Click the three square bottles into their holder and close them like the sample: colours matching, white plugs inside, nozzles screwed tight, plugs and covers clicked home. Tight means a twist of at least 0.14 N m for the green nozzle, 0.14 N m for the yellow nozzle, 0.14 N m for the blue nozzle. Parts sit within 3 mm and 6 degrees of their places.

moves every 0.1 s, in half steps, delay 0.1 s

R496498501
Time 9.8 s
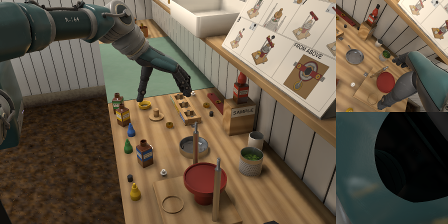C531 R490585416499600500595501532096t515488623i521606624m504606625r487607622l472604602e424524337

hold
Ri501500500r500489501l500498501
Ri502500500m501500500r500458494l502476507
Rm502500500r502436467l506446496
Rm502500500r503447447l507438468
Ri501500500r502475452l504460454
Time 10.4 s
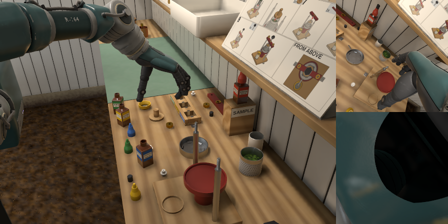C531 R490585416499600500595501532096t515488623i523605624m505606625r488565615l474579609e424524337

hold
Rl500500483
R498500501i500498501r500500498l501500495
R498502494t500506501i500491501m500494500l501500497
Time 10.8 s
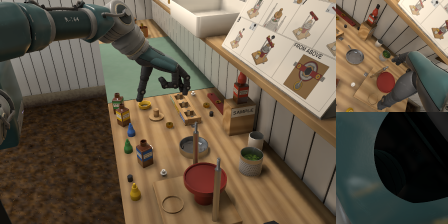C531 R490585416499600500595501532096t515488623i524605624m506606625r490540568l478539564e424524337

R499504481t500511501i500486501m500488500
R497506460500498500500t500511501i500488500m500488500
R498510442500496500500t500512500i500491499m500488500
R497514424500490500500t500506500i500496500m500495500
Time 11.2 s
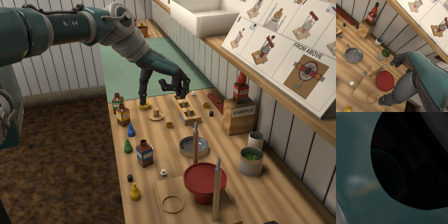C531 R490586412499600500595501532082t515497624i524592626m506596625r490540567l479539560e423526334

R498516410499484498500t500506500i500497500m500495500
R497518398500476500500t500505500i500497500m500498500l500500499
R496522389498470501500t500511500i500494500m500495499r500501498l500500498
R496522389498466501500t500503500i500499500m500499500r500500499l500500499
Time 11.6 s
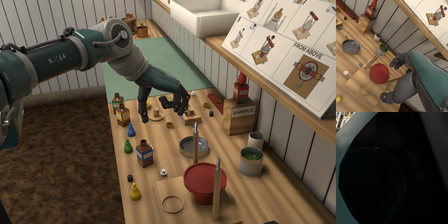C531 R490589394499600500591501542068t515505624i523587625m506589625r490540566l479539560e418543317

R495522396498462501500t500498500i500502500m500499500
R492520406498460501500r500500501
R490518416498458501500e540694508
R486518422496458501500e533654523
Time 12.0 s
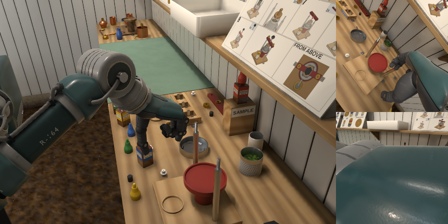C531 R489593373499600501577500564065t515507624i523587625m506587625r490540566l478539559e418579306

R477518421496460501500e513604523
R460516438496470501500e500578517
R443512467498482501500e483556507
R430506509498500501500e470530495
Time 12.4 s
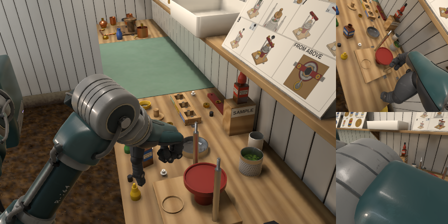C531 R487597360499600500559500581066t515506624i523587625m506587625r490540566l478539559e423605310

R420498547498514501500e468514491
R419496572498510501500
R428496579498494501500
R442500569
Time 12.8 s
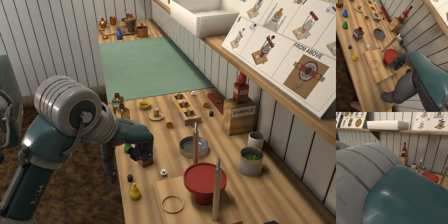C531 R473598363500600500560501580066t515506624i523587625m506587625r490540566l478539559e418609310

R448504558
R458506541503502501500
R474506526502504499500
R486504512500504500500
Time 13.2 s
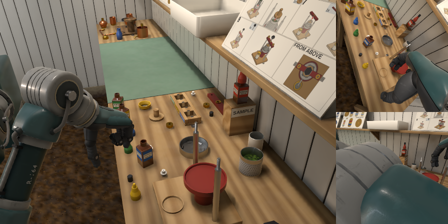C531 R461599377499600499557501582066t515506624i523587625m506587625r490540566l478539559e418608310

hold
hold
hold
hold
hold
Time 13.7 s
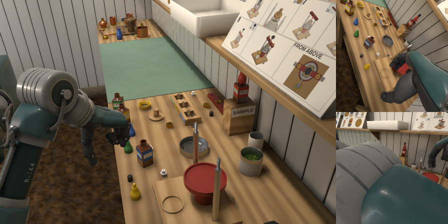C531 R459599378499600499559501581066t515506624i523587625m506587625r490540566l478539559e418609310

R497498503
hold
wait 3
B501505500
B502513499
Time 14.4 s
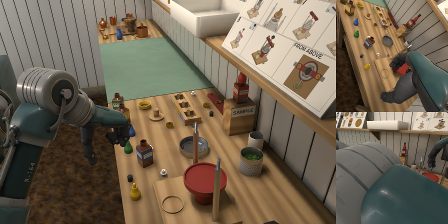C531 R459599379499600499559501581066t515506624i523587625m506587625r490540566l478539559e418608310

B503522498
B503531497
R496498506500500500500 B504540496
B506548495
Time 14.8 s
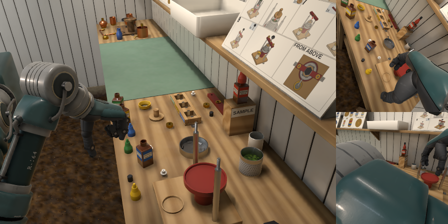C531 R457599387499600499559501581066t515506624i523587625m506587625r490540566l478539559e417608317

B507554494
B508560494
B508565494
B509570493
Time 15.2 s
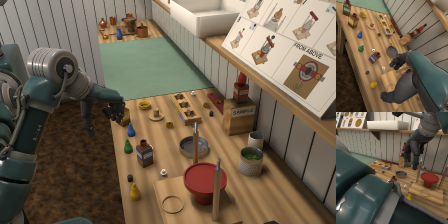C531 R452599408499600499560501580066t515506624i523587625m506587625r490540566l478539559e411608336

B509573493
B510575492
B509576493
B510576492
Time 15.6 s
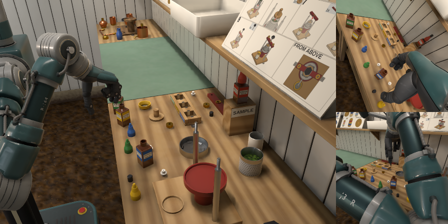C531 R446599435499600499562501578066t515506624i523587625m506587625r490540566l478539559e403608364

B509575493
B509573492
B508570493
B508565493
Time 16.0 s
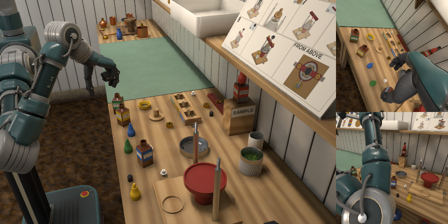C531 R440599462499600499564501577066t515506624i523587625m506587625r490540566l478539559e396608393

B508560494
B507553495
B506547496
B505539496
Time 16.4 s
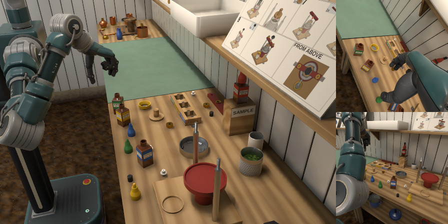C531 R436599484499600499565501576066t515506624i523587625m506587625r490540566l478539559e391609416

B504531497
B503521498
B501512499
hold
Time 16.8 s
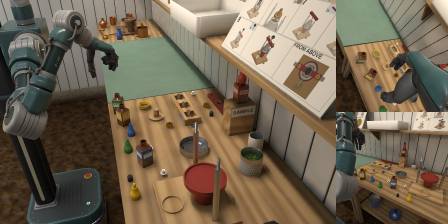C531 R435599495499600499565501576066t515506624i523587625m506587625r490540566l478539559e388609429

hold
hold
hold
hold
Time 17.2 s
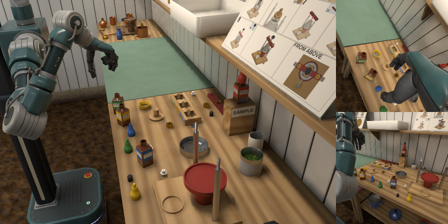C531 R434599495499600500566501575066t515506624i523587625m506587625r490540566l478539559e388609430

R504508509
R510520513500498500500
R518534523500492500500
R524544531500484500500
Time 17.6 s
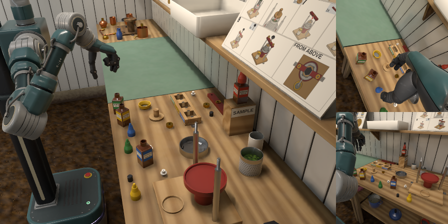C531 R436602497499600499565501576066t515506624i523587625m506587625r490540566l478539559e388609430

R526552539499476498500
R525560546499472498500
R516568556501468497500
R508572563502464499500
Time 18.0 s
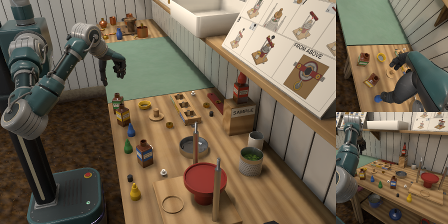C531 R441611503499600499554502584066t515506624i523587625m506587625r490540566l478539559e388608430

R498560559501464497500
R492542551501464497500
R485534554501464497500
R480534562502466499500
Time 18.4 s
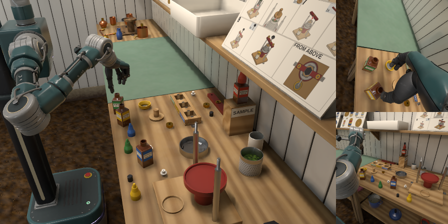C531 R441624515500600499528501596066t515506624i523587625m506587625r490540566l478539559e391603430

R475540573502476499500
R472542576502486499500
R476540564500492500500
R481534549
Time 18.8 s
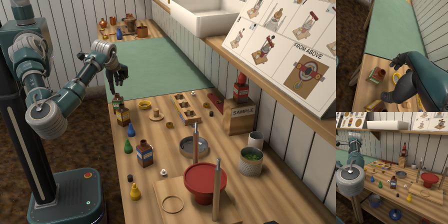C531 R436633529500600500513500599066t515506624i523587625m506587625r490540566l478539559e401613437

R490526528
R493518514
R497510503
hold
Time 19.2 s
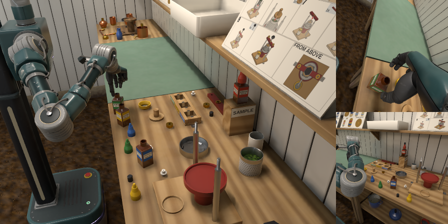C531 R435638534500600499512501599066t515506624i523587625m506587625r490540566l478539559e404619441

hold
R499498503
hold
R499508503t500506500i500494500m500495500
R499526503
R497542503m500495500
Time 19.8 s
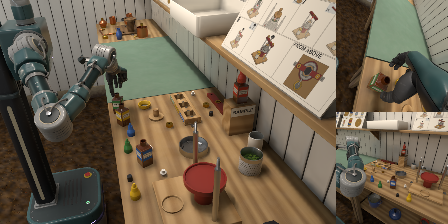C531 R435638534500600500513500599066t515506624i523587625m506587625r490540566l478539559e403619441

R497552503t500505500i500495500m500495500
R499548503t500504500i500495500m500495500
R498540501t500504500i500495500m500495500e479514496
R498524501t500504500i500495500m500495500
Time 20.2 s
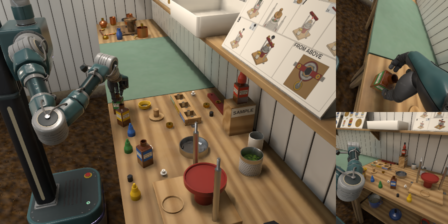C531 R435648534500600500513500599050t515514624i523579625m506580625r490540566l478539559e400621440

R498512501t500504500i500495500m500495500
Rt500504500i500495500m500495500
Rt500504500i500495500m500495500
Rt500499500i500501500m500495500
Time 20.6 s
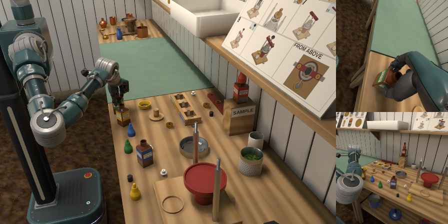C531 R435651534500600500513500599041t515518624i523573625m506574625r490540566l478539559e398623440

Rt501512498i500495499m500495498r500500499
Rt502525494i499488497m500490496r500500497l501501498
Rt503536489i498483496m500485494
R497498503r500500497l501501497
R497492503t503535488i498482495m499483494r500500497
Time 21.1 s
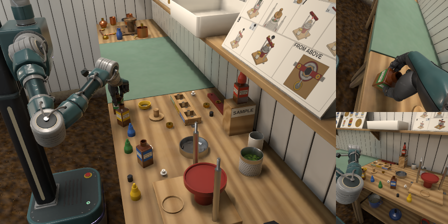C531 R435651534500600500513500599036t515520624i524572625m506572625r490540564l479540558e398623440

R497482503l500500498
R506470504502504499500r500500497l500500498
R518462508502510499500l500500498
R536454514500518500500
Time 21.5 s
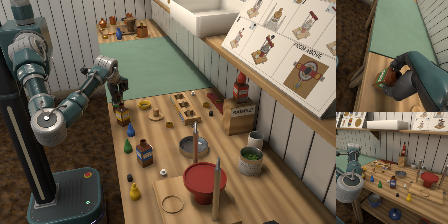C531 R435649534500600500513500599036t515521624i523572625m505572625r490540561l479540555e399622441

R552450518500526500500r500501497l500501498
R567444521499532498500
R576442523499536498500
R580442526500538500500r500501498l500501498
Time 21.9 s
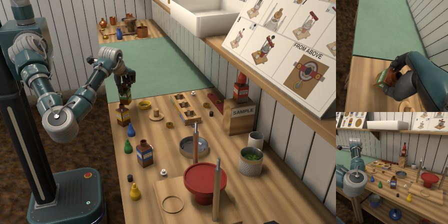C531 R443640536500600500526500596036t515521624i523572625m505572625r490541558l478541553e408623446

R581444525500540500500
R581446525500540500500
R581446525501538497500r500502499
R583448525501538497500
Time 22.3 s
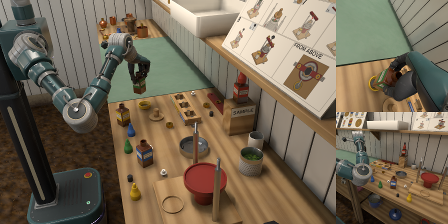C531 R462628541499600500554500584036t515521624i523572625m505572625r490542556l478542551e421622458

R585452524499538498500
R585464524499540498500
R578484522499538498500
R573510520499538498500
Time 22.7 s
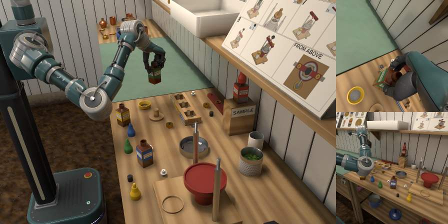C531 R478620545500600500572500570036t515521624i523572625m505572625r490543555l478542551e432618469

R571536516501538497500
R569556515501538497500
R564566515500536500500
R553564513499530498500
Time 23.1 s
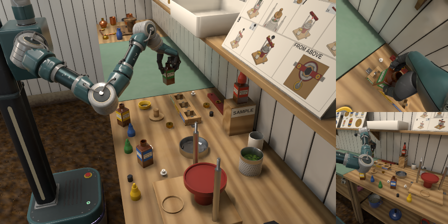C531 R495625549500600500589500546036t515521624i523572625m505572625r490543555l478542551e435618477

R541558510499526498500
R524544505499520498500
R512528504499514498500
R503514503499508498500
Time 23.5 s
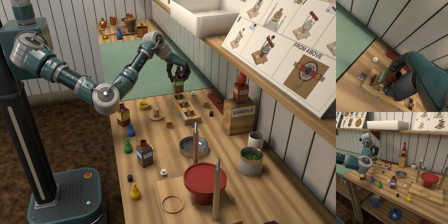C531 R504636551500600500596500529036t515521624i523572625m505572625r490543555l478542551e436622483

hold
R496500501
hold
hold
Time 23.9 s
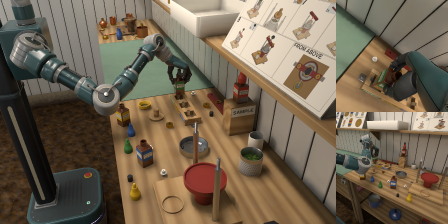C531 R505639551500600500597500525036t515521624i523572625m505572625r490543555l478542551e435623484

Rt502534488
hold
R498500501
R499504503
R499510503
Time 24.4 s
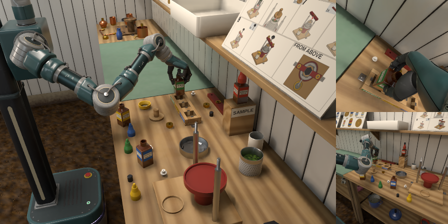C531 R505639551500600500597500525036t515521624i523572625m505572625r490543555l478542551e435623484

R499510503503500501500
R499510503
R501508502
R499510503
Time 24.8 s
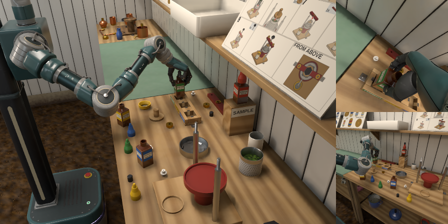C531 R505641551500600501597500525036t515521624i523572625m505572625r490543555l478542551e435624484

R498510501
R496510501
R496510501
R496510501
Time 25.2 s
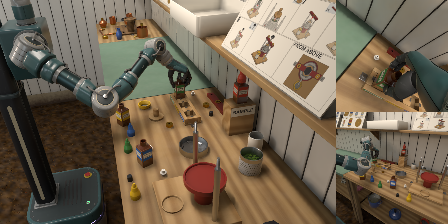C531 R505644551500600501597500525036t515521624i523572625m505572625r490543555l478542551e434625484

R498510501
R498508501
R498510501
R496510501
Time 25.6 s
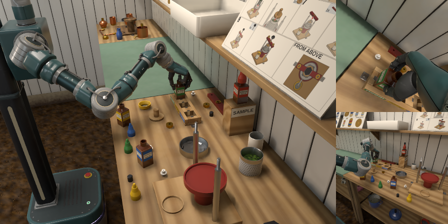C531 R505646551500600501597500525036t515521624i523572625m505572625r490543555l478542551e433626483

R496510501
R498510501
R498510501
R498510501
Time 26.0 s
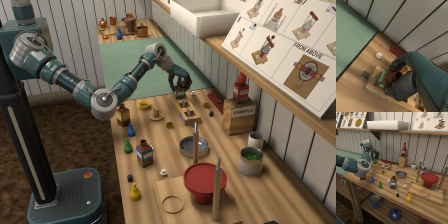C531 R505649551500600501597500525036t515521624i523572625m505572625r490543555l478542551e433627483

R498512501
R498518501
R498522501498498501500
R498526501
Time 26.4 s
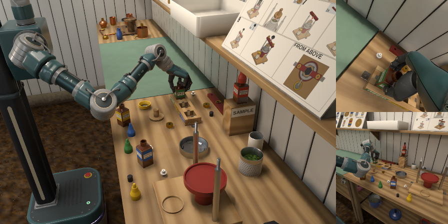C531 R505649552500600501597499525036t515521624i523572625m505572625r490543555l478542551e432628483

R498526501
R498522501
R496516501
R496510500
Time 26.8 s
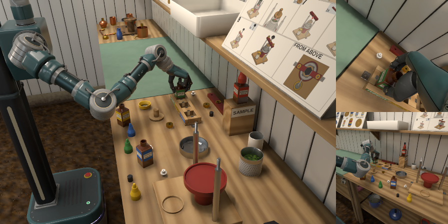C531 R505650552501600501597499525036t515521624i523571625m505571625r490543555l478542551e432628483

R496506500
R496502500
R496500501
R496500501
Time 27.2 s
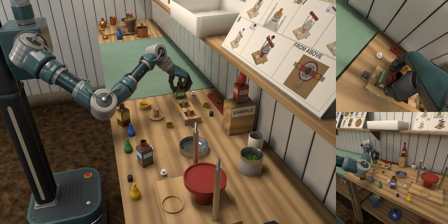C531 R505650552500600501597500525036t515521624i523571625m505571625r490543555l478542551e433628483

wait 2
Rt502518496i499491498m500491497
R496498501t500499500i500499500m500499500
Ri500501500m500501500
R496496501t500498500i500501500m500501500
Rt500499500i500502500m500502500
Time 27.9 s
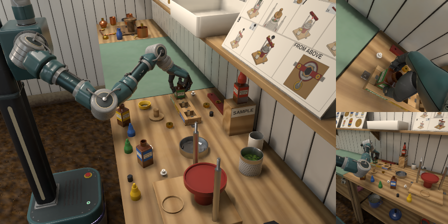C531 R505649552500600500597500525038t515519624i523573625m505573625r490543555l478542551e433628483

R496492501t500498500i500502500m500502500
R498486501t500492500i500509500m500508500r500498504l500499503
R498476501t500488500i500515500m501513500
R498458501i500511500m501511500r500498507l501498506
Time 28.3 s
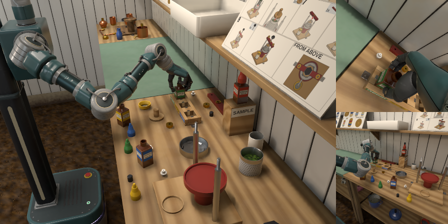C531 R505649552500600500597500525043t515517624i523575625m505575625r490543556l478542551e433627483

R496444500l500499503
R492444497500490500500l500500503
R488456492500478500500r500500502l500500502
R483466485500468500500r500500502
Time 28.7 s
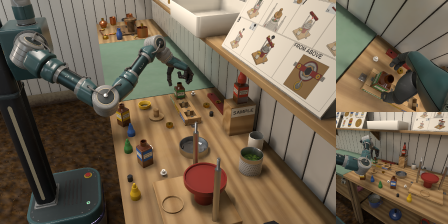C531 R505640551500600501597500526066t515506624i523588625m506587625r490541563l478540556e435624484

R480470482500464500500l501499503
R478472483500462500500r500500502
R478474483500460500500
R476476484500460500500
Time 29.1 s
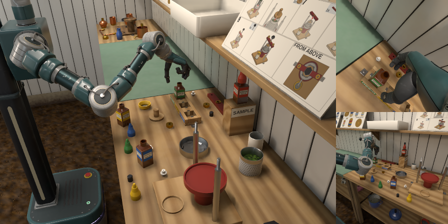C531 R501633548500600500587500549067t515506624i523588625m506587625r490541565l479539559e434621478

R475476482500460500500
R474478483500462500500
R474478483500462500500
R472482483500462500500
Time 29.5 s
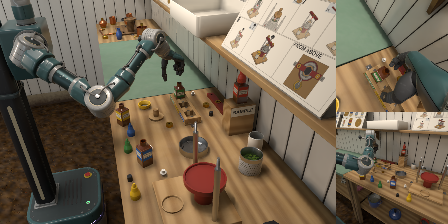C531 R497628544500600500570500571067t515506624i523588625m506587625r490541566l479539560e433619473

R471482482500460500500
R467484481500460500500
R467486481500460500500
R465488482500462500500
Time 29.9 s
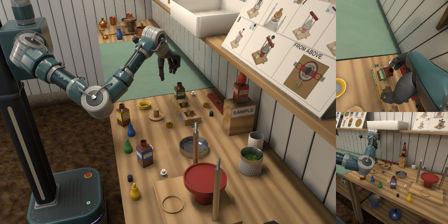C531 R491625540500600500549499587067t515506624i523588625m506587625r490541566l479539560e432617469

R461490479498462501500
R458490476498462501500
R455492473501460502500
R451496468501460502500
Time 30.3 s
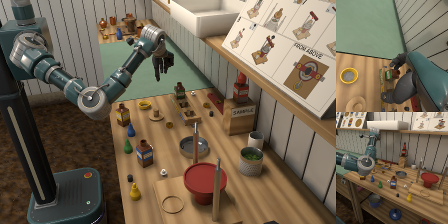C531 R484623536500600500524500597067t515506624i523588625m506587625r490541566l479539560e430616465

R445502464500460500500
R439508460498462501500e474496461
R435514457498462501500
R432520454498462501500
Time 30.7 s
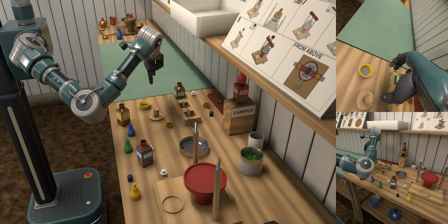C531 R474623529500600501496499600067t515506624i523588625m506587625r490541566l479539560e426616459

R430524455500460500500
R431526457500460500500
R434528460498460501500
R437530461498460501500
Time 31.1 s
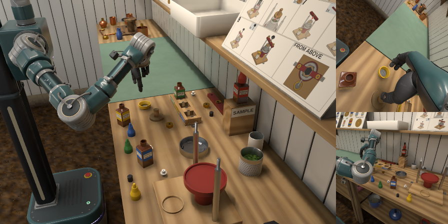C531 R460628520501600501470500595067t515506624i523588625m506587625r490541566l479539560e417617451

R440528464499462503500e461478457
R446526468501464502500e467474461
R455524473498466501500e476482473
R467524483498470501500e487498488
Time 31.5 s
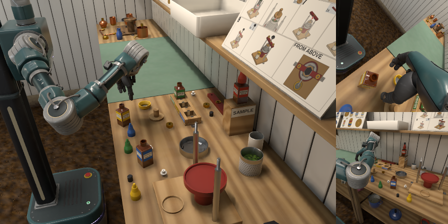C531 R449633512500600501446500584067t515506624i523588625m506587625r490541566l479539560e410614443

R478518489500476500500e493492492
R487512494500482500500e498488494
R492508497500488500500e500486496
hold
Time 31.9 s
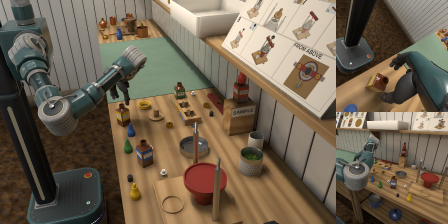C531 R444637509500600501432500574067t515506624i523588625m506587625r490541566l479539560e408612441

hold
hold
R498518501498500501500t500507500i500495500m500495500
R498536501
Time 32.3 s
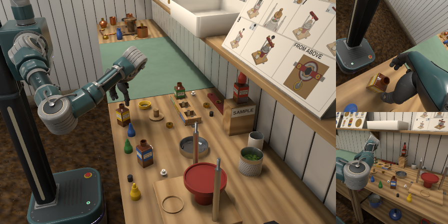C531 R444638509500600501430500571067t515506624i523587625m506587625r490541566l479539560e408611441

R497552499i500495500m500495500
R498552501t500505500i500495500m500495500
R496544501t500504500i500495500m500495500
R496532501t500504500i500495500m500495500
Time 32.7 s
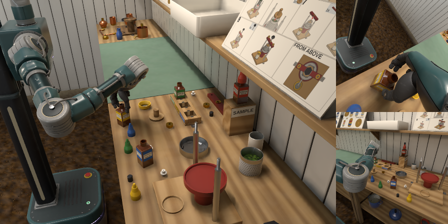C531 R444648509499600500430500571052t515513624i523581625m506581625r490541566l479539560e406614441

R498518501t500504500i500495500m500495500
Rt500504500i500495500m500495500
Rt500504500i500495500m500495500
Rt500503500i500495500m500495500
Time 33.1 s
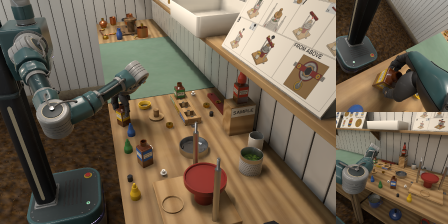C531 R444651509500600500430500571042t515518624i523575625m506574625r490541566l479539560e406615441

Rt500499500i500495500m500495500
Rt501505499i500498499m500497499
Rt502520496i499492498m500492497r500500498l500500498
Rt503534491i499487497m499487495r500500497
Rt503536489i499484496m499485494l501500497
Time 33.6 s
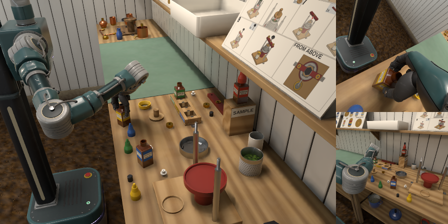C531 R444651509500600500430500571038t515518624i523572625m506572625r490541566l479539560e405615441

Ri498482496m499483494r500500497l501501497
R498498501t503535488i498482495r500500497
Rm500482494l500500498
R498498501r500500497l500500498
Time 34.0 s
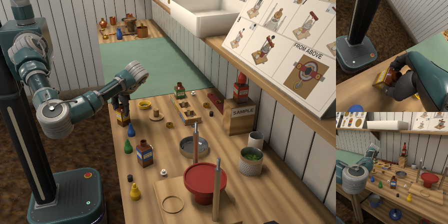C531 R444651509500600500430500571036t515521624i523571625m506572625r490541562l479540556e405615440

hold
Rm499482493r499500497l500501498
R498490501
R498478501r500501498l500501498
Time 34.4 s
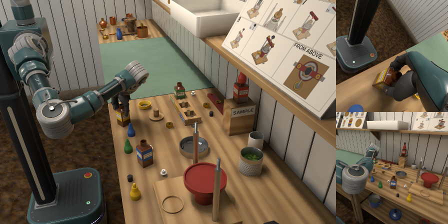C531 R444651509500600500430500571036t515521624i523571625m507572625r490541559l479540554e405615440

R499464503500506500500
R502458506500514500500
R507456508499522498500r499501499l500501499
R509460507500530500500
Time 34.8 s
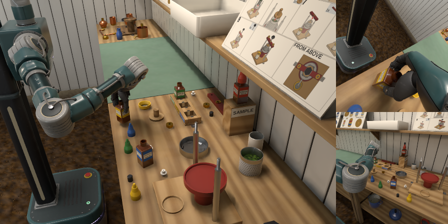C531 R444646509499600500433500574036t515521624i523572625m506572625r490542557l478541552e406613440

R512464508500534500500
R514468507500538500500
R515470509501540497500
R515474509502540499500
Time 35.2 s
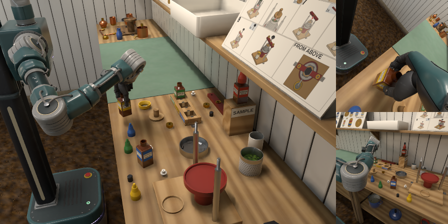C531 R446639510499600500448500585036t515521624i523571625m506572625r490542556l478542551e405610438

R515476509500540500500
R515478509500540500500
R515476509499540498500
R515476511500540500500
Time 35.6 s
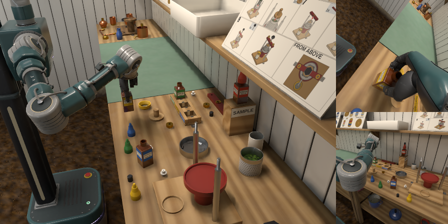C531 R450634512499600500477500597036t515521624i523571625m506572625r490542556l478542551e403606436

R517478510500540500500
R518478512502540499500
R526476516501540497500
R537472522499540498500
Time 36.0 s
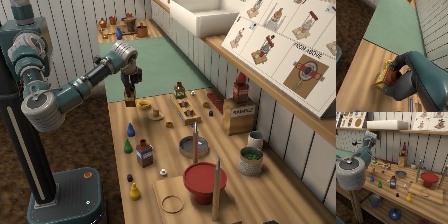C531 R454630513499600500505500600036t515521624i523571625m506572625r490542556l478542551e401604434

R547474526500540500500
R552478527500540500500
R555486525499540498500
R557492524499540498500
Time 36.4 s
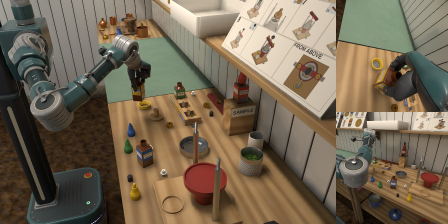C531 R463626518499600500532500595036t515521624i523571625m506572625r490542556l478542551e407606438

R559498524500540500500
R564504524502540499500
R568510524499540498500
R573516525499540498500
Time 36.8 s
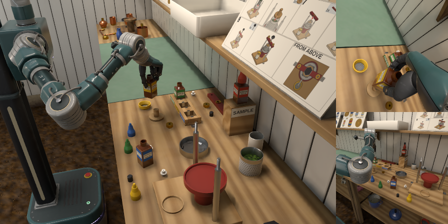C531 R476626522499600500557501582036t515521624i523571625m506572625r490542556l478542551e415610445

R575520526499540498500
R575522526499540498500
R574524524499540498500
R572526523499540498500
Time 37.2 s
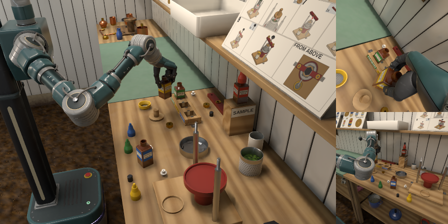C531 R489629526499600500575501566036t515521624i523571625m506572625r490542556l478542551e423613455

R567528521499538498500
R557526518499536498500
R542524513499532498500
R530520510499528498500
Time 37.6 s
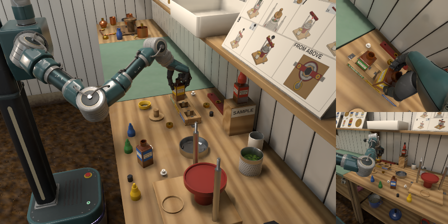C531 R505635531499600500591501541036t515521624i523571625m506572625r490542556l478542551e430616465

R517516506499522498500e508502514
R508510503499516498500
R501504502
R498498501500504500500
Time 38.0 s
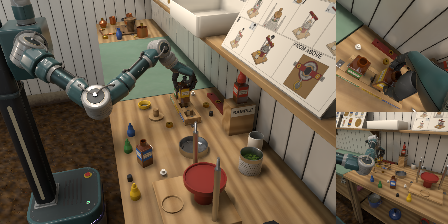C531 R510639532500600500597500526036t515521624i523571625m506572625r490542556l478542551e432617468

hold
Rt502535488r500501499
R497498503
hold
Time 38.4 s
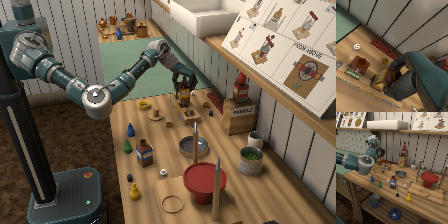C531 R510639532499600500597501524036t515521624i523571625m506572625r490542556l478542551e432617469

hold
hold
R496498501
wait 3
R498500501
R499504503
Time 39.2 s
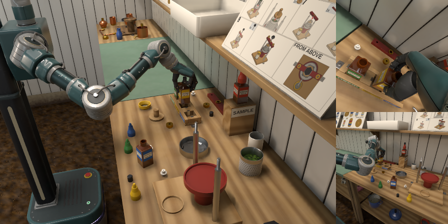C531 R510640532499600500597501524036t514521624i523571625m506572625r490543556l478542551e432617469

R501508502
R501510502500502500500
R498510501
R496510501
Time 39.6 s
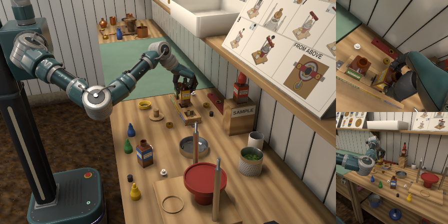C531 R510641532499600500597501524036t514521624i523571625m506572625r490543556l478542551e432618469

R498510501
R499510503
R499510503
R497508503
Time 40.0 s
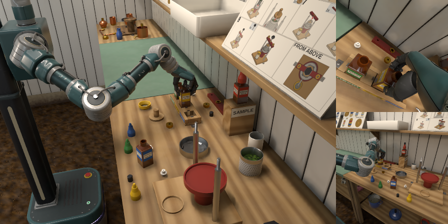C531 R510644532499600500597501523036t514521624i523571625m506572625r490543556l478542551e431619469

R498508501
R498510501
R498510501
R496510501
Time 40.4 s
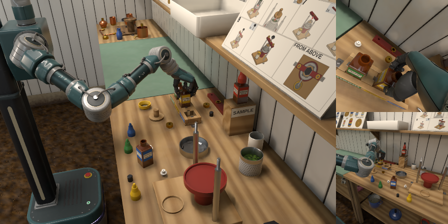C531 R510646532499600500597501523036t514521624i523571625m506572625r490543556l478542551e431620469

R496508501
R496510501
R498510501
R498510501
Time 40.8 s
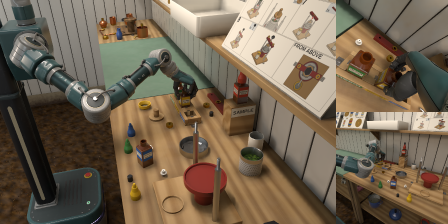C531 R510649532499600500597501523036t514521624i523571625m506572625r490543556l478542551e430621469

R498512501t504535488
R498516501
R498522501
R498526501
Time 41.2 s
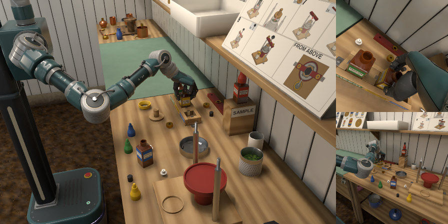C531 R510649532500600500597500523036t514521624i523571625m506571625r490543556l478542551e430621469

hold
R498522501
R498516501
R496510501
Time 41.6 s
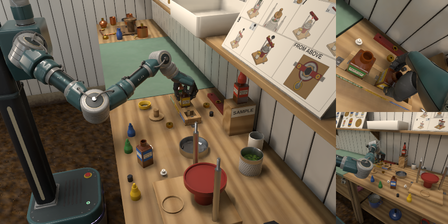C531 R510650532500600501597500523036t514520624i523571625m506571625r490543556l478542551e430622469

R496506501
R496500501
R496498500
hold
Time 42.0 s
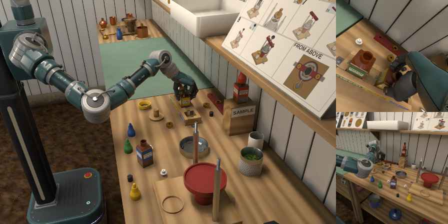C531 R510650532499600500597501523036t514520624i523571625m506571625r490543556l478542551e430621469

hold
Rt502519496i499491498m500491497
R496498501t500499500i500499500m500499500
Ri500501500m500501500
R498496501t500498500i500501500m500501500
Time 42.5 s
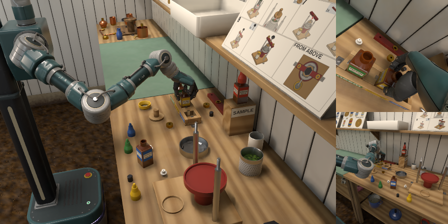C531 R510650532499600500597501523036t514520624i523571625m506572625r490543556l478542551e430621469

R496494501t500498500i500502500m500502500
R498492501t500498500i500502500m500502500
R499486503t500493500i500509500m500508500r500499504l501498502
R498478501t501489500i500514500m500513500r500499503l500499503
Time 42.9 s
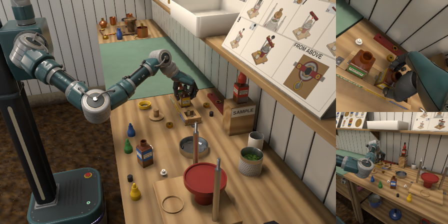C531 R510649532499600500597501523042t514517624i524574625m506575625r490543556l478542551e430621469

R497460503i500511500r500498507l501498506
R496442500500502500500i500506500r500499504l500499504
R487432488500508500500
R478432472500518500500r500500502l500500502
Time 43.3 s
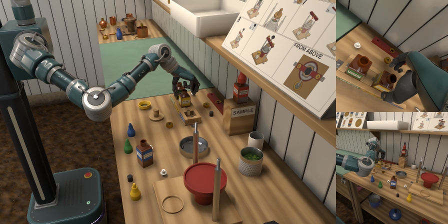C531 R510642532499600500597501523065t515507624i524587625m506587625r490541562l478540556e431619469

R467430455500528500500r500500502
R462424442500536500500r500500502
R459424435500538500500r500500502l501500501
R458432428500538500500e485468458
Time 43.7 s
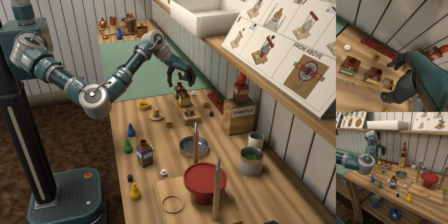C531 R505628524500600500600500506066t515506624i524587625m506587625r490541564l478540558e431614465

R459444420500538500500
R461456410500538500500r500499501l500499501
R466470404498538501500
R471482402498538501500
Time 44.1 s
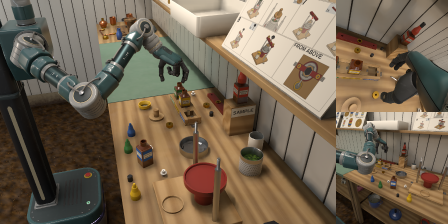C531 R497616508501600501598499480066t515506624i524587625m506587625r490541565l479539559e427608456

R473494401498538501500
R470504398501538502500
R463518398500534500500
R460528400500532500500
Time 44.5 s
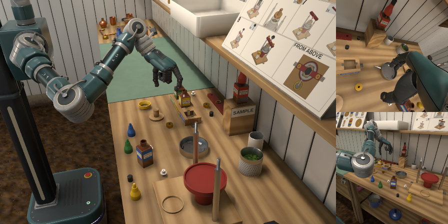C531 R492615488500600501589500455066t515506624i524587625m506587625r490540566l478539560e418606446

R457536403498528501500e417464434
R455538406498528501500e414446438
R454542408500526500500
R456546412500526500500
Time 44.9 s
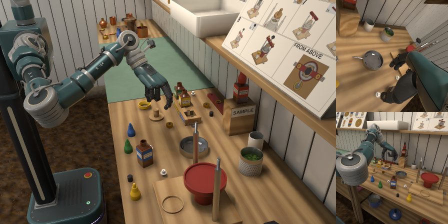C531 R483622468500600500578500437066t515506624i524587625m506587625r490540566l478539560e402599433

R456548418500524500500
R459546426500522500500
R465540441500520500500
R475534454500520500500
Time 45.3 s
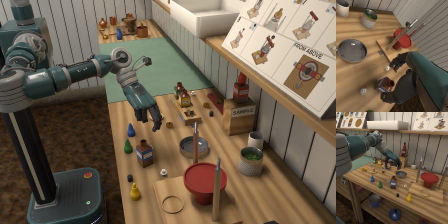C531 R475631451500600500566500425066t515506624i524587625m506587625r490540566l478539560e386579426

R485526474500516500500
R490516487498510501500
R494506496
R496502501500502500500
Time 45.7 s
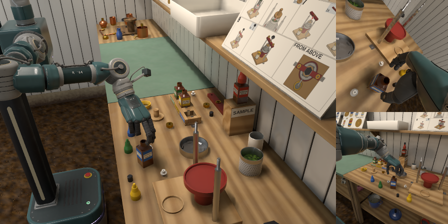C531 R471637444500600500558500418066t515506624i524587625m506587625r490540566l478539560e383573426

hold
hold
R498498501
R498508501t500506500i500495500m500495500
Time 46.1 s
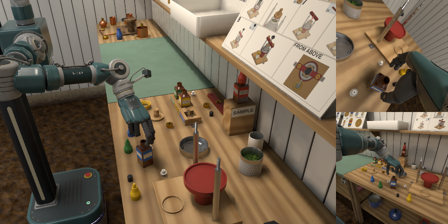C531 R471638444500600500557500418066t515506624i524587625m506587625r490540566l478539560e384574426

R497526503
R497544503498502501500m500495500
R499554503t500505500i500495500m500495500
R499552503t500504500i500495500m500495500
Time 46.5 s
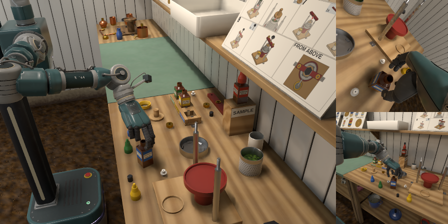C531 R471644444500600500556500417056t515511624i524582625m506582626r490540566l478539560e384575426

R498542501499500498500t500504500i500495500m500495500
R496526501t500504500i500495500m500495500
R496512501t500504500i500495500m500495500
Rt500504500i500495500m500495500
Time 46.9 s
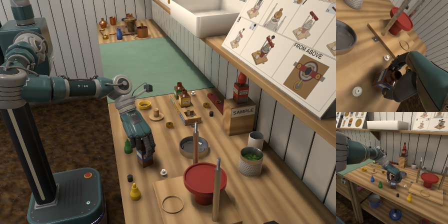C531 R471651444500600499556499417045t515516624i524576626m506576626r490540566l478539560e386579426

Rt500504500i500495500m500495500
Rt500504500i500500499m500500499
Rt500505499i500497499m500497499
Rt501519496i499491498m500491497r500501498l501501498
Rt503530491i498483497m499484495r500500497
Rt503534489i498482496m499482494l501501497
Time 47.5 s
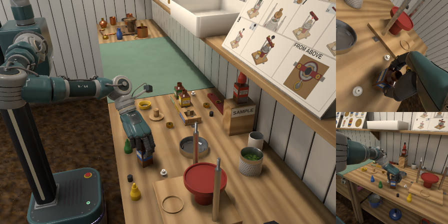C531 R471652444500600500556499417039t515519624i524573625m506574625r490540566l478539560e386579426

R498496501t503534489i498481495m499482494r500500497
R500496500r500500497l500500498
Rl500500498
Rt503535488r500500497l500500498
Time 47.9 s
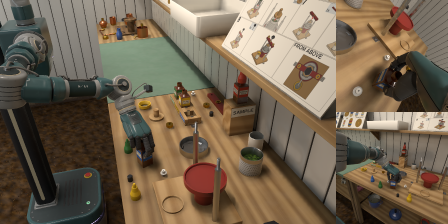C531 R471652444500600500556499417036t515520624i523571625m506571625r490540562l479540556e386579426

hold
Rr500501497l500501498
R496494501
R497486503
R500474504500498500500r500501498l500501498
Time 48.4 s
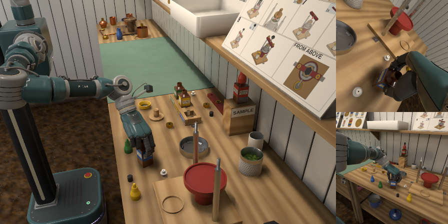C531 R471651444500600500556499417036t515521624i523571625m506571625r490541558l478541553e386579426

R507466512500494500500
R514460524500490500500
R529456546500480500500r500501499
R543452563500472500500
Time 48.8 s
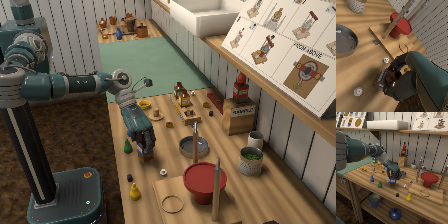C531 R472646446500600500559500419036t515521624i523571625m506571625r490542556l478542551e386579426

R552452576500464500500
R557454583500462500500
R559456586500460500500
R559460586500460500500e567562544
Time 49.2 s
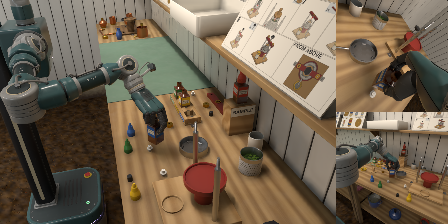C531 R483637460500600500576500435036t515521624i523571625m506571625r490542556l478542551e395595429

R559462586499460498500
R556464585499460498500
R557466587500460500500
R557470587500460500500
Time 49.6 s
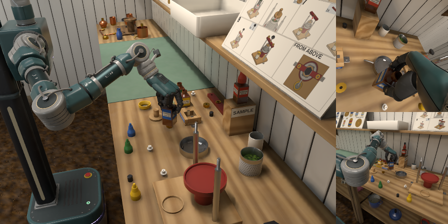C531 R494630475500600500589500455036t515521624i523571625m506571625r490542556l478542551e409606439

R554476590499460498500
R550484592499460498500
R543500590499460498500
R536516585500462500500
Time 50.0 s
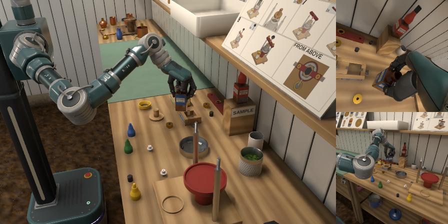C531 R507625494500600499599500485036t515521624i523571625m506571625r490542556l478542551e422609451

R526534569500464500500
R518542555502466499500
R509548537502470499500
R506544526501476497500
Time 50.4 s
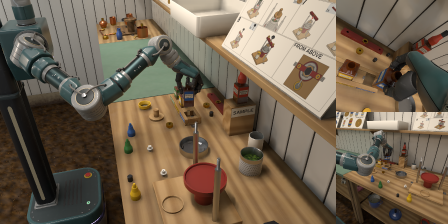C531 R513631509499600499599501511036t515521624i523571625m506571625r490542556l478542551e428613460

R502534516499484498500
R499522509500490500500
R497508503
hold
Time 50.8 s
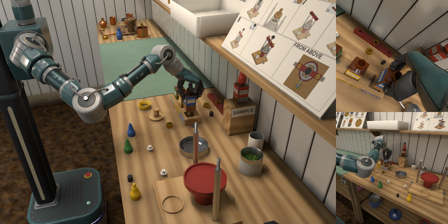C531 R515639512500600499597500523036t515521624i523571625m506571625r490542556l478542551e427615461

hold
R498498501
R498502501501500497500
R498506501502498499500
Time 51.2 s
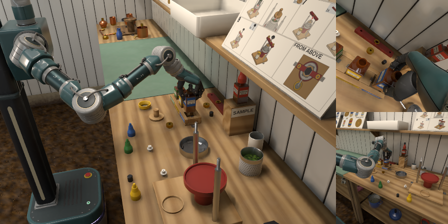C531 R515639512500600500597500524036t515521624i523571625m506571625r490542556l478542551e427616460

R500508500502498499500
R501508502
R501510502502500499500
R498510501502500499500
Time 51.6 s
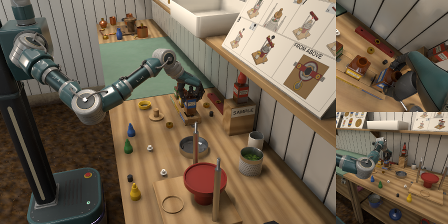C531 R515641512500600501597500525036t515521624i523571625m506571625r490542556l478542551e426617460

R498510501
R498508501
R498508501
R496510501
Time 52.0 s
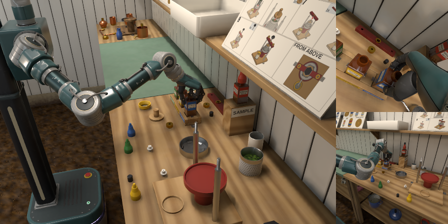C531 R515644512501600502597499525036t515521624i523571625m506571625r490542556l478542551e426618460

R496510501
R496510501
R499510503
R499510503
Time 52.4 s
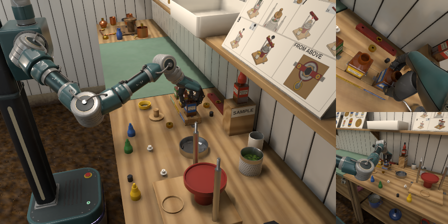C531 R515647512501600502597499525036t515521624i523571625m506571625r490542556l478542551e425619460

R498508501
R496508501
R496508501
R498510501
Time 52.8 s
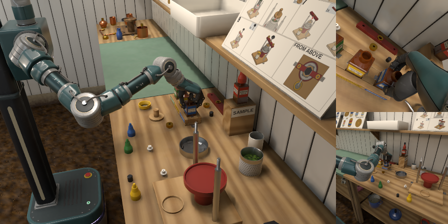C531 R515649512500600502597499525036t515521624i523571625m506571625r490542556l478542551e425619460

R498510501
R498516501
R498520501
R498524501e497502497
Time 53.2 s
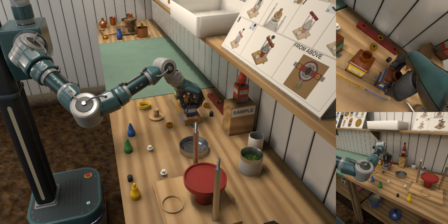C531 R515650512501600502597498525036t515521624i523571625m506571625r490542556l478542551e424620460

R498526501
R497522499
R498516501
R498510501
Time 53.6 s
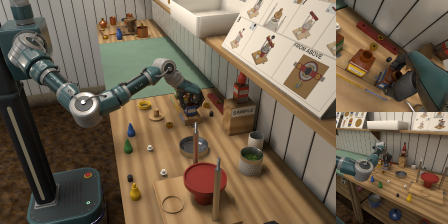C531 R515650512501600502597498525036t515520624i523571625m506571625r490542556l478542551e424619460

R496506501
R496502501
R496498501
hold
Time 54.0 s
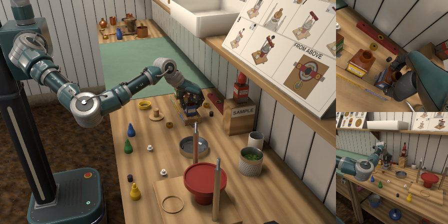C531 R515650512500600502597499525036t515520624i523571625m506571625r490542556l478542551e425619460

hold
Rt502522495i499489498m500490497
R498498501t500504500i500498500m500498500
R498496501t500499500i500501500m500501500
Rt500499500i500501500m500501500
R496494501t500499500i500502500m500502500
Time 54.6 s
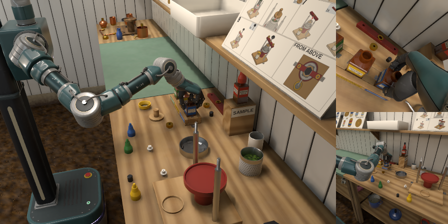C531 R515649512500600502597499525039t515518625i523573625m506573626r490542556l478542551e425619460

R496490501t500498500i500502500m500502500
R496476501t500493500i500508500m500507500r500499502l500499501
R496460501t500489500i500513500m500512500r500499504l501497503
R496448501t500490500m500512500l501498505
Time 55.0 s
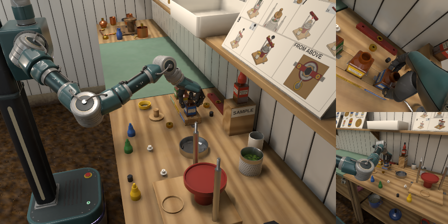C531 R515647512501600502597499525048t515514625i523578626m506577626r490542557l478541552e425618460

R498442501r500499506l500499503
R498440501t500498500l500500502
R496444501r500499504l500500502
R497462503m501500500
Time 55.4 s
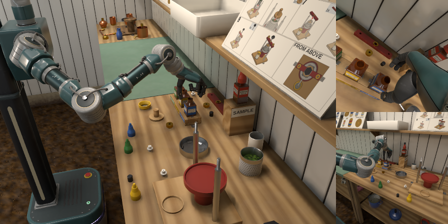C531 R515635512501600502597499525066t515506625i523587626m506587626r490540563l478539556e427615460

Rr500500502
Rl500500502
hold
hold
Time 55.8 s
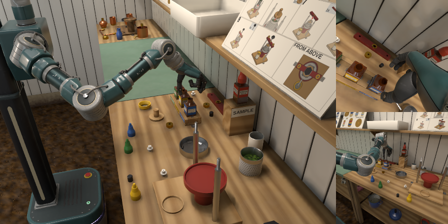C531 R515632512501600502597499525066t515506625i523587626m507587626r490540565l478539558e428613460

Rr500500501l501500501
hold
Rt500498500i499503500m499495498
Rt500493500i497509500m498481490
Rt500486500i494514500m499461470
Rt501484499i494513499m500463455
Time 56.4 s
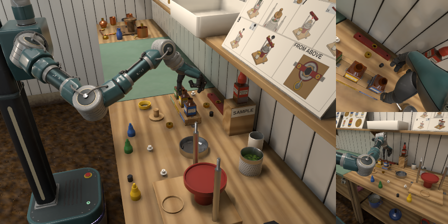C531 R515632512501600502597499525066t515502625i522593626m505575620r490540566l479539559e428613460

Ri495510498m502477461
Rt500495498
Rm500499492
hold
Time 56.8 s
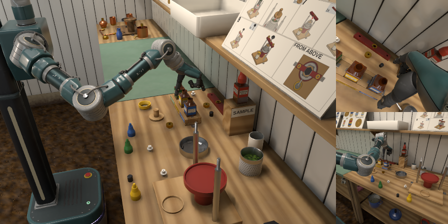C531 R515632512501600502597499525070t515489623i516605624m506543576r490540566l479539559e428613460

Rt500499500
hold
hold
hold
R494498513t500508502i499497501
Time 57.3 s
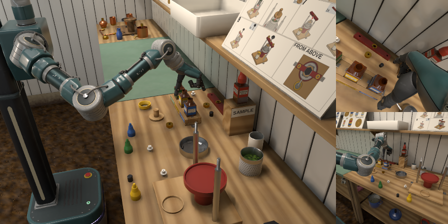C531 R515632512501600502597499525072t515488623i516606624m506544574r490540566l479539559e428613460

R492496527t500513502i499492502
R489494548500504500500t500516501i500489501
R486492562500508500500t500512500i500488501
R485492580500514500500t500509500i500489500
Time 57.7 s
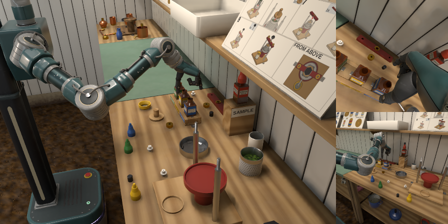C531 R514632518501600502597499523053t515502625i515596626m506544574r490540566l479539559e429614463

R482494589500518500500t500511500i500488500
R482496600498524501500t500514500i500489500
R485498607498528501500i500489500
R491506611497532499500t500509500i500488500e536498595
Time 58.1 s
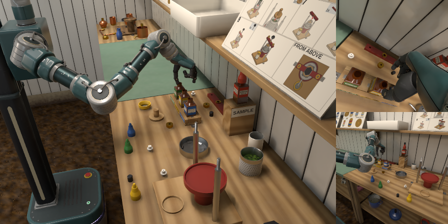C531 R511631536500600501600500509032t515515625i515582626m506544574r490540566l479539559e435615474

R499514608499534498500t500501499i500495499r500500499
R514532598500530500500t501514497i502485497m500500497r500500497l500500498
R527548588500524500500t500501500i500497500m501500500r499500500l500500501
R537560571500516500500t500506499i500493499r499500500l500501500
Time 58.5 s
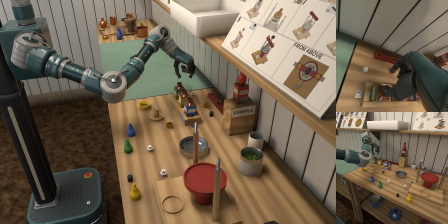C531 R513635557500600501599500488016t516525623i516569624m506543573r490540565l479539558e442615493

R540564555499510498500t501515496i501484496m500500498r500501498l500501499
R534560536t499497501i499503501m499500501r500500501l500500501
R525552524i499507502l500499501
R514536514t499489503m500500502r500500502
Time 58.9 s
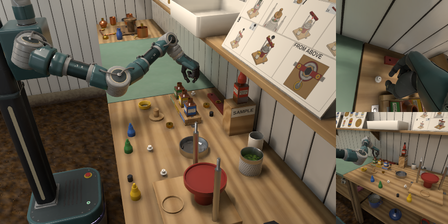C531 R521647567500600500598500482007t515531623i516563624m506543573r490540565l479539559e443616508

R505522507
R499508503
hold
hold
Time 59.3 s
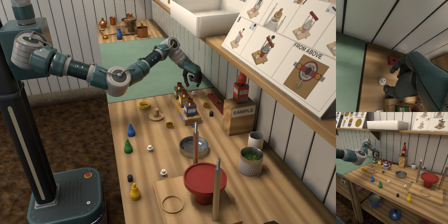C531 R522652568501600500598499482019t515523625i515571626m506543574r490540566l478539560e442617511

hold
R500512500t500507500i500494500
R502524499499500503500
R502534499t500507500i500494500
R500534500t500506500i500494500
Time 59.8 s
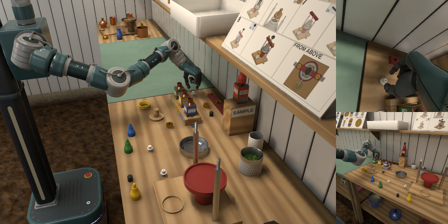C531 R523655568500600500598500482011t515528625i515566626m506543574r490540566l478539560e442618511

R496530501t500506500i500494500
R496522501t500505500i501494500
R498510501t500506500i501493500
Rt500506500i501494500
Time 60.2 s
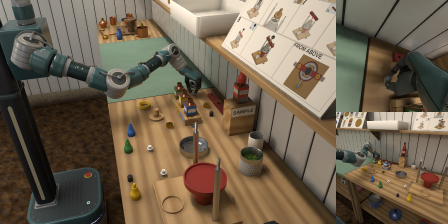C531 R523661568499600500598501482002t515534625i516560626m506543574r490541566l478539560e441620512

Rt500503499i500497499
Rt501507497i501493497m500500499r500500498l501500499
Rt501508497i501492497m500500497r500500497l501500497
Rt501510497i502491497
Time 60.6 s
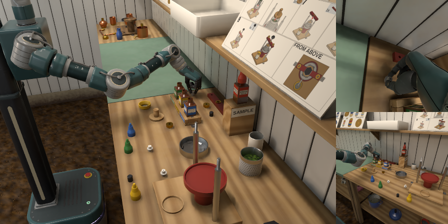C531 R523661568499600500598500482000t515535625i516558626m506543574r490541565l479539559e441620512

Rm500500497r500500497l501500497
R496492501m500500497r500500497l501500497
R496480501
R494460500m500500497r500500497l500500498e508482493
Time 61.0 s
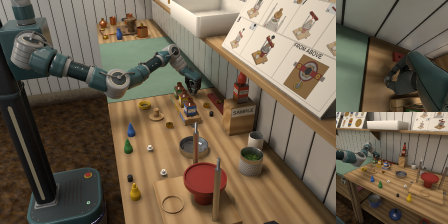C531 R523660568499600500598500482000t515536625i517558626m506543570r490540561l479539555e441620512

R488442496500498500500
R477428490500494500500m500500497r500501498l500501499
R465420482500490500500
R451414475500488500500
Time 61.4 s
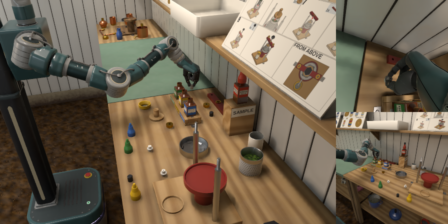C531 R520649567500600500599500484000t515536625i517558626m506544567r490541559l479539554e442617509

R442412463500488500500m500501498r499501499l500501499
R441416455500492500500e501484439
R449426447
R463452450
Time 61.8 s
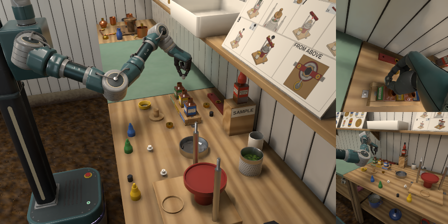C531 R509632559501600500600499491000t515536625i517558626m506545565r490542558l479541553e442615497

R477486460499502503500
R488512475
R493518488
R497514497
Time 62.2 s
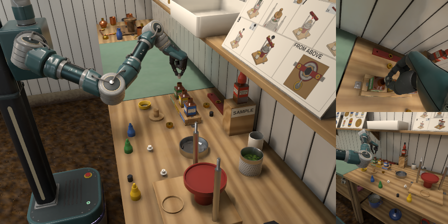C531 R505629552500600500600500490000t515536625i517558626m506545564r490542558l478541553e441615489

hold
Rt502509497r500501499
hold
R496498501
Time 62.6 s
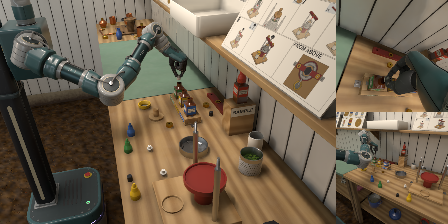C531 R505631551500600500600500490000t515536624i517558626m506545564r490542558l478541553e440616489

hold
R496504501499502498500
R497508503499502496500
R497512503498500494500
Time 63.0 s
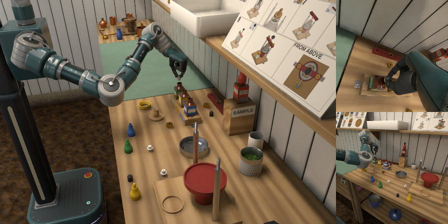C531 R505631551500600500599500489000t515536624i517558626m506545564r490542558l479541552e440616489

R497510503
R498510501
R498510501
R498512501
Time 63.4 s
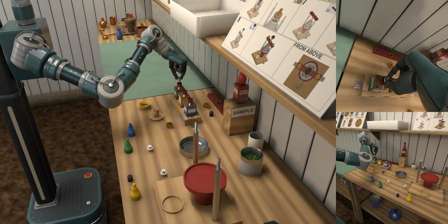C531 R505634552502600499599497490000t515536624i517558626m506545564r490542558l479541552e440618488

R496512501
R496512501
R498512501
R499512503t502508498
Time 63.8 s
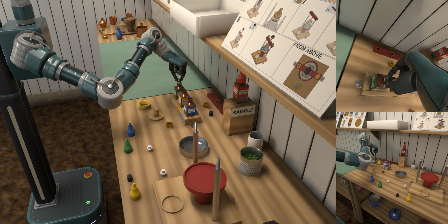C531 R505636551502600499599498490000t515537624i517558626m506545564r490542558l479541552e439619488

R497512503
R496514501
R496518501
R496522501
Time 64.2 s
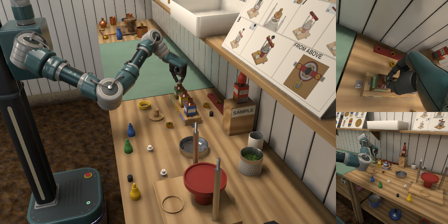C531 R505637551503600499599497490000t515536624i517558626m506545564r490542558l479541552e439620488

hold
R496516501
R497510503
R497506503
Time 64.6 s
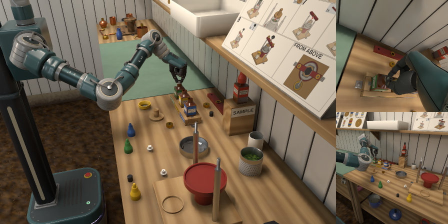C531 R505637551504600499599496490000t515536624i517558626m506545564r490542558l479541552e438620488

R496500501
R496498501
hold
hold
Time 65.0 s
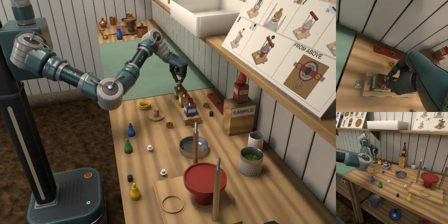C531 R505637551502600499599498490000t515536625i517558626m506545564r490542558l479541552e439620488

R496498501t501504499i500496499
R496496501t500499500i500499500
Ri500501500
R497494503t500498500i500501500
Rt500498500i500502500
R496492501t500497500i500502499
R498488501t500492500i499508499m500500502r500499502l500500502
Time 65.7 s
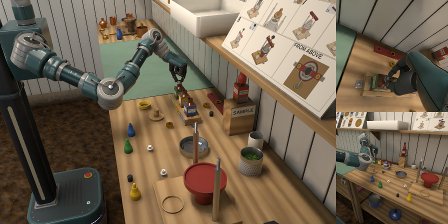C531 R505637552502600499599498490003t515535625i516560626m506545564r490542558l479541552e439619488

R497482497t500489500i499511500r500498504
R497480486500504500500i499509500m500497505r500497504l500498505
R492482469500508500500m500498505r500499506
R487488441500512500500m500500507l501499504e488494455
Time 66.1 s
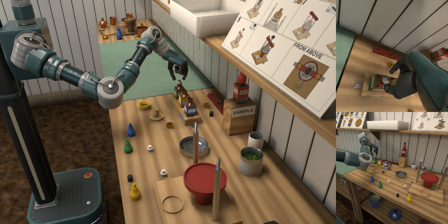C531 R505634551502600499599497489018t515524625i515570626m507544567r490540561l478540555e439618488

R483494416500516500500e481496437
R482498397500520500500r500500502l501500502
R478502392500522500500r500500501l500500501
R475504389501524502500
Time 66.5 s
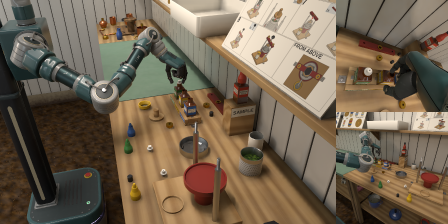C531 R502632535503600499598497479020t515522625i515572625m507544573r490540565l479539559e435618477

R474506388501526502500
R472510388501528502500
R469514392500530500500e449492428
R462516395501534502500e447488428
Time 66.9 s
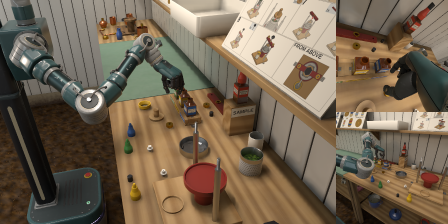C531 R497634513502600499592498462020t515522625i515572625m507544574r490540566l478539560e427618462

R458516396501536502500
R454516396501538502500
R452516398500538500500
R451522399500538500500
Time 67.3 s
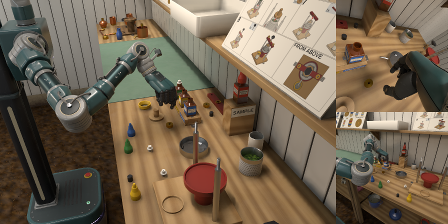C531 R489637492501600500581499441020t515522625i515572625m507544574r490540566l478539560e415616448

R450530404501538502500
R451536412501536502500
R456540423498532501500
R463540440498526501500
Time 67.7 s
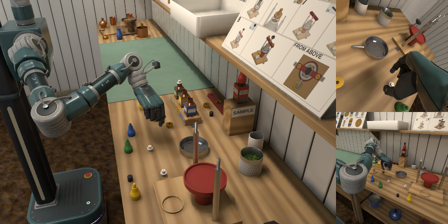C531 R480643472501600501562500422020t515522625i515572625m507544574r490540566l478539560e402611437

R472536457500522500500
R484528476500516500500
R492518490500510500500
R497508499
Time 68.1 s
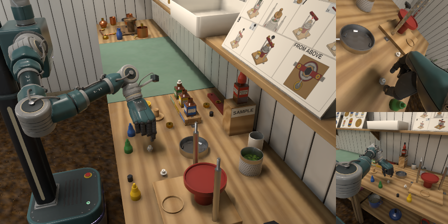C531 R474651462501600500549500413020t515522625i515572625m507544574r490540566l478539560e396607432

R496502501
hold
hold
hold
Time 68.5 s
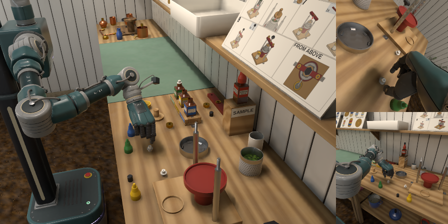C531 R474652462501600501548500412020t515522625i515572625m507544574r490540566l478539560e396607432

R500510500498502501500t500506500i500495500
R502524499
R502534499t500506500i500495500
R499534498t500505500i500495500
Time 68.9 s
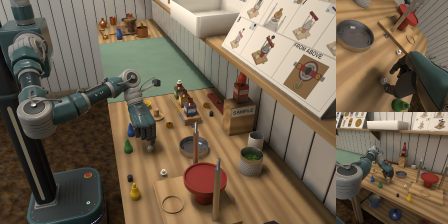C531 R474654462500600500547500412015t515526625i515568625m507544574r490540566l478539560e396608433

R498528501t500505500i500495500e497500499
R498520501t500505500i500495500
R498510501t500505500i500495500
Rt500505500i500495500
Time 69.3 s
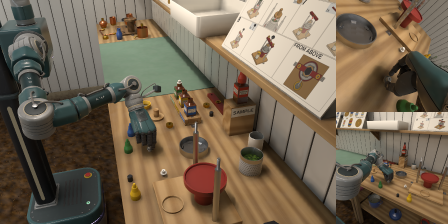C531 R474660461500600500547500412006t515532625i516563626m507544574r490540566l478539560e396609433

Rt500505500i501494500
Rt500506500i501494500
Rt500504498i501496498
Rt500508497i501492497m500500497r500500497l501501498
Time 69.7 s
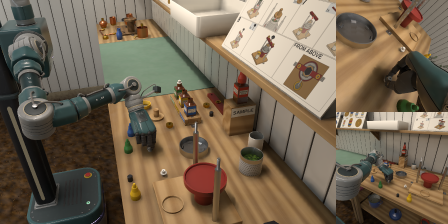C531 R474661461500600500547500412001t515535626i516559627m507544574r490540566l478539560e396609433

Rt501508497
Rt501510497i501491497m500500497r500500497l501500497
R499496503m500500497r500500497l500500498
R499488503
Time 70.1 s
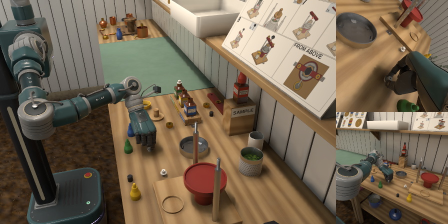C531 R474661461500600500547500412000t515536625i516558626m507544571r490540563l479540557e396609433

R500476504500498500500i501491498m500500497r500500497l500500498
R504464511500494500500
R512458523500488500500m500500497r500501497l501501498
R524450542500478500500
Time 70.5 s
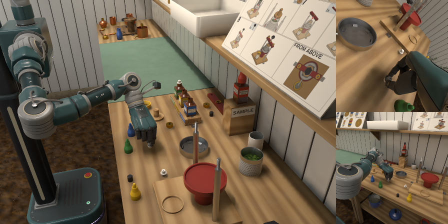C531 R475657462500600500548500413000t515536625i516558626m507544568r490540560l479540555e396609433

R532442558500472500500m500500497l500501498
R541436570500466500500
R544434577500464500500r500501499
R548436582500462500500
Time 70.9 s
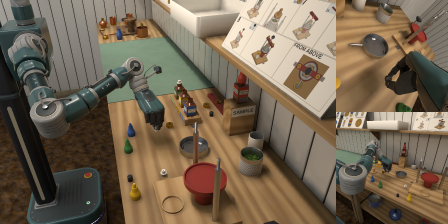C531 R482645474500600500566500425000t515536625i516558626m507544565r490541558l478541553e403612438

R547440585500464500500
R547448589500466500500
R546456593500468500500
R543468601499472498500
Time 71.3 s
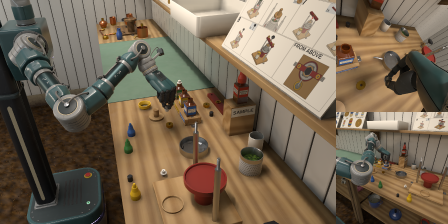C531 R491634489499600500580500441000t515536625i516558626m507544564r490542558l478541553e416615448

R540478605499478498500
R538486605501484497500e556500574
R540490605502490499500e553496578
R538494599502492499500
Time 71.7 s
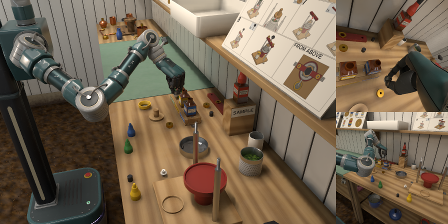C531 R500630509499600499589500455000t515536625i516558626m507544564r490542558l478541553e429616463

R536496593500494500500
R528500575499494498500t502509498r499501499
R521504558
R512510534501496497500
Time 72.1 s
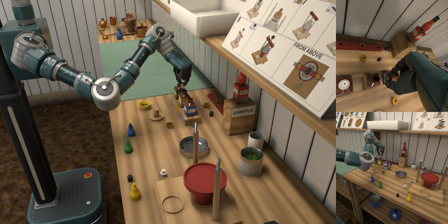C531 R509629528499600499591500459000t515536625i516558626m507544564r490542557l478541553e438615479

R506508519
R500506506
hold
hold
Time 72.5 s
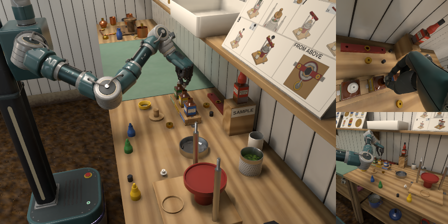C531 R510631532500600500592500460000t515536625i516558626m507544564r490542557l478541552e439615482

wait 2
R496502501
R496508501499500498500
R494512502499500496500
R496512501
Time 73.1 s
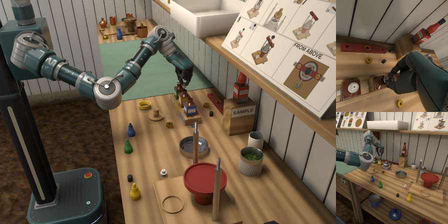C531 R510631532500600500592500460000t515536625i516558626m507544564r490542557l478541552e438616482

R496512501
R498510501
R498510501
R498510501
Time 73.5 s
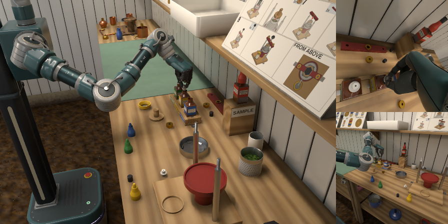C531 R510634532502600499592498461000t515536625i516558626m507544564r490542557l478541552e438617481

R496512501
R496512501
R496512501
R498512501
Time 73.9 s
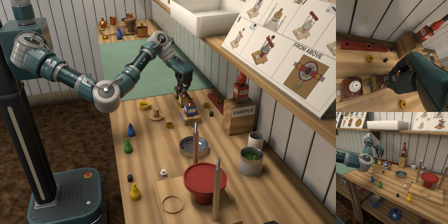C531 R510637532502600499592498461000t515536625i516558626m507544564r490542557l478541552e437618481

R498514501
R498520501
R497524503
R497520503
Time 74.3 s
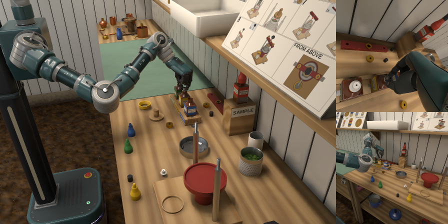C531 R510637532503600500592497460000t515536625i516558626m507544564r490542557l478541552e437619481

R497514503
R497508503
R496504501
R496500501
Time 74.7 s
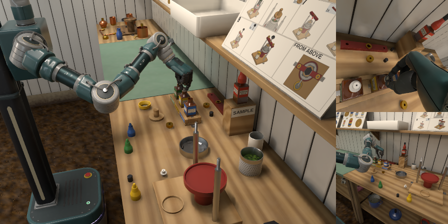C531 R510637532502600499592498460000t515536625i516558626m507544564r490542557l478541552e437619481

R496498501
hold
hold
R497498503t500506498i501495498
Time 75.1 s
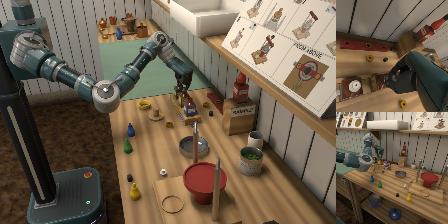C531 R510637532502600499592498460001t515536625i516559626m507544564r490542557l478541552e437619481

R497496503t500501500i500499500
Rt500499500i500501500
R496494501t501498500i500501500
Rt501498500i500501500
R498492501t500497500i499502500
R498488501t500493500i499506499m500500502r500500502l500500502
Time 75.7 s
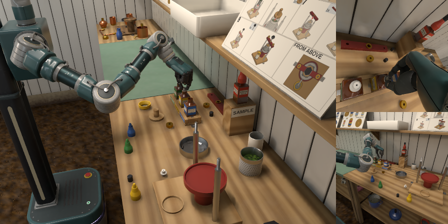C531 R510637532502600499592498461003t515534625i515561626m507544564r490542557l478541552e437619481

R497480499t500489500i500511499m500499505r500500504l501498503
R500474489500494500500t500490499i500510499m500500504r500499504l501497503
R502468473500488500500r500500504l501498503e497480471
R507464448500480500500i500502500m499500505r500500502l500499502e488478449
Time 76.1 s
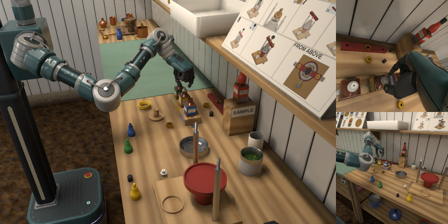C531 R510634531502600499592498462017t515525625i515570626m507543568r490542561l479539555e437617481

R509460427500472500500m499500505r500500502l500500502e479476433
R510460412500466500500r500500502e471478423
R509458404500464500500i500499500m500500502l501500501e467476423
R506464396500464500500r500500502l501501501e460478423
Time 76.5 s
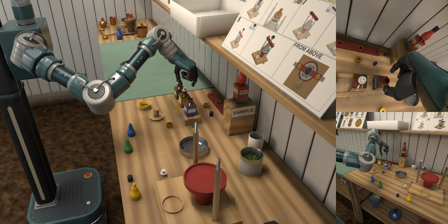C531 R512625515501600500598499482021t515522624i515572626m506544573r490542564l478538558e434612469

R502468393500464500500r500499501e457476427
R497480391500464500500r500499501l500501501e451478427
R491492392500466500500r500499501
R484506392501466502500l500500501
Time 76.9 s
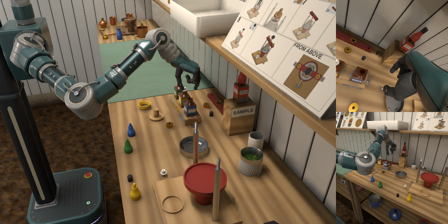C531 R513620494501600500600499507021t515522624i515572626m506543574r490541565l479539559e425608454

R481514393501466502500
R475524396500464500500
R472532399500464500500
R467540401498466501500
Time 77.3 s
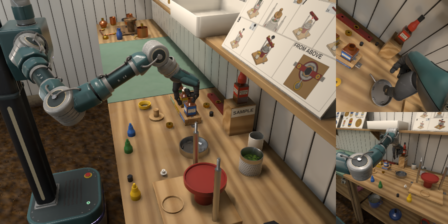C531 R509624473500600501595500530021t515522624i515572626m506543574r490541566l479539560e414605442

R464544405498470501500
R459546409500474500500
R456548412500478500500
R452552414498480501500
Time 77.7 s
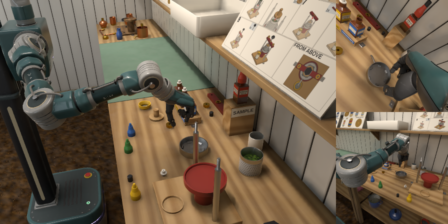C531 R501633453500600501587500549021t515522624i515572626m506543574r490541566l479539560e403602435

R451554416498482501500
R451552423500482500500
R454550430500484500500
R462544444500486500500
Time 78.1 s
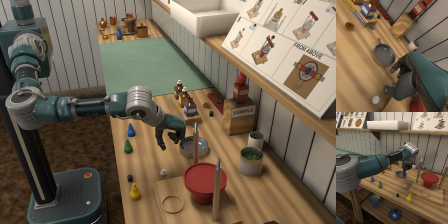C531 R492644437500600500580500559021t515522624i515572626m506543574r490541566l479539560e394598430

R472536457498490501500
R481526475500492500500
R487518490500494500500
R493508499
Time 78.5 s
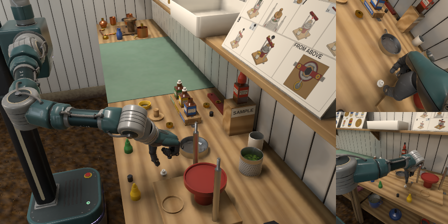C531 R488651429500600501576500565020t515522624i515572626m506543574r490541566l479539560e392598429

hold
hold
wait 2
R494498502
hold
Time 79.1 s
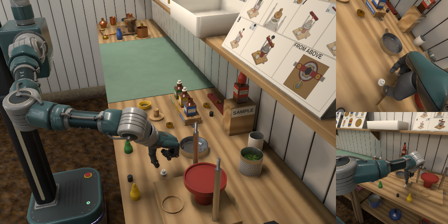C531 R487651429500600500576500565020t515522624i515572626m506543574r490541566l479539560e392598429

R494498502
hold
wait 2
R494510502t500504500i500495500
R494524500497500499500
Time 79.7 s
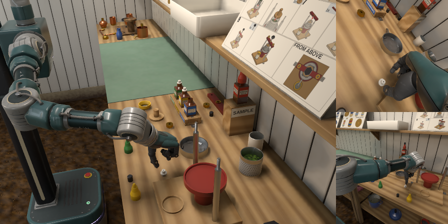C531 R487652429500600500576500565020t515522624i515572626m506543574r490541566l479539560e392598429

R494536500t500504500i500495500e503514503
R496536501499500498500t500504500i500494500e506516504
R497530503i500495500
R497522503t500504500i500494500
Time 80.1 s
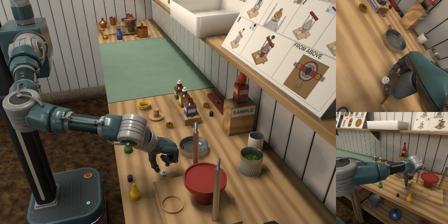C531 R487658429500600499576500565013t515526624i516566626m506543574r490541566l479539560e392599429

R496512501t500504500i500494500
Rt500504500i501494500
Rt500504500i501494500
Rt500504500i501494500
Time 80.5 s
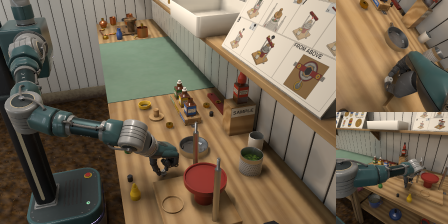C531 R487661429500600500576500565006t515530624i516560626m506543574r490541566l479539560e392601429

Rt499504500i500493499
Rt500502499i500496498
Rt500507498i501492497m500500498r500500498l500500498
R496492501t501508497m500500497r500500497l501500497
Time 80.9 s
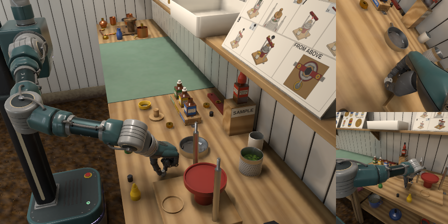C531 R487661429500600500576500565002t515532625i516555626m506543574r490541566l479539560e392601429

R496482501t501509498
R499470507i501493498m500500497r500500497l501501497
R502464514t501505499i501494498m500500497r500500497
R509456533t501504499i501495498m500500497
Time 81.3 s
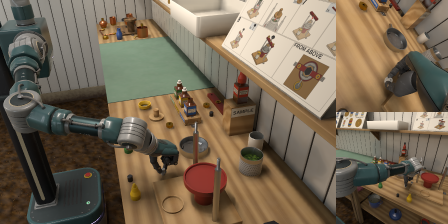C531 R487658429500600500576500565001t515533624i516555626m506543571r490541563l479539557e392600429

R515448552500502500500r500501498l500501499
R523442573r500501499
R527442584500502500500
R532446591
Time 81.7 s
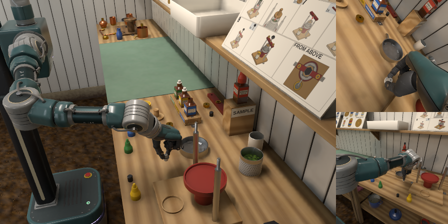C531 R490649438500600499576500565002t515533624i516555626m506544568r490541560l479541555e393598429

R535452592
R533460592500498500500
R532468595500496500500
R530474600
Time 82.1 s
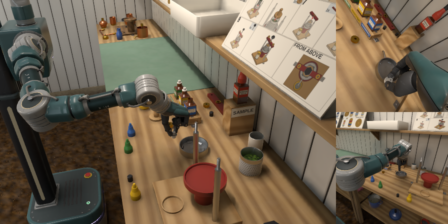C531 R498639456500600499576501565002t515533624i516555626m506544568r490541560l479541554e401603434

R527478604
R526480606
R526478606
R526480608
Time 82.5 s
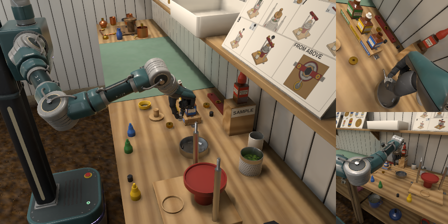C531 R504635476500600499575501566002t515533624i516555626m506544568r490541560l479541554e411608441

R524480607
R523484605
R523484599
R520490587
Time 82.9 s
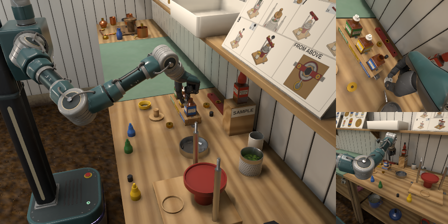C531 R510631497500600499575501566002t515533624i516555626m506544568r490541560l479541554e422611452

R515494569
R511500548
R505504528
R502506514501498497500
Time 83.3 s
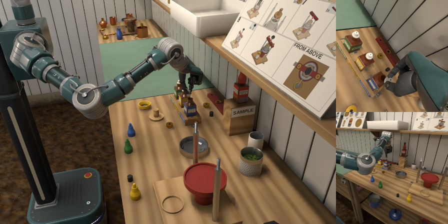C531 R514630511500600499575501566002t515533624i516555626m506544568r490541560l479541554e429611461

R498502505
hold
hold
hold
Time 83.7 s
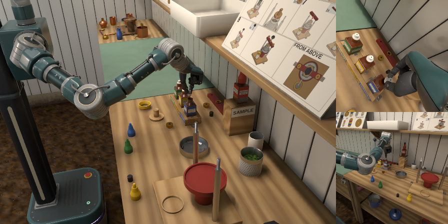C531 R514631513501600500575500567002t515533624i516555626m506544568r490541560l479541554e429612462

R498502501
R499506503
R501510504
R501510504
R499510503e499498498
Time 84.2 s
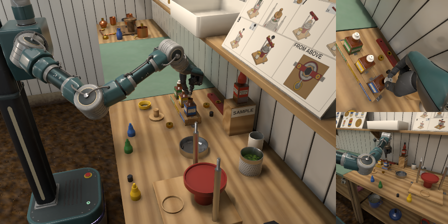C531 R515632513501600500575500567002t515533624i516555626m506544568r490541560l479541554e429613462

R498510501
R498510501
R498512501
R497512503
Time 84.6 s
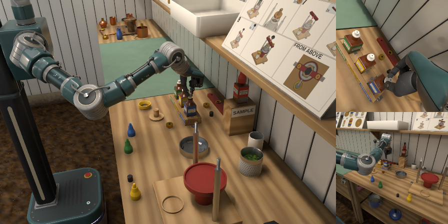C531 R515635513501600500575500567002t515533624i516555626m506544568r490541560l479541554e429613461

R496510501
R496510501
R498510501
R498512501
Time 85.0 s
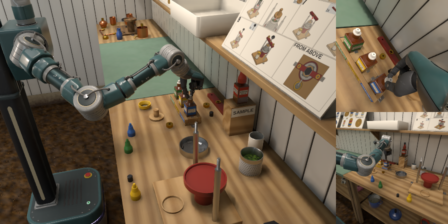C531 R515637513501600500575500567002t515533624i516555626m506544568r490541560l479541554e428614461

R496516501
R496520501501500502500
R498524501t501506498
R498520501t502507498i501495499m500500499
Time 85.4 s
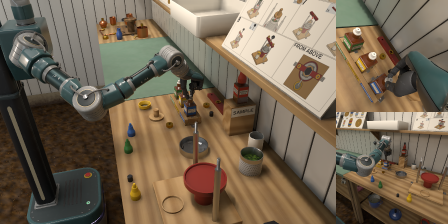C531 R515637513502600501575498566001t515533624i516555625m506544568r490541560l479541554e428614461

R496514501t502508498i501494499m500501498r500500499l500500499
R496510500t500508499i501492498r500501498
R496504500m500501498l500500498
R496500500t500508498r500501498
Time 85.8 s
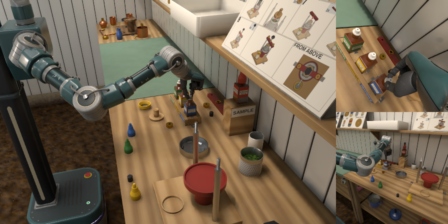C531 R515638513501600501575498566002t515532624i517554626m506544566r490542559l478541554e428614462

hold
hold
R496500501t501505499i501495499
R496498501t500501500i500499500
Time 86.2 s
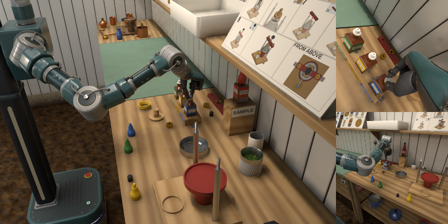C531 R515637513500600501575499567002t515533624i516554626m506545565r490542558l478541552e428614461

R496496501t500499500i500501500
Rt500498500i500501499
R496496501t500498500i500502499
R496492501t500497500i500502500
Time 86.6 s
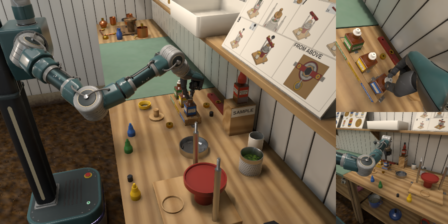C531 R515637513500600500575499567004t515531625i516556626m506545565r490542558l478541552e428614461

R498486501t500493500i498511500m500500502r500500502l500500502
R496478500t500489500i498515500m500498504r500500504l500499504
R487470494500494500500t500487500i499517500m500500503l500499503
R473462487500486500500t500492500m500500502r500500503
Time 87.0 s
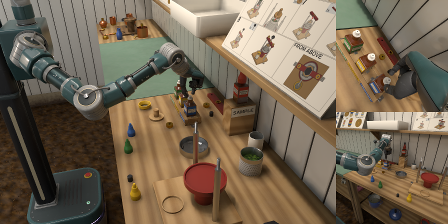C531 R515634513500600500575500567018t515523625i515567626m506544568r490542560l478540555e429613461

R455454475500478500500t500497500i500505500m500500502l500500502
R441452466500470500500m500499505r500500502l500500503
R429454458498464501500l500500502
R422460452498460501500r500500502l501500502
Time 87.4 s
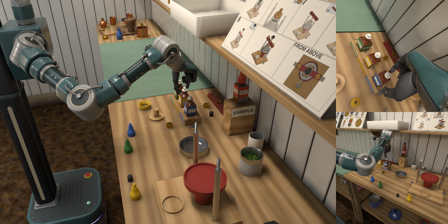C531 R506626507500600500562499578027t515517625i515575626m506543572r490542563l478540558e426610456

R416474446499460503500t500501500r500499501
R411490439501458502500
R411506435501458502500m500500501r500499501
R415514433501458502500l500499501
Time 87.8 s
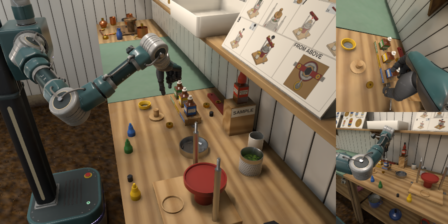C531 R492621498500600500542500591026t515518625i515575626m506543573r490542564l479540559e417607446

R422524435499460503500r500499501
R426528435498460501500r500499501e438472454
R432534439498458501500e442466459
R437536441501458502500
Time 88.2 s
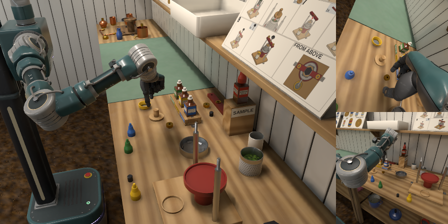C531 R476626485500600500515500599026t515518625i515575626m506543574r490541565l479539560e403603435

R441540444501460502500
R444542447499460503500
R447542450498460501500
R453542454498460501500
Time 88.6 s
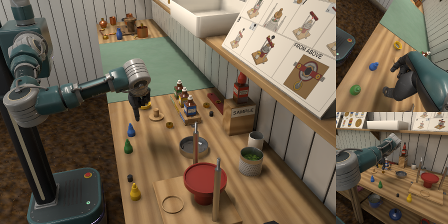C531 R463634472500600500483500599026t515518625i515575626m506543574r490540566l479539560e394595429

R458538459500462500500
R465536467500464500500
R473532476498470501500
R481524486498474501500
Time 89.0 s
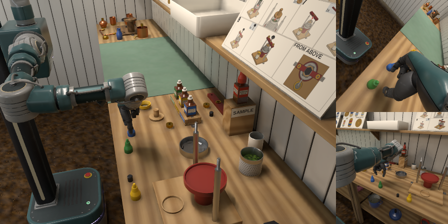C531 R455642464500600500459500591026t515518625i515575626m506543574r490540566l479539560e390590427

R488516492498482501500
R494510496500488500500
R496504500500494500500
hold
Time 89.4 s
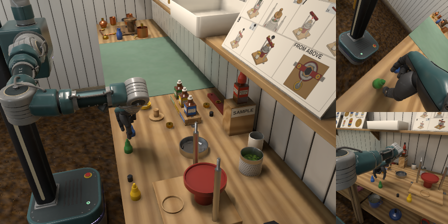C531 R454646462500600500449500586026t515518625i515575626m506543574r490540566l479539560e391593428

hold
hold
R498516501t500504500i500495500
R498532501t500506500i500493500
R498546501
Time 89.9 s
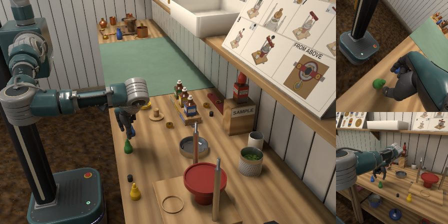C531 R454646462500600500448500586025t515519625i515575626m506543574r490540566l479539560e391594428

R499546503t500506500i500493500
R499540503t500505500i500493500
R498528501t500505500i500493500
R498516501t500506500i501493500
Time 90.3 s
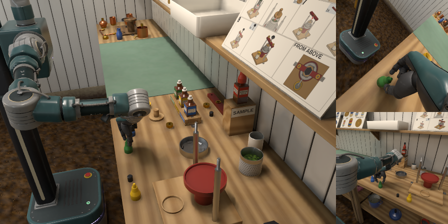C531 R454655462500600500448500586014t515526625i515566626m506543574r490540566l479539560e392598429

Rt500505500i501493500
Rt500501500
Rt501505498i501494498m500500499l500501499
Rt501510497i502490496m500500497r500500497l501500497
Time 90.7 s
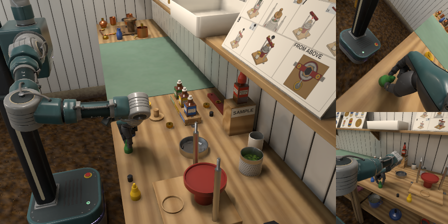C531 R454657462500600500448500586008t515529625i516561627m506543574r490540566l479539560e392599429

Rt501511497
R496498501t501512497i501490497m500500497r500500497l501500497
R496498501t501511497m500500497r500500497l501500497
R496492501m500500497
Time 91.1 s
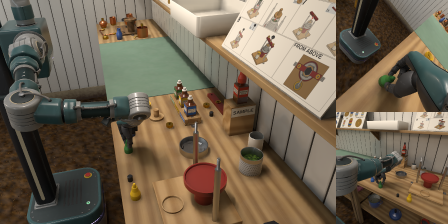C531 R454657462500600500448500586007t515529625i516560626m506543571r490540563l479539557e392599429

R498482501m500500497r500500497l500500498
R502468506500502500500m500500497r500500497l500500498
R510456513500508500500
R521446526500516500500t501510498m500500497r499501497l500501498
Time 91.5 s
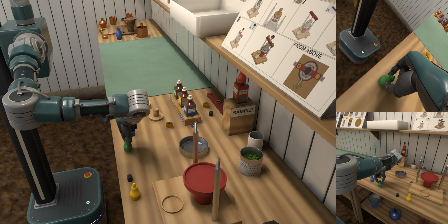C531 R454654462500600500449500586007t515530624i515560626m507543568r491540560l479539554e392597429

R535436540500526500500
R546430550500534500500m500500497
R553428556500538500500m500501498r500501499l500501499
R555428562499538498500
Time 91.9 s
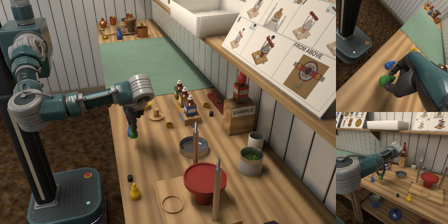C531 R459644468500600500460500592007t515530625i515560626m507544565r490541557l479540552e396601431

R557432566501540497500
R556436570502540499500m500501499r500502499l500501499
R556442574502540499500
R554448582500540500500
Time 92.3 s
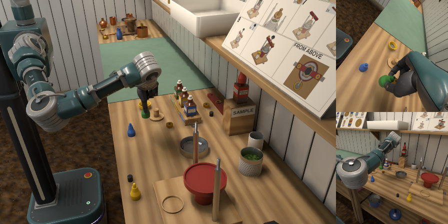C531 R473629482500600500489500599007t515530625i515560626m507545563r490542556l478541551e406606437

R552456591500540500500
R547464595499540498500
R541472596499538498500
R535480592501540497500
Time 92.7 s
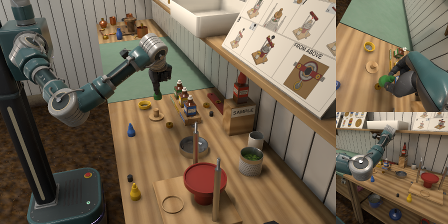C531 R484620499499600500516501599008t515530625i515560626m507545563r490543556l478542551e417608446

R532486591501540497500
R533492592501540497500
R534500601500538500500
R536508606500538500500
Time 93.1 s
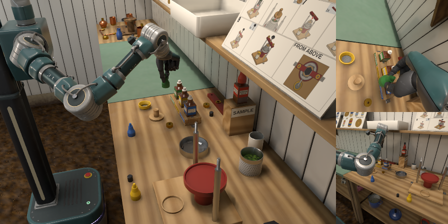C531 R492617517500600500542500591008t515530625i515560626m507545563r490543556l478542551e426609455

R538512610499538498500
R536516606499538498500
R533520597501536497500
R528522579501532497500
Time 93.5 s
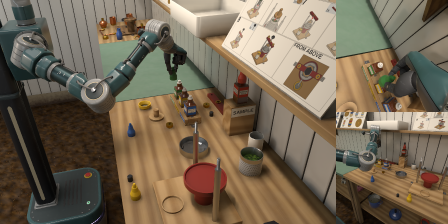C531 R500619538499600499564501576008t515530625i515560626m507545563r490543556l478542551e435610469

R520522559499528498500
R513518538500522500500e509502527
R506514519500514500500
R500508506499508498500
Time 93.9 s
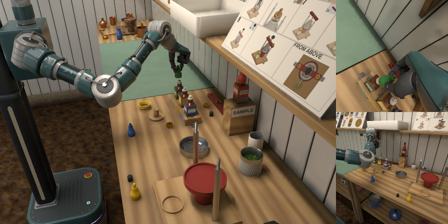C531 R505624551499600500578501562008t515530625i515560626m507545563r490543556l478542551e439612479

R497504503
hold
hold
hold
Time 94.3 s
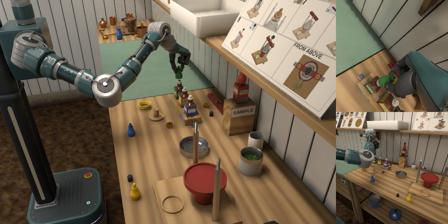C531 R505625551500600499580500560008t515530625i515560626m507545563r490543556l478542551e439612480

hold
R498504501502500499500
R500508500
R500512500
R500510500501500502500
R498512501
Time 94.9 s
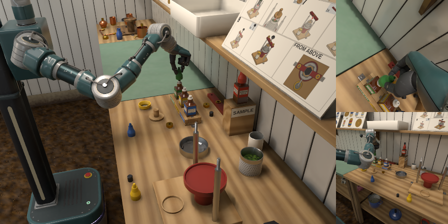C531 R506626551500600500580500560008t515530625i515560626m507545563r490543556l478542551e439613479

R497510503
R496512501
R496510501
R498512501
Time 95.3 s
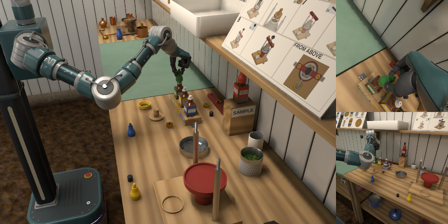C531 R506629552499600501580500560008t515530625i515560626m507545563r490543556l478542551e438614479

R499510503
R498512501
R496512501
R496512501
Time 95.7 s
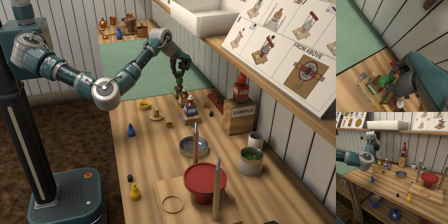C531 R506631551499600501580500560008t515530625i515560626m507545563r490543556l478542551e438615479

R496510501
R498508501
hold
hold
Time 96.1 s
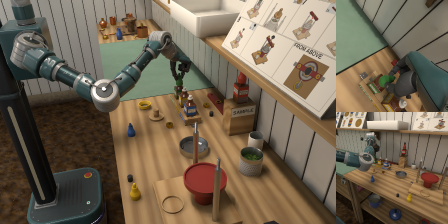C531 R506633551499600501580500560008t515530625i515560626m507545563r490543556l478542551e437616479

Rt501504499i501496499m500500501r500500501l500500501
Rt500496500i500504500m500500502r500499502
Rt498495500i501505500m500500503r500499503l500499502
Rt494497500i506503500l501499502
Rt489502500i511499500m500500502r500500502l501499502
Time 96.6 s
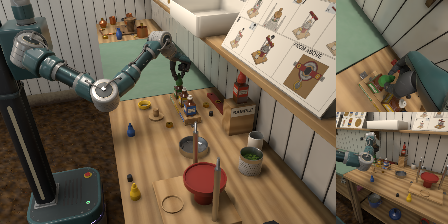C531 R506634551499600501580500560010t515528625i516562626m507545564r490542557l478542552e437616479

Rt487506500i512494500m500500502
Rt491508500i508493500r500500501l500500501
Rt498508500i502492499m500500502r500500501l500500501
Rt505510499i496490498r500500501
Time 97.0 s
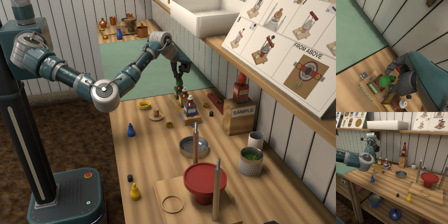C531 R506634551499600501580500560007t501530625i529559626m507545567r490542560l478540554e437616479

Rt508510499i494489497r500500501l500500501
Rt509506499i495493498
hold
Rt510505499i496494497m500500501r500500501
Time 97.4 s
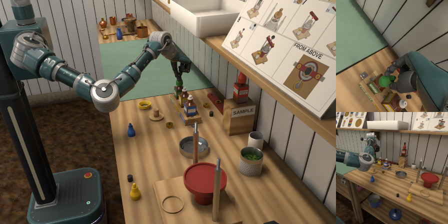C531 R506634551499600501580500560000t503535625i527554626m507545568r490542561l478540555e437616479

Rt510506499i495494497
Rt511507498i494494497
Rt511508498i494493497l501500501
Rt511509498i495492497
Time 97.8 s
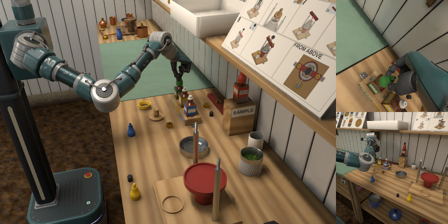C531 R506634551499600501580500560005t506532625i522557626m507545569r490542562l478541555e437616479

Rt510510497
Rt509511497
Rt505500500i499501500
Rt503497500i498504500
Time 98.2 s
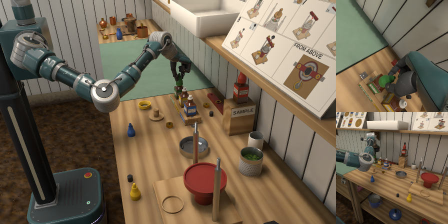C531 R506634551499600501580500560008t513529625i516560626m507545569r490542562l479541556e437616478

Rt502496500i499505500
Rt497497499i502503499
Rt491500500i509500500
Rt486505500i513496500
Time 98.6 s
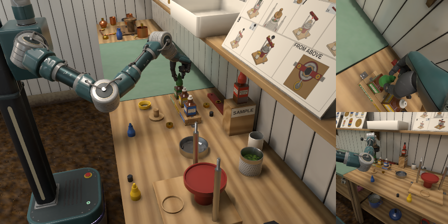C531 R506634551499600501580500560013t516526625i515564626m507545569r490542562l479541556e437616478

Rt487507500i512493500
Rt494508499i505492499
Rt502510499i498491498
Rt508511499i494489497
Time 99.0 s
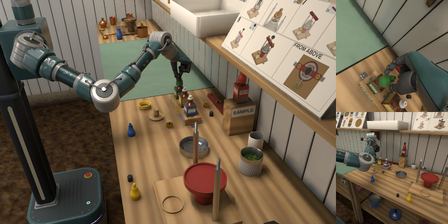C531 R506634551499600501580500560005t501531625i529558626m507545569r490542562l479541556e437616479

Rt510507500i495492498
hold
Rt509505499i496494498
Rt510505499i495494498
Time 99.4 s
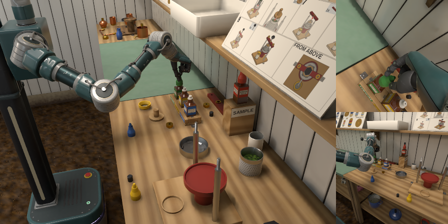C531 R506634551499600501580500560000t503535625i526555626m507545569r490542562l479541556e437616479

Rt511506498i495494497
Rt511507498i494494497
Rt512508498i495493497
R496500501i495492497
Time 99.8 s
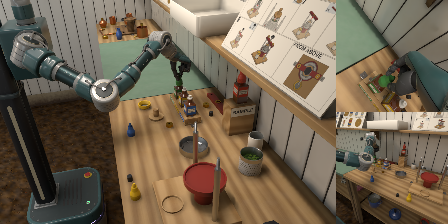C531 R506634551499600501580500560005t507531625i522558626m507545569r490542562l479541556e437616479

Rt510510497
Rt506500500i498501500
Rt504498500i499503500
Rt503496500i499505500
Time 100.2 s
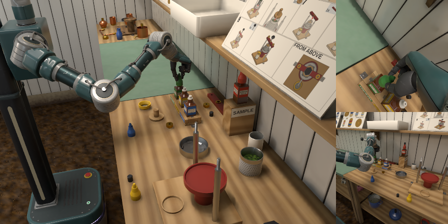C531 R506634551499600501580500560008t513529625i516560626m507545569r490542562l479541556e437616479

Rt500497500i501503500
Rt493499500i506501500
Rt487503500i512497500
Rt486507500i513494500
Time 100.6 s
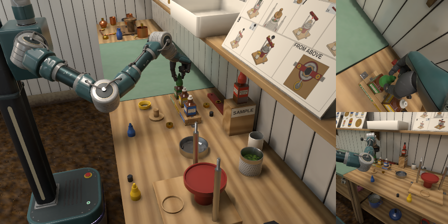C531 R506634551499600501580500560014t514526625i517564626m507545569r490542562l479541556e437616479

Rt491508499i508493499
Rt500509499i501492498
Rt506510499i495490498
Rt509510499i494490498
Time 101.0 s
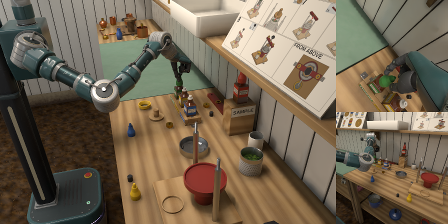C531 R506634551499600501580500560002t501533625i529557626m507545569r490542562l479541556e437616479

Rt509506500i496493499
Ri496494498
Rt510506499i496494497
Rt511506499i495494497
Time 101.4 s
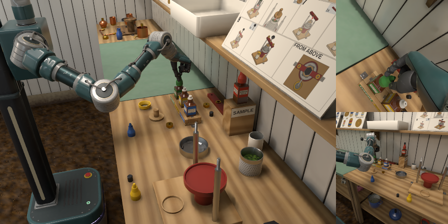C531 R506634551499600501580500560001t503534625i526555626m507545569r490542562l479541556e437616479

Rt512507498i495494497
R498500501t512508498i494493497
Rt512509497i495492497
Ri496491497
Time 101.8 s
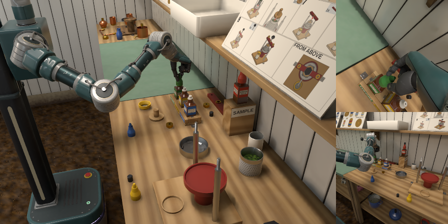C531 R506634551499600501580500560006t508531625i521558626m507545569r490542562l479541556e437616479

Rt508511497
Rt504499500i499502500
Rt502496500i499505500
hold
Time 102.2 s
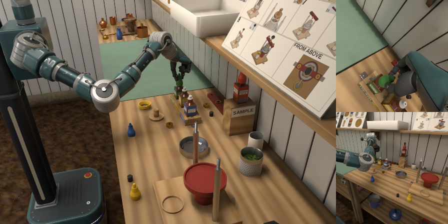C531 R506634551499600501580500560009t515529625i515560626m507545569r490542562l479541556e437616479

Rt496498499i504503499
Rt489502500i510499500
Rt485506500i513495500
Rt489508500i511493500
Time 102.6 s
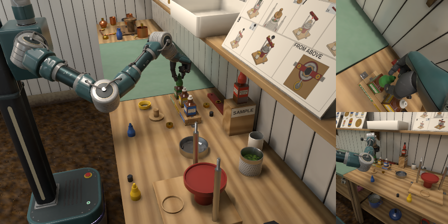C531 R506634551499600501580500560014t511526625i519564626m507545569r490542562l479541556e437616479

Rt496508499i504492499
Rt504509499i497491498
Rt508510499i494490497
Rt509506500i495493498
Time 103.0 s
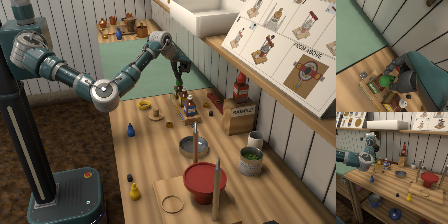C531 R506634551499600501580500560001t502534625i528555625m507545569r490542562l479541556e437616479

Rt509506500
Rt510505499i496494498
Ri495494497
Rt511506498i495494497
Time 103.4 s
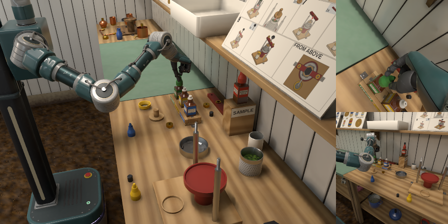C531 R506634551499600501580500560001t504534625i526555626m507545569r490542562l479541556e437616479

Rt511507498i494493497
Rt511509497i495493497
Rt511510497i496492497
hold
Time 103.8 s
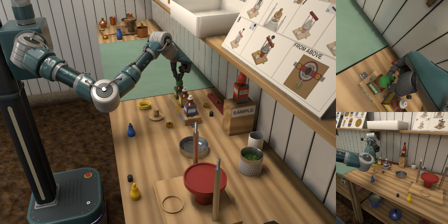C531 R506634551499600501580500560007t509530625i519559626m507545569r490542562l479541556e437616479

Rt505500500i498501500
Rt504497500i499504500
Rt503496500i499505500
R497500503t499497500i502503500
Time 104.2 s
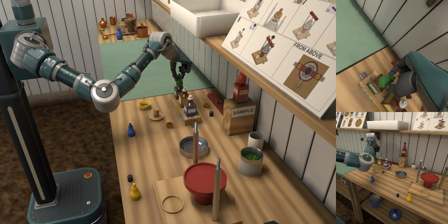C531 R506634551499600501580500560010t514528625i516561626m507545569r490542562l479541556e437616478

Rt491500500i507501500
R498500501t486504500i512496500
Rt486507500i512494500
Rt493508500i507493500
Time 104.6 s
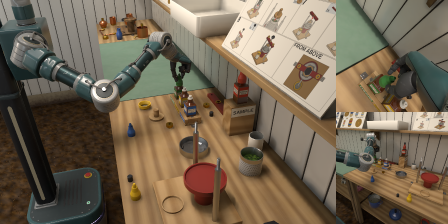C531 R506634552499600501580500560014t511526625i520564626m507545569r490542562l479541556e437616479

Rt502509499i500491498
Rt508511499i495489497
Rt509510499i494490497
Rt508506499i495494498
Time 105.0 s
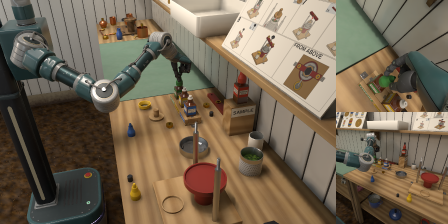C531 R506634551499600501580500560000t503535625i528554625m507545569r490542562l479541556e437616479

Rt509505499
Rt510505499i495494498
Rt511506498i495494497
Rt511507498i494494497
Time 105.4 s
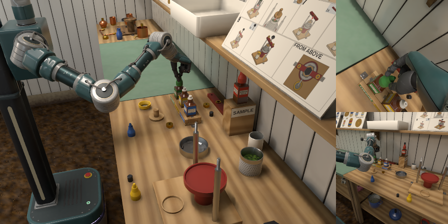C531 R506634551499600501580500560002t504533625i525555626m507545569r490542562l479541556e437616479

Rt511508498i495493497
Rt511510498i496492497
Rt510511497
hold
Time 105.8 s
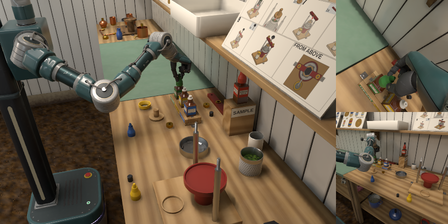C531 R506634551499600501580500560008t510529625i518559626m507545569r490542562l479541556e437616479

Rt504499499i499503500
Rt503496500i499505500
Rt501496500
Rt495498500i505502500
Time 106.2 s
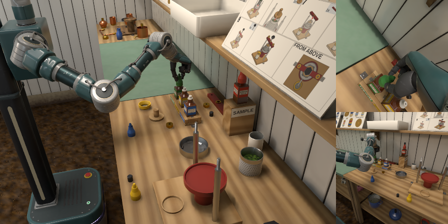C531 R506634551499600501580500560010t515528625i516561626m507545569r490542562l479541556e437616478

Rt488502500i511498500
Rt485506500i513494500
Rt490508500i509493500
Rt498509500i502492499
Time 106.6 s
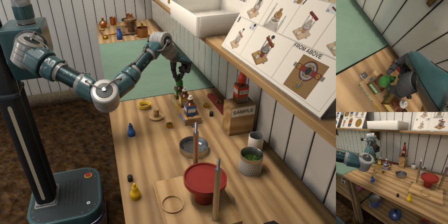C531 R506634551499600501580500560011t505527625i526562626m507545569r490542562l479541556e437616479

Rt505510499i496490498
Rt508510499i494489497
Rt509506499i495493498
hold
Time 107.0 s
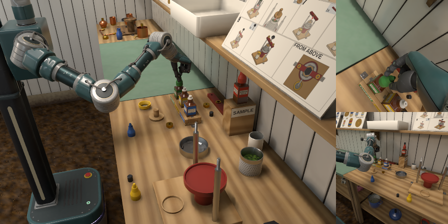C531 R506634551499600501580500560000t503535625i527554626m507545569r490542562l479541556e437616479

Rt510506499i496494497
Rt510506499i495494497
Rt511507498i495494497
Rt512508498i495494497
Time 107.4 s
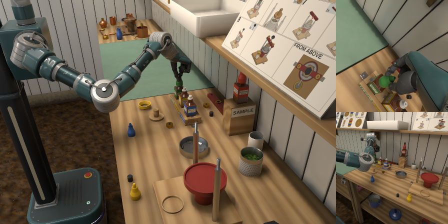C531 R506634551499600501580500560003t505533625i524556626m507545569r490542562l479541556e437616479

Ri495492497
Rt510510497
Rt509511497i498491497
Rt505500500i499501500
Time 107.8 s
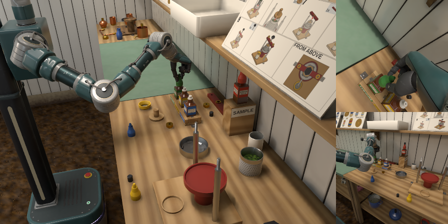C531 R506634551499600501580500560008t512530625i517560626m507545569r490542562l479541556e437616479

Rt503497500i499504500
Rt502496500i499505500
R497500503t497497499i502503499
Rt490500500i508500500
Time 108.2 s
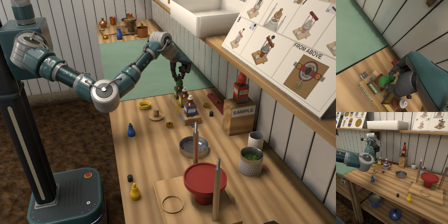C531 R506634551499600501580500560012t516527625i515563626m507545569r490542562l479541556e437616479

R498500501t486505500i513496500
Rt487507500i512494500
Rt495508499i506492499
Rt503510499i499491498
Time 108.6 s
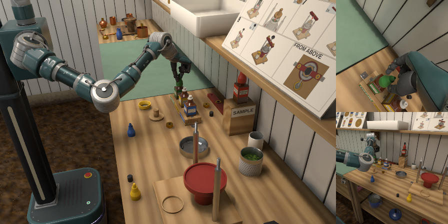C531 R506634552499600501580500560009t502529625i528561626m507545569r490542562l479541556e437616479

Rt508511499i494489498
Rt509507500
Rt509506500
Ri496494497
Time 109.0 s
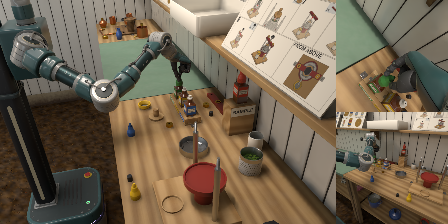C531 R506634551499600501580500560000t503535625i526554626m507545569r490542562l479541556e437616479

Rt510506499i495495497
Rt511506498i495495497
Rt512507498i495494497
Rt512508497i495493497
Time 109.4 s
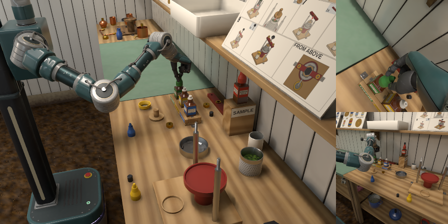C531 R506634551499600501580500560004t505532625i523557626m507545569r490542562l479541556e437616479

Rt511509497i495492497
Rt510510497
Rt505500500i497501500
Rt504498500i499503500
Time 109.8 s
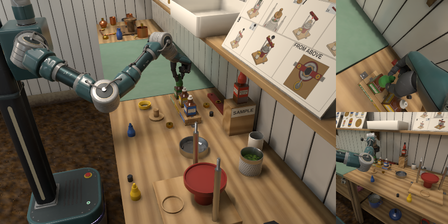C531 R506634551499600501580500560008t513529625i516559626m507545569r490542562l479541556e437616479

Rt503496500i499505500
Rt500497500i501504500
Rt493499500i507502500
Rt487503500i512497500
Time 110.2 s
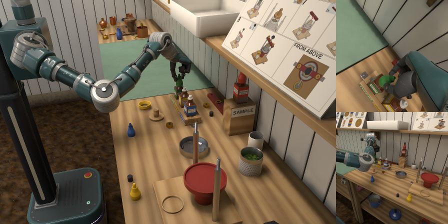C531 R506634551499600501580500560014t516526625i515564626m507545569r490542562l479541556e437616479

Rt486507500i513494500
Rt491508500i508493500
Rt499509500i500492499
Rt506511499i495490498
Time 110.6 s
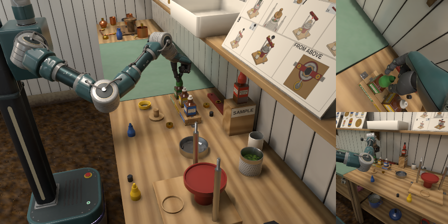C531 R506634551499600501580500560009t502529625i528560626m507545569r490542562l479541556e437616479

Rt509510499i494489497
Rt509506499i496493498
Rt509505499i496494498
Rt510506499i496494497
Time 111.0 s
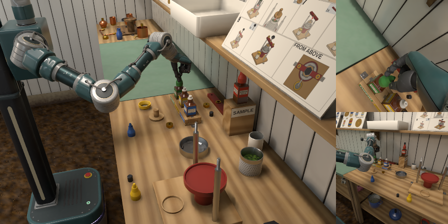C531 R506634551499600501580500560000t503535625i526554626m507545569r490542562l479541556e437616479

Rt510506498i495494497
Rt511507498i495494497
Rt511508498i494494497
Rt512509498i495493497
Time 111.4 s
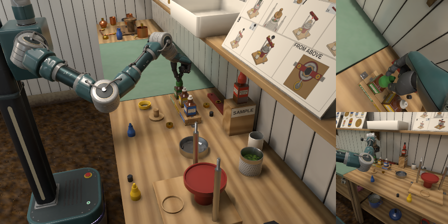C531 R506634551499600501580500560005t506532625i522557626m507545569r490542562l479541556e437616479

hold
Rt509511497
Rt505499499i499502500
Rt504496499i499505500
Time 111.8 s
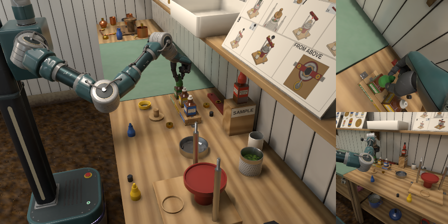C531 R506634551499600501580500560008t513529625i516560626m507545569r490542562l479541556e437616478

Rt502496500
R496500501t496498500i504503500
Rt489501500i510499500
R498500501t486506500i513495500
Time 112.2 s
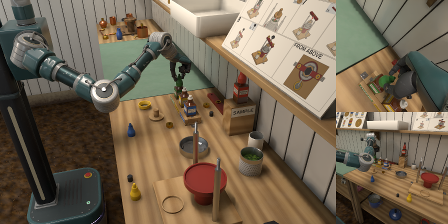C531 R506634552499600501580500560014t515526625i516564626m507545569r490542562l479541556e437616479

Rt489508500i510493500
Rt496508500i503492499
Rt504510499i497490498
Rt508510499i494489497
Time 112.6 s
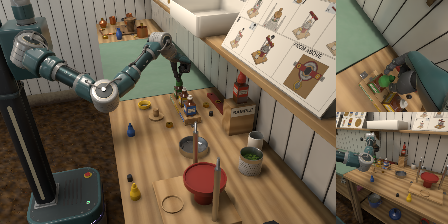C531 R506635551499600501580500560004t501532625i529558626m507545569r490542562l479541556e437616479

Rt509507499i495493498
hold
Rt509506499
Rt510506499i496494497
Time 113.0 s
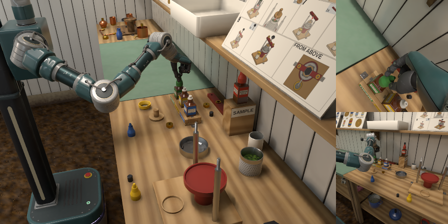C531 R506634551499600501580500560001t503534625i526555626m507545569r490542562l479541556e437616479

Rt511506498i495494497
Rt512507498i494494497
Rt512508498i494493497
hold
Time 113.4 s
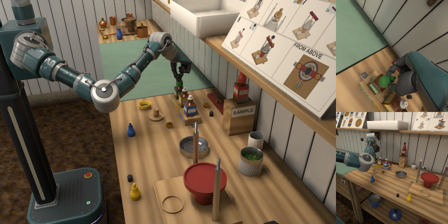C531 R506635552499600501580500560005t507531625i522558626m507545569r490542562l479541556e437616479

Rt509511497i498491497
Rt505500499i498501500
Rt504497499i499504500
Rt503496500i499505500
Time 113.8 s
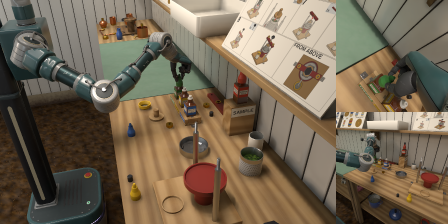C531 R506635551499600501580500560009t514529625i516560626m507545569r490542562l479541556e437616479

Rt498497500i502504500
Rt491500500i507501500
R498500501t486504500i512496500
Rt486507500i512493500
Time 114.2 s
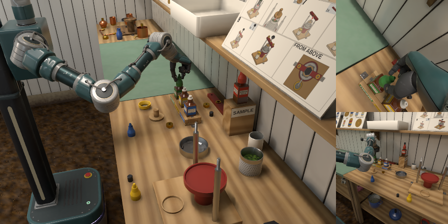C531 R506635551499600501580500560014t513525625i518564626m507545569r490542562l479541556e437616479

Rt493508500i507493499
Rt501509500i499491499
Rt508511499i495490497
Rt508510499i494490498
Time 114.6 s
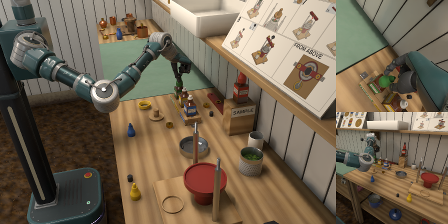C531 R506635551499600501580500560002t501533625i529556626m507545569r490542562l479541556e437617479

Rt509506499i496494498
Rt509505499i496494498
Rt510505499i495494497
Rt511506499i495494497
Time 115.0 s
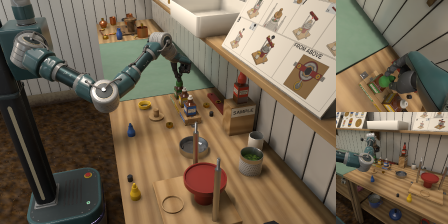C531 R506635551499600501580500560001t504534625i526555626m507545569r490542562l479541556e437617479

Rt511507498i494494497
Rt511508498i495493497
Rt511509497i496492497
Ri498491497
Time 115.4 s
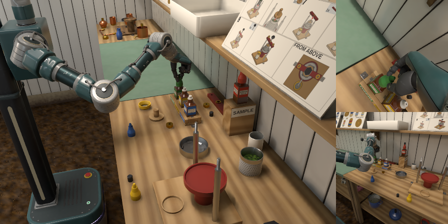C531 R506635551499600501580500560007t509530625i519559626m507545569r490542562l479541556e437617479

Rt508511497
Rt504499500i498503500
Rt503496500i498505500
Rt501496500i500505500
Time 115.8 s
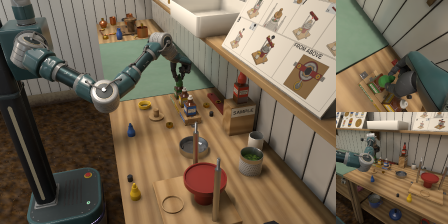C531 R506635551499600501580500560009t514529625i516560626m507545569r490542562l479541556e437617478

Rt494498500i505502500
Rt488502500i511498500
Rt486506500i513494500
Rt490508500i509493500
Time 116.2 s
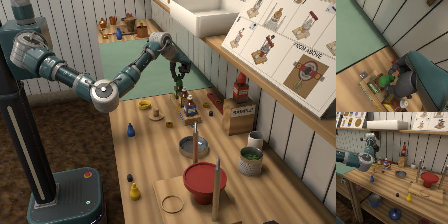C531 R506635551499600501580500560014t510526625i520564626m507545569r490542562l479541556e437617479

Rt498509500i502492499
Rt505510499i496490498
Rt509511499i494489497
Rt509506499i495493498
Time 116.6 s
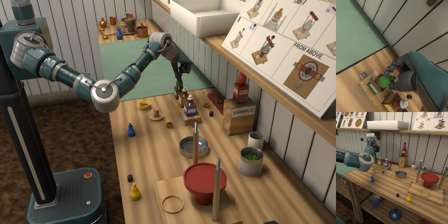C531 R506635551499600501580500560002t501534625i528556626m507545569r490542562l479541556e437617479

Rt509505499
Rt510505499i496494497
Ri496494497
Rt511507498i495494497
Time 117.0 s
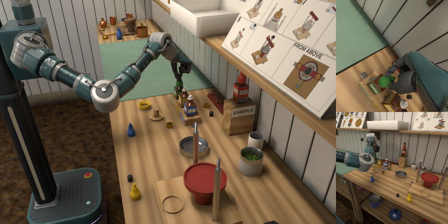C531 R506635551499600501580500560002t504533625i525555626m507545569r490542562l479541556e437617479

Rt511508498i494494497
Rt512509497i495493497
Rt511510497
Ri499491497
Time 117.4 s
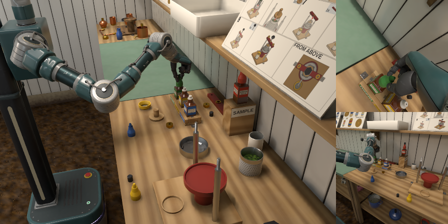C531 R506635551499600501580500560007t509530625i518559626m507545569r490542562l479541556e437617478

Rt505500500i498501500
Rt503497500i498504500
Rt503496500i499505500
Rt498497500i503503500
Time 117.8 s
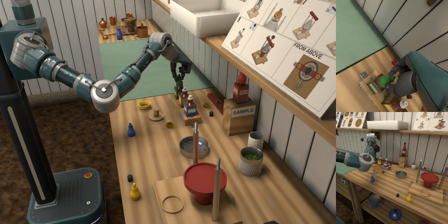C531 R506635551499600501580500560009t514529625i516561626m507545569r490542562l479541556e437617478

R498500501t491500500i509500500
Rt486505500i513496500
Rt487507500i512493500
Rt494508499i505492499
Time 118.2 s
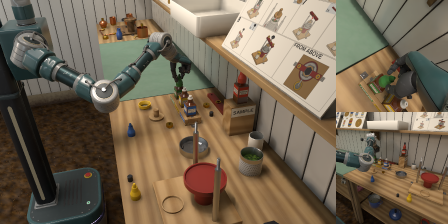C531 R506635551499600501580500560014t510526625i521564626m507545569r490542562l479541556e437617479

Rt502509499i498491498
Rt508511499i494489497
Rt509507500
Ri496494498
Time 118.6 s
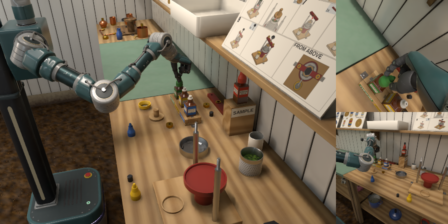C531 R506635551499600501580500560000t503535625i527554625m507545569r490542562l479541556e437617478

Rt509505499i496494498
Ri496494498
Rt510506499i496494498
Ri495494497
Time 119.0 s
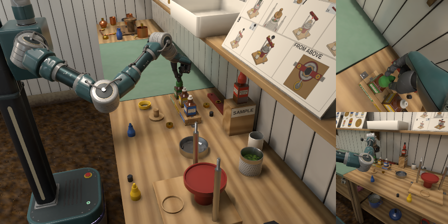C531 R506635551499600501580500560001t504534625i525555626m507545569r490542562l479541556e437617478

Rt510507499
Rt510507498i496493497
Ri497493497
Rt503499500i498501500
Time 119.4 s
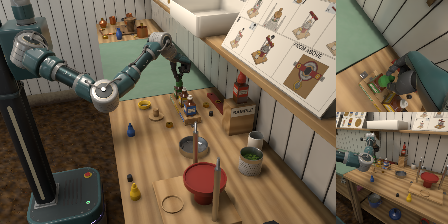C531 R506635551499600501580500560005t507531625i521558626m507545569r490542562l479541556e437617479

Rt501497500i500503500
Rt500496500i501505500
Rt499497500i503503500
Rt496500500i505501500
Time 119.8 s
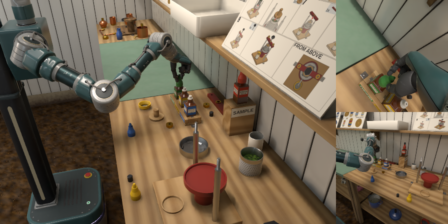C531 R506635551499600501580500560010t509528625i520561626m507545569r490542562l479541556e437617478

Rt493504500i508497500
Rt492506500i507495500
Rt495506500i504494500
Rt502508500i499492499
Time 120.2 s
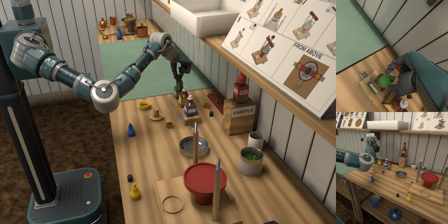C531 R506635551499600501580500560008t502530625i528561626m507545569r490542562l479541556e437617478

Rt507510499i495490497
Rt509510499i494490497
Rt509506499i496493498
Ri496494498
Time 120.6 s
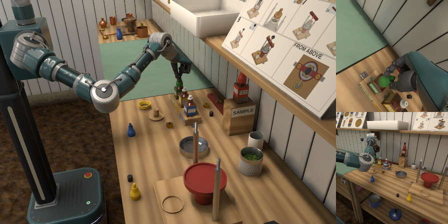C531 R506635551499600501580500560000t503535625i527554626m507545569r490542562l479541556e437617478

hold
hold
hold
Rt509506499
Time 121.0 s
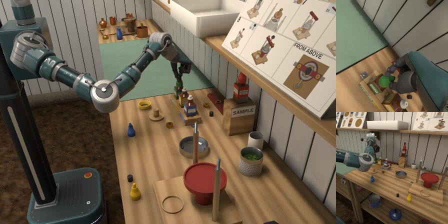C531 R506635551499600501580500560001t503534625i525555626m507545569r490542562l479541556e437617478

Ri497494497
hold
hold
Rt501499500i501502500
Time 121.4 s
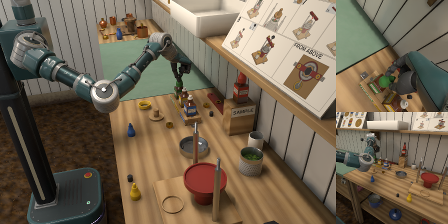C531 R506635551499600501580500560001t503534624i524555626m507545569r490542562l479541556e437617478

Rt499496500i503504500
Ri503504500
Rt498498500i503502500
Rt498501500i503500500
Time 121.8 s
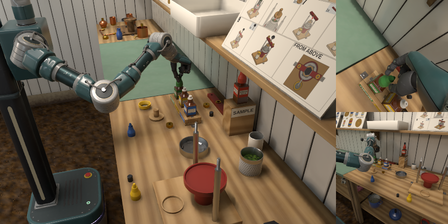C531 R506635551499600501580500560007t503531624i527559626m507545569r490542562l479541556e437617478

R497500503t497502500i502498500
Rt498503500i501497500
Rt502504501i499496500
Rt506507500i496493499
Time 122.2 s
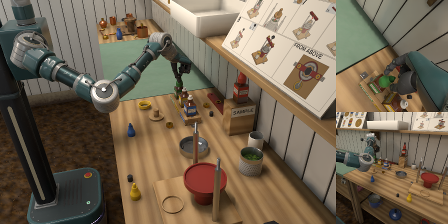C531 R506635551499600501580500560004t500532624i530558626m507545569r490542562l479541556e437617479

Rt509510499i494490497
Rt510506500i495493498
hold
hold
Ri497494498
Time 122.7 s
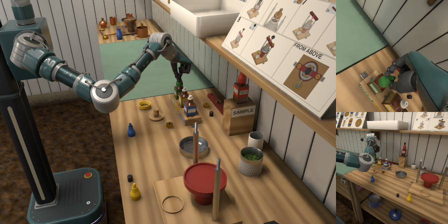C531 R506635551499600501580500560001t503534625i526554626m507545569r490542562l479541556e437617479

hold
Rt508506499
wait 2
Rt509506500
Rt507508499i498493497
Rt503504500i500498499
Rt499499500i503503500
Rt498497500i503505500
Rt501495500i500506500
Rt507493500i495507500
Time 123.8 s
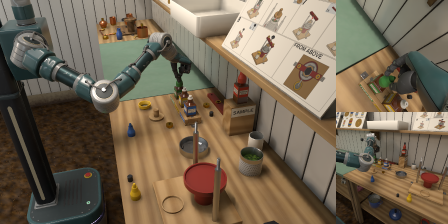C531 R506635551499600501580500560003t501533624i528557626m507545569r490542562l479541556e437617479

Rt511494500i490506500
Rt512495500i490504500
Rt499501500i501500500m500500501
Rt503501500i497502500m500498504r500500502l500500502
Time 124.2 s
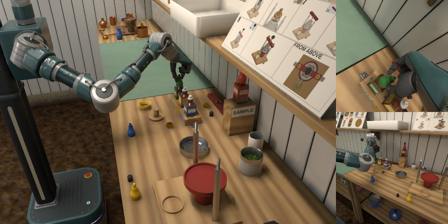C531 R506635552499600501580500560013t511526625i519564626m507545569r490542562l479541556e437617479

Rt502501500i497502500
Rt505506500i494499500m499499504r500498504l500499503
R496498501499500498500t503507500i498495500
R496496500t501502500i500494500
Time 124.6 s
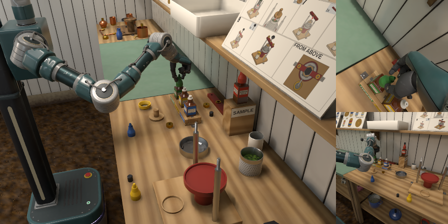C531 R506635552499600501580500560012t514528625i516566626m507543573r490542564l479540558e437617479

Ri501493499
R498498501499502498500t501507498i501494498
R498498501499514498500t502520494i502483494m500500497r500501498l500500499
R496498501500528500500t504532488i505473488r500500497l500500497
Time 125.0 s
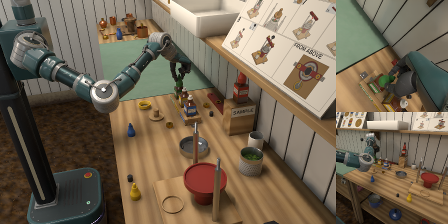C531 R506635551500600500580500559008t514529625i516561626m506544575r490540566l479539559e436617478

R496498501500538500500t505536485i506469485l501500497
R498498501500540500500m500500497r500500497
R498498501500540500500t507534485r500500497l501501498
R498498501500540500500t507529488i505474488m500500497l500500498
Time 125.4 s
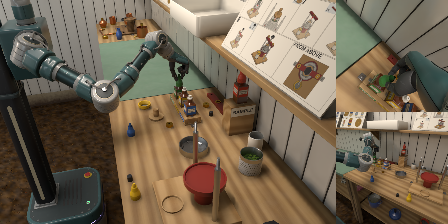C531 R505635551500600500590499543005t512532625i516560625m506544572r490540563l479539557e437618480

R498498501500540500500t509530488i505473488m500500497r500500497l500500498
R497498499498540501500t510532486i505472486l500500498
R497498499497540499500t512534485i506470485m500500497r500500497l500501498
R497498499499540498500m500500497l500501498
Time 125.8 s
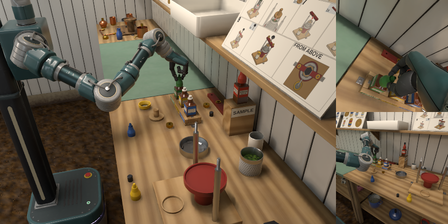C531 R505635552500600501599500514004t509532624i516559625m506544568r491540560l479540554e438618484

R497498499500538500500r499501498l500501498
R497498499500538500500t514533485m500500497
R497498497498540501500e509494529
R497498497498540501500t516533485r500501499l500501499
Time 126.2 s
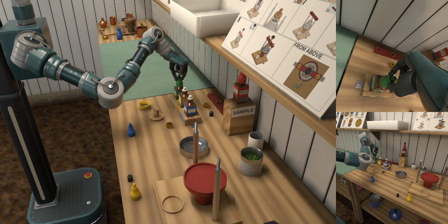C531 R506635552500600501600500491004t508533624i517559625m506544565r490541557l479541552e439619489

R497498497498540501500
R495498498500540500500t518533485m500501499r500502499
R494498496500542500500
R494496496498540501500t520533485
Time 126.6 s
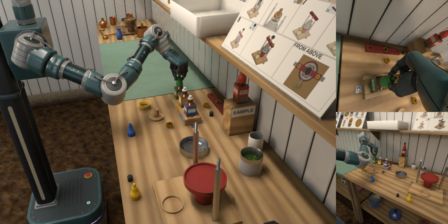C531 R506635552501600500592499462003t506533623i517559625m506545563r490542556l478542551e441618495

R495498498499528503500
Rt521534485
hold
Rt522534484i505472486
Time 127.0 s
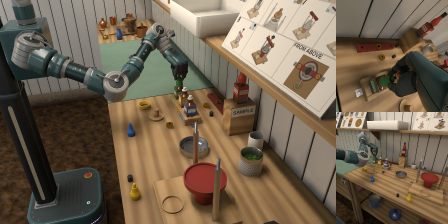C531 R506635551501600500584499445004t506533624i517559625m506545563r490543556l478542551e442618500

hold
Rt514520494i502483494
R493496499t501502500i501498500
Rt500499500i501501500
R496494500t500498500i500501500
Rt500498499i499501499
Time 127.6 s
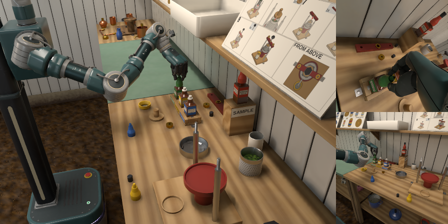C531 R506634551501600500583500445006t507532624i518561626m506545563r490543556l478542551e442618500

R497494503t499497499i499501499
R497492503t503492500i499508499m500499504r500498502l500499501
R497484503t505488501i498515500m500500504r500498506l501498505
R498474501t507489501m500499506r500500505l500498504
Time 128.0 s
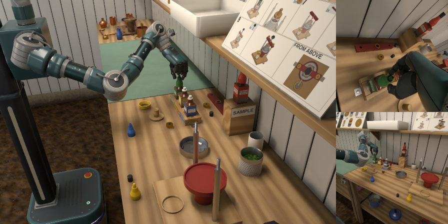C531 R505633551500600500583500445013t508527623i517566625m506545564r490542557l478542551e442617501

R497462499i499507500m500500506r500499503l501498504
R498464484500492500500t503497500i500501500m500500506r500500502l500499504
R499480460500480500500i500499500m500499505r500500503l501499504e496494448
R501498433500470500500t501500500r500501503e487500415
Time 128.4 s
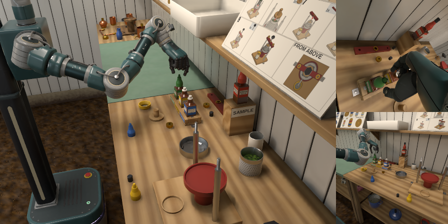C531 R505627550500600500584500446027t514518624i515576625m506545571r490541561l479539556e443614500

R501504418500464500500m500499502r500500502e477506399
R500504414500460500500r500500502l500500501
R502504413499460498500r500499501
R502504413499460498500r500499501
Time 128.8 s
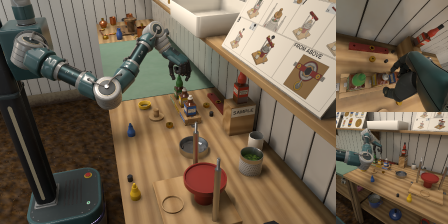C531 R506628533500600500596500470026t514518624i515576625m506543574r490541565l479539559e439615482

R501504411500460500500r500499501
R500504409500460500500
R500504409500460500500
R501504407500460500500
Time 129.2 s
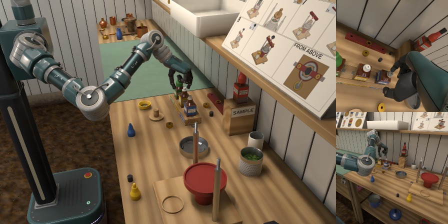C531 R506629515501600500600499498026t514518624i515576625m506543574r490540566l479539560e429615464

R500504405500460500500
R500504403500460500500
R499504401500460500500
R498504399500460500500
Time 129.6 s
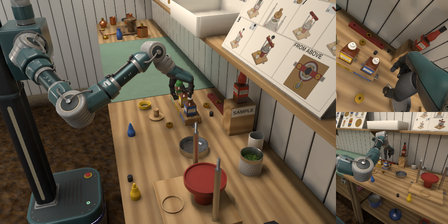C531 R507630495500600500597500526026t514518624i515576625m506543574r490540566l479539560e419612450

R498504393500460500500
R496504387499462498500
R492504385499466498500
R488504384499472498500
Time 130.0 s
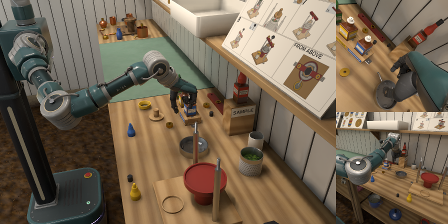C531 R506631473501600500587499550026t514518624i515576625m506543574r490540566l479539560e411608442

R481502385498480501500
R473500390498480501500
R465500402498474501500
R455504410500466500500
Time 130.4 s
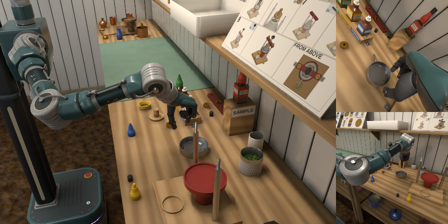C531 R503632453501600500579500561026t514518624i515576625m506543574r490540566l479539560e407604437

R443510413498464501500
R431518414498466501500
R422522415498470501500e467476477
R419524416500476500500e462478476
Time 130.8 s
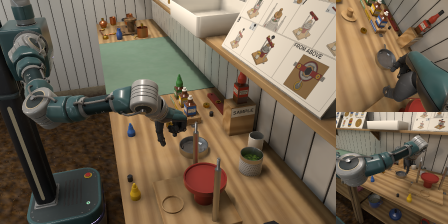C531 R491634433501600500561500580026t514518624i515576625m506543574r490540566l479539560e403601435

R419526416500480500500e464480480
R421530422498482501500e470484484
R425530427498484501500e476484488
R431528437498486501500
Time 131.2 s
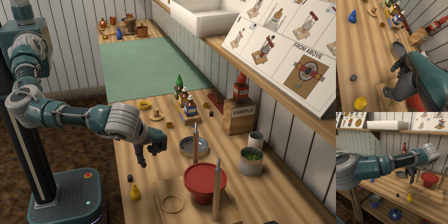C531 R476640416501600500549500587026t514518624i515576625m506543574r490540566l479539560e395596430

R443526450500488500500
R457522468501490502500
R474518483501492502500
R485512495
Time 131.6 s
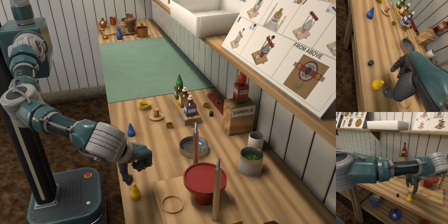C531 R466645406501600501542499591026t514518624i515576625m506543574r490540566l479539560e393595429

R491506504498498501500
hold
hold
R495498504
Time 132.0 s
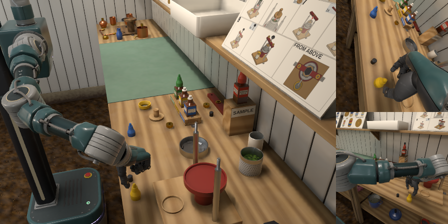C531 R465646406500600500541500591026t514518624i515576625m506543574r490540566l479539560e393595429

hold
hold
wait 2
R493498505
hold
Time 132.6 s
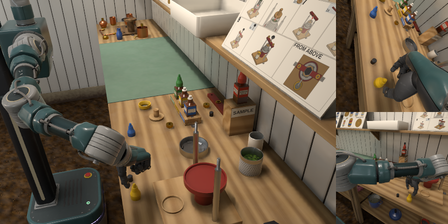C531 R466646406500600500541500591026t514518624i515576625m506543574r490540566l479539560e393596429

hold
R493498505
hold
hold
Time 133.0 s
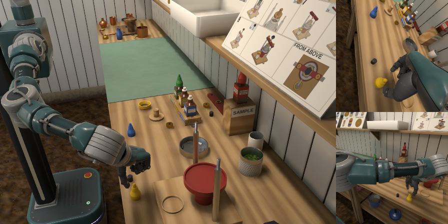C531 R465647406500600500541500591026t514518624i515576625m506543574r490540566l479539560e393595429

R496512506t501502500i500498500
R498528505t501505500i500495500
R499540507
R498540505t500504500i500495500
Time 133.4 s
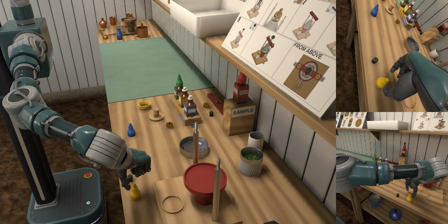C531 R466649406500600500541500591024t515520624i515574625m506543574r490540566l479539560e393597429

R495536504t500504500i500495500
R493526505
R495512504t500504500i500495500
Rt500504500i500495500
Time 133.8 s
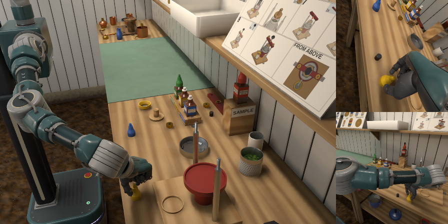C531 R466657406500600500541500591015t515525624i515568625m506543574r490540566l479539560e394600430

Rt500504500i500495500
Rt500504500i500495500
Rt500504500i500495500
Rt499504500i500495500
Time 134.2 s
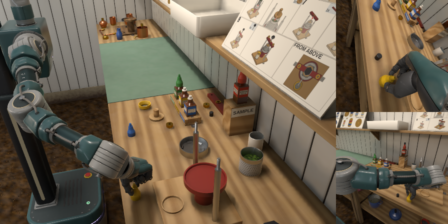C531 R466657406500600500541500591008t515529624i516562626m506543574r490540566l479539560e395601430

Rt500501499i500497499
Rt500505498i501494498m500500498r500501498l500501498
Rt501506498m500500497r500500497l501500497
Rt501508498i501494498
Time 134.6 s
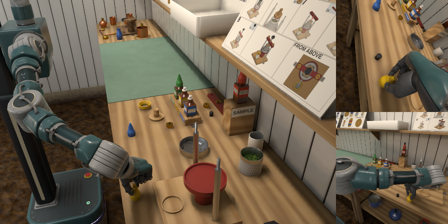C531 R466657406500600500541500591007t515529624i516560625m506544573r490540565l478539559e395601430

R493498505i501494498m500500497r500500497l501500497
Rm500500497r500500497
Ri501493498m500500497l500500498
Rm500500497r500500497l500501498
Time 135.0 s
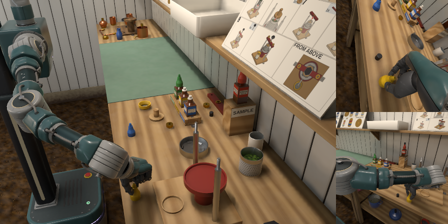C531 R466657406500600500541500591007t515530624i516560625m506544570r490540561l479539555e394601430

R495496504t501508498m500500497
R495488504m500500497l500501498
R496476506m500500497r500501498
R503468518t501509498i501492498l500501499
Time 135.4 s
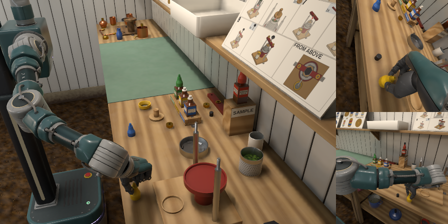C531 R466656406500600500541500591007t515530624i516560625m506544566r490540559l479540553e394600430

R510462535
R521456556m500501498r499501499l500501499
R530452574501502497500i501491497
R538448588502504499500e495484498
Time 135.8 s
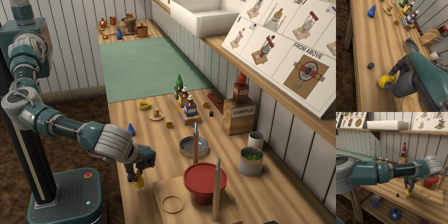C531 R470649414500600500541500591007t515531624i516560626m506544564r490541557l478541552e392597429

R541448596502504499500r500501499l500500499
R544448599500504500500
R543452601499504498500
R543454601501506497500
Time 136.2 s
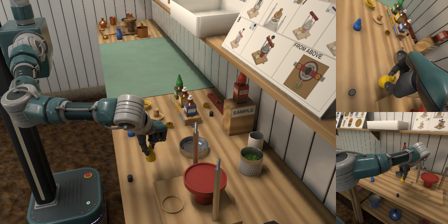C531 R479639432500600500543500590007t515530624i516560625m506545563r490542556l478541551e393595429

R540456605502506499500
R538460605502508499500
R537464608500508500500
R533468609500512500500
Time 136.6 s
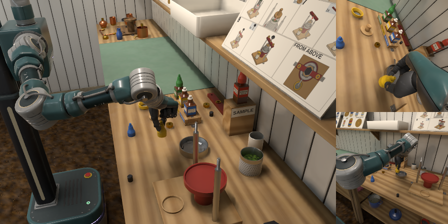C531 R488631453500600500547500588007t515530624i516560625m506545563r490542556l478541551e399600432

R530472613502514499500
R527474614501518497500
R525476615501522497500
R525478615500522500500
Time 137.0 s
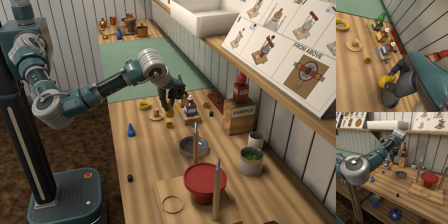C531 R495625475500600500556500583007t515530624i516560625m506545563r490542556l478541551e408605438

R525482615500522500500
R527486616502520499500
R527490616502520499500
R527494616500520500500
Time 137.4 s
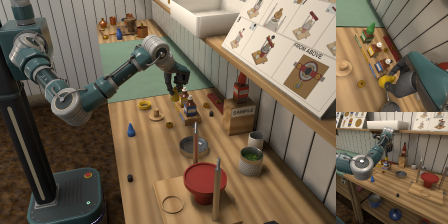C531 R501622498500600500568500574007t515530624i516560625m506545563r490542556l478541551e418608447

R526496617499520498500
R523500611499520498500e546506561
R522502601501520497500
R518504581502518499500
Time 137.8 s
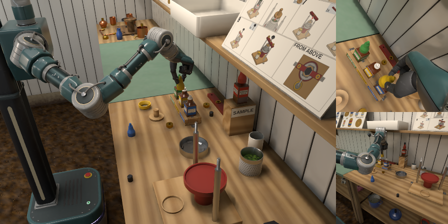C531 R506622520500600500577500563007t515530624i516560625m506545563r490542556l478541551e429610460

R513506564500516500500
R506508541500512500500
R501508523499510498500
R499506509
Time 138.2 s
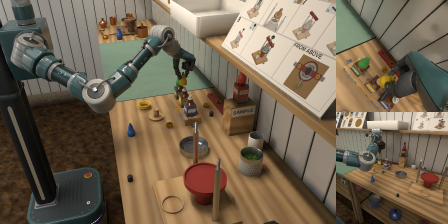C531 R509624532500600500583500555007t515530624i516560625m506545563r490542556l478541551e434611469

hold
hold
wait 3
R498498501
R499498498
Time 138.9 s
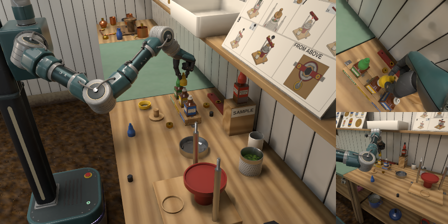C531 R509624532501600500584500554007t515530624i516560625m506545563r490542556l478541551e434612469

hold
hold
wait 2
R499504503
R500508504
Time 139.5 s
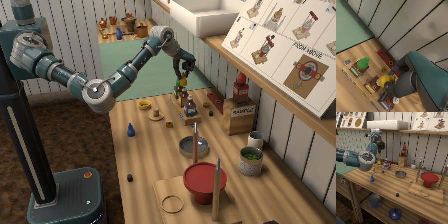C531 R510624532501600500584500554007t515530624i516560625m506545563r490542556l478541551e434612469

R500512504501500497500
R499510503
R498510501
R498510501
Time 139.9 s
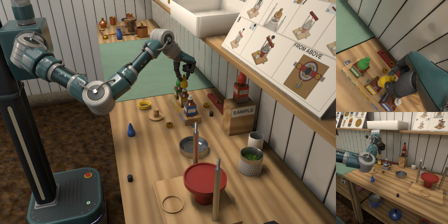C531 R510627532502600501584498554007t515530624i516560625m506545563r490542556l478541551e434613469

R498512501
R498512501
R498510501
R496510501
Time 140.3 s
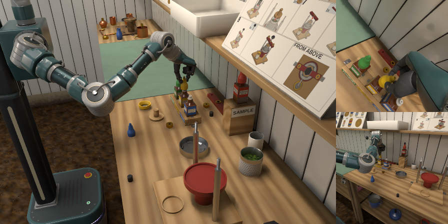C531 R510629532502600501584498554007t515530624i516560625m506545563r490542556l478541551e433614469

R497510503
R497512503
R499512503
R498512501
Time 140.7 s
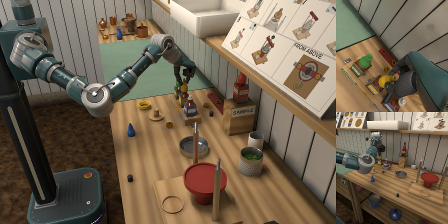C531 R510632532502600501584498554007t515530624i516560625m506545563r490542556l478541551e433615468

R498508501
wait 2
Rm500500501r500500501
Rt500499500i500501500m500500502l500500501
Rt500495500i500505500m500500503r500499502l500499502
Rt496496500i503504500r500499502
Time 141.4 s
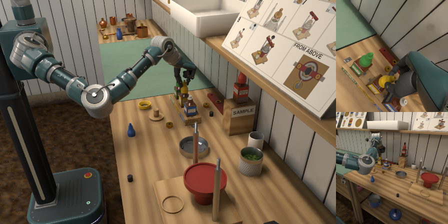C531 R510633532502600501584498554008t515530624i515561625m506545564r490542557l478541551e432616468

Rt491499500i508501500m500500502r500499503l501499502
Rt487504500i512496500m500500502l501500502
Rt488506500i511494500r500500502
Rt495508500i506493500m500500502
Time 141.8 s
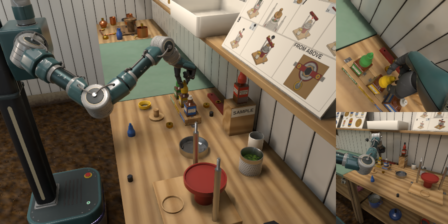C531 R510633532502600501584498554010t505528624i525562626m506545567r490541560l478540554e432616468

Rt503509500i499492499r500500501l500500501
Rt508510499i495490497
Rt510507499i495492497r500500501
Ri496494498m500500501
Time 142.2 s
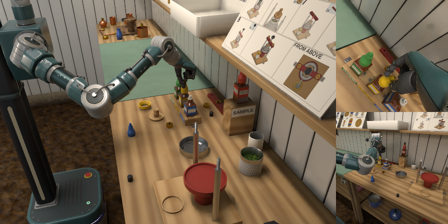C531 R510633532502600500584498554000t503535624i527554625m506545569r490541561l478540555e432616468

Rt509506499i496495498
Rt509506499i495495498l500500501
Rt510507498i495495497
Rt511508498i495495497r500500501
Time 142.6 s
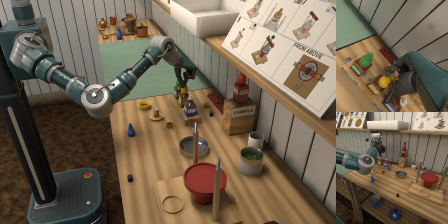C531 R510633532502600501584498554002t505533624i524556625m506545570r490541562l478540556e432616468

Rt511509497i495494497
Rt511510497i496493497
Rt510510497
Rt506500499i498501500
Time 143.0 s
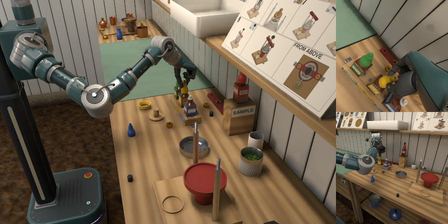C531 R510633532502600501584498554007t511530624i517559625m506545570r490541563l478540556e432616468

R496498501t504498499i498503500
Rt503496500i499505500
Rt500497500i500504500
Rt494499500i506502500
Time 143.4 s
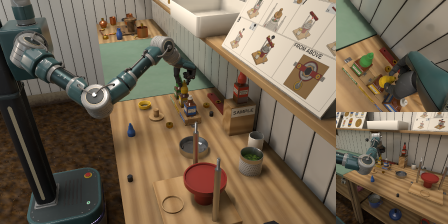C531 R510633532502600501584498554011t516527624i515563625m506545570r490541563l478540556e432616468

R498500501t488503500i511498500
Rt486506500i513494500
Rt490507500i508493500
Rt498508500i501492499
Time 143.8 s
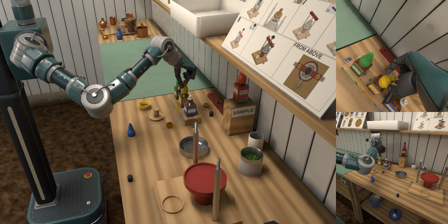C531 R510633532502600501584498554008t503530624i528561626m506545570r490541563l478540556e432616468

Rt506510499i496490498
Rt508510499i494490497
Rt509507499i496494498
Rt509506499
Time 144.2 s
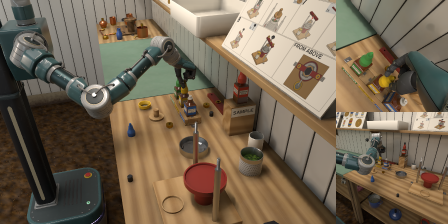C531 R510633532502600501584498554000t503535624i526554625m506545570r490541563l478540556e432616468

Rt510506499i497495498
Rt511506498i496495497
Rt511507498i495495497
Rt511508498i494494497
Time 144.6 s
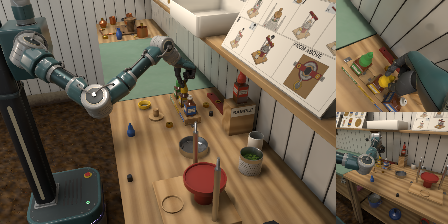C531 R510633532502600501584498554003t506532624i523556625m506545570r490541563l478540556e432616468

Rt511509497i495493497
Rt510510497
Rt510511497
Rt505499500i498502500
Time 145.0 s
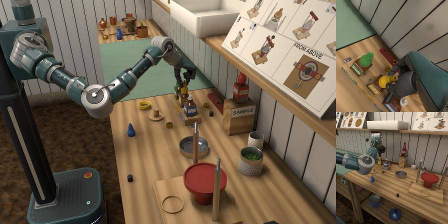C531 R510633532502600501584498554007t512530624i517559625m506545570r490541563l478540556e432616468

Rt504496500i498505500
Rt502496500
Rt496497500i503503500
Rt490501500i509500500
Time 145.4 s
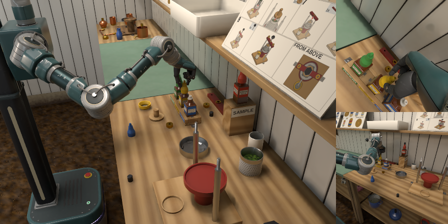C531 R510633532502600501584498554013t516526624i515563625m506545570r490541563l478540556e432616468

Rt486505500i513496500
Rt488507500i512494500
Rt495508499i505492499
Rt503510499i498491498
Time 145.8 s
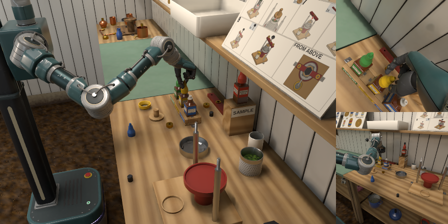C531 R510633532502600501584498554006t502531625i529560626m506545570r490541563l478540556e432616468

Rt508511499i494489498
Rt510507499
Ri496495498
Rt509506499
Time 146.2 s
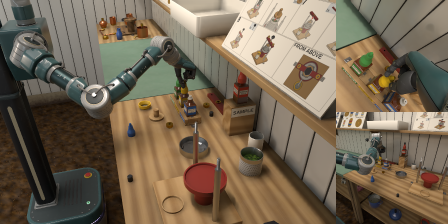C531 R510633532502600501584498554000t504535624i526553625m506545570r490541563l478540556e432616468

Rt509506498i495496497
Rt511507498
Rt512507498i495495498
Rt512508498i495494498
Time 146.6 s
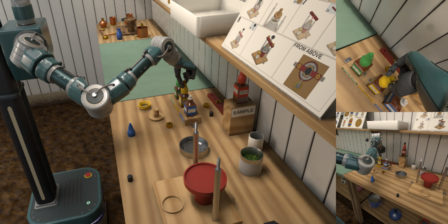C531 R510633532502600501584498554004t506532624i522556625m506545570r490541563l478540556e432616468

Ri495493497
Rt509511497i497492497
Rt505500500i498501500
Rt503498499i499504500
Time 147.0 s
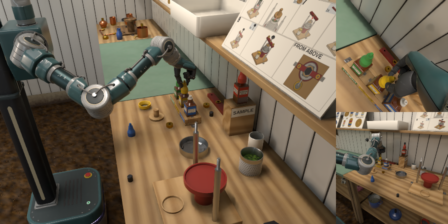C531 R510633532502600501584498554007t514530625i516559625m506545570r490541563l478540556e432616468

Rt503496500i500505500
Rt499497500i502504500
R498500501t493499500i507501500
Rt487503500i512497500
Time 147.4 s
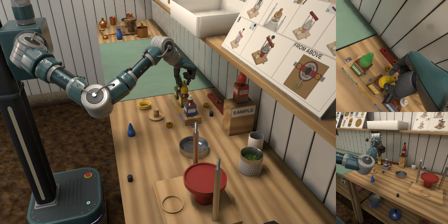C531 R510633532502600501584498554013t516526624i517564626m506545570r490541563l478540556e432616468

Rt486506500i512494500
Rt492507500i507493500
Rt500509499i500492498
Rt507511499i495490497
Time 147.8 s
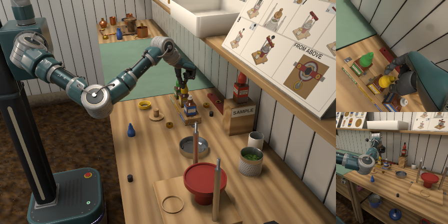C531 R510633532502600501584498554004t501532624i529558626m506545570r490541563l478540556e432616468

Rt508510499i494490497
Rt509507500i496494499
Rt509506499i496495498
Ri496495498
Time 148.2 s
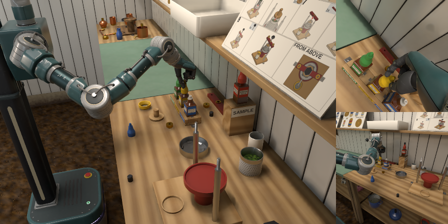C531 R510633532502600501584498554000t503535625i526554625m506545570r490541563l478540556e432616468

Rt510507498i495495497
Rt511507497i495495497
Rt511508497i495494497
Rt511509497i496493497
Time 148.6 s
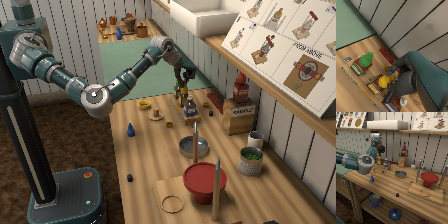C531 R510633532502600501584498554005t508531624i521557625m506545570r490541563l478540556e432616468

hold
R496498501t508511497
Rt504499499i498503500
Rt503496500i498505500
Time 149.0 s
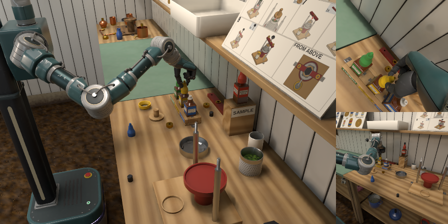C531 R510634532502600501584498554007t513530624i517559625m506545570r490541563l478540556e432616468

Rt502496500i499505500
Rt495498500i504503500
Rt489502500i510499500
Rt486506500i513495500
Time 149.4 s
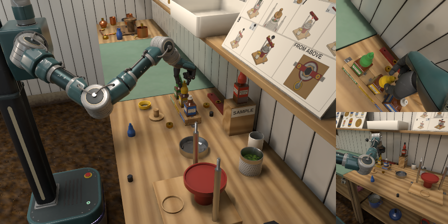C531 R510633532502600501584498554013t513526624i517564625m506545570r490541563l478540556e432616468

Rt490507500i510493500
Rt497508499i503492499
Rt504509499i497490498
Rt508510499i494489497
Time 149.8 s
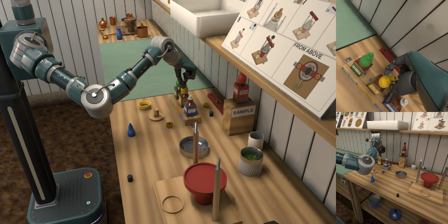C531 R510633532502600501584498554002t502533624i528556625m506545570r490541563l478540556e432616468

Rt509507500i496493499
Ri496495498
Rt509506499i496496498
Rt510506498i496496497
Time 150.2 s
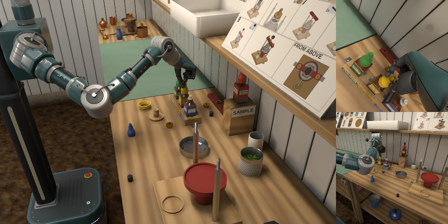C531 R510633532502600501584498554000t504534625i525554625m506545570r490541563l478540556e432616468

Rt511507498i496495497
Rt511508497i495495497
Rt511509497i495494497
Rt511510497
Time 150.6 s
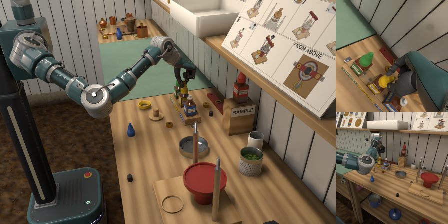C531 R510633532502600501584498554005t509531624i520558625m506545570r490541563l478540556e432616468

hold
Rt505500500i498502500
Rt503497500i498504500
Rt502496500i498505500
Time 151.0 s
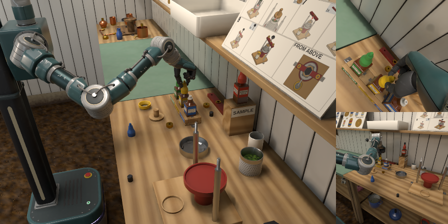C531 R510633532502600501584498554008t515530624i516561625m506545570r490541563l478540556e432616468

Rt498497500i502503500
R498500501t491500500i508501500
Rt486504500i512496500
Rt487506500i512494500
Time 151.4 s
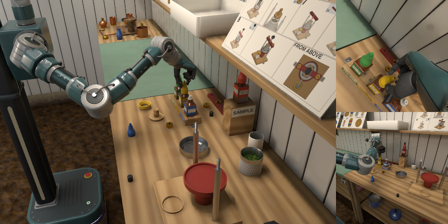C531 R510634532502600501584498554012t511527624i520564625m506545570r490541563l478540556e432616468

Rt494507500i506493500
Rt502509499i499491499
Rt508511499i495489498
Rt510508499i495492497
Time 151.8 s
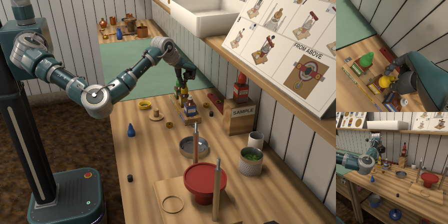C531 R510634532502600500584498554001t502534624i528555625m506545570r490541563l478540556e432616468

hold
Ri496495498
Rt509506499i495495498
Rt510506498
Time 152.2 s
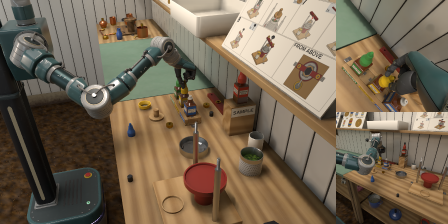C531 R510634532502600501584498554001t504534624i525555625m506545570r490541563l478540556e432616468

Rt511507498i495494497
Rt512508497i495494497
Rt511509497i495493497
Rt510510497
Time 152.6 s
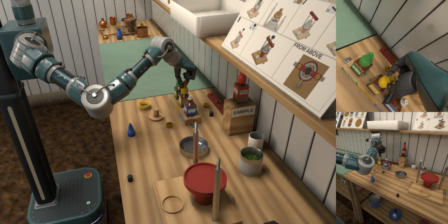C531 R510634532502600501584498554006t508531624i520558626m506545570r490541563l478540556e432616468

Rt505500500i498501500
Rt504498500i499503500
Rt503496500i499505500
Rt500497500i501504500
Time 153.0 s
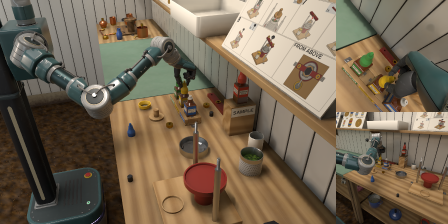C531 R510634532502600501584498554010t516528624i515561626m506545570r490541563l478540556e432616468

Rt493499500i506502500
Rt487503500i511498500
Rt486506500i513494500
Rt491507499i508493499
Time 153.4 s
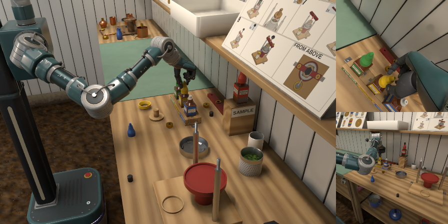C531 R510634532502600501584498554011t507528625i524563626m506545570r490541563l478540556e432616468

Rt499508499i502492498
Rt506510499i496490498
Rt508510499i494490498
Rt509507500i496494499
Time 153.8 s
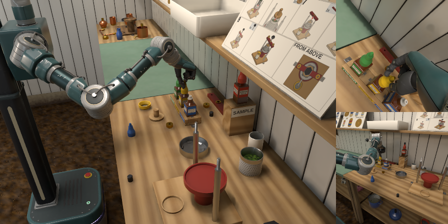C531 R510634532502600501584498554000t503535624i527553625m506545570r490541563l478540556e432616468

Ri496495498
Rt509506499i496496498
Rt510506498i495496497
Rt511507497i495495497
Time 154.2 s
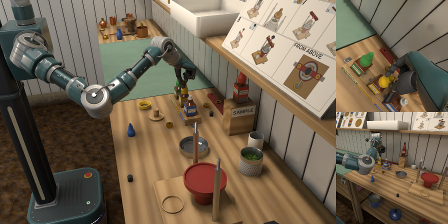C531 R510633532502600501584498554001t504534625i525554625m506545570r490541563l478540556e432616468

Rt511508497i495494497
Rt511509497i496493497
Rt510510497i497493497
hold
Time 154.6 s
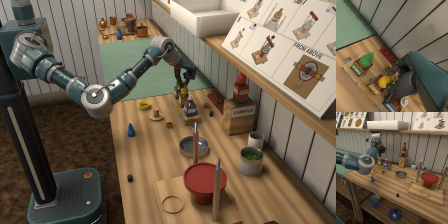C531 R510634532502600501584498554006t510530624i519558625m506545570r490541563l478540556e432616468

Rt504499500i498502500
Rt503496500i498505500
Rt502496500i499505500
R496500501t497497500i503503500
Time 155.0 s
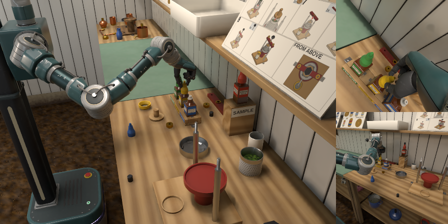C531 R510634532502600501584498554009t515529624i516561625m506545570r490541563l478540556e432616468

Rt490501500i509500500
Rt486505500i513495500
Rt488507500i512494500
Rt495508500i504492500
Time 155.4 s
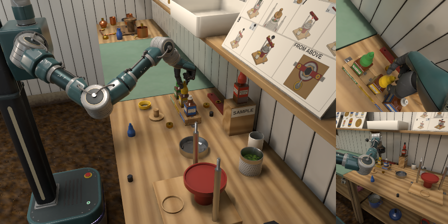C531 R510634532502600501584498554009t505529624i526562626m506545570r490541563l478540556e432616468

Rt503509499i497491498
Rt508511499i494489497
Rt509507500i495493498
Rt509506499
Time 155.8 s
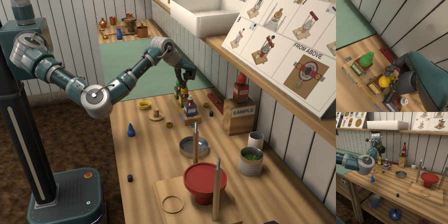C531 R510634532502600501584498554000t503535624i526554625m506545570r490541563l478540556e432616468

Ri496495498
Rt510506498i496495497
Rt510507498i495495497
Rt511507498i495495497
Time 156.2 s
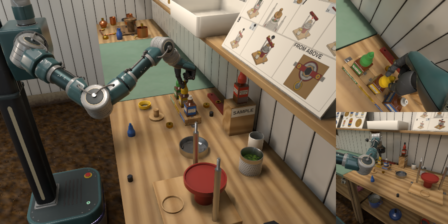C531 R510634532502600501584498554002t505533624i523556625m506545570r490541563l478540556e432616468

Rt511508497i495494497
Rt511509497
hold
Rt505500500i498501500
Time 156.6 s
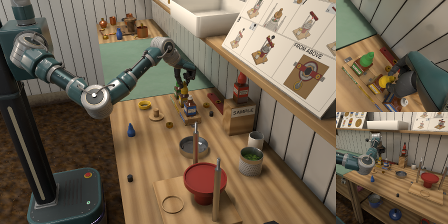C531 R510634532502600501584498554007t512530624i517559625m506545570r490541563l478540556e432616468

Rt503497500i498503500
Rt503496500i499505500
Rt499496500i501503500
Rt492499500i507501500
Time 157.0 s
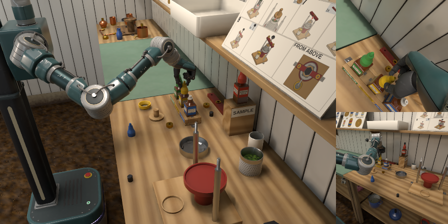C531 R510634532502600501584498554012t516527624i515563625m506545570r490541563l478540556e432616468

Rt487503500i512497500
Rt486507500i512494500
Rt492508500i507493500
Rt500509500i500492499
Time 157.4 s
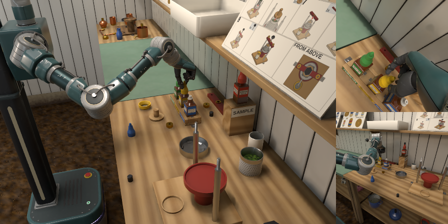C531 R510634532502600501584498554009t504529624i527561626m506545570r490541563l478540556e432616468

Rt507510499i496490498
Rt508510498i494490497
Rt509506499i496494498
Ri496495498
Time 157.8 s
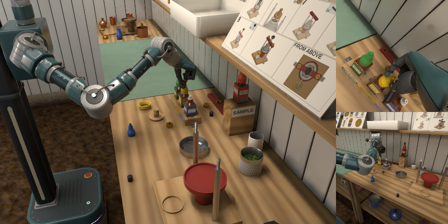C531 R510634532502600501584498554000t503535624i526554625m506545570r490541563l478540556e432616468

Rt509506499i496495498
Rt511506498i496495497
Rt511507498i495495497
Rt512508497i495494497
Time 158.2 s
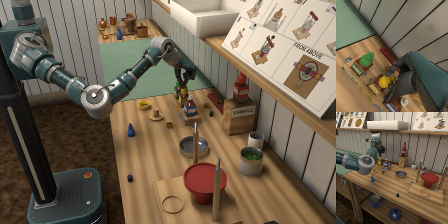C531 R510634532502600501584498554003t506532624i523556625m506545570r490541563l478540556e432616468

Rt511509497i495493497
Rt510510497
hold
Rt504499500i499503500
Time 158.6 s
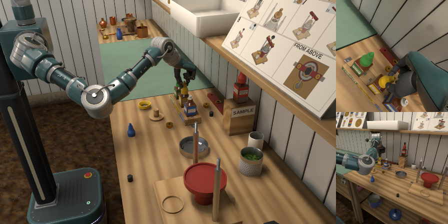C531 R510634532502600501584498554007t513530624i516559625m506545570r490541563l478540556e432616468

Rt503496500i499505500
Rt501496500
Rt495497500i504502500
Rt488501500i510499500
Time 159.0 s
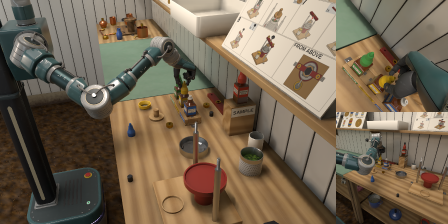C531 R510634532502600501584498554012t516527624i515563625m506545570r490541563l478540556e432616468

R499500503t486505500i513495500
Rt489507500i510493500
Rt497508499i503492499
Rt505510499i497491498
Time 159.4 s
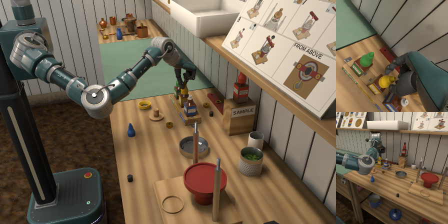C531 R510634532502600501584498554007t502530624i528560626m506545570r490541563l478540556e432616468

Rt508511499i494490497
Rt509507499i495494498
Rt509506499
hold
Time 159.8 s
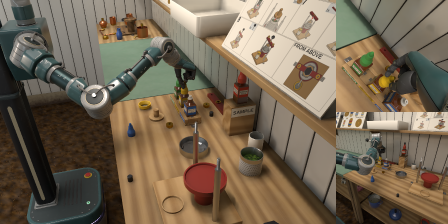C531 R510634532502600501584498554000t503535624i525554625m506545570r490541563l478540556e432616468

Rt510507499i496495498
Rt511507498
Rt512508497i495495497
Ri495494497
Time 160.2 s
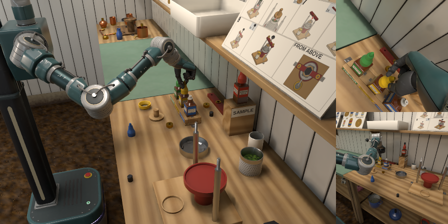C531 R510634532502600501584498554004t507532624i522556625m506545570r490541563l478540556e432616468

Rt511510497
hold
Rt505500500i498502500
R496498501t504497500i499505500
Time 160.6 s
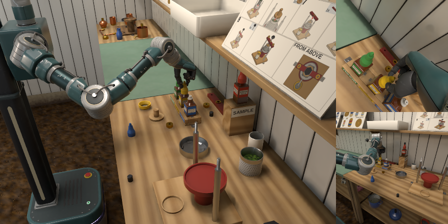C531 R510634532502600501584498554007t513530624i516559625m506545570r490541563l478540556e432616468

Rt503496500i499505500
Rt498497500i502504500
Rt491500500i508501500
Rt486504500i512496500
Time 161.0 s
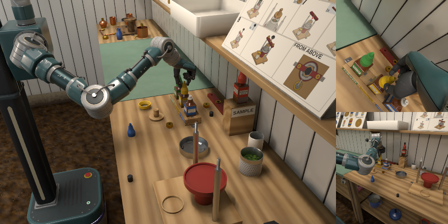C531 R510634532502600501584498554013t515526624i517564625m506545570r490541563l478540556e432616468

Rt487507500i512493500
Rt494508500i506492500
Rt502509499i499491498
Rt507510498i494490497
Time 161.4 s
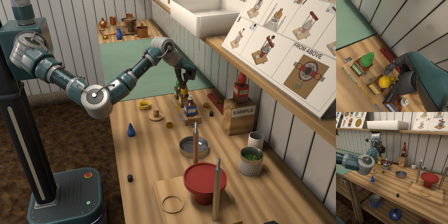C531 R510634532502600501584498554003t501533625i529557626m506545570r490541563l478540556e432616468

Rt510507499
hold
Rt509506499i497495498
Rt509506499i496496498
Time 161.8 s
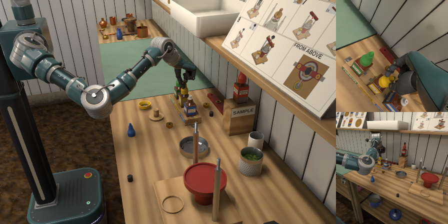C531 R510634532502600501584498554000t504534624i525554625m506545570r490541563l478540556e432616468

Rt510507498i495496498
Rt511507498i495495498
Rt511508497i495494497
Rt511509497i496493497
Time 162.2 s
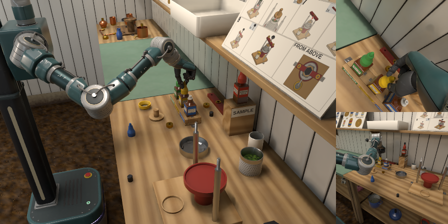C531 R510634532502600501584498554005t508531624i521557625m506545570r490541563l478540556e432616468

Rt510510497
Rt506501500i498502500
Rt504498500i499504500
R496498501t503496500i499505500
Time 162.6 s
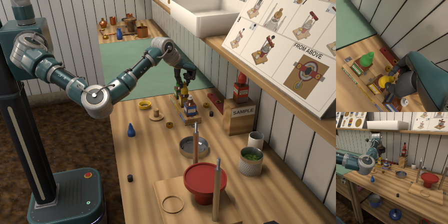C531 R510634532502600501584498554008t514529624i516560625m506545570r490541563l478540556e432616468

Rt500496500i500504500
R498500501t493498500i505502500
Rt487503500i511498500
Rt486506500i513494500
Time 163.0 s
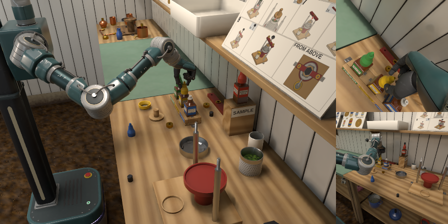C531 R510634532502600501584498554014t515526624i517564625m506545570r490541563l478540556e432616468

Rt491508500i509493500
Rt499509499i502492499
Rt506510499i496490498
Rt508510498i494489497
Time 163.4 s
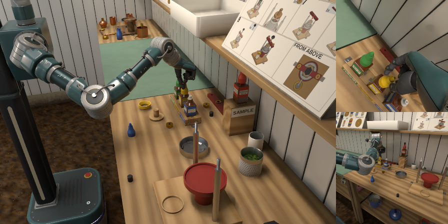C531 R510634532502600501584498554001t502534624i529556625m506545570r490541563l478540556e432616468

Rt509506499i496494498
Ri496495498
Rt509506499
Rt509506499i495496498
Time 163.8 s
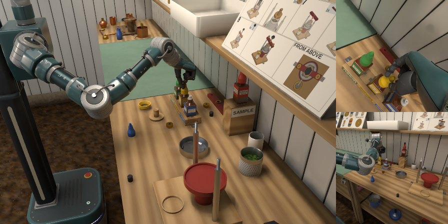C531 R510634532502600501584498554000t504534624i525554625m506545570r490541563l478540556e432616468

Rt510507498
Rt510507498i495495497
Rt511508498i496494497
hold
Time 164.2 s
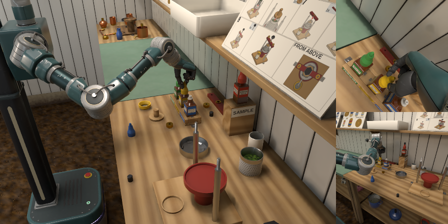C531 R510634532502600501584498554005t508531624i521557625m506545570r490541563l478540556e432616468

Rt509510497i498493497
Rt504499500i498503500
Rt504496500i499506500
Rt503496500i500506500
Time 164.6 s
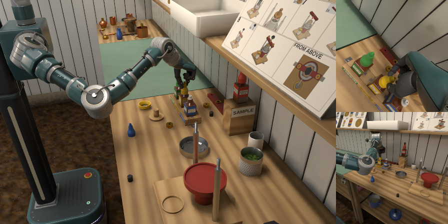C531 R510634532502600501584498554008t510530624i518560625m506545570r490541563l478540556e432616468

Rt498498500i504503500
Rt492501500i508499500
Rt489505500i510495500
Rt490506500i509494500
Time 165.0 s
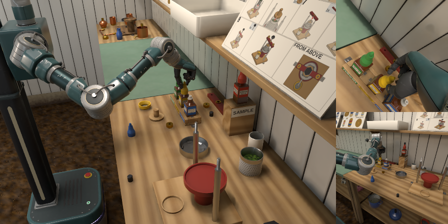C531 R510634532502600501584498554012t509527624i521564625m506545570r490541563l478540556e432616468

Rt497507500i503493500
Rt504509499i498491498
Rt509511499i494489498
Rt510507499i495493498
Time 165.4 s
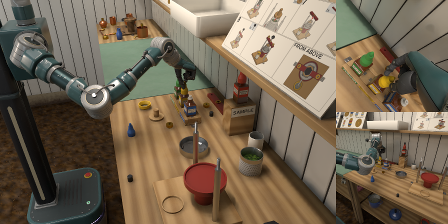C531 R510634532502600500584498554000t502535624i527554624m506545570r490541563l478540556e432616468

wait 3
Ri497495498
Rt509506499
hold
Ri497496498
Rt510507499
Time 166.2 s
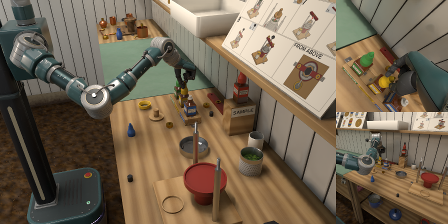C531 R510634532502600501584498554001t504534624i524554625m506545570r490541563l478540556e432616468

Rt503499500i500503500
Rt501497500i502505500
Rt500496500i503506500
Rt499498500i503504500
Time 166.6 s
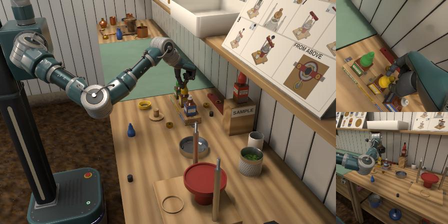C531 R510634532502600501584498554005t504531624i524558625m506545570r490541563l478540556e432616468

Rt498500500i504501500
Rt497502500i504499500
Rt497503500i504498500
Rt499504500i501496500
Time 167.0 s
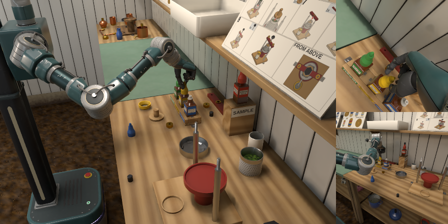C531 R510634532502600501584498554006t502531624i529560625m506545570r490541563l478540556e432616468

Rt503506500i497493499
Rt508509499i494490498
Rt509510499i494490497
Rt509506500i496495499
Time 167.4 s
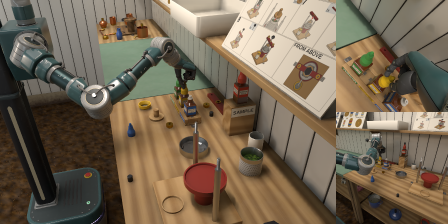C531 R510634532502600500584498554000t502535624i527553624m506545570r490541563l478540556e432616468

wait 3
Rt509506499i498495498
hold
Ri497495498
hold
Ri497496498
Rt501499500i502504500
R498500501t499497500i504506500
Rt499497500
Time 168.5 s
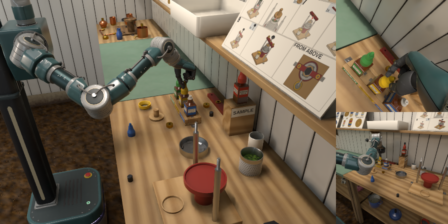C531 R510634532502600501584498554001t503534624i524555625m506545570r490541563l478540556e432616468

Ri503503500
Rt498500500i503500500
Rt498502500i503498500
Rt499503500i501497500
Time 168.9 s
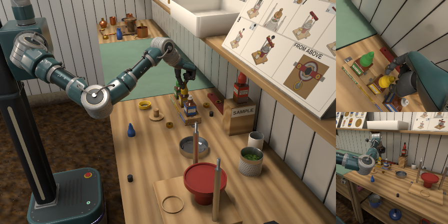C531 R510634532502600501584498554006t502531624i528560625m506545570r490541563l478540556e432616468

Rt502505500i498495499
Rt506508500i495492499
Rt509509499i494490498
Rt509506500i495494499
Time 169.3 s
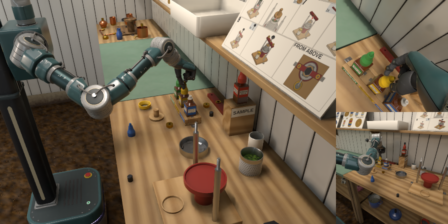C531 R510634532502600501584498554000t502535624i528554625m506545570r490541563l478540556e432616468

hold
hold
Rt508506499i498495498
Rt509506499
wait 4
Rt506508499
Rt503503500i501499499
Rt499498500i504504500
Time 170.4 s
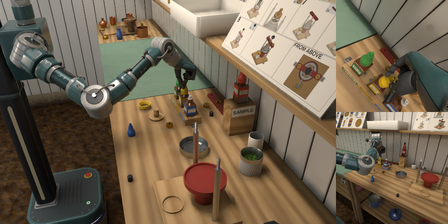C531 R510634532502600501584498554000t503534624i525554625m506545570r490541563l478540556e432616468

Rt499497500i504506500
Rt502495500i500507500
Rt507494500i494507500
Rt511494500i489506500
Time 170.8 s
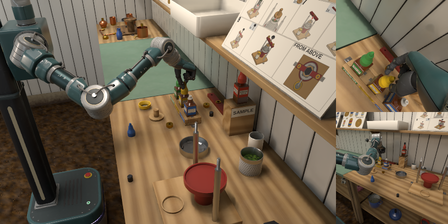C531 R510634532502600501584498554007t503531624i527560625m506545570r490541563l478540556e432616468

Rt511496500i490504500
Rt499501500i500500501m500500501
Rt502501500i497502500m500499504r500500502l501499502
Rt502501500l501499503
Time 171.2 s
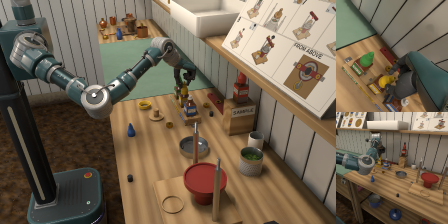C531 R510634532502600501584498554013t511527624i519565626m506545570r490541563l478540556e432616468

Rt504504500i495498499m500499503r500499503l501499503
R498500501499500503500t502505500i498496500
hold
R498500501499500503500t500499500i500496500
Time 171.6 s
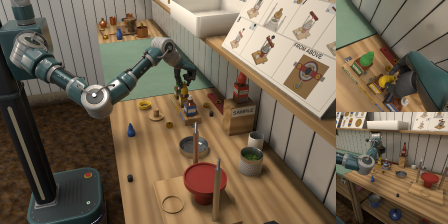C531 R510634532501600500584499554008t515530624i515563625m506544574r490540566l479539559e432616468

R498500501498502501500i500495500
R498500501500514500500t501505499i501495499
R498500501500528500500t502519494i503484494m500500498r500500498l500500498
R496500501500536500500t503530489i505474488m500500497r500500497
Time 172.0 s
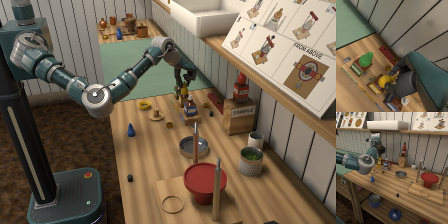C531 R510634532500600500587500549007t515530624i516560626m506544574r490540566l479539559e432616469

R496498501500538500500t504532486i506471485l501500497
R498498501500538500500t505532486m500500497r500500497
R498498501500538500500i506471486m500500497r500500497l501501497
R497498499500538500500t508531487m500500497
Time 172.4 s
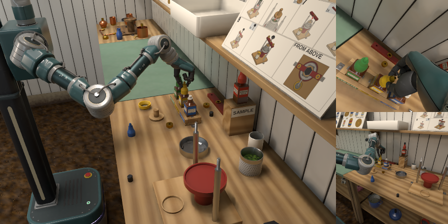C531 R510634532500600500597500525004t512532624i516559625m507544570r490540562l479539556e433617471

R499498498499538498500m500500497r500500497l500500498
R499498498497538499500t511531486m500500497l500500498
R497498497498540501500t511532486m500500497r500501497l500500498
R497498497500540500500
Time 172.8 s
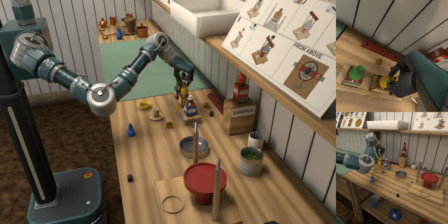C531 R510634533500600500600500502004t510532624i516559625m507544567r490540560l479540554e434618474

R497498497500538500500t513532486m500500497l500501498
R497498497498538501500r499501498e512494523
R496498495498540501500
R494498496498540501500
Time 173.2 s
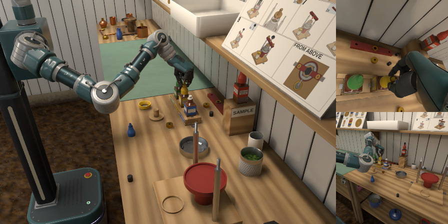C531 R511634533500600500596500474003t508533623i516558625m507544564r490541557l479541551e436618479

R494498496498540501500t516532486i505473487m500501499r500502499l500501499
R494498496498538501500
R492498497498538501500t519532486
R492498497498530501500
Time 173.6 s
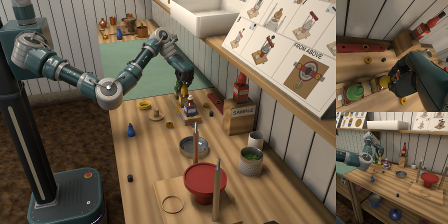C531 R511634532501600500586500450003t507533623i517558625m507545563r490543556l478542551e438618485

R494500496499522503500
R492500497499516503500t520532485
R492498497499514503500
R492500497498514501500
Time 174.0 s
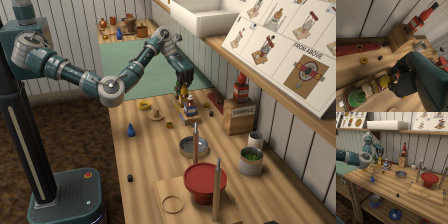C531 R511634532501600500578500438003t507534623i518558625m507545563r490543556l478542550e440617489

R492500497498514501500t522532485
hold
hold
R492498497t515525491i502478490
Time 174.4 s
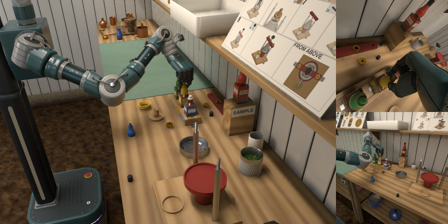C531 R511634532501600500574499433003t508534623i518558625m507545563r490543556l478542550e440617491

R492496497t506509498i500493497
Rt500499500i500501500
R492494497t500499500i500501500
R494494496501502502500t500498500i499501500
R497496499503498501500t500497500i500500499
R498498501507490495500t501493500i499504500m500499502r500499501l500499501
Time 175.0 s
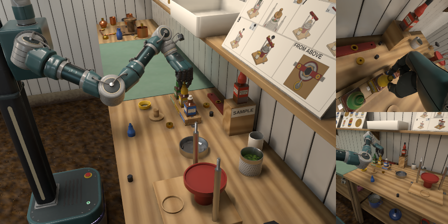C531 R510633531500600500573500432006t507532623i518562625m507545563r490543556l478542550e440617491

R496500501513480488500t504489501i499512500m500499506r500499502l501497503
R495500498520476485500t506488501i498515500m500498507r500498506l500499504
R496498495520476485500i498510500m500499507r500499504l500499503
R497498497513484490500t504496500i499503500m499500506r500498507l500499506
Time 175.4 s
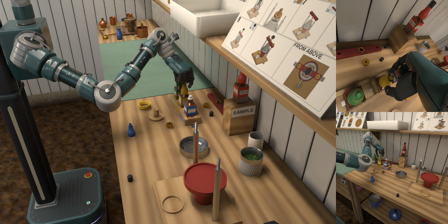C531 R510634531507599510582500442023t512521624i516574625m507543569r490541559l478540554e437620485

Ri499500500r500499505
hold
Rm500500501r500500502
Rl501500501
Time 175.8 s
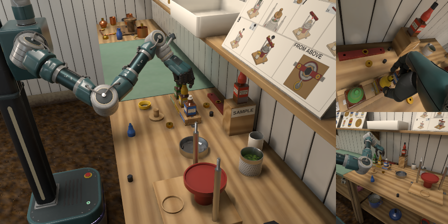C531 R510634531509599515584500446026t515519624i515576625m506543573r490540565l478539559e435622481

R496492501
R496480501m500500501
R496466501e511480500
R496456501
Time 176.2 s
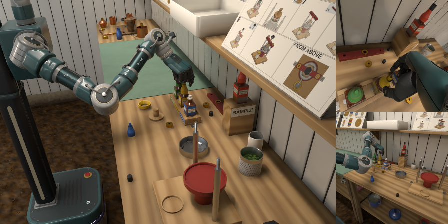C531 R510631531509598515584500446026t515519624i515576625m506543574r490540566l479539559e435621481

R487462488498498501500
R468484463498494501500
R449504437496490501500
R436512422496488501500
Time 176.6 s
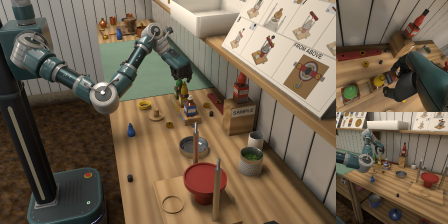C531 R508626529509599514585500448026t515518624i515576625m506543574r490540566l479539559e436619478

R431512420494488502500
R429512421493488505500
R429508421491494506500e438484411
R427504422490500506500e438478417
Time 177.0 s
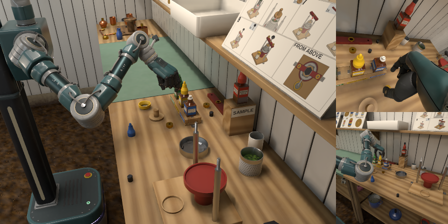C531 R493629511506599511590500456026t515518624i515576625m506543574r490540566l479539560e424621461

R424506425488506507500
R421516433490510506500
R415526444491516506500e436456431
R407536458493522505500e438450437
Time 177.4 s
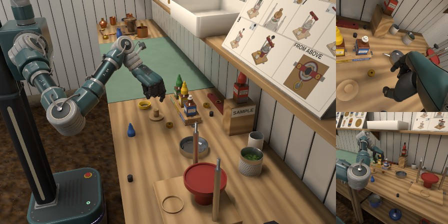C531 R479630497503600504588500453026t515518624i515576625m506543574r490540566l479539560e412617446

R407540468495524504500
R414544479497524503500
R428542486497524503500
R447538491499522503500
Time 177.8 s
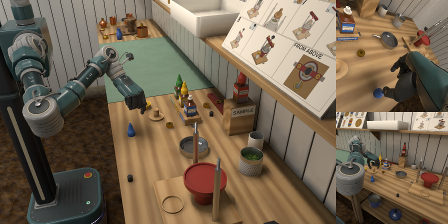C531 R460639490501600501579500438026t515518624i515576625m506543574r490540566l479539560e400609435

R465530495498516501500
R481522497498510501500
R492514501498506501500
hold
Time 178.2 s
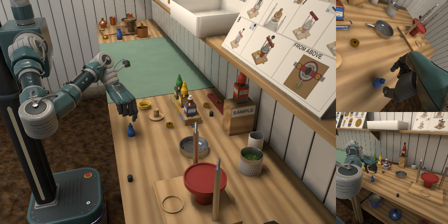C531 R453645488500600500572500430026t515518624i515576625m506543574r490540566l479539560e397609434

R499500503
hold
hold
R498514501t500504500i500496500
R500530500502500499500
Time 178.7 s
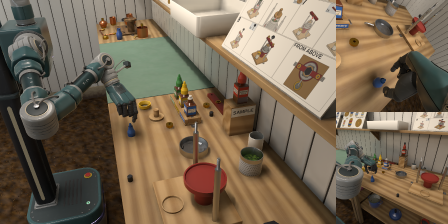C531 R454646488500600499571500430026t515519624i515576625m506543574r490540566l479539560e397610434

R500544500t500504500i500496500
R499544503t500503500i500496500
R497540503500500500500t500503500i500496500
R499528503t500503500i500496500
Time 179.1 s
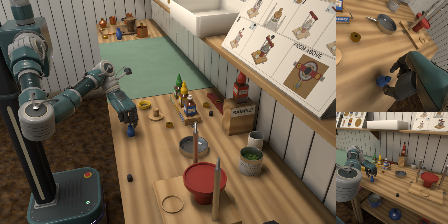C531 R454654488500600500571500430019t515523624i515571625m506543574r490540566l479539560e395611434

R498516501t500503500i500495500
Rt500503500
Rt500503500i500495500
Rt500503500i500495500
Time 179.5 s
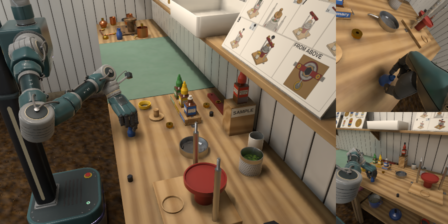C531 R454657488500600500571500430014t515526624i516567625m506543574r490540566l479539560e394613434

Rt500503500i500495500
Rt500504500i500495500
Ri500495500
Rt500501500i500497499
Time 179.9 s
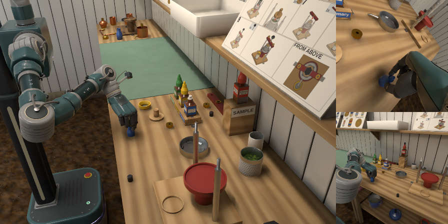C531 R454657488500600500571500430009t515529624i516562626m506543574r490540566l479539560e394612434

Rt500505499i501494498m500500498r500500499l500501499
Rt501508498i502492497m500500497r500500497l501500497
hold
Rt501510498i501492498m500500497r500500497l501500497
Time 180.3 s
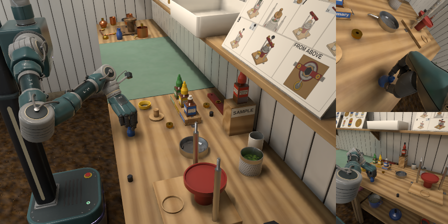C531 R454657488500600500571500430007t515529624i516560625m506543572r490540564l479539558e394612434

Rm500500497r500500497l500500497
Rm500500497
R499496503i501491497m500500497r500500497l500500498
R499486503m500500497r500500497l500501498
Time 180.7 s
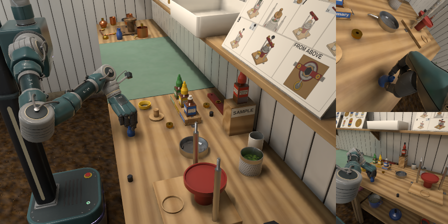C531 R454657488500600500571500430007t515530625i516560626m506544569r490540561l479539555e394612434

R498474501
R502462499500498500500m500500497r500501498l500501498
R509458494500494500500
R524458486500488500500m500500497r499501498l500501499
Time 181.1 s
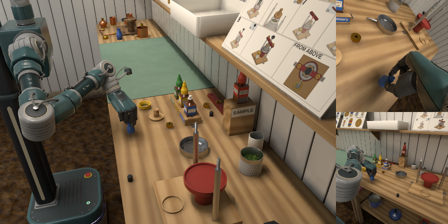C531 R454652488500600500572500430007t515530625i516560625m506544566r491540558l479540552e395611434

R537460481500484500500
R544468480500482500500
R540478486500482500500m500501499r500502499l500501499
R532486489499486498500
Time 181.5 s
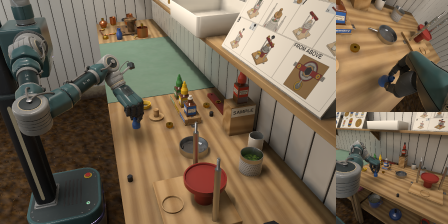C531 R462645484499600500579501439007t515530625i516560625m506544564r490541557l478541551e395605431

R523492493499492498500
R511496496
hold
R498498501
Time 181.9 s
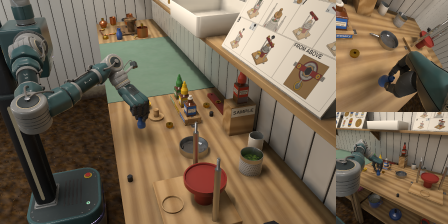C531 R466644482500600500582500443007t515530625i516560625m506545563r490543556l478542551e394603431

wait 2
R499496503e499488496
R499486503e499478496
R498472501e497464497
R496460501e495454498
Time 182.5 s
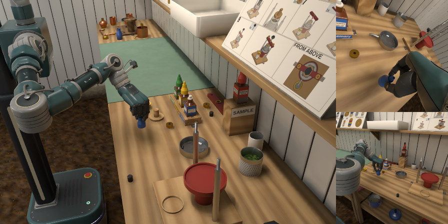C531 R466643482500600500582500443007t515530625i516560625m506545563r490543556l478542551e395601431

R497450503e497446497
R497440503500498500500e499444498
R499440503e499448498
R498446501e497450499
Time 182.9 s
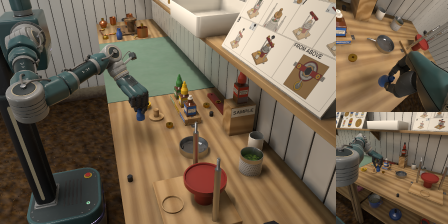C531 R466634482500600500582500443007t515530625i516560625m506545563r490543556l478542551e395592431

R499450503e497448499
R499452503e497446499
R499450503e497446499
R498450501e497446497
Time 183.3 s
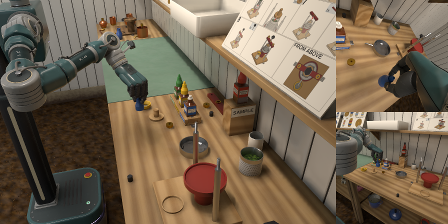C531 R466623482500600500582500443007t515530625i516560625m506545563r490543556l478542551e395582431

R496452501e497448497
R497454503e497452499
R497452503e497450499
R499452503e497448499
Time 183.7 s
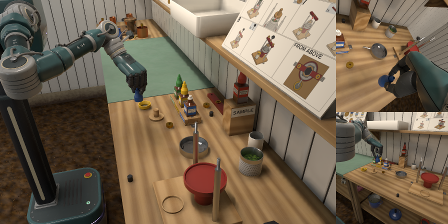C531 R466614482500600500582500443007t515530625i516560625m506545563r490543556l478542551e395573431

R498458501e497446497
R498470501e497456497
Re497474497
hold
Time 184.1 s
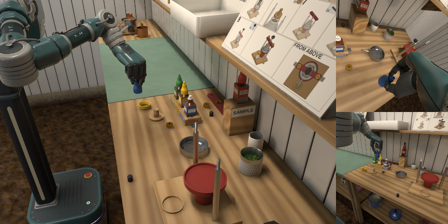C531 R466606482500600500582500443007t515530625i516560625m506545563r490543556l478542551e394564431

R497498503
hold
hold
hold
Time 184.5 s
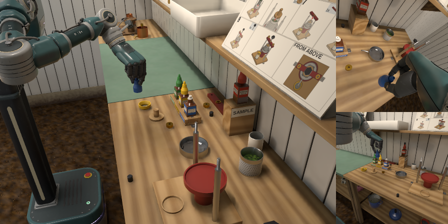C531 R466605482500600500582500443007t515530625i516560625m506545563r490543556l478542551e394563430

B500498502
B502492510
B505481523
B508470537
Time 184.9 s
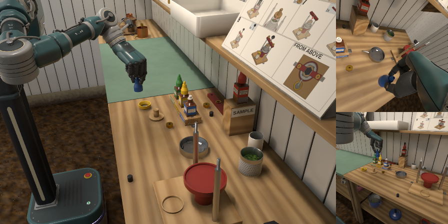C531 R466605483500600500583500444007t515530625i516560625m506545563r490543556l478542551e396563430

B510462548
B512458554
Ri501492498 B512457555
B511459552
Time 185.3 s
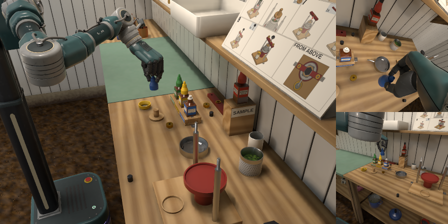C531 R483605486500600500590500456007t515530625i516560625m506545563r490543556l478542551e416563425

B509464545
B507473535
B505484521
hold
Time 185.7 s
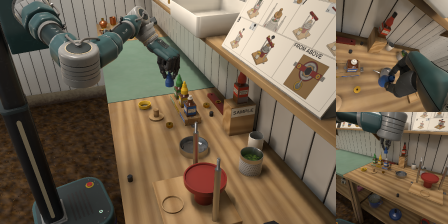C531 R496605491500600500594500467007t515530625i515560626m506545563r490543556l478542551e439564423

hold
hold
hold
hold
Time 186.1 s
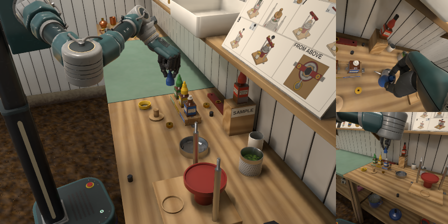C531 R495605493500600500595500468007t515530625i515560626m506545563r490543556l478542551e441563423

hold
hold
hold
R500500506500496500500
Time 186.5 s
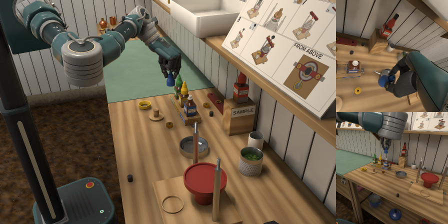C531 R496605492500600500595500468007t515530625i515560626m506545563r490543556l478542551e441563423

R507504512500492500500
R517508521500486500500
R523512530499480498500
R532518541499474498500
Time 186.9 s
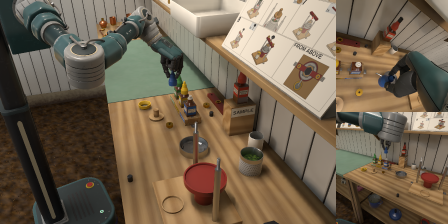C531 R498606494500600500596500472007t515530625i515560626m506545563r490543556l478542551e442565424

R542522550499470498500
R543528552500468500500
R540530546500466500500
R530530537502464499500
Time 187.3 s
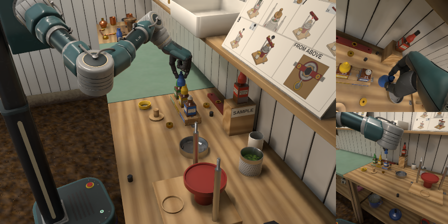C531 R507612504500600500600500495007t515530625i515560626m506545563r490543556l478542551e445574431

R523528530501464497500
R516530524501466497500
R515530520499468498500
R511530517500472500500
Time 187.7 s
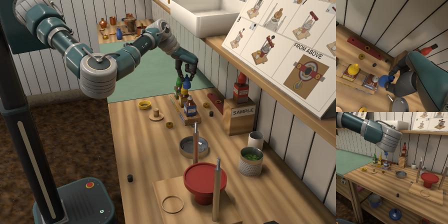C531 R512618510500600500598500519007t515530625i515560626m506545563r490543556l478542551e446577433

R507528512502478499500
R501524508502484499500
R499516503500490500500
R499508503500494500500
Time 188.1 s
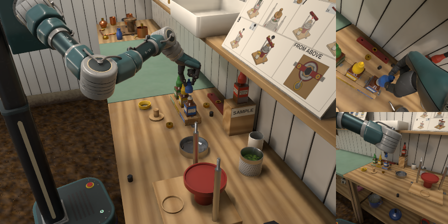C531 R514623512500600500595500532007t515530625i515560626m506545563r490543556l478542551e446578433

hold
hold
hold
Rt500509497
hold
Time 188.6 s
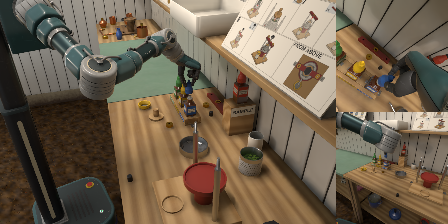C531 R514624512500600500594500534007t515530625i515560626m506545563r490543556l478542551e446578434

R498500501
R500504500
R502508499501500497500
R502510499
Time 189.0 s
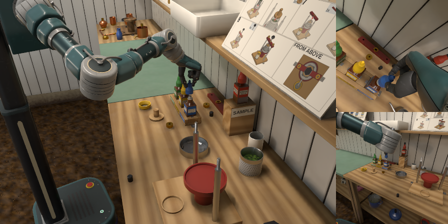C531 R514625512500600500594500534007t515530624i515561626m506545563r490543556l478542551e446579434

R500510500
R498512501
R496512501
R498512501
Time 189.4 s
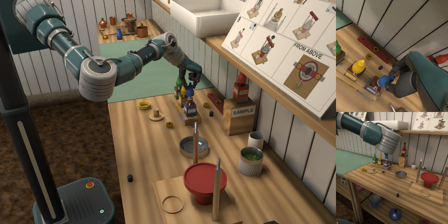C531 R515627512501600501594499534007t515530624i515561626m506545563r490543556l478542551e445579434

R498510501
R498510501
R496510501
R496512500
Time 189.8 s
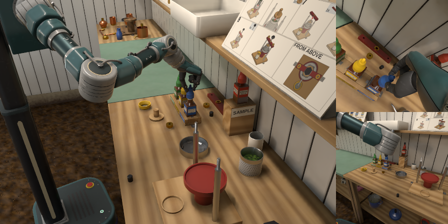C531 R515630512501600501594499534007t515530624i515561626m506545563r490543556l478542551e445580434

R496512500
R498512501
R498510501
R498512501
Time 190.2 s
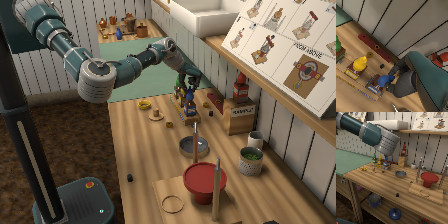C531 R515632512501600501594499534007t514530624i515560626m506545563r490543556l478542551e444581434

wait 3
Rt501508498m500500501
Rt500499500i500501500m500500502r500500502l500500501
Rt499495500i500505500m500500503r500499502l500499502
Rt496496500i503504500r500499503
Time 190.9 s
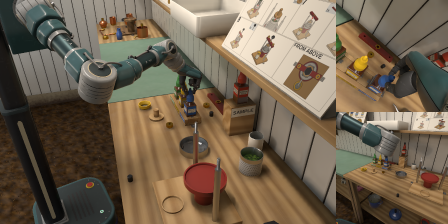C531 R515633512501600501594499534008t515530624i515561626m506545564r490543556l478542551e444582434

Rt491499500i508501500m500500502l501499502
Rt487504500i512496500m500500502r500500502l501500502
Rt488507500i511494500
Rt495508500i506493500m500500502r500500502
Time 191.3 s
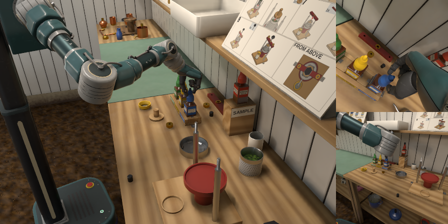C531 R515633512501600501594499534012t506527624i523563626m506545567r490542559l478541553e444582434

Rt503509500i499491499l500500501
Rt508510499i495489497
Rt509507500i494491498m500500501
Rt508505499
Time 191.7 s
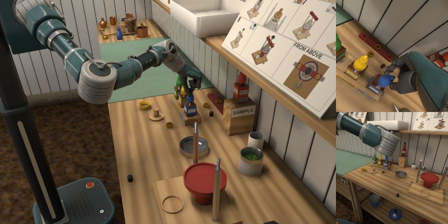C531 R515633512501600501594499534000t503536624i528555626m506545568r490542561l478541555e444582434

Ri495494497
Rt509505499
Rt510505498i495494496r500500501
Rt511506498i495493497l500500501
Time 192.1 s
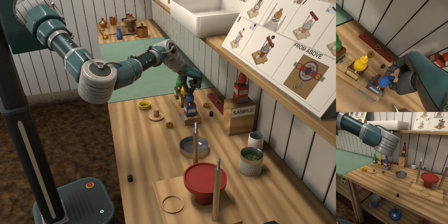C531 R515633512501600501594499534001t504535624i524557626m506545569r490542561l478541555e444582434

Rt511506498i494492497
Rt510508497i495491497m500500501
Rt509509497
Rt505499500i498500500
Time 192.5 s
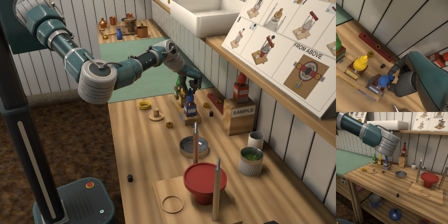C531 R515633512501600501594499534006t511531624i517560626m506545569r490542562l478541556e444582434

Rt503497500i499503500
Rt502495500i499505500
Rt500496500i501503500
Rt494498500i506501500
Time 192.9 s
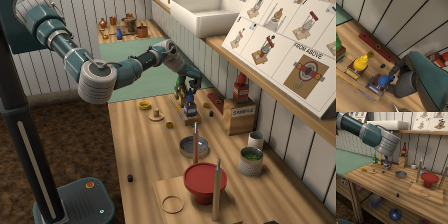C531 R515633512501600501594499534011t515528624i515563626m506545570r490542562l478541556e444582434

Rt488503500i511497500
Rt486507500i513494500
Rt491508499i509493499
Rt499509500i502492499
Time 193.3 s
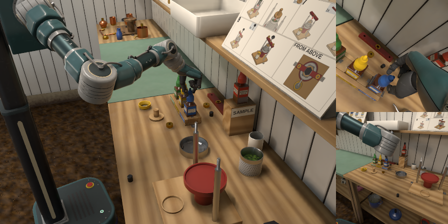C531 R515633512501600501594499534010t505528624i526562626m506545570r490542562l478541556e444582434

Rt506510499i496490498
Rt508510499i494490497
Rt508505500i495493498
Rt508504499
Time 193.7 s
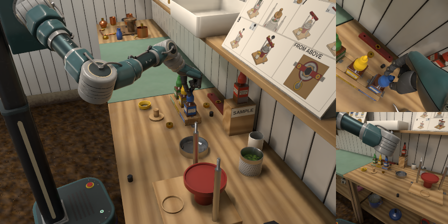C531 R515633512501600501594499534000t503536624i528555626m506545570r490542562l478541556e444582434

Rt509504499i495494497
Rt510505499i495494497
Rt510505498i494494496
Rt510506498i494493497
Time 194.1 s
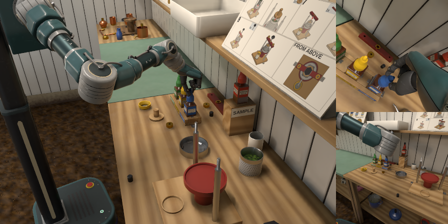C531 R515633512501600501594499534002t505534624i524557626m506545570r490542562l478541556e444582434

Rt511507497i495492497
Ri497491497
Rt508510497
R496498501t503498500i498501500
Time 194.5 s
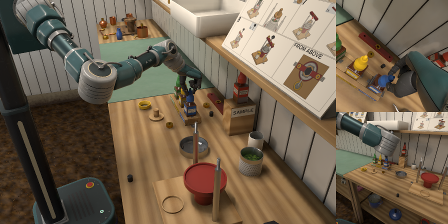C531 R515633512501600501594499534007t513531624i517560626m506545570r490542562l478541556e444582434

Rt502495500i498504500
Ri499505500
Rt496497500i503503500
R498500501t490501500i510499500
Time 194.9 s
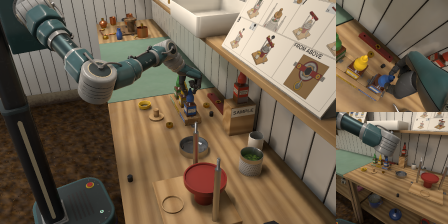C531 R515633512501600501594499534012t515527624i515563626m506545570r490542562l478541556e444582434

Rt486505500i513495500
Rt488507500i512493500
Rt495508500i504492499
Rt503510499i497491498
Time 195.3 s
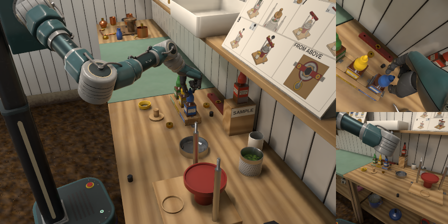C531 R515633512501600501594499534008t502530624i528560626m506545570r490542562l478541556e444582434

Rt508511499i494489497
Rt509506500i495492498
Ri496493498
Rt508504499i495494497
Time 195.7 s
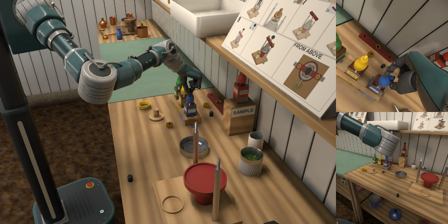C531 R515633512501600501594499534000t503536624i527555626m506545570r490542562l478541556e444582434

Rt509505498i495494497
Rt510505498i494494497
Rt511506498i495493497
Rt511507498i495492497
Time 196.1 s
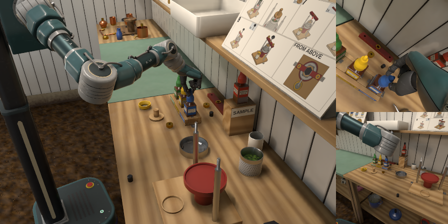C531 R515633512501600501594499535002t505534624i524557626m506545570r490542562l478541556e444582434

Rt510508497i496491497
Rt509509497
Rt504499500i498501500
Rt503497500i499503500
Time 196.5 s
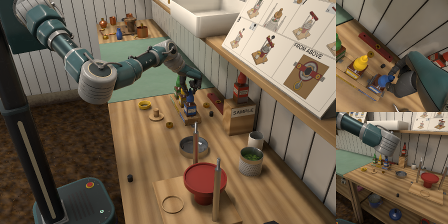C531 R515634512501600501594499534007t512531624i517560626m506545570r490542562l478541556e444582434

Rt502495500i499505500
Rt499496500i502503500
Rt492499500i507501500
Rt487504500i512497500
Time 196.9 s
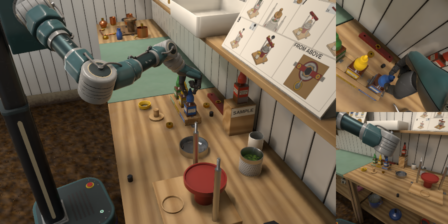C531 R515633512501600501594499534013t516526624i515564626m506545570r490542562l478541556e444582434

Rt486507500i512494500
Rt492508499i507493499
Rt500509499i500491498
Rt507510499i496490497
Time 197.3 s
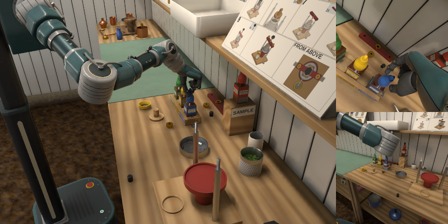C531 R515633512501600501594499534005t501531624i529559626m506545570r490542562l478541556e444582434

Rt508510499i494490497
Rt508505500i495493498
Rt508504500
Rt509504499i496494497
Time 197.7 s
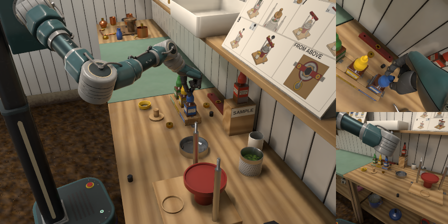C531 R515633512501600501594499534000t503537624i526556626m506545570r490542562l478541556e444582434

Rt510504498i495494497
Rt511505498i495493497
Rt511506498i495493497
Rt510507498i495492497
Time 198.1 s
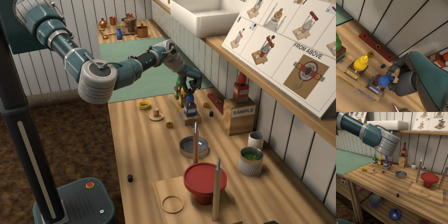C531 R515633512501600501594499534003t507533624i522558626m506545570r490542562l478541556e444582434

Rt510509497
hold
Rt504498500i499502500
Rt502495500i499505500
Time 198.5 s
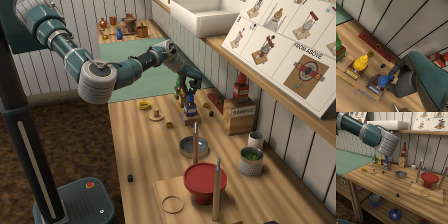C531 R515634512501600501594499534007t514531624i516560626m506545570r490542562l478541556e444582434

Rt500495500i500505500
Rt495497500i505502500
Rt488502500i510498500
Rt486506500i513494500
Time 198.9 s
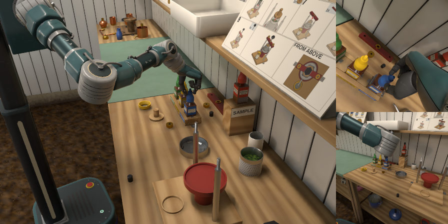C531 R515633512501600501594499534013t515526624i515564626m506545570r490542562l478541556e444582434

Rt490508500i510493500
Rt497508500i503492499
Rt505510499i497491498
Rt508510499i494489497
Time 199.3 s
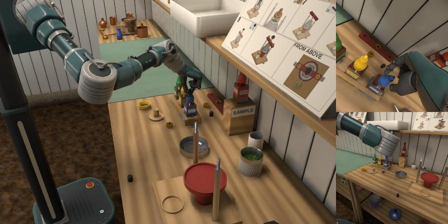C531 R515633512501600501594499534003t501533624i529557626m506545570r490542562l478541556e444582434

Rt508505499i495493498
Rt508504500
Rt508504499i495494497
Rt509505499i495494497
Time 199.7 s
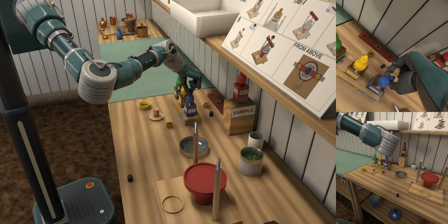C531 R515633512501600501594499534000t504536624i526555626m506545570r490542562l478541556e444582434

Rt510505498i494494497
Rt511506498i495493497
Rt511507497i495492497
Rt510508497
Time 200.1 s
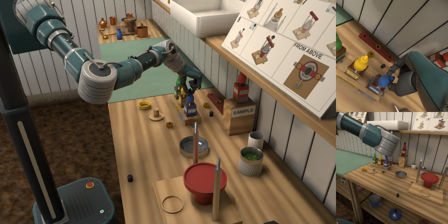C531 R515633512501600501594499534004t508532624i520559626m506545570r490542562l478541556e444582434

Ri498491497
Rt504499500i498501500
Rt503496500i499504500
Rt502495500i499505500
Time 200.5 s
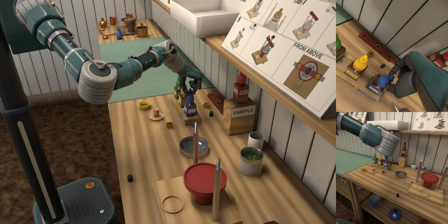C531 R515634512501600501594499534007t514530624i516560626m506545570r490542562l478541556e444582434

R496500501t497497500i502503500
Rt490500500i508500500
Rt486505500i513496500
Rt487507500i512494500
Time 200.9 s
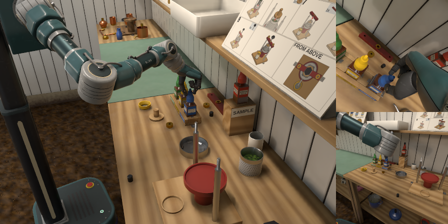C531 R515634512501600501594499534013t512526624i518564626m506545570r490542562l478541556e444582434

Rt494508500i506493499
Rt502509499i499491498
Rt508510499i495489497
Rt510507500i495492498
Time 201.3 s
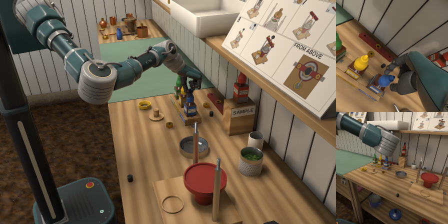C531 R515634512501600501594499534001t501534624i529556625m506545570r490542562l478541556e444582434

Ri495493498
Rt508504499i495494498
Rt509505498i495494497
Rt510505498i495494497
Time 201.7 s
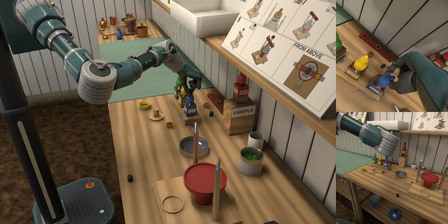C531 R515634512501600501594499534000t504536624i526556626m506545570r490542562l478541556e444582434

Rt511506498i495493497
Ri495493497
Rt510508497i495492497
Rt509509497
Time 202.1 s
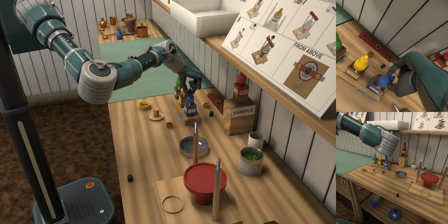C531 R515634512501600501594499534005t509532624i520559626m506545570r490542562l478541556e444582434

Rt505499500i497500500
Rt503497500i499503500
Rt502495500i499505500
Rt500496500i501504500
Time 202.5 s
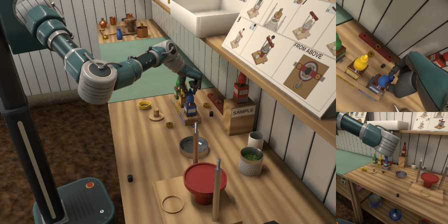C531 R515634512501600501594499534009t515529624i515562626m506545570r490542562l478541556e444582434

Rt493498500i506501500
Rt487503500i511497500
Rt486507500i513494500
Rt491508500i509493500
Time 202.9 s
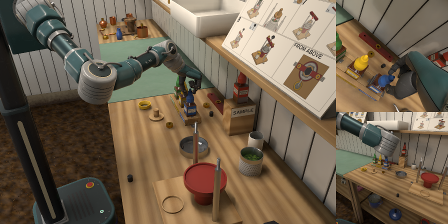C531 R515634512501600501594499534013t509526624i521564626m506545570r490542562l478541556e444582434

Rt499509500i502492499
Rt506510499i496490498
Rt508510499i493489497
Rt508505500i495493498
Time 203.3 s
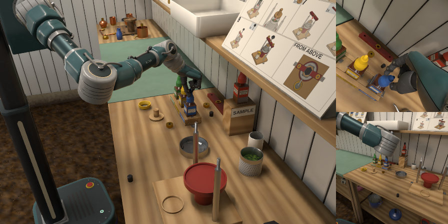C531 R515634512501600501594499534001t502535624i529556626m506545570r490542562l478541556e444582434

Rt508504499
Rt509504499i496494497
Rt510505498i495494497
Rt510505498i494494497
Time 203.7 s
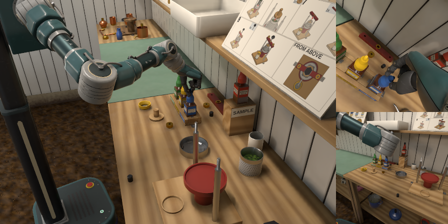C531 R515634512501600501594499534000t504535624i525556626m506545570r490542562l478541556e444582434

Rt511506498i495493497
Rt511507498i495492497
hold
Rt508509497
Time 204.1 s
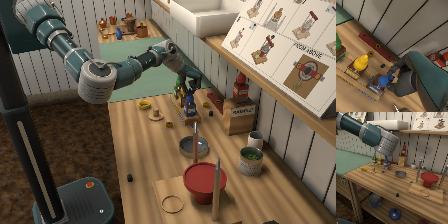C531 R515634512501600501594499534006t510531624i519560626m506545570r490542562l478541556e444582434

Rt504498500i499501500
Rt503495500i499504500
Rt501495500i499505500
R498500501t496497499i503503499
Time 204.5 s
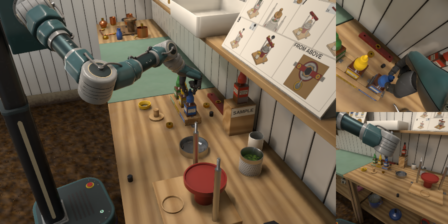C531 R515634512501600501594499534009t515529624i516562626m506545570r490542562l478541556e444582434

R498500501t489501500i509499500
Rt486505500i513495500
Rt487507500i511493500
Rt495508500i504492499
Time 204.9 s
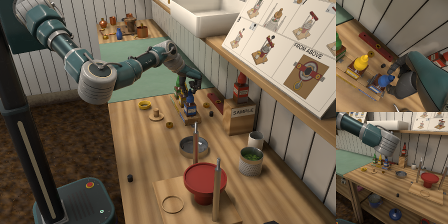C531 R515634512501600501594499534011t506527624i524563626m506545570r490542562l478541556e444582434

Rt503510499i497491498
Rt508511499i494490497
Rt509506500i495492498
Rt508504500i496493498
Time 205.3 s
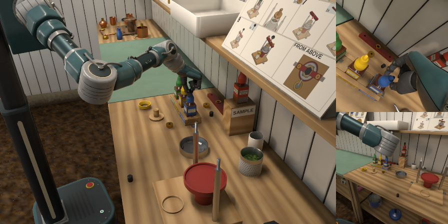C531 R515634512501600501594499534000t503537624i527555626m506545570r490542562l478541556e444582434

Rt509504499i496494498
Rt509505498i495494497
Rt510505498i495494497
Rt510506498i495493497
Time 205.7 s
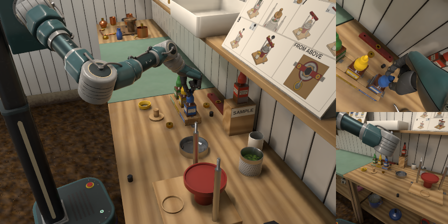C531 R515634512501600501594499534001t505534624i524557626m506545570r490542562l478541556e444582434

Rt510507498i495492497
Rt510508498
Rt509509497
Rt505499500i498501500
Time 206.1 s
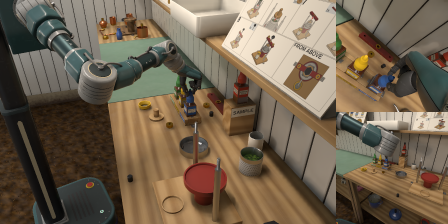C531 R515634512501600501594499534006t511531624i517560626m506545570r490542562l478541556e444582434

Rt503496500i498503500
Rt502495500i499505500
Rt498496500i501503500
Rt492499500i507501500
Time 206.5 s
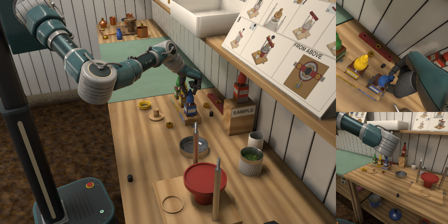C531 R515634512501600501594499534011t516528624i515563626m506545570r490542562l478541556e444582434

Rt487504500i512497500
Rt487507500i513494500
Rt492508499i507493499
Rt500509499i500491498
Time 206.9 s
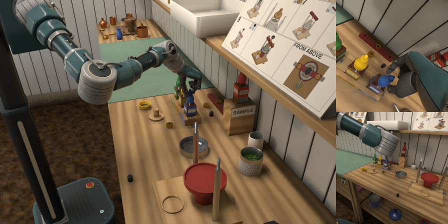C531 R515634512501600501594499534009t504529625i527562626m506545570r490542562l478541556e444582434

Rt507510499i495490497
Rt508510499i494490497
Rt508505500i496493498
Ri496494498
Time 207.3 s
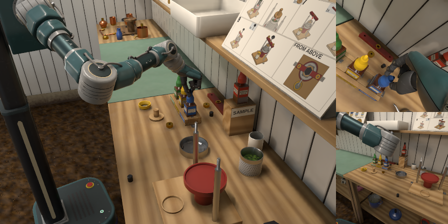C531 R515634512501600501594499534000t503537624i527555625m506545570r490542562l478541556e444582434

Rt509504499i496494498
Rt510504498i495494497
Rt511505498i495494497
Rt511506498i494493497
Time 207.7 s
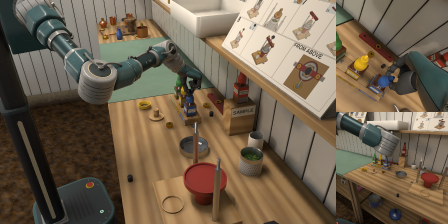C531 R515634512501600501594499534001t505535624i524557626m506545570r490542562l478541556e444582434

Rt511507498i495492497
hold
Rt508509497i499491497
Rt504498500i499502500
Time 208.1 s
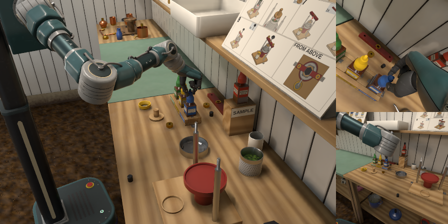C531 R515634512501600501594499534006t512531624i517560626m506545570r490542562l478541556e444582434

Rt503495500i498505500
Rt501495500i499505500
Rt495497500i504502500
R498500501t488502500i510498500
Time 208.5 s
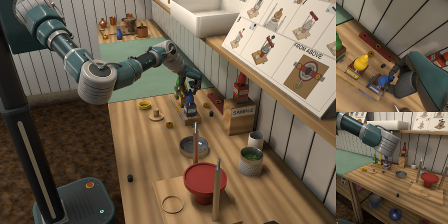C531 R515634512501600501594499534012t516527624i515564626m506545570r490542562l478541556e444582434

Rt485506500i513494500
Rt489508500i510493500
Rt497508499i503493499
Rt505510499i497491498
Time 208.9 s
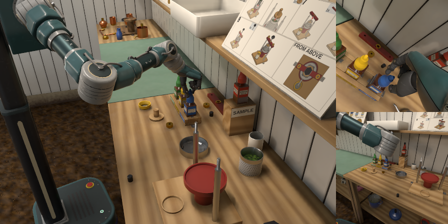C531 R515634512501600501594499534007t501531624i528560626m506545570r490542562l478541556e444582434

Rt509510499i494489497
Rt508505500i495492498
Rt508504500i496493498
Rt509504499i496494497
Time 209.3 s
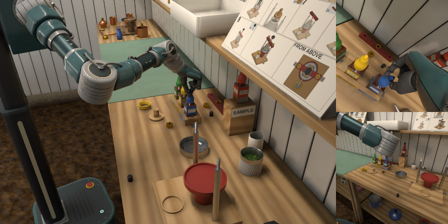C531 R515634512501600501594499534000t503536624i526555626m506545570r490542562l478541556e444582434

Rt509504499i495494497
Rt510505498i494494497
Rt511506498
Rt511507498i495492497
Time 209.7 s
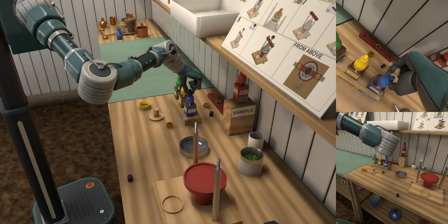C531 R515634512501600501594499534002t506534624i522558626m506545570r490542562l478541556e444582434

Rt510508498i496491497
Rt509509497
Rt504499500i498501500
Rt503496500i500504500
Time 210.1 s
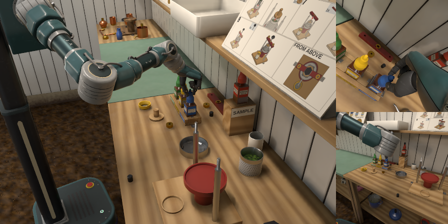C531 R515634512501600501594499534006t513531624i516560626m506545570r490542562l478541556e444582434

Rt502495500i500505500
Rt498496499i503503499
Rt491499500i508500500
Rt486504500i512496500
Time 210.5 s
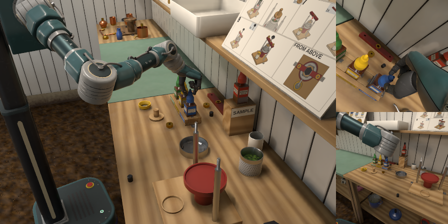C531 R515634512501600501594499534013t516526624i516564626m506545570r490542562l478541556e444582434

Rt486507500i511493500
Rt494508499i506492499
Rt502510499i499491498
Rt508510499i495490497
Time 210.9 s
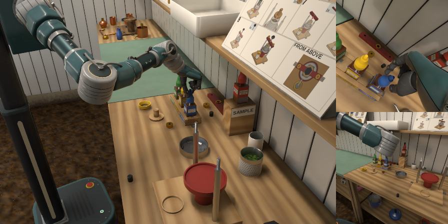C531 R515634512501600501594499534005t500532624i529558626m506545570r490542562l478541556e444582434

Rt509507500i494492498
hold
Rt508504499i496494498
Rt509505499i496494497
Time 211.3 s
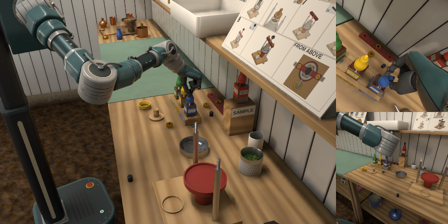C531 R515634512501600501594499534000t504536624i526555626m506545570r490542562l478541556e444582434

Rt510505498i495494497
Rt510506498i494494497
Rt511506498i495493497
Rt510508498i495492497
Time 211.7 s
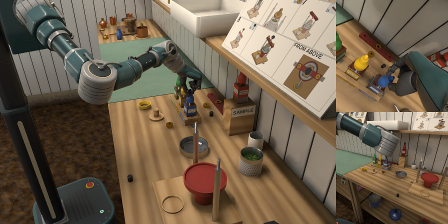C531 R515634512501600501594499534003t507533624i522558626m506545570r490542562l478541556e444582434

Rt509509497
Rt505499500i498501500
Rt503497500i499503500
Rt502495500i499505500
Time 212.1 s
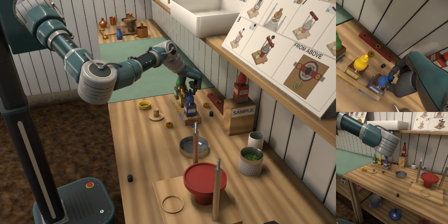C531 R515634512501600501594499534007t514531624i515560626m506545570r490542562l478541556e444582434

Rt499496500i500504500
Rt493498500i506501500
Rt487503500i511497500
Rt486507500i513494500
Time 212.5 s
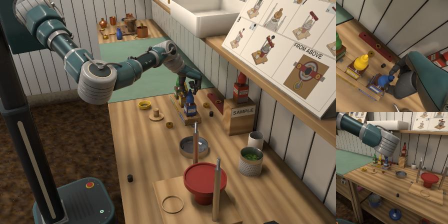C531 R515634512501600501594499534014t513526624i517565626m506545570r490542562l478541556e444582434

Rt491508500i509493500
Rt499509499i502492499
Rt506510499i496490498
Rt509510499i494489497
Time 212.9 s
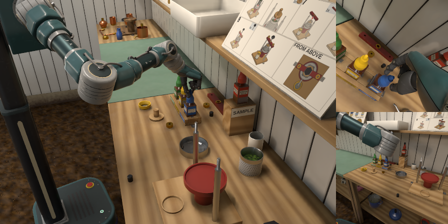C531 R515634512501600501594499534004t500532624i529559626m506545570r490542562l478541556e444582434

Rt508505500i495493498
hold
Rt508504499
Ri496494497
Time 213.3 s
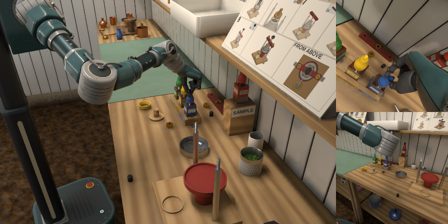C531 R515634512501600501594499534000t503537624i526555626m506545570r490542562l478541556e444582434

Rt509504499
Ri496494497
Rt510505499
Rt510505499i496493497
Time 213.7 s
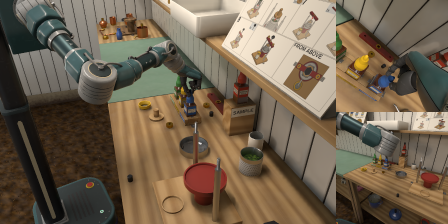C531 R515634512501600501594499535000t504536624i523557626m506545570r490542562l478541556e444582434

Ri497493497
Rt504496501i499503500
Rt502493501i501505500
Ri502505500
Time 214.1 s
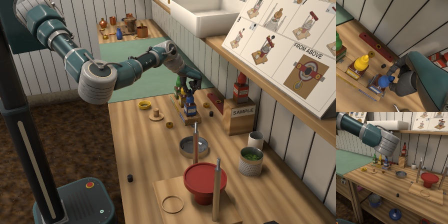C531 R515634512501600501594499535003t505534624i522559626m506545570r490542562l478541556e444582434

R496500501t498496500i503502500
Rt495501500i505498500
Rt493504500i506496500
Rt495505500i506495500
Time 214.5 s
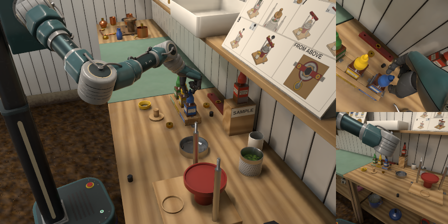C531 R515634512501600501594499534009t503529624i526562626m506545570r490542562l478541556e444582434

Rt500506500i501494500
Rt505508499i496492498
Rt508510499i493490497
Rt509506500
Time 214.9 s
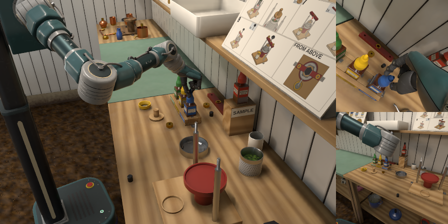C531 R515634512501600501594499534000t503536624i528555626m506545570r490542562l478541556e444582434

Ri496493498
Ri497494498
hold
Rt508504499
Ri497494497
Rt509504499
Ri496494497
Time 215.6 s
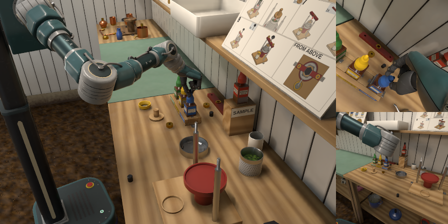C531 R515634512501600501594499535000t504536624i525556626m506545570r490542562l478541556e444582434

hold
Rt507506499i497493498
Rt505501500i500497499
Rt501496501i502502500
Rt500493501i503504500
Rt501493501i500505500
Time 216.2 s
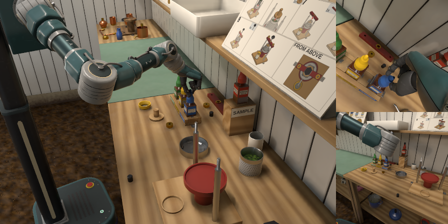C531 R515634512501600501594499535002t504534624i525558626m506545570r490542562l478541556e444582434

Rt505494500i496505500
Rt509495500i492504500
Rt509497500i491503500
Rt499501500i501500500
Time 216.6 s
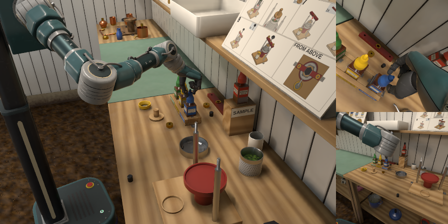C531 R515634512501600501594499534013t510527624i520564626m506545570r490542562l478541556e444582434

Rt502501500i497502499m500499503r500500502l500500501
Rt503501500m500499504l500500502
Rt505503500i496499499r500499504l501498504
R497498503t502505500i498497500
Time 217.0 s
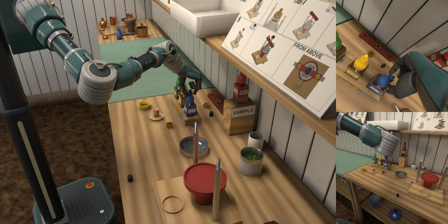C531 R515634512501600501594499534012t514527624i516566625m506544573r490542564l478541557e444582434

R496500506499500503500t501505500r500499502l501499502
Rt500499500i500497500
Rt501499500i501496500
R498498501499512498500
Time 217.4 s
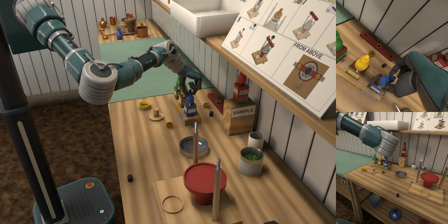C531 R515634512500600500594500534009t514529624i515563625m506544574r490541566l479539560e444583435

R498498501499526498500i501496500
R496500501500536500500t501511497i501492497m500500499r500500499l500500499
R496500501500538500500t502521493i502483493m500500497r500500497l500500497
R496498500500530500500t503525491i503478490l501500497
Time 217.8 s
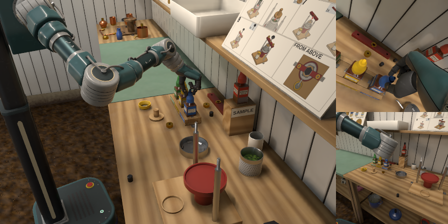C531 R515634513500600500599500517007t514530624i516560625m506544574r490541566l479539559e445586437

R497498499500520500500m500500497r500500497
R497498499500514500500t505524491i505478490m500500497r500500497l501501497
R497498499500514500500t506526490i505476489m500500497
R497498499498514501500t506529488i505474487m500500497r500500497
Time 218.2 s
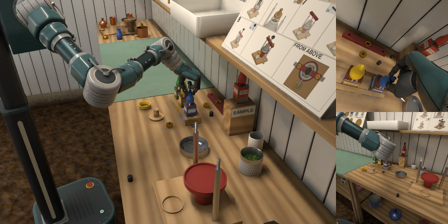C531 R515635513500600501600500503005t513532624i516559624m507544570r490540562l479540556e445589440

R497498499498514501500t507530487i506472486m500500497r500500497l500500498e506502509
R497498499500520500500m500500497l500500498
R497498499499530498500m500500497r500501497l500500498
R495498498500536500500
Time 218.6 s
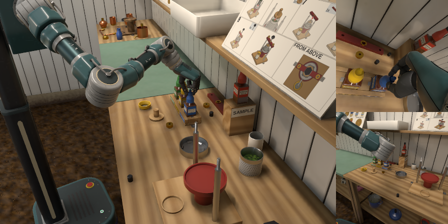C531 R515634513500600501600500491004t511532623i516559624m507544566r491540559l479540553e446590443

R497498497498538501500t510530488i505473487m500500497l500501499
R496498495498538501500m500501498r499501498l500501499
R494498496498538501500
R494498496500532500500
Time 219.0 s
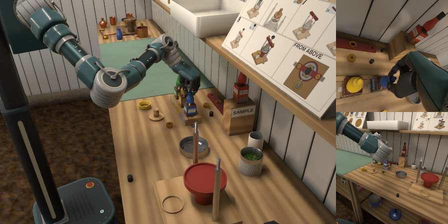C531 R515634513500600501594500467004t509533623i517559624m507545563r490542557l479541552e447594449

R494498496500524500500t513529487r500501499l500501499
R494498496498516501500
R494498496498514501500
R494498496498514501500t515530487i504474487
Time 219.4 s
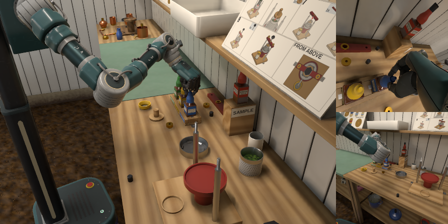C531 R515634513500600501588500453004t509533623i517559624m507545563r490543556l478542551e448597453

R494498496498516501500
R494498496498522501500
R492500497498530501500t516530487
R492500497500526500500
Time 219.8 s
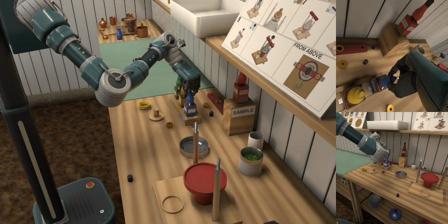C531 R515634513500600500582500443004t509533623i517559624m507545563r490543556l478542551e449598457

hold
R492498497499504503500t518530487
hold
hold
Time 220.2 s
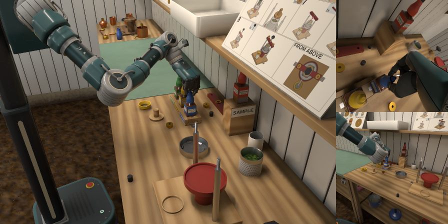C531 R515634513500600501577500436004t509533623i517559624m507545563r490543556l478542551e449600460

R492498497t512519494i501484494
R492496497t502503499i500497499
Rt500499500i500501500
R492496497t500498500i500501500
R494494496i500501500
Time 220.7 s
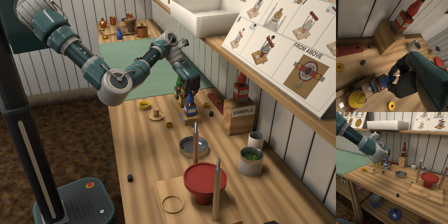C531 R515634512500600500577500436007t509531623i517561625m507545563r490543556l478542551e449599460

R496494500t499498500i500501500
R497488503t501492500i499507499m500499503r500499502l500499502
R497480503t504488501i499514500m500500506r500499503l500499503e510490498
R499468503t505490501i498512500m500500506r500498507l501498506e512484497
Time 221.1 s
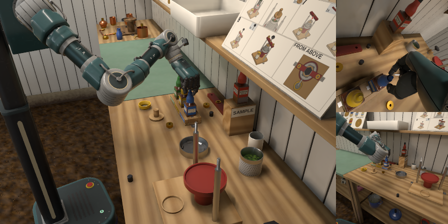C531 R514632512500600500577500436013t509527623i517565625m507544564r490542557l478541551e450599460

R503464503500498500500i499506501m500500506l500499504
R514486518498486501500t502498500m499499505r500499503
R526518533496474501500m499499504r500500502l500500502
R540544546496466501500t501500500m500499503r500500502
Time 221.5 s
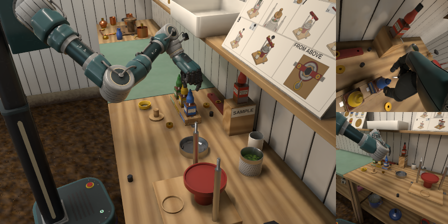C531 R516628513500600500579500438025t514519624i516575626m507544571r490540562l478540556e452597460

R551554551496464501500
R559560550494474502500r500500502l500500502
R562562542493488503500i499500500r500500502
R551548525493510503500
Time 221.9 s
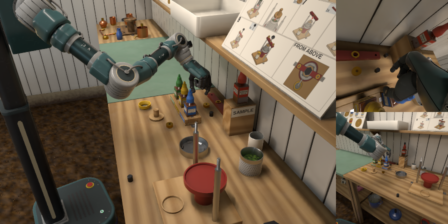C531 R527640523497600495590501457024t514519624i516574626m507543574r490540565l478540558e455597468

R536532503493528503500l501499501
R527520482491536504500
R526520474489536504500
R519518477491534506500
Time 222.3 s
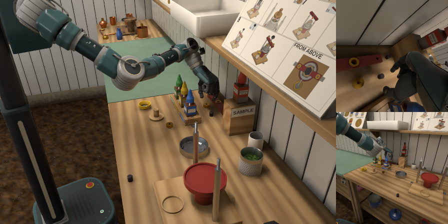C531 R535647523492599490582501442024t515519624i515575626m507543574r490540566l479539560e458597481

R509516485493532505500
R503514492496528501500
R500514496498524501500
R499514496500518500500
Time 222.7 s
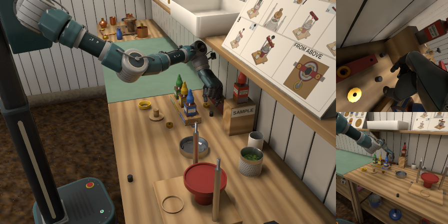C531 R538650520487598489568501426024t515519624i515575626m507543574r490540566l479539560e461594491

R497510499499512498500
R496506500499506498500
R496502500
hold
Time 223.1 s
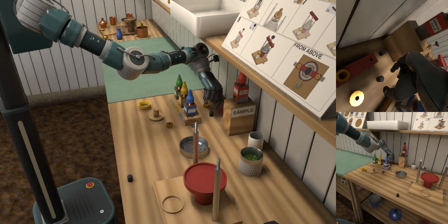C531 R538652520486599490562500422024t515519624i515575626m507543574r490540566l479539560e461593495

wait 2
R500512500t500505500i500494500
R504526499
R504538499i500493500
R500540500t500504500i500493499
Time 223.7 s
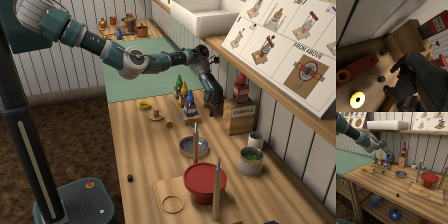C531 R538655519486598490562500421019t515523624i515571626m507543574r490540566l479539560e461593497

R497534499t500503500i500493499
R496524500t500504500i500494500
Rt500504500
R496502500t500504500i500496500
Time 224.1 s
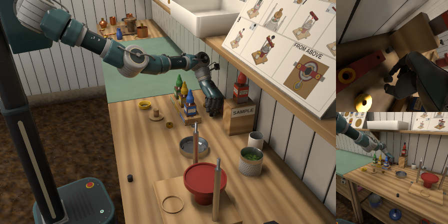C531 R539662519486598489562500421012t515526624i515563625m507543574r490540566l479539560e460593501

Rt500504500i501494500
Rt500504500i501494500
Rt500501500i500499500
Rt501506498i501494497m500500499r500500499l500500499
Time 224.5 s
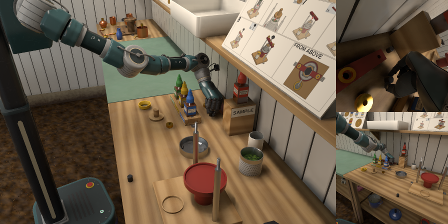C531 R539663519486599490562500421006t515530625i516559626m507543574r490540566l479539560e460593501

Rt502512496i502489495m500500497r500500497l500500497
R498492501t501515496i502487495l501500497
R498480501t501514496m500500497r500500497
R497464503500498500500i502487496m500500497r500500497l501501497
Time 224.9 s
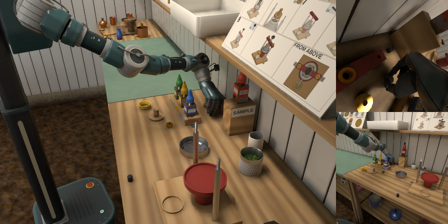C531 R539663519486599489562500421005t515531624i516558625m507543572r490540564l479539557e460593501

R493454509498492501500m500500497
R491452521500482500500i502487495m500500497r500500497e507498474
R489454530500474500500m500500497r500500497l500500498
R482460535500468500500
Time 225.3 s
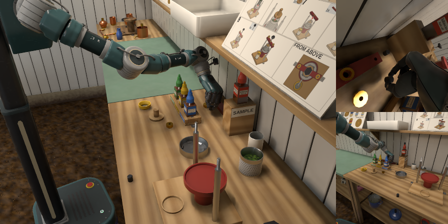C531 R539655521487598488566500425004t515531624i516558625m507544569r490540561l479540555e461593497

R475466540500464500500m500500497r500501497l500500498
R468470543500462500500
R463472543500462500500m500500497l500501498
R457474543500462500500
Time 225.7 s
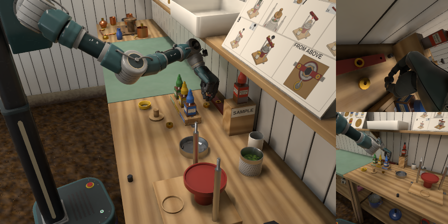C531 R536649528490598486580500440004t515531624i516558625m507544566r490540558l479540553e460595490

R454476540500462500500m500501498r499501499
R449474538500462500500
R446468532500462500500
R441460530500462500500r500502499l500501500
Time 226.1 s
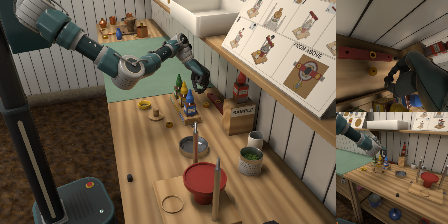C531 R526643537495598484594500467005t515531624i516558625m507544563r490542556l478541551e458598484

R436450524499462503500e501492461
R433438521499462503500e505486459
R431422515500464500500e508480462
R438424518500470500500
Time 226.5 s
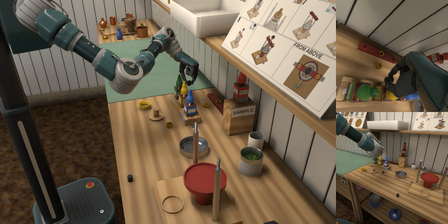C531 R515634542499598482600500493005t515531624i516558625m507545563r490543556l478542551e457597476

R453436528501478502500
R472460537501486502500
R484482541501490502500
R493500531
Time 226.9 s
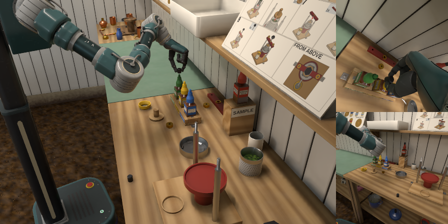C531 R505621547502599483600500509005t515531624i516558625m507545563r490543556l478542551e459594475

R497508519
R497510508
hold
hold
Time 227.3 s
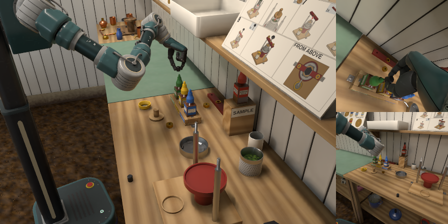C531 R505622551502598483599500512005t515531624i516558625m507545563r490543556l478542551e459595478

hold
hold
R500504500499500498500
R500508500499500496500
R502510499499500496500
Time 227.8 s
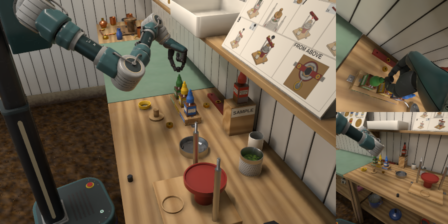C531 R505623551502598483599500512005t515531624i516558625m507545563r490543556l478542551e459595478

R501510502500500496500
R500510500
R498512501499500498500
R498510501
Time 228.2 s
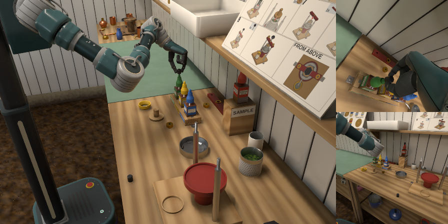C531 R505625551504598483599498512005t515531624i516558625m507545563r490543556l478542551e458596478

R496512501
R496510501
R498510501
R498508501
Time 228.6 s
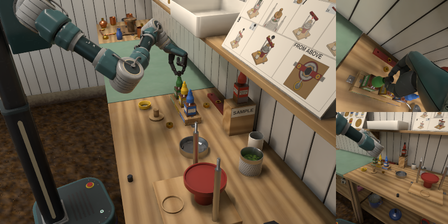C531 R506628551504598482599498512005t515531624i516558625m507545563r490543556l478542551e458597478

hold
hold
hold
hold
Rt502515495i502486495
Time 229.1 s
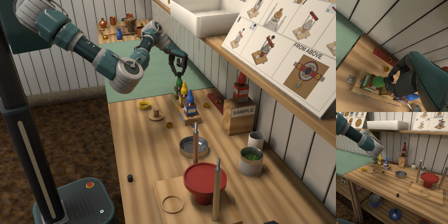C531 R506629551504598482599498512005t515531624i516558625m507545563r490543556l478542551e457597478

R498502501t504525490i505477489m500500501r500500501
R498506501t505533485i506470484
R498510501i506469484m499500500
R498512501t504533485
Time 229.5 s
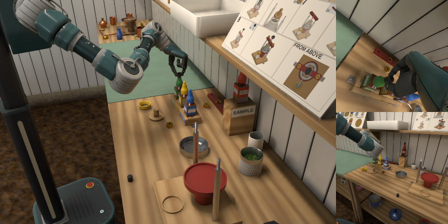C531 R506630551504598482599498512004t515532624i516558625m507545564r490543556l478542551e457598478

R498516501r500500499
Ri506469483
R498510501
R497502499
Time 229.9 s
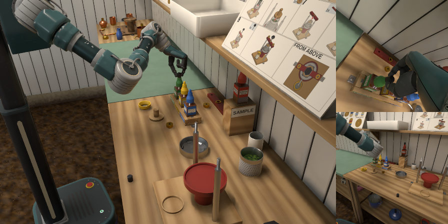C531 R506630551505598482599497512004t514532624i516557625m506545563r490543556l478542551e457598478

R497498499
hold
R498498501
hold
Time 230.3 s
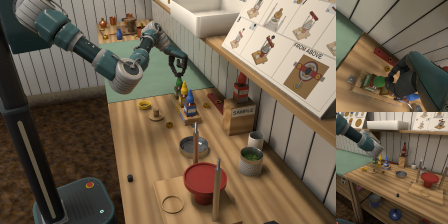C531 R506630551504598482599498512004t514532624i516557625m506545563r490543556l478542551e457598478

hold
R498486501t505528488i505473487
R497472499t502513496i502488496
R497454497500498500500t499500500i499500500
R496440489497496499500t499499500i500501500
R494440468493490499500t498499499i499502499e517468474
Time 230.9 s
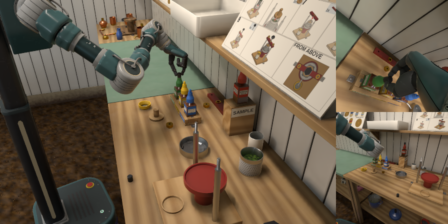C531 R506629551504598482599499512005t516531624i516558625m506545563r490543556l478542551e458597478

R494466447487486499500t500492500i499509500m500498503r500499502l500500502
R505488422480488497500t500491500i499512500m500499507r500498506l501498505
R519510413475490497500t500493501m500500506r500498504l500498503
R539532422474486495500m500500504r500497504l501498505
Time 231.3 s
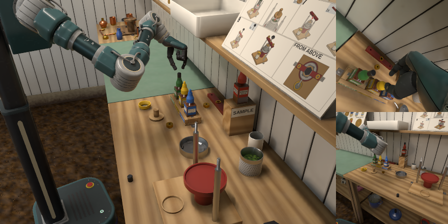C531 R505618543507597477598498519009t515528624i516562625m506543565r490542557l478542552e460591469

R557544438477480496500m500500502r500498504l500499504
R577552451483480496500m500500502
R590552457490482497500m500500502
R597554457495486498500m500500502r500501502l501500501
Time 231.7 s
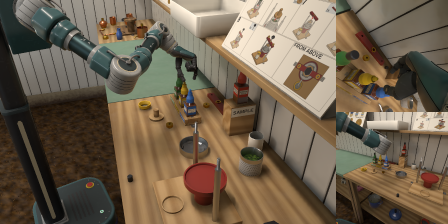C531 R515625528512592462595500530019t514523624i515570625m506543570r490539563l478539558e458588460

R597554457497490497500m500500502e504492500
R598554458497492497500m500500502e508494510
R596554461499492498500m500500502
R591552463499492498500
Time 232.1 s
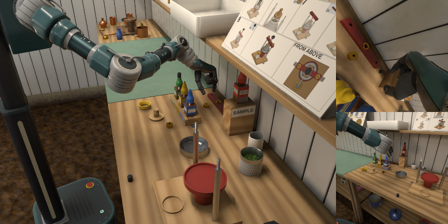C531 R537637518517590459592500538019t514523625i515570625m506543573r490540565l479539559e459587460

R582550467499494498500
R567544473499494496500
R551538482
R529528491501496497500
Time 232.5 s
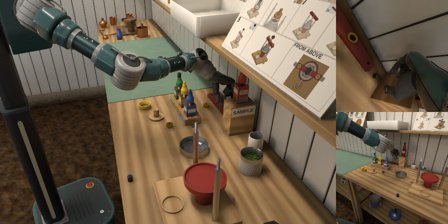C531 R554648510519589458591501542019t514523625i515570625m506543574r490540566l479539559e461588466

R514518497
R502508499
hold
hold
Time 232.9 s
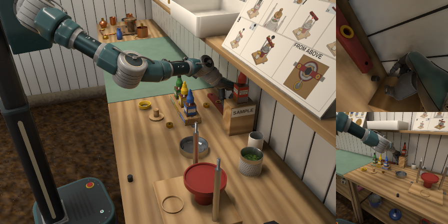C531 R559652509520589459590500544019t514523625i515570625m506543574r490540566l479539559e462588470

hold
hold
R496498501
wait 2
R493512503t501506500i500497501
R491528504500498500500
R491542504i500496500
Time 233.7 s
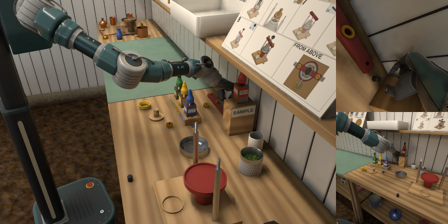C531 R558653509520589459590500544018t515524625i515570625m506543574r490540566l479539559e461589470

R494542502t500505500i500493500
R494536502t500504500i500493500
R496526500t500504500
R496514501500500500500t500504500i501493500
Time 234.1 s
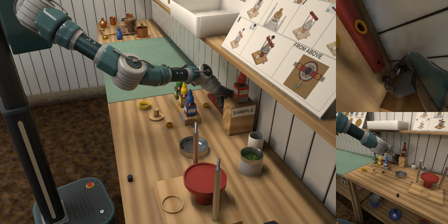C531 R557662509520589459589500545006t515531625i515563626m506543574r490540566l479539559e460592473

Rt499500500i500497500
Rt500505499i501493498
Rt501510497i502490496m500500497r500500497l500500498
Rt502514495i502488495
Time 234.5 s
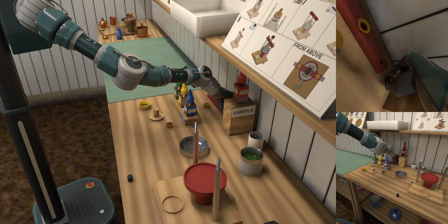C531 R557663509520589459589500545004t515532625i516559626m506543574r490540566l479539559e460592474

Rm500500497l501500497
Rt502514496i502488496m500500497r500500497
R497490499m500500497l501501498
R497478499i502487496m500500497r500500497l500500498
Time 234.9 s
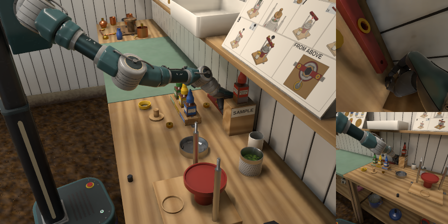C531 R557663509520589459589500545003t515534624i516559625m506543570r491540562l480539556e460592474

R496460501m500500497r500500497l500500498
R491444504
R480430510m500500497r500501497l500501498e504478468
R467422515500502500500e505476464
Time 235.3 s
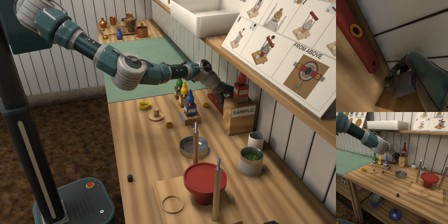C531 R557655510520589459589500545003t515534624i516559626m506543567r491540559l479539554e461591471

R448424525t503514495i502486495m500500497r499501498l500501498e500480463
R426434536m500501498r499501499
R410446543l500501499
R402456546m500501499r500502499l500501499
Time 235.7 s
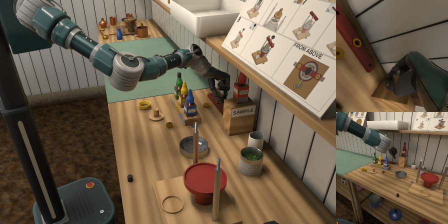C531 R546641515521589459590499544003t516534624i516559626m506544564r490541557l479541552e460587462

R401458544498496501500
R402452542498492501500
R407440536499486503500
R412430529501482502500
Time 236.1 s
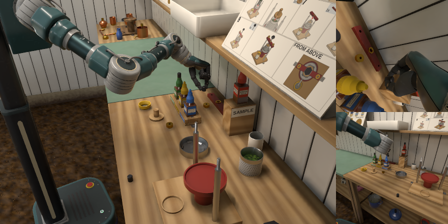C531 R527632524522589460588499548003t516534624i516559626m506545563r490543556l478542551e458587457

R424432526501484502500e504476479
R437446525500490500500
R450472527498494501500
R463498526
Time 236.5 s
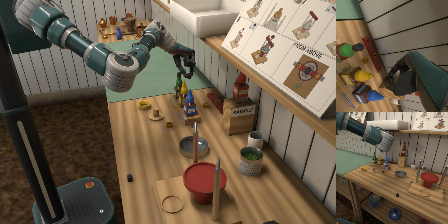C531 R514621528526589462583499555003t516534624i516559626m506545563r490543556l478542551e458583453

R475514519499498503500
R487516510
R493512503
hold
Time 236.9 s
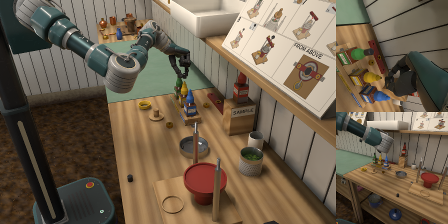C531 R509622532525589462582501557003t516534624i516559626m506545563r490543556l478542551e458585455

hold
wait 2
R499502503503498497500
R500508504504500494500
R497512503506500493500
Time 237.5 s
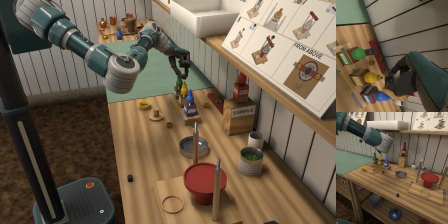C531 R509623532525589462582501557003t516534624i516559626m506545563r490543556l478542551e458586455

R498510505504500494500
R497510503
R496510501501500497500
R496512501
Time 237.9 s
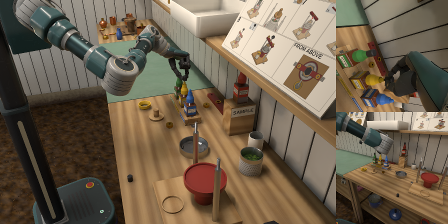C531 R510625533529589465582495557003t516534624i516559626m506545563r490543556l478542551e456587455

R498512501
R498512501
R498512501
hold
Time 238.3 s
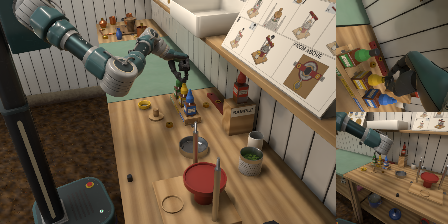C531 R509628533530589466582495557003t516533624i516559625m506545563r490543556l478542551e456588454

hold
hold
R498502501t503522492i503481492
R498506501t504532485i505471485m500500501r500500501
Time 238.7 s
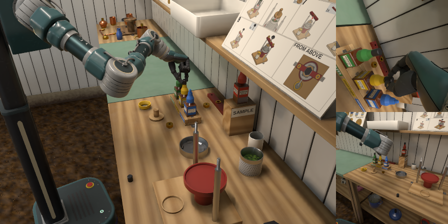C531 R509629533530589466582495557003t516533624i516558625m506545563r490543556l478542551e455588454

R498510501t505535483i506469483
R500512500m500501500r500501500
R502514495i505474486m500500499
R503516492t501529486i505474485
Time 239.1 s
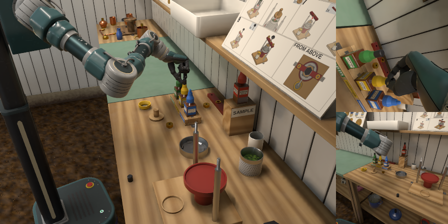C531 R509630534530589466582494557000t518538623i517552623m506545564r490543557l478542551e455589455

R503512492
R505506491
R505500491i505474485
R505498491
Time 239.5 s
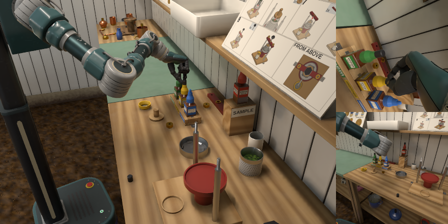C531 R509630534530589466582494557000t518538623i517552623m506545563r490543556l478542551e455589455

hold
R503498492
hold
hold
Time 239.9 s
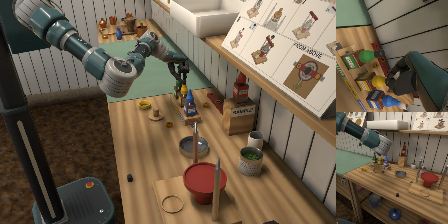C531 R509630534529589466582495557000t518538623i517552624m506545563r490543556l478542551e455589455

R505496491t501526487i504476486
Rt499512494i501490494m500500503r499499502l501499502
R505494491t497492501i498511501m500497506r500498506l501498505
Rt497481502i498522502m500500508l501498507
R503492492t496479502i498524502m500500505l500499506
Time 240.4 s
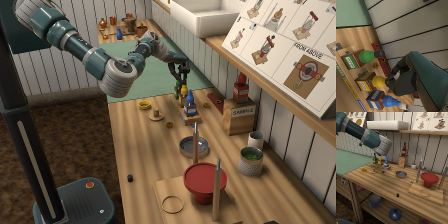C531 R509630534529589466582495557000t519537622i517553623m507544565r490542558l479540553e455589455

R500492496t495481501i499518501m500500503r500500502
R496486501t498493500i499505500m500500502r500500502l500500502
R494476502500498500500t500501500i500499500m500500504
R496462500501494502500r500500502
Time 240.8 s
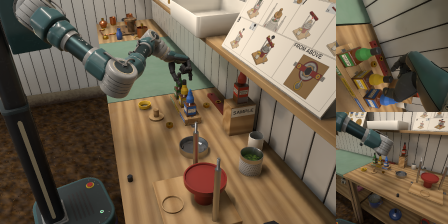C531 R510629532530589466582495557030t514516624i515577625m507543571r490541563l479539559e455588454

R497452493501488502500
R498454486503480503500r500499501
R498466479505472507500r500499501
R498474475506466509500
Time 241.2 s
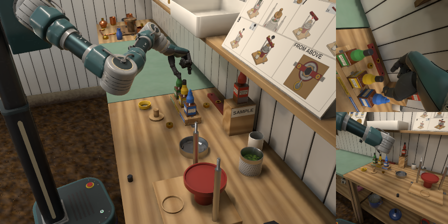C531 R510621531531590469577495563025t515519625i515575625m507544574r490541565l479539559e456584450

R498480473506462509500
R496484469508460510500
R494488468506462510500
R494492464505462513500
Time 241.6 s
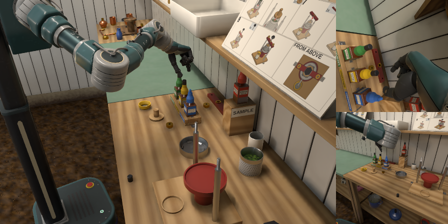C531 R510617526532593481559496580025t515519625i515575625m507544574r490540566l479539559e452575438

R491498461505462513500
R488508453506464515500
R484516450504464516500
R483526448502464516500
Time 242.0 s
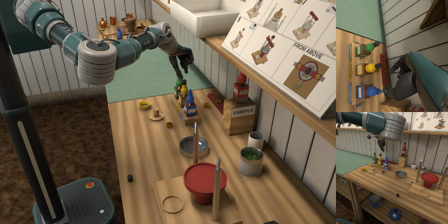C531 R508617519527596492537497593025t515519625i515575625m507544574r490540566l479539559e447565429

R483534448502462514500
R484540450501462513500
R486542454500462511500
R482542455500460511500
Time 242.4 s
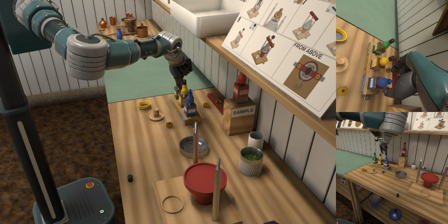C531 R505623509519598499513498599025t515519625i515575625m507544574r490540566l479539559e443560424

R481542452499460509500
R478540446499460507500
R473538440497460508500
R469536433497460508500
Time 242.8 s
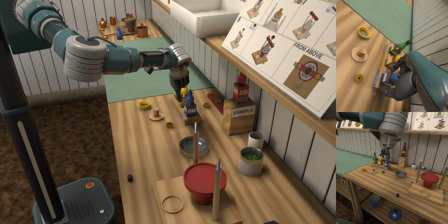C531 R501632499512599503486498599025t515519625i515575625m507544574r490540566l479539559e442561424

R464536426496460506500
R457534416495460504500
R452530407495460504500
R448528402495462504500
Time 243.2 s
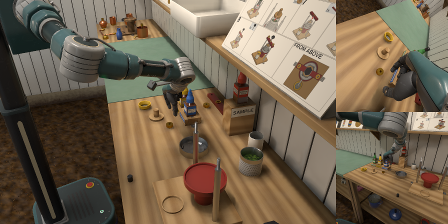C531 R495639484507600504460499592025t515519625i515575625m507544574r490540566l479539559e440560422

R446526399495464504500
R444522400495464504500
R444518398497466503500
R442518398497466503500
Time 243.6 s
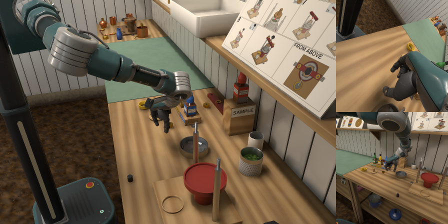C531 R484644464504600503438500578025t515519625i515575625m507544574r490540566l479539559e437554419

R442516398496466501500
R442516398496466501500
R442516400496466501500
R445518406496466501500
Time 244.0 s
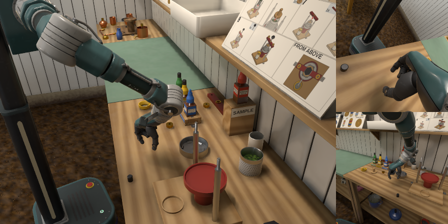C531 R474647446502600502423500564025t515519625i515575625m507544574r490540566l479539559e434546417

R451516416496466501500
R461514436496470501500
R471512456498476501500
R484510476498482501500
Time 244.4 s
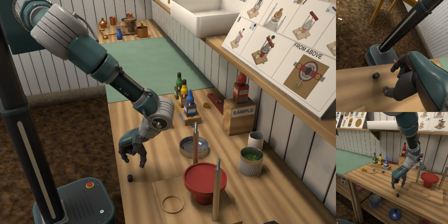C531 R463651427500600501410500543025t515519625i515575625m507544574r490540566l479539559e434542416

R491508489498488501500
R497504499500494500500
hold
hold
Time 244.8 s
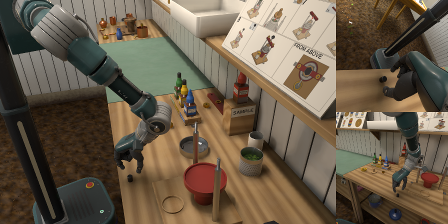C531 R461653423500600501406500534025t515519625i515575625m507544574r490540566l479539559e434543416

hold
R491512504497500499500t500505500i500496500
R485526506
R485536506t500505500i500496500
R493536503t500505500i500496500
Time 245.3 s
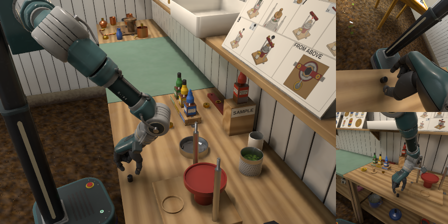C531 R460656424500600500406500534021t515522625i515572625m507544574r490540566l479539559e434544416

R496532501t500504500i500496500
R496524501t500505500i500496500
R496512501t500505500i500496500
Rt500505500i500496500
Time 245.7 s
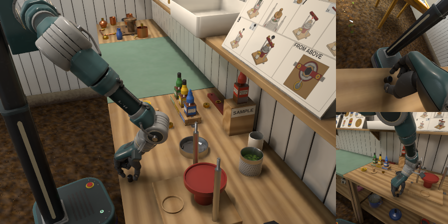C531 R459662424500600500406500534014t515527625i515568625m507544574r490540566l479539559e434549417

Rt500505500i500496500
Rt500505500i500495500
Rt500505500i500495500
Rt500501500i500497500
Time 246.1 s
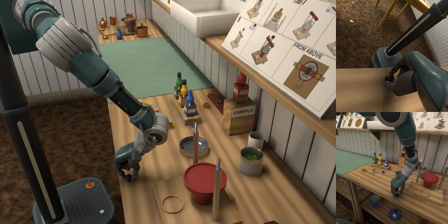C531 R459663424500600500406501534006t515532625i515564625m507544574r490540566l479539559e434550417

Rt500505498i501495498m500500499
Rt501511496i502490496m500500497r500500497l500500498
Rt501515494i502487495
Rm500500497l501500497
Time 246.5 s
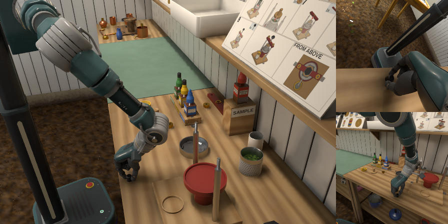C531 R459663424500600500406501534004t515534624i516562625m507544573r490540565l479539559e434550417

Rm500500497r500500497
Rt501513496m500500497l501501498
Ri502487496m500500497r500500497l500500498
hold
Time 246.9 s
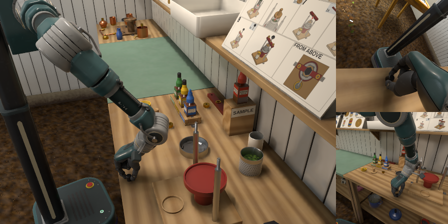C531 R459663424500600500406501534003t515535624i515562625m507544570r490540562l479539556e434550417

R499498503m500500497r500500497l500500498
R499488503
R500478504
R507474519500506500500m500500497r499501498l500501498
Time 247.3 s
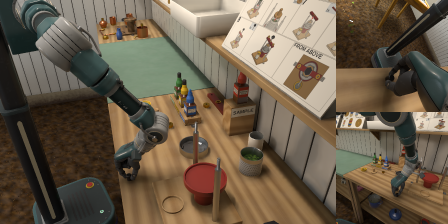C531 R459662424500600500406500534003t515535624i515562625m507544566r491540558l479540554e434549417

R518474538500514500500
R528474564500524500500
R537472580500532500500
R543472597500536500500t502513496m500501499r500502499l500501499
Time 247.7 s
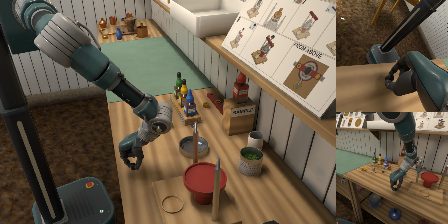C531 R463656433500600499410501545003t515535624i515562625m507544563r490541557l478541552e434547417

R548470603500538500500
R549470605502540499500
R549470605502542499500
R547468606502542499500
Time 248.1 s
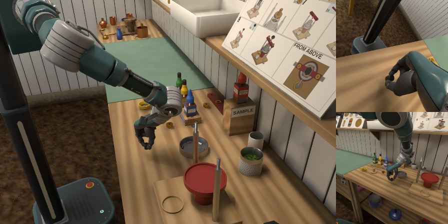C531 R473651453500600499425500567003t516535624i515562625m507545563r490543556l478542551e436551418

R547468606502540499500
R547466606501540497500e517526515
R546466604500540500500e518526517
R545460605502542499500
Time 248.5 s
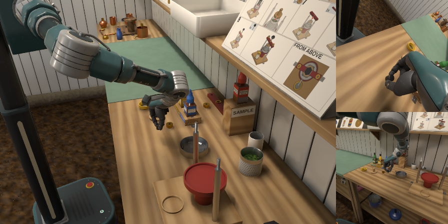C531 R484645474500600499447501585003t516535624i515562625m507545563r490543556l478542551e438556420

R540458600502542499500
R534452590501540497500
R529450577499540498500
R521452556500542500500
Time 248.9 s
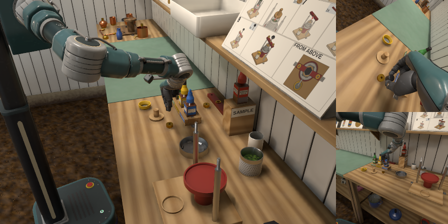C531 R492636493500600499472501596003t516535624i515562625m507545563r490543556l478542551e442561423

R515454542502542499500
R511460528502540499500
R512464523502540499500
R513470523502540499500
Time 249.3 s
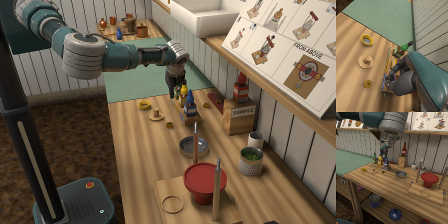C531 R496628500500600499500501600003t516535624i515562625m507545563r490543556l478542551e442559423

R513472521501542497500
R514474518499542498500
R516476517500540500500
R516480519500540500500
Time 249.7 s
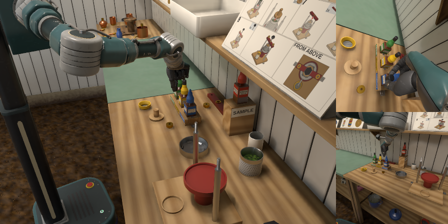C531 R500622504500600499528501596003t516535624i515562625m507545563r490543556l478542551e441556422

R519484520502540499500
R523486519502542499500
R526488517500542500500
R529494518500540500500
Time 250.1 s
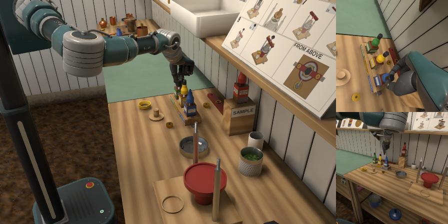C531 R504620508500600500554500584003t516535624i515562625m507545563r490543556l478542551e442557423

R530498520500540500500
R529502518499538498500
R528506515499536498500
R522512511499532498500
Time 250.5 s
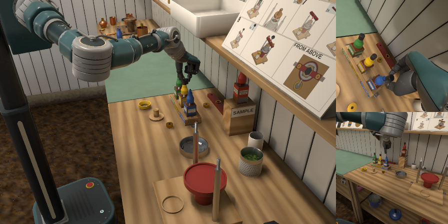C531 R511620511500600499574500567003t516535624i515562625m507545563r490543556l478542551e446562427

R516514508502526499500
R509512505500518500500
R501510502500512500500e504502505
R498504501499506498500
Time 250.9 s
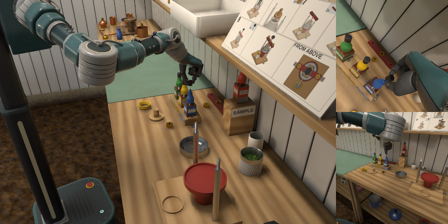C531 R514622512500600500584501554003t516535624i515562625m507545563r490543556l478542551e448566430

hold
hold
R496500501
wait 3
R496502500t500512496
R495508498501500497500
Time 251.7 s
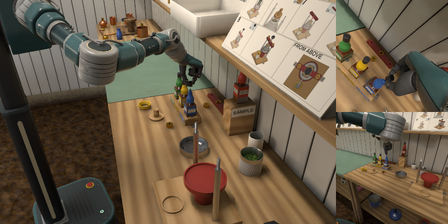C531 R514623512500600500585500553003t516535624i515562625m507545563r490543556l478542551e448566430

R494510496
R495510498501500497500
R496510500502500499500
R496512501
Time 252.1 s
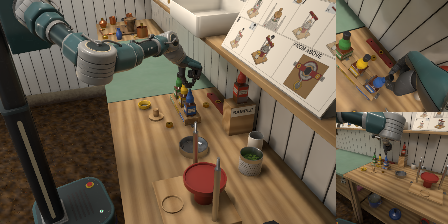C531 R514625512502600500585498553003t515535624i515562625m507545563r490543556l478542551e447566430

R498512501
R498512501
R498512501
R496510501
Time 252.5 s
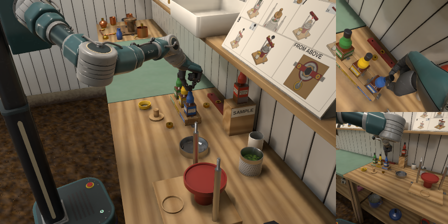C531 R514628512502600501585498553003t515535624i515562625m507545563r490543556l478542551e447567430

hold
hold
hold
R498500501t502518494i503481493m500500501
R498504501t504528488i506471487r500500501l500500501
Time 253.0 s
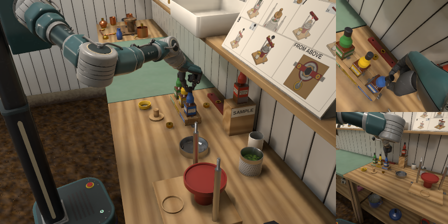C531 R514629512502600501585498553003t515535624i515562625m507545563r490543556l478542551e447567430

R498508501t504532485i506468484
R496510501
R496514500m499500499r500501499l501500499
R496516500t505532485
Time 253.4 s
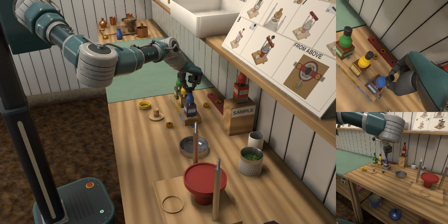C531 R514630512502600501585498553002t515536624i516561625m507545563r490543557l478542552e447568430

hold
R496506501
R496502501
R496498501
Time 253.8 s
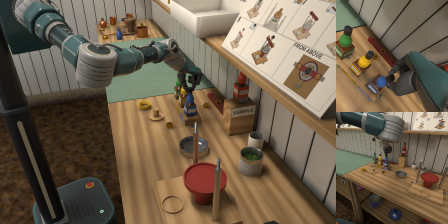C531 R514630512502600501585497553002t514536624i517561625m506545562r490543556l478542551e447568430

hold
hold
R496498500t505529486i504471486
Rt502514495i501486495
R496496501t500499500i499500500
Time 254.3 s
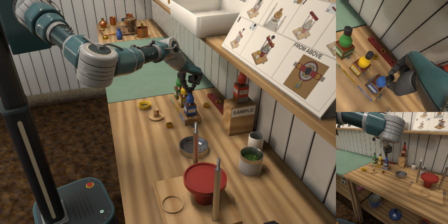C531 R514630512502600501585498553002t515536624i517561625m506545562r490543556l478542551e447568430

Ri500501500
R498494501t500498500i501501500
R498492501t500498500i501501500
R498486501t500496500i500503500
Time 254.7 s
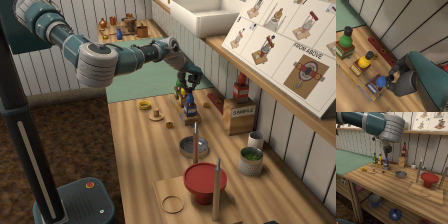C531 R514629512501600501585498553006t514533624i516564625m506545562r490543556l478542551e447568430

R496480501t500488500i499511500m500499505r500498504l500498504
R494464500500502500500t501484500i499516500m500498507r500499503l500499503
R491450499500504500500t501485500m500498508r500498507l501498506
R482440499500510500500i499506500m500500506r500499504
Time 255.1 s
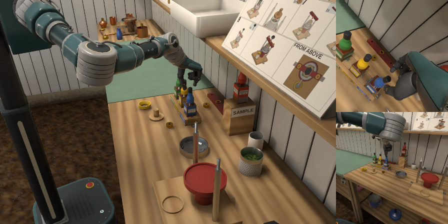C531 R514624512502600501585498552024t515521624i516576625m506543568r490542559l478540554e447566429

R468440496500512500500m500500505r500500504l500500503
R452442489499506498500r500500502l500500502
R442446485500496500500m500500502r500500502l500500502
R441456483500492500500
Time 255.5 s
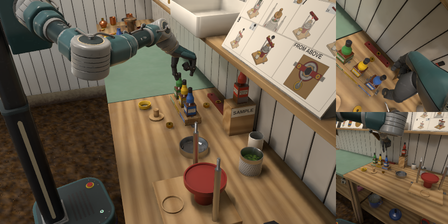C531 R509614511502600501588498547032t515515624i515579625m506543573r490541563l478540557e445561426

R447466487500492500500r500500502
R460480492498494501500r500499501l500500501
R473486496r500499501
R485494500501498502500
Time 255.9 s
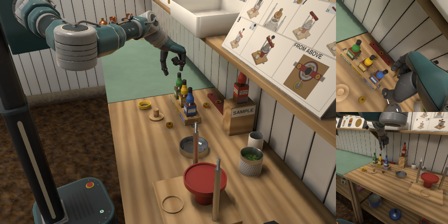C531 R498607508502600501585498552032t515514624i515579625m506543574r490541565l479539559e440552420

hold
hold
hold
R496498501
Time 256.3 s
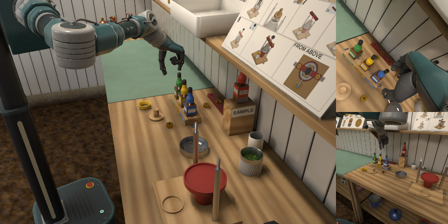C531 R497606508502600501585498552032t515514624i515579625m506543574r490540566l478539560e439551420

hold
hold
hold
hold
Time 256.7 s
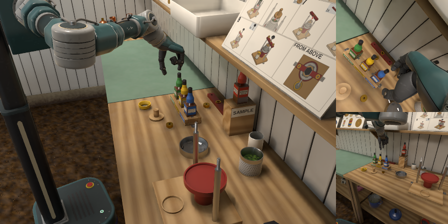C531 R497606508502600501585498552032t515514624i515579625m506543574r490540566l478539560e439551420

hold
hold
hold
hold
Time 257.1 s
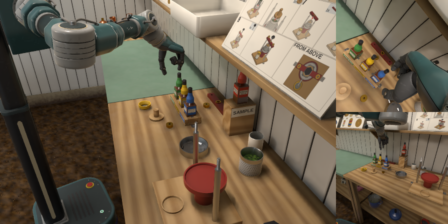C531 R497606508502600501585498552032t515514624i515579625m506543574r490540566l478539560e439551420

done
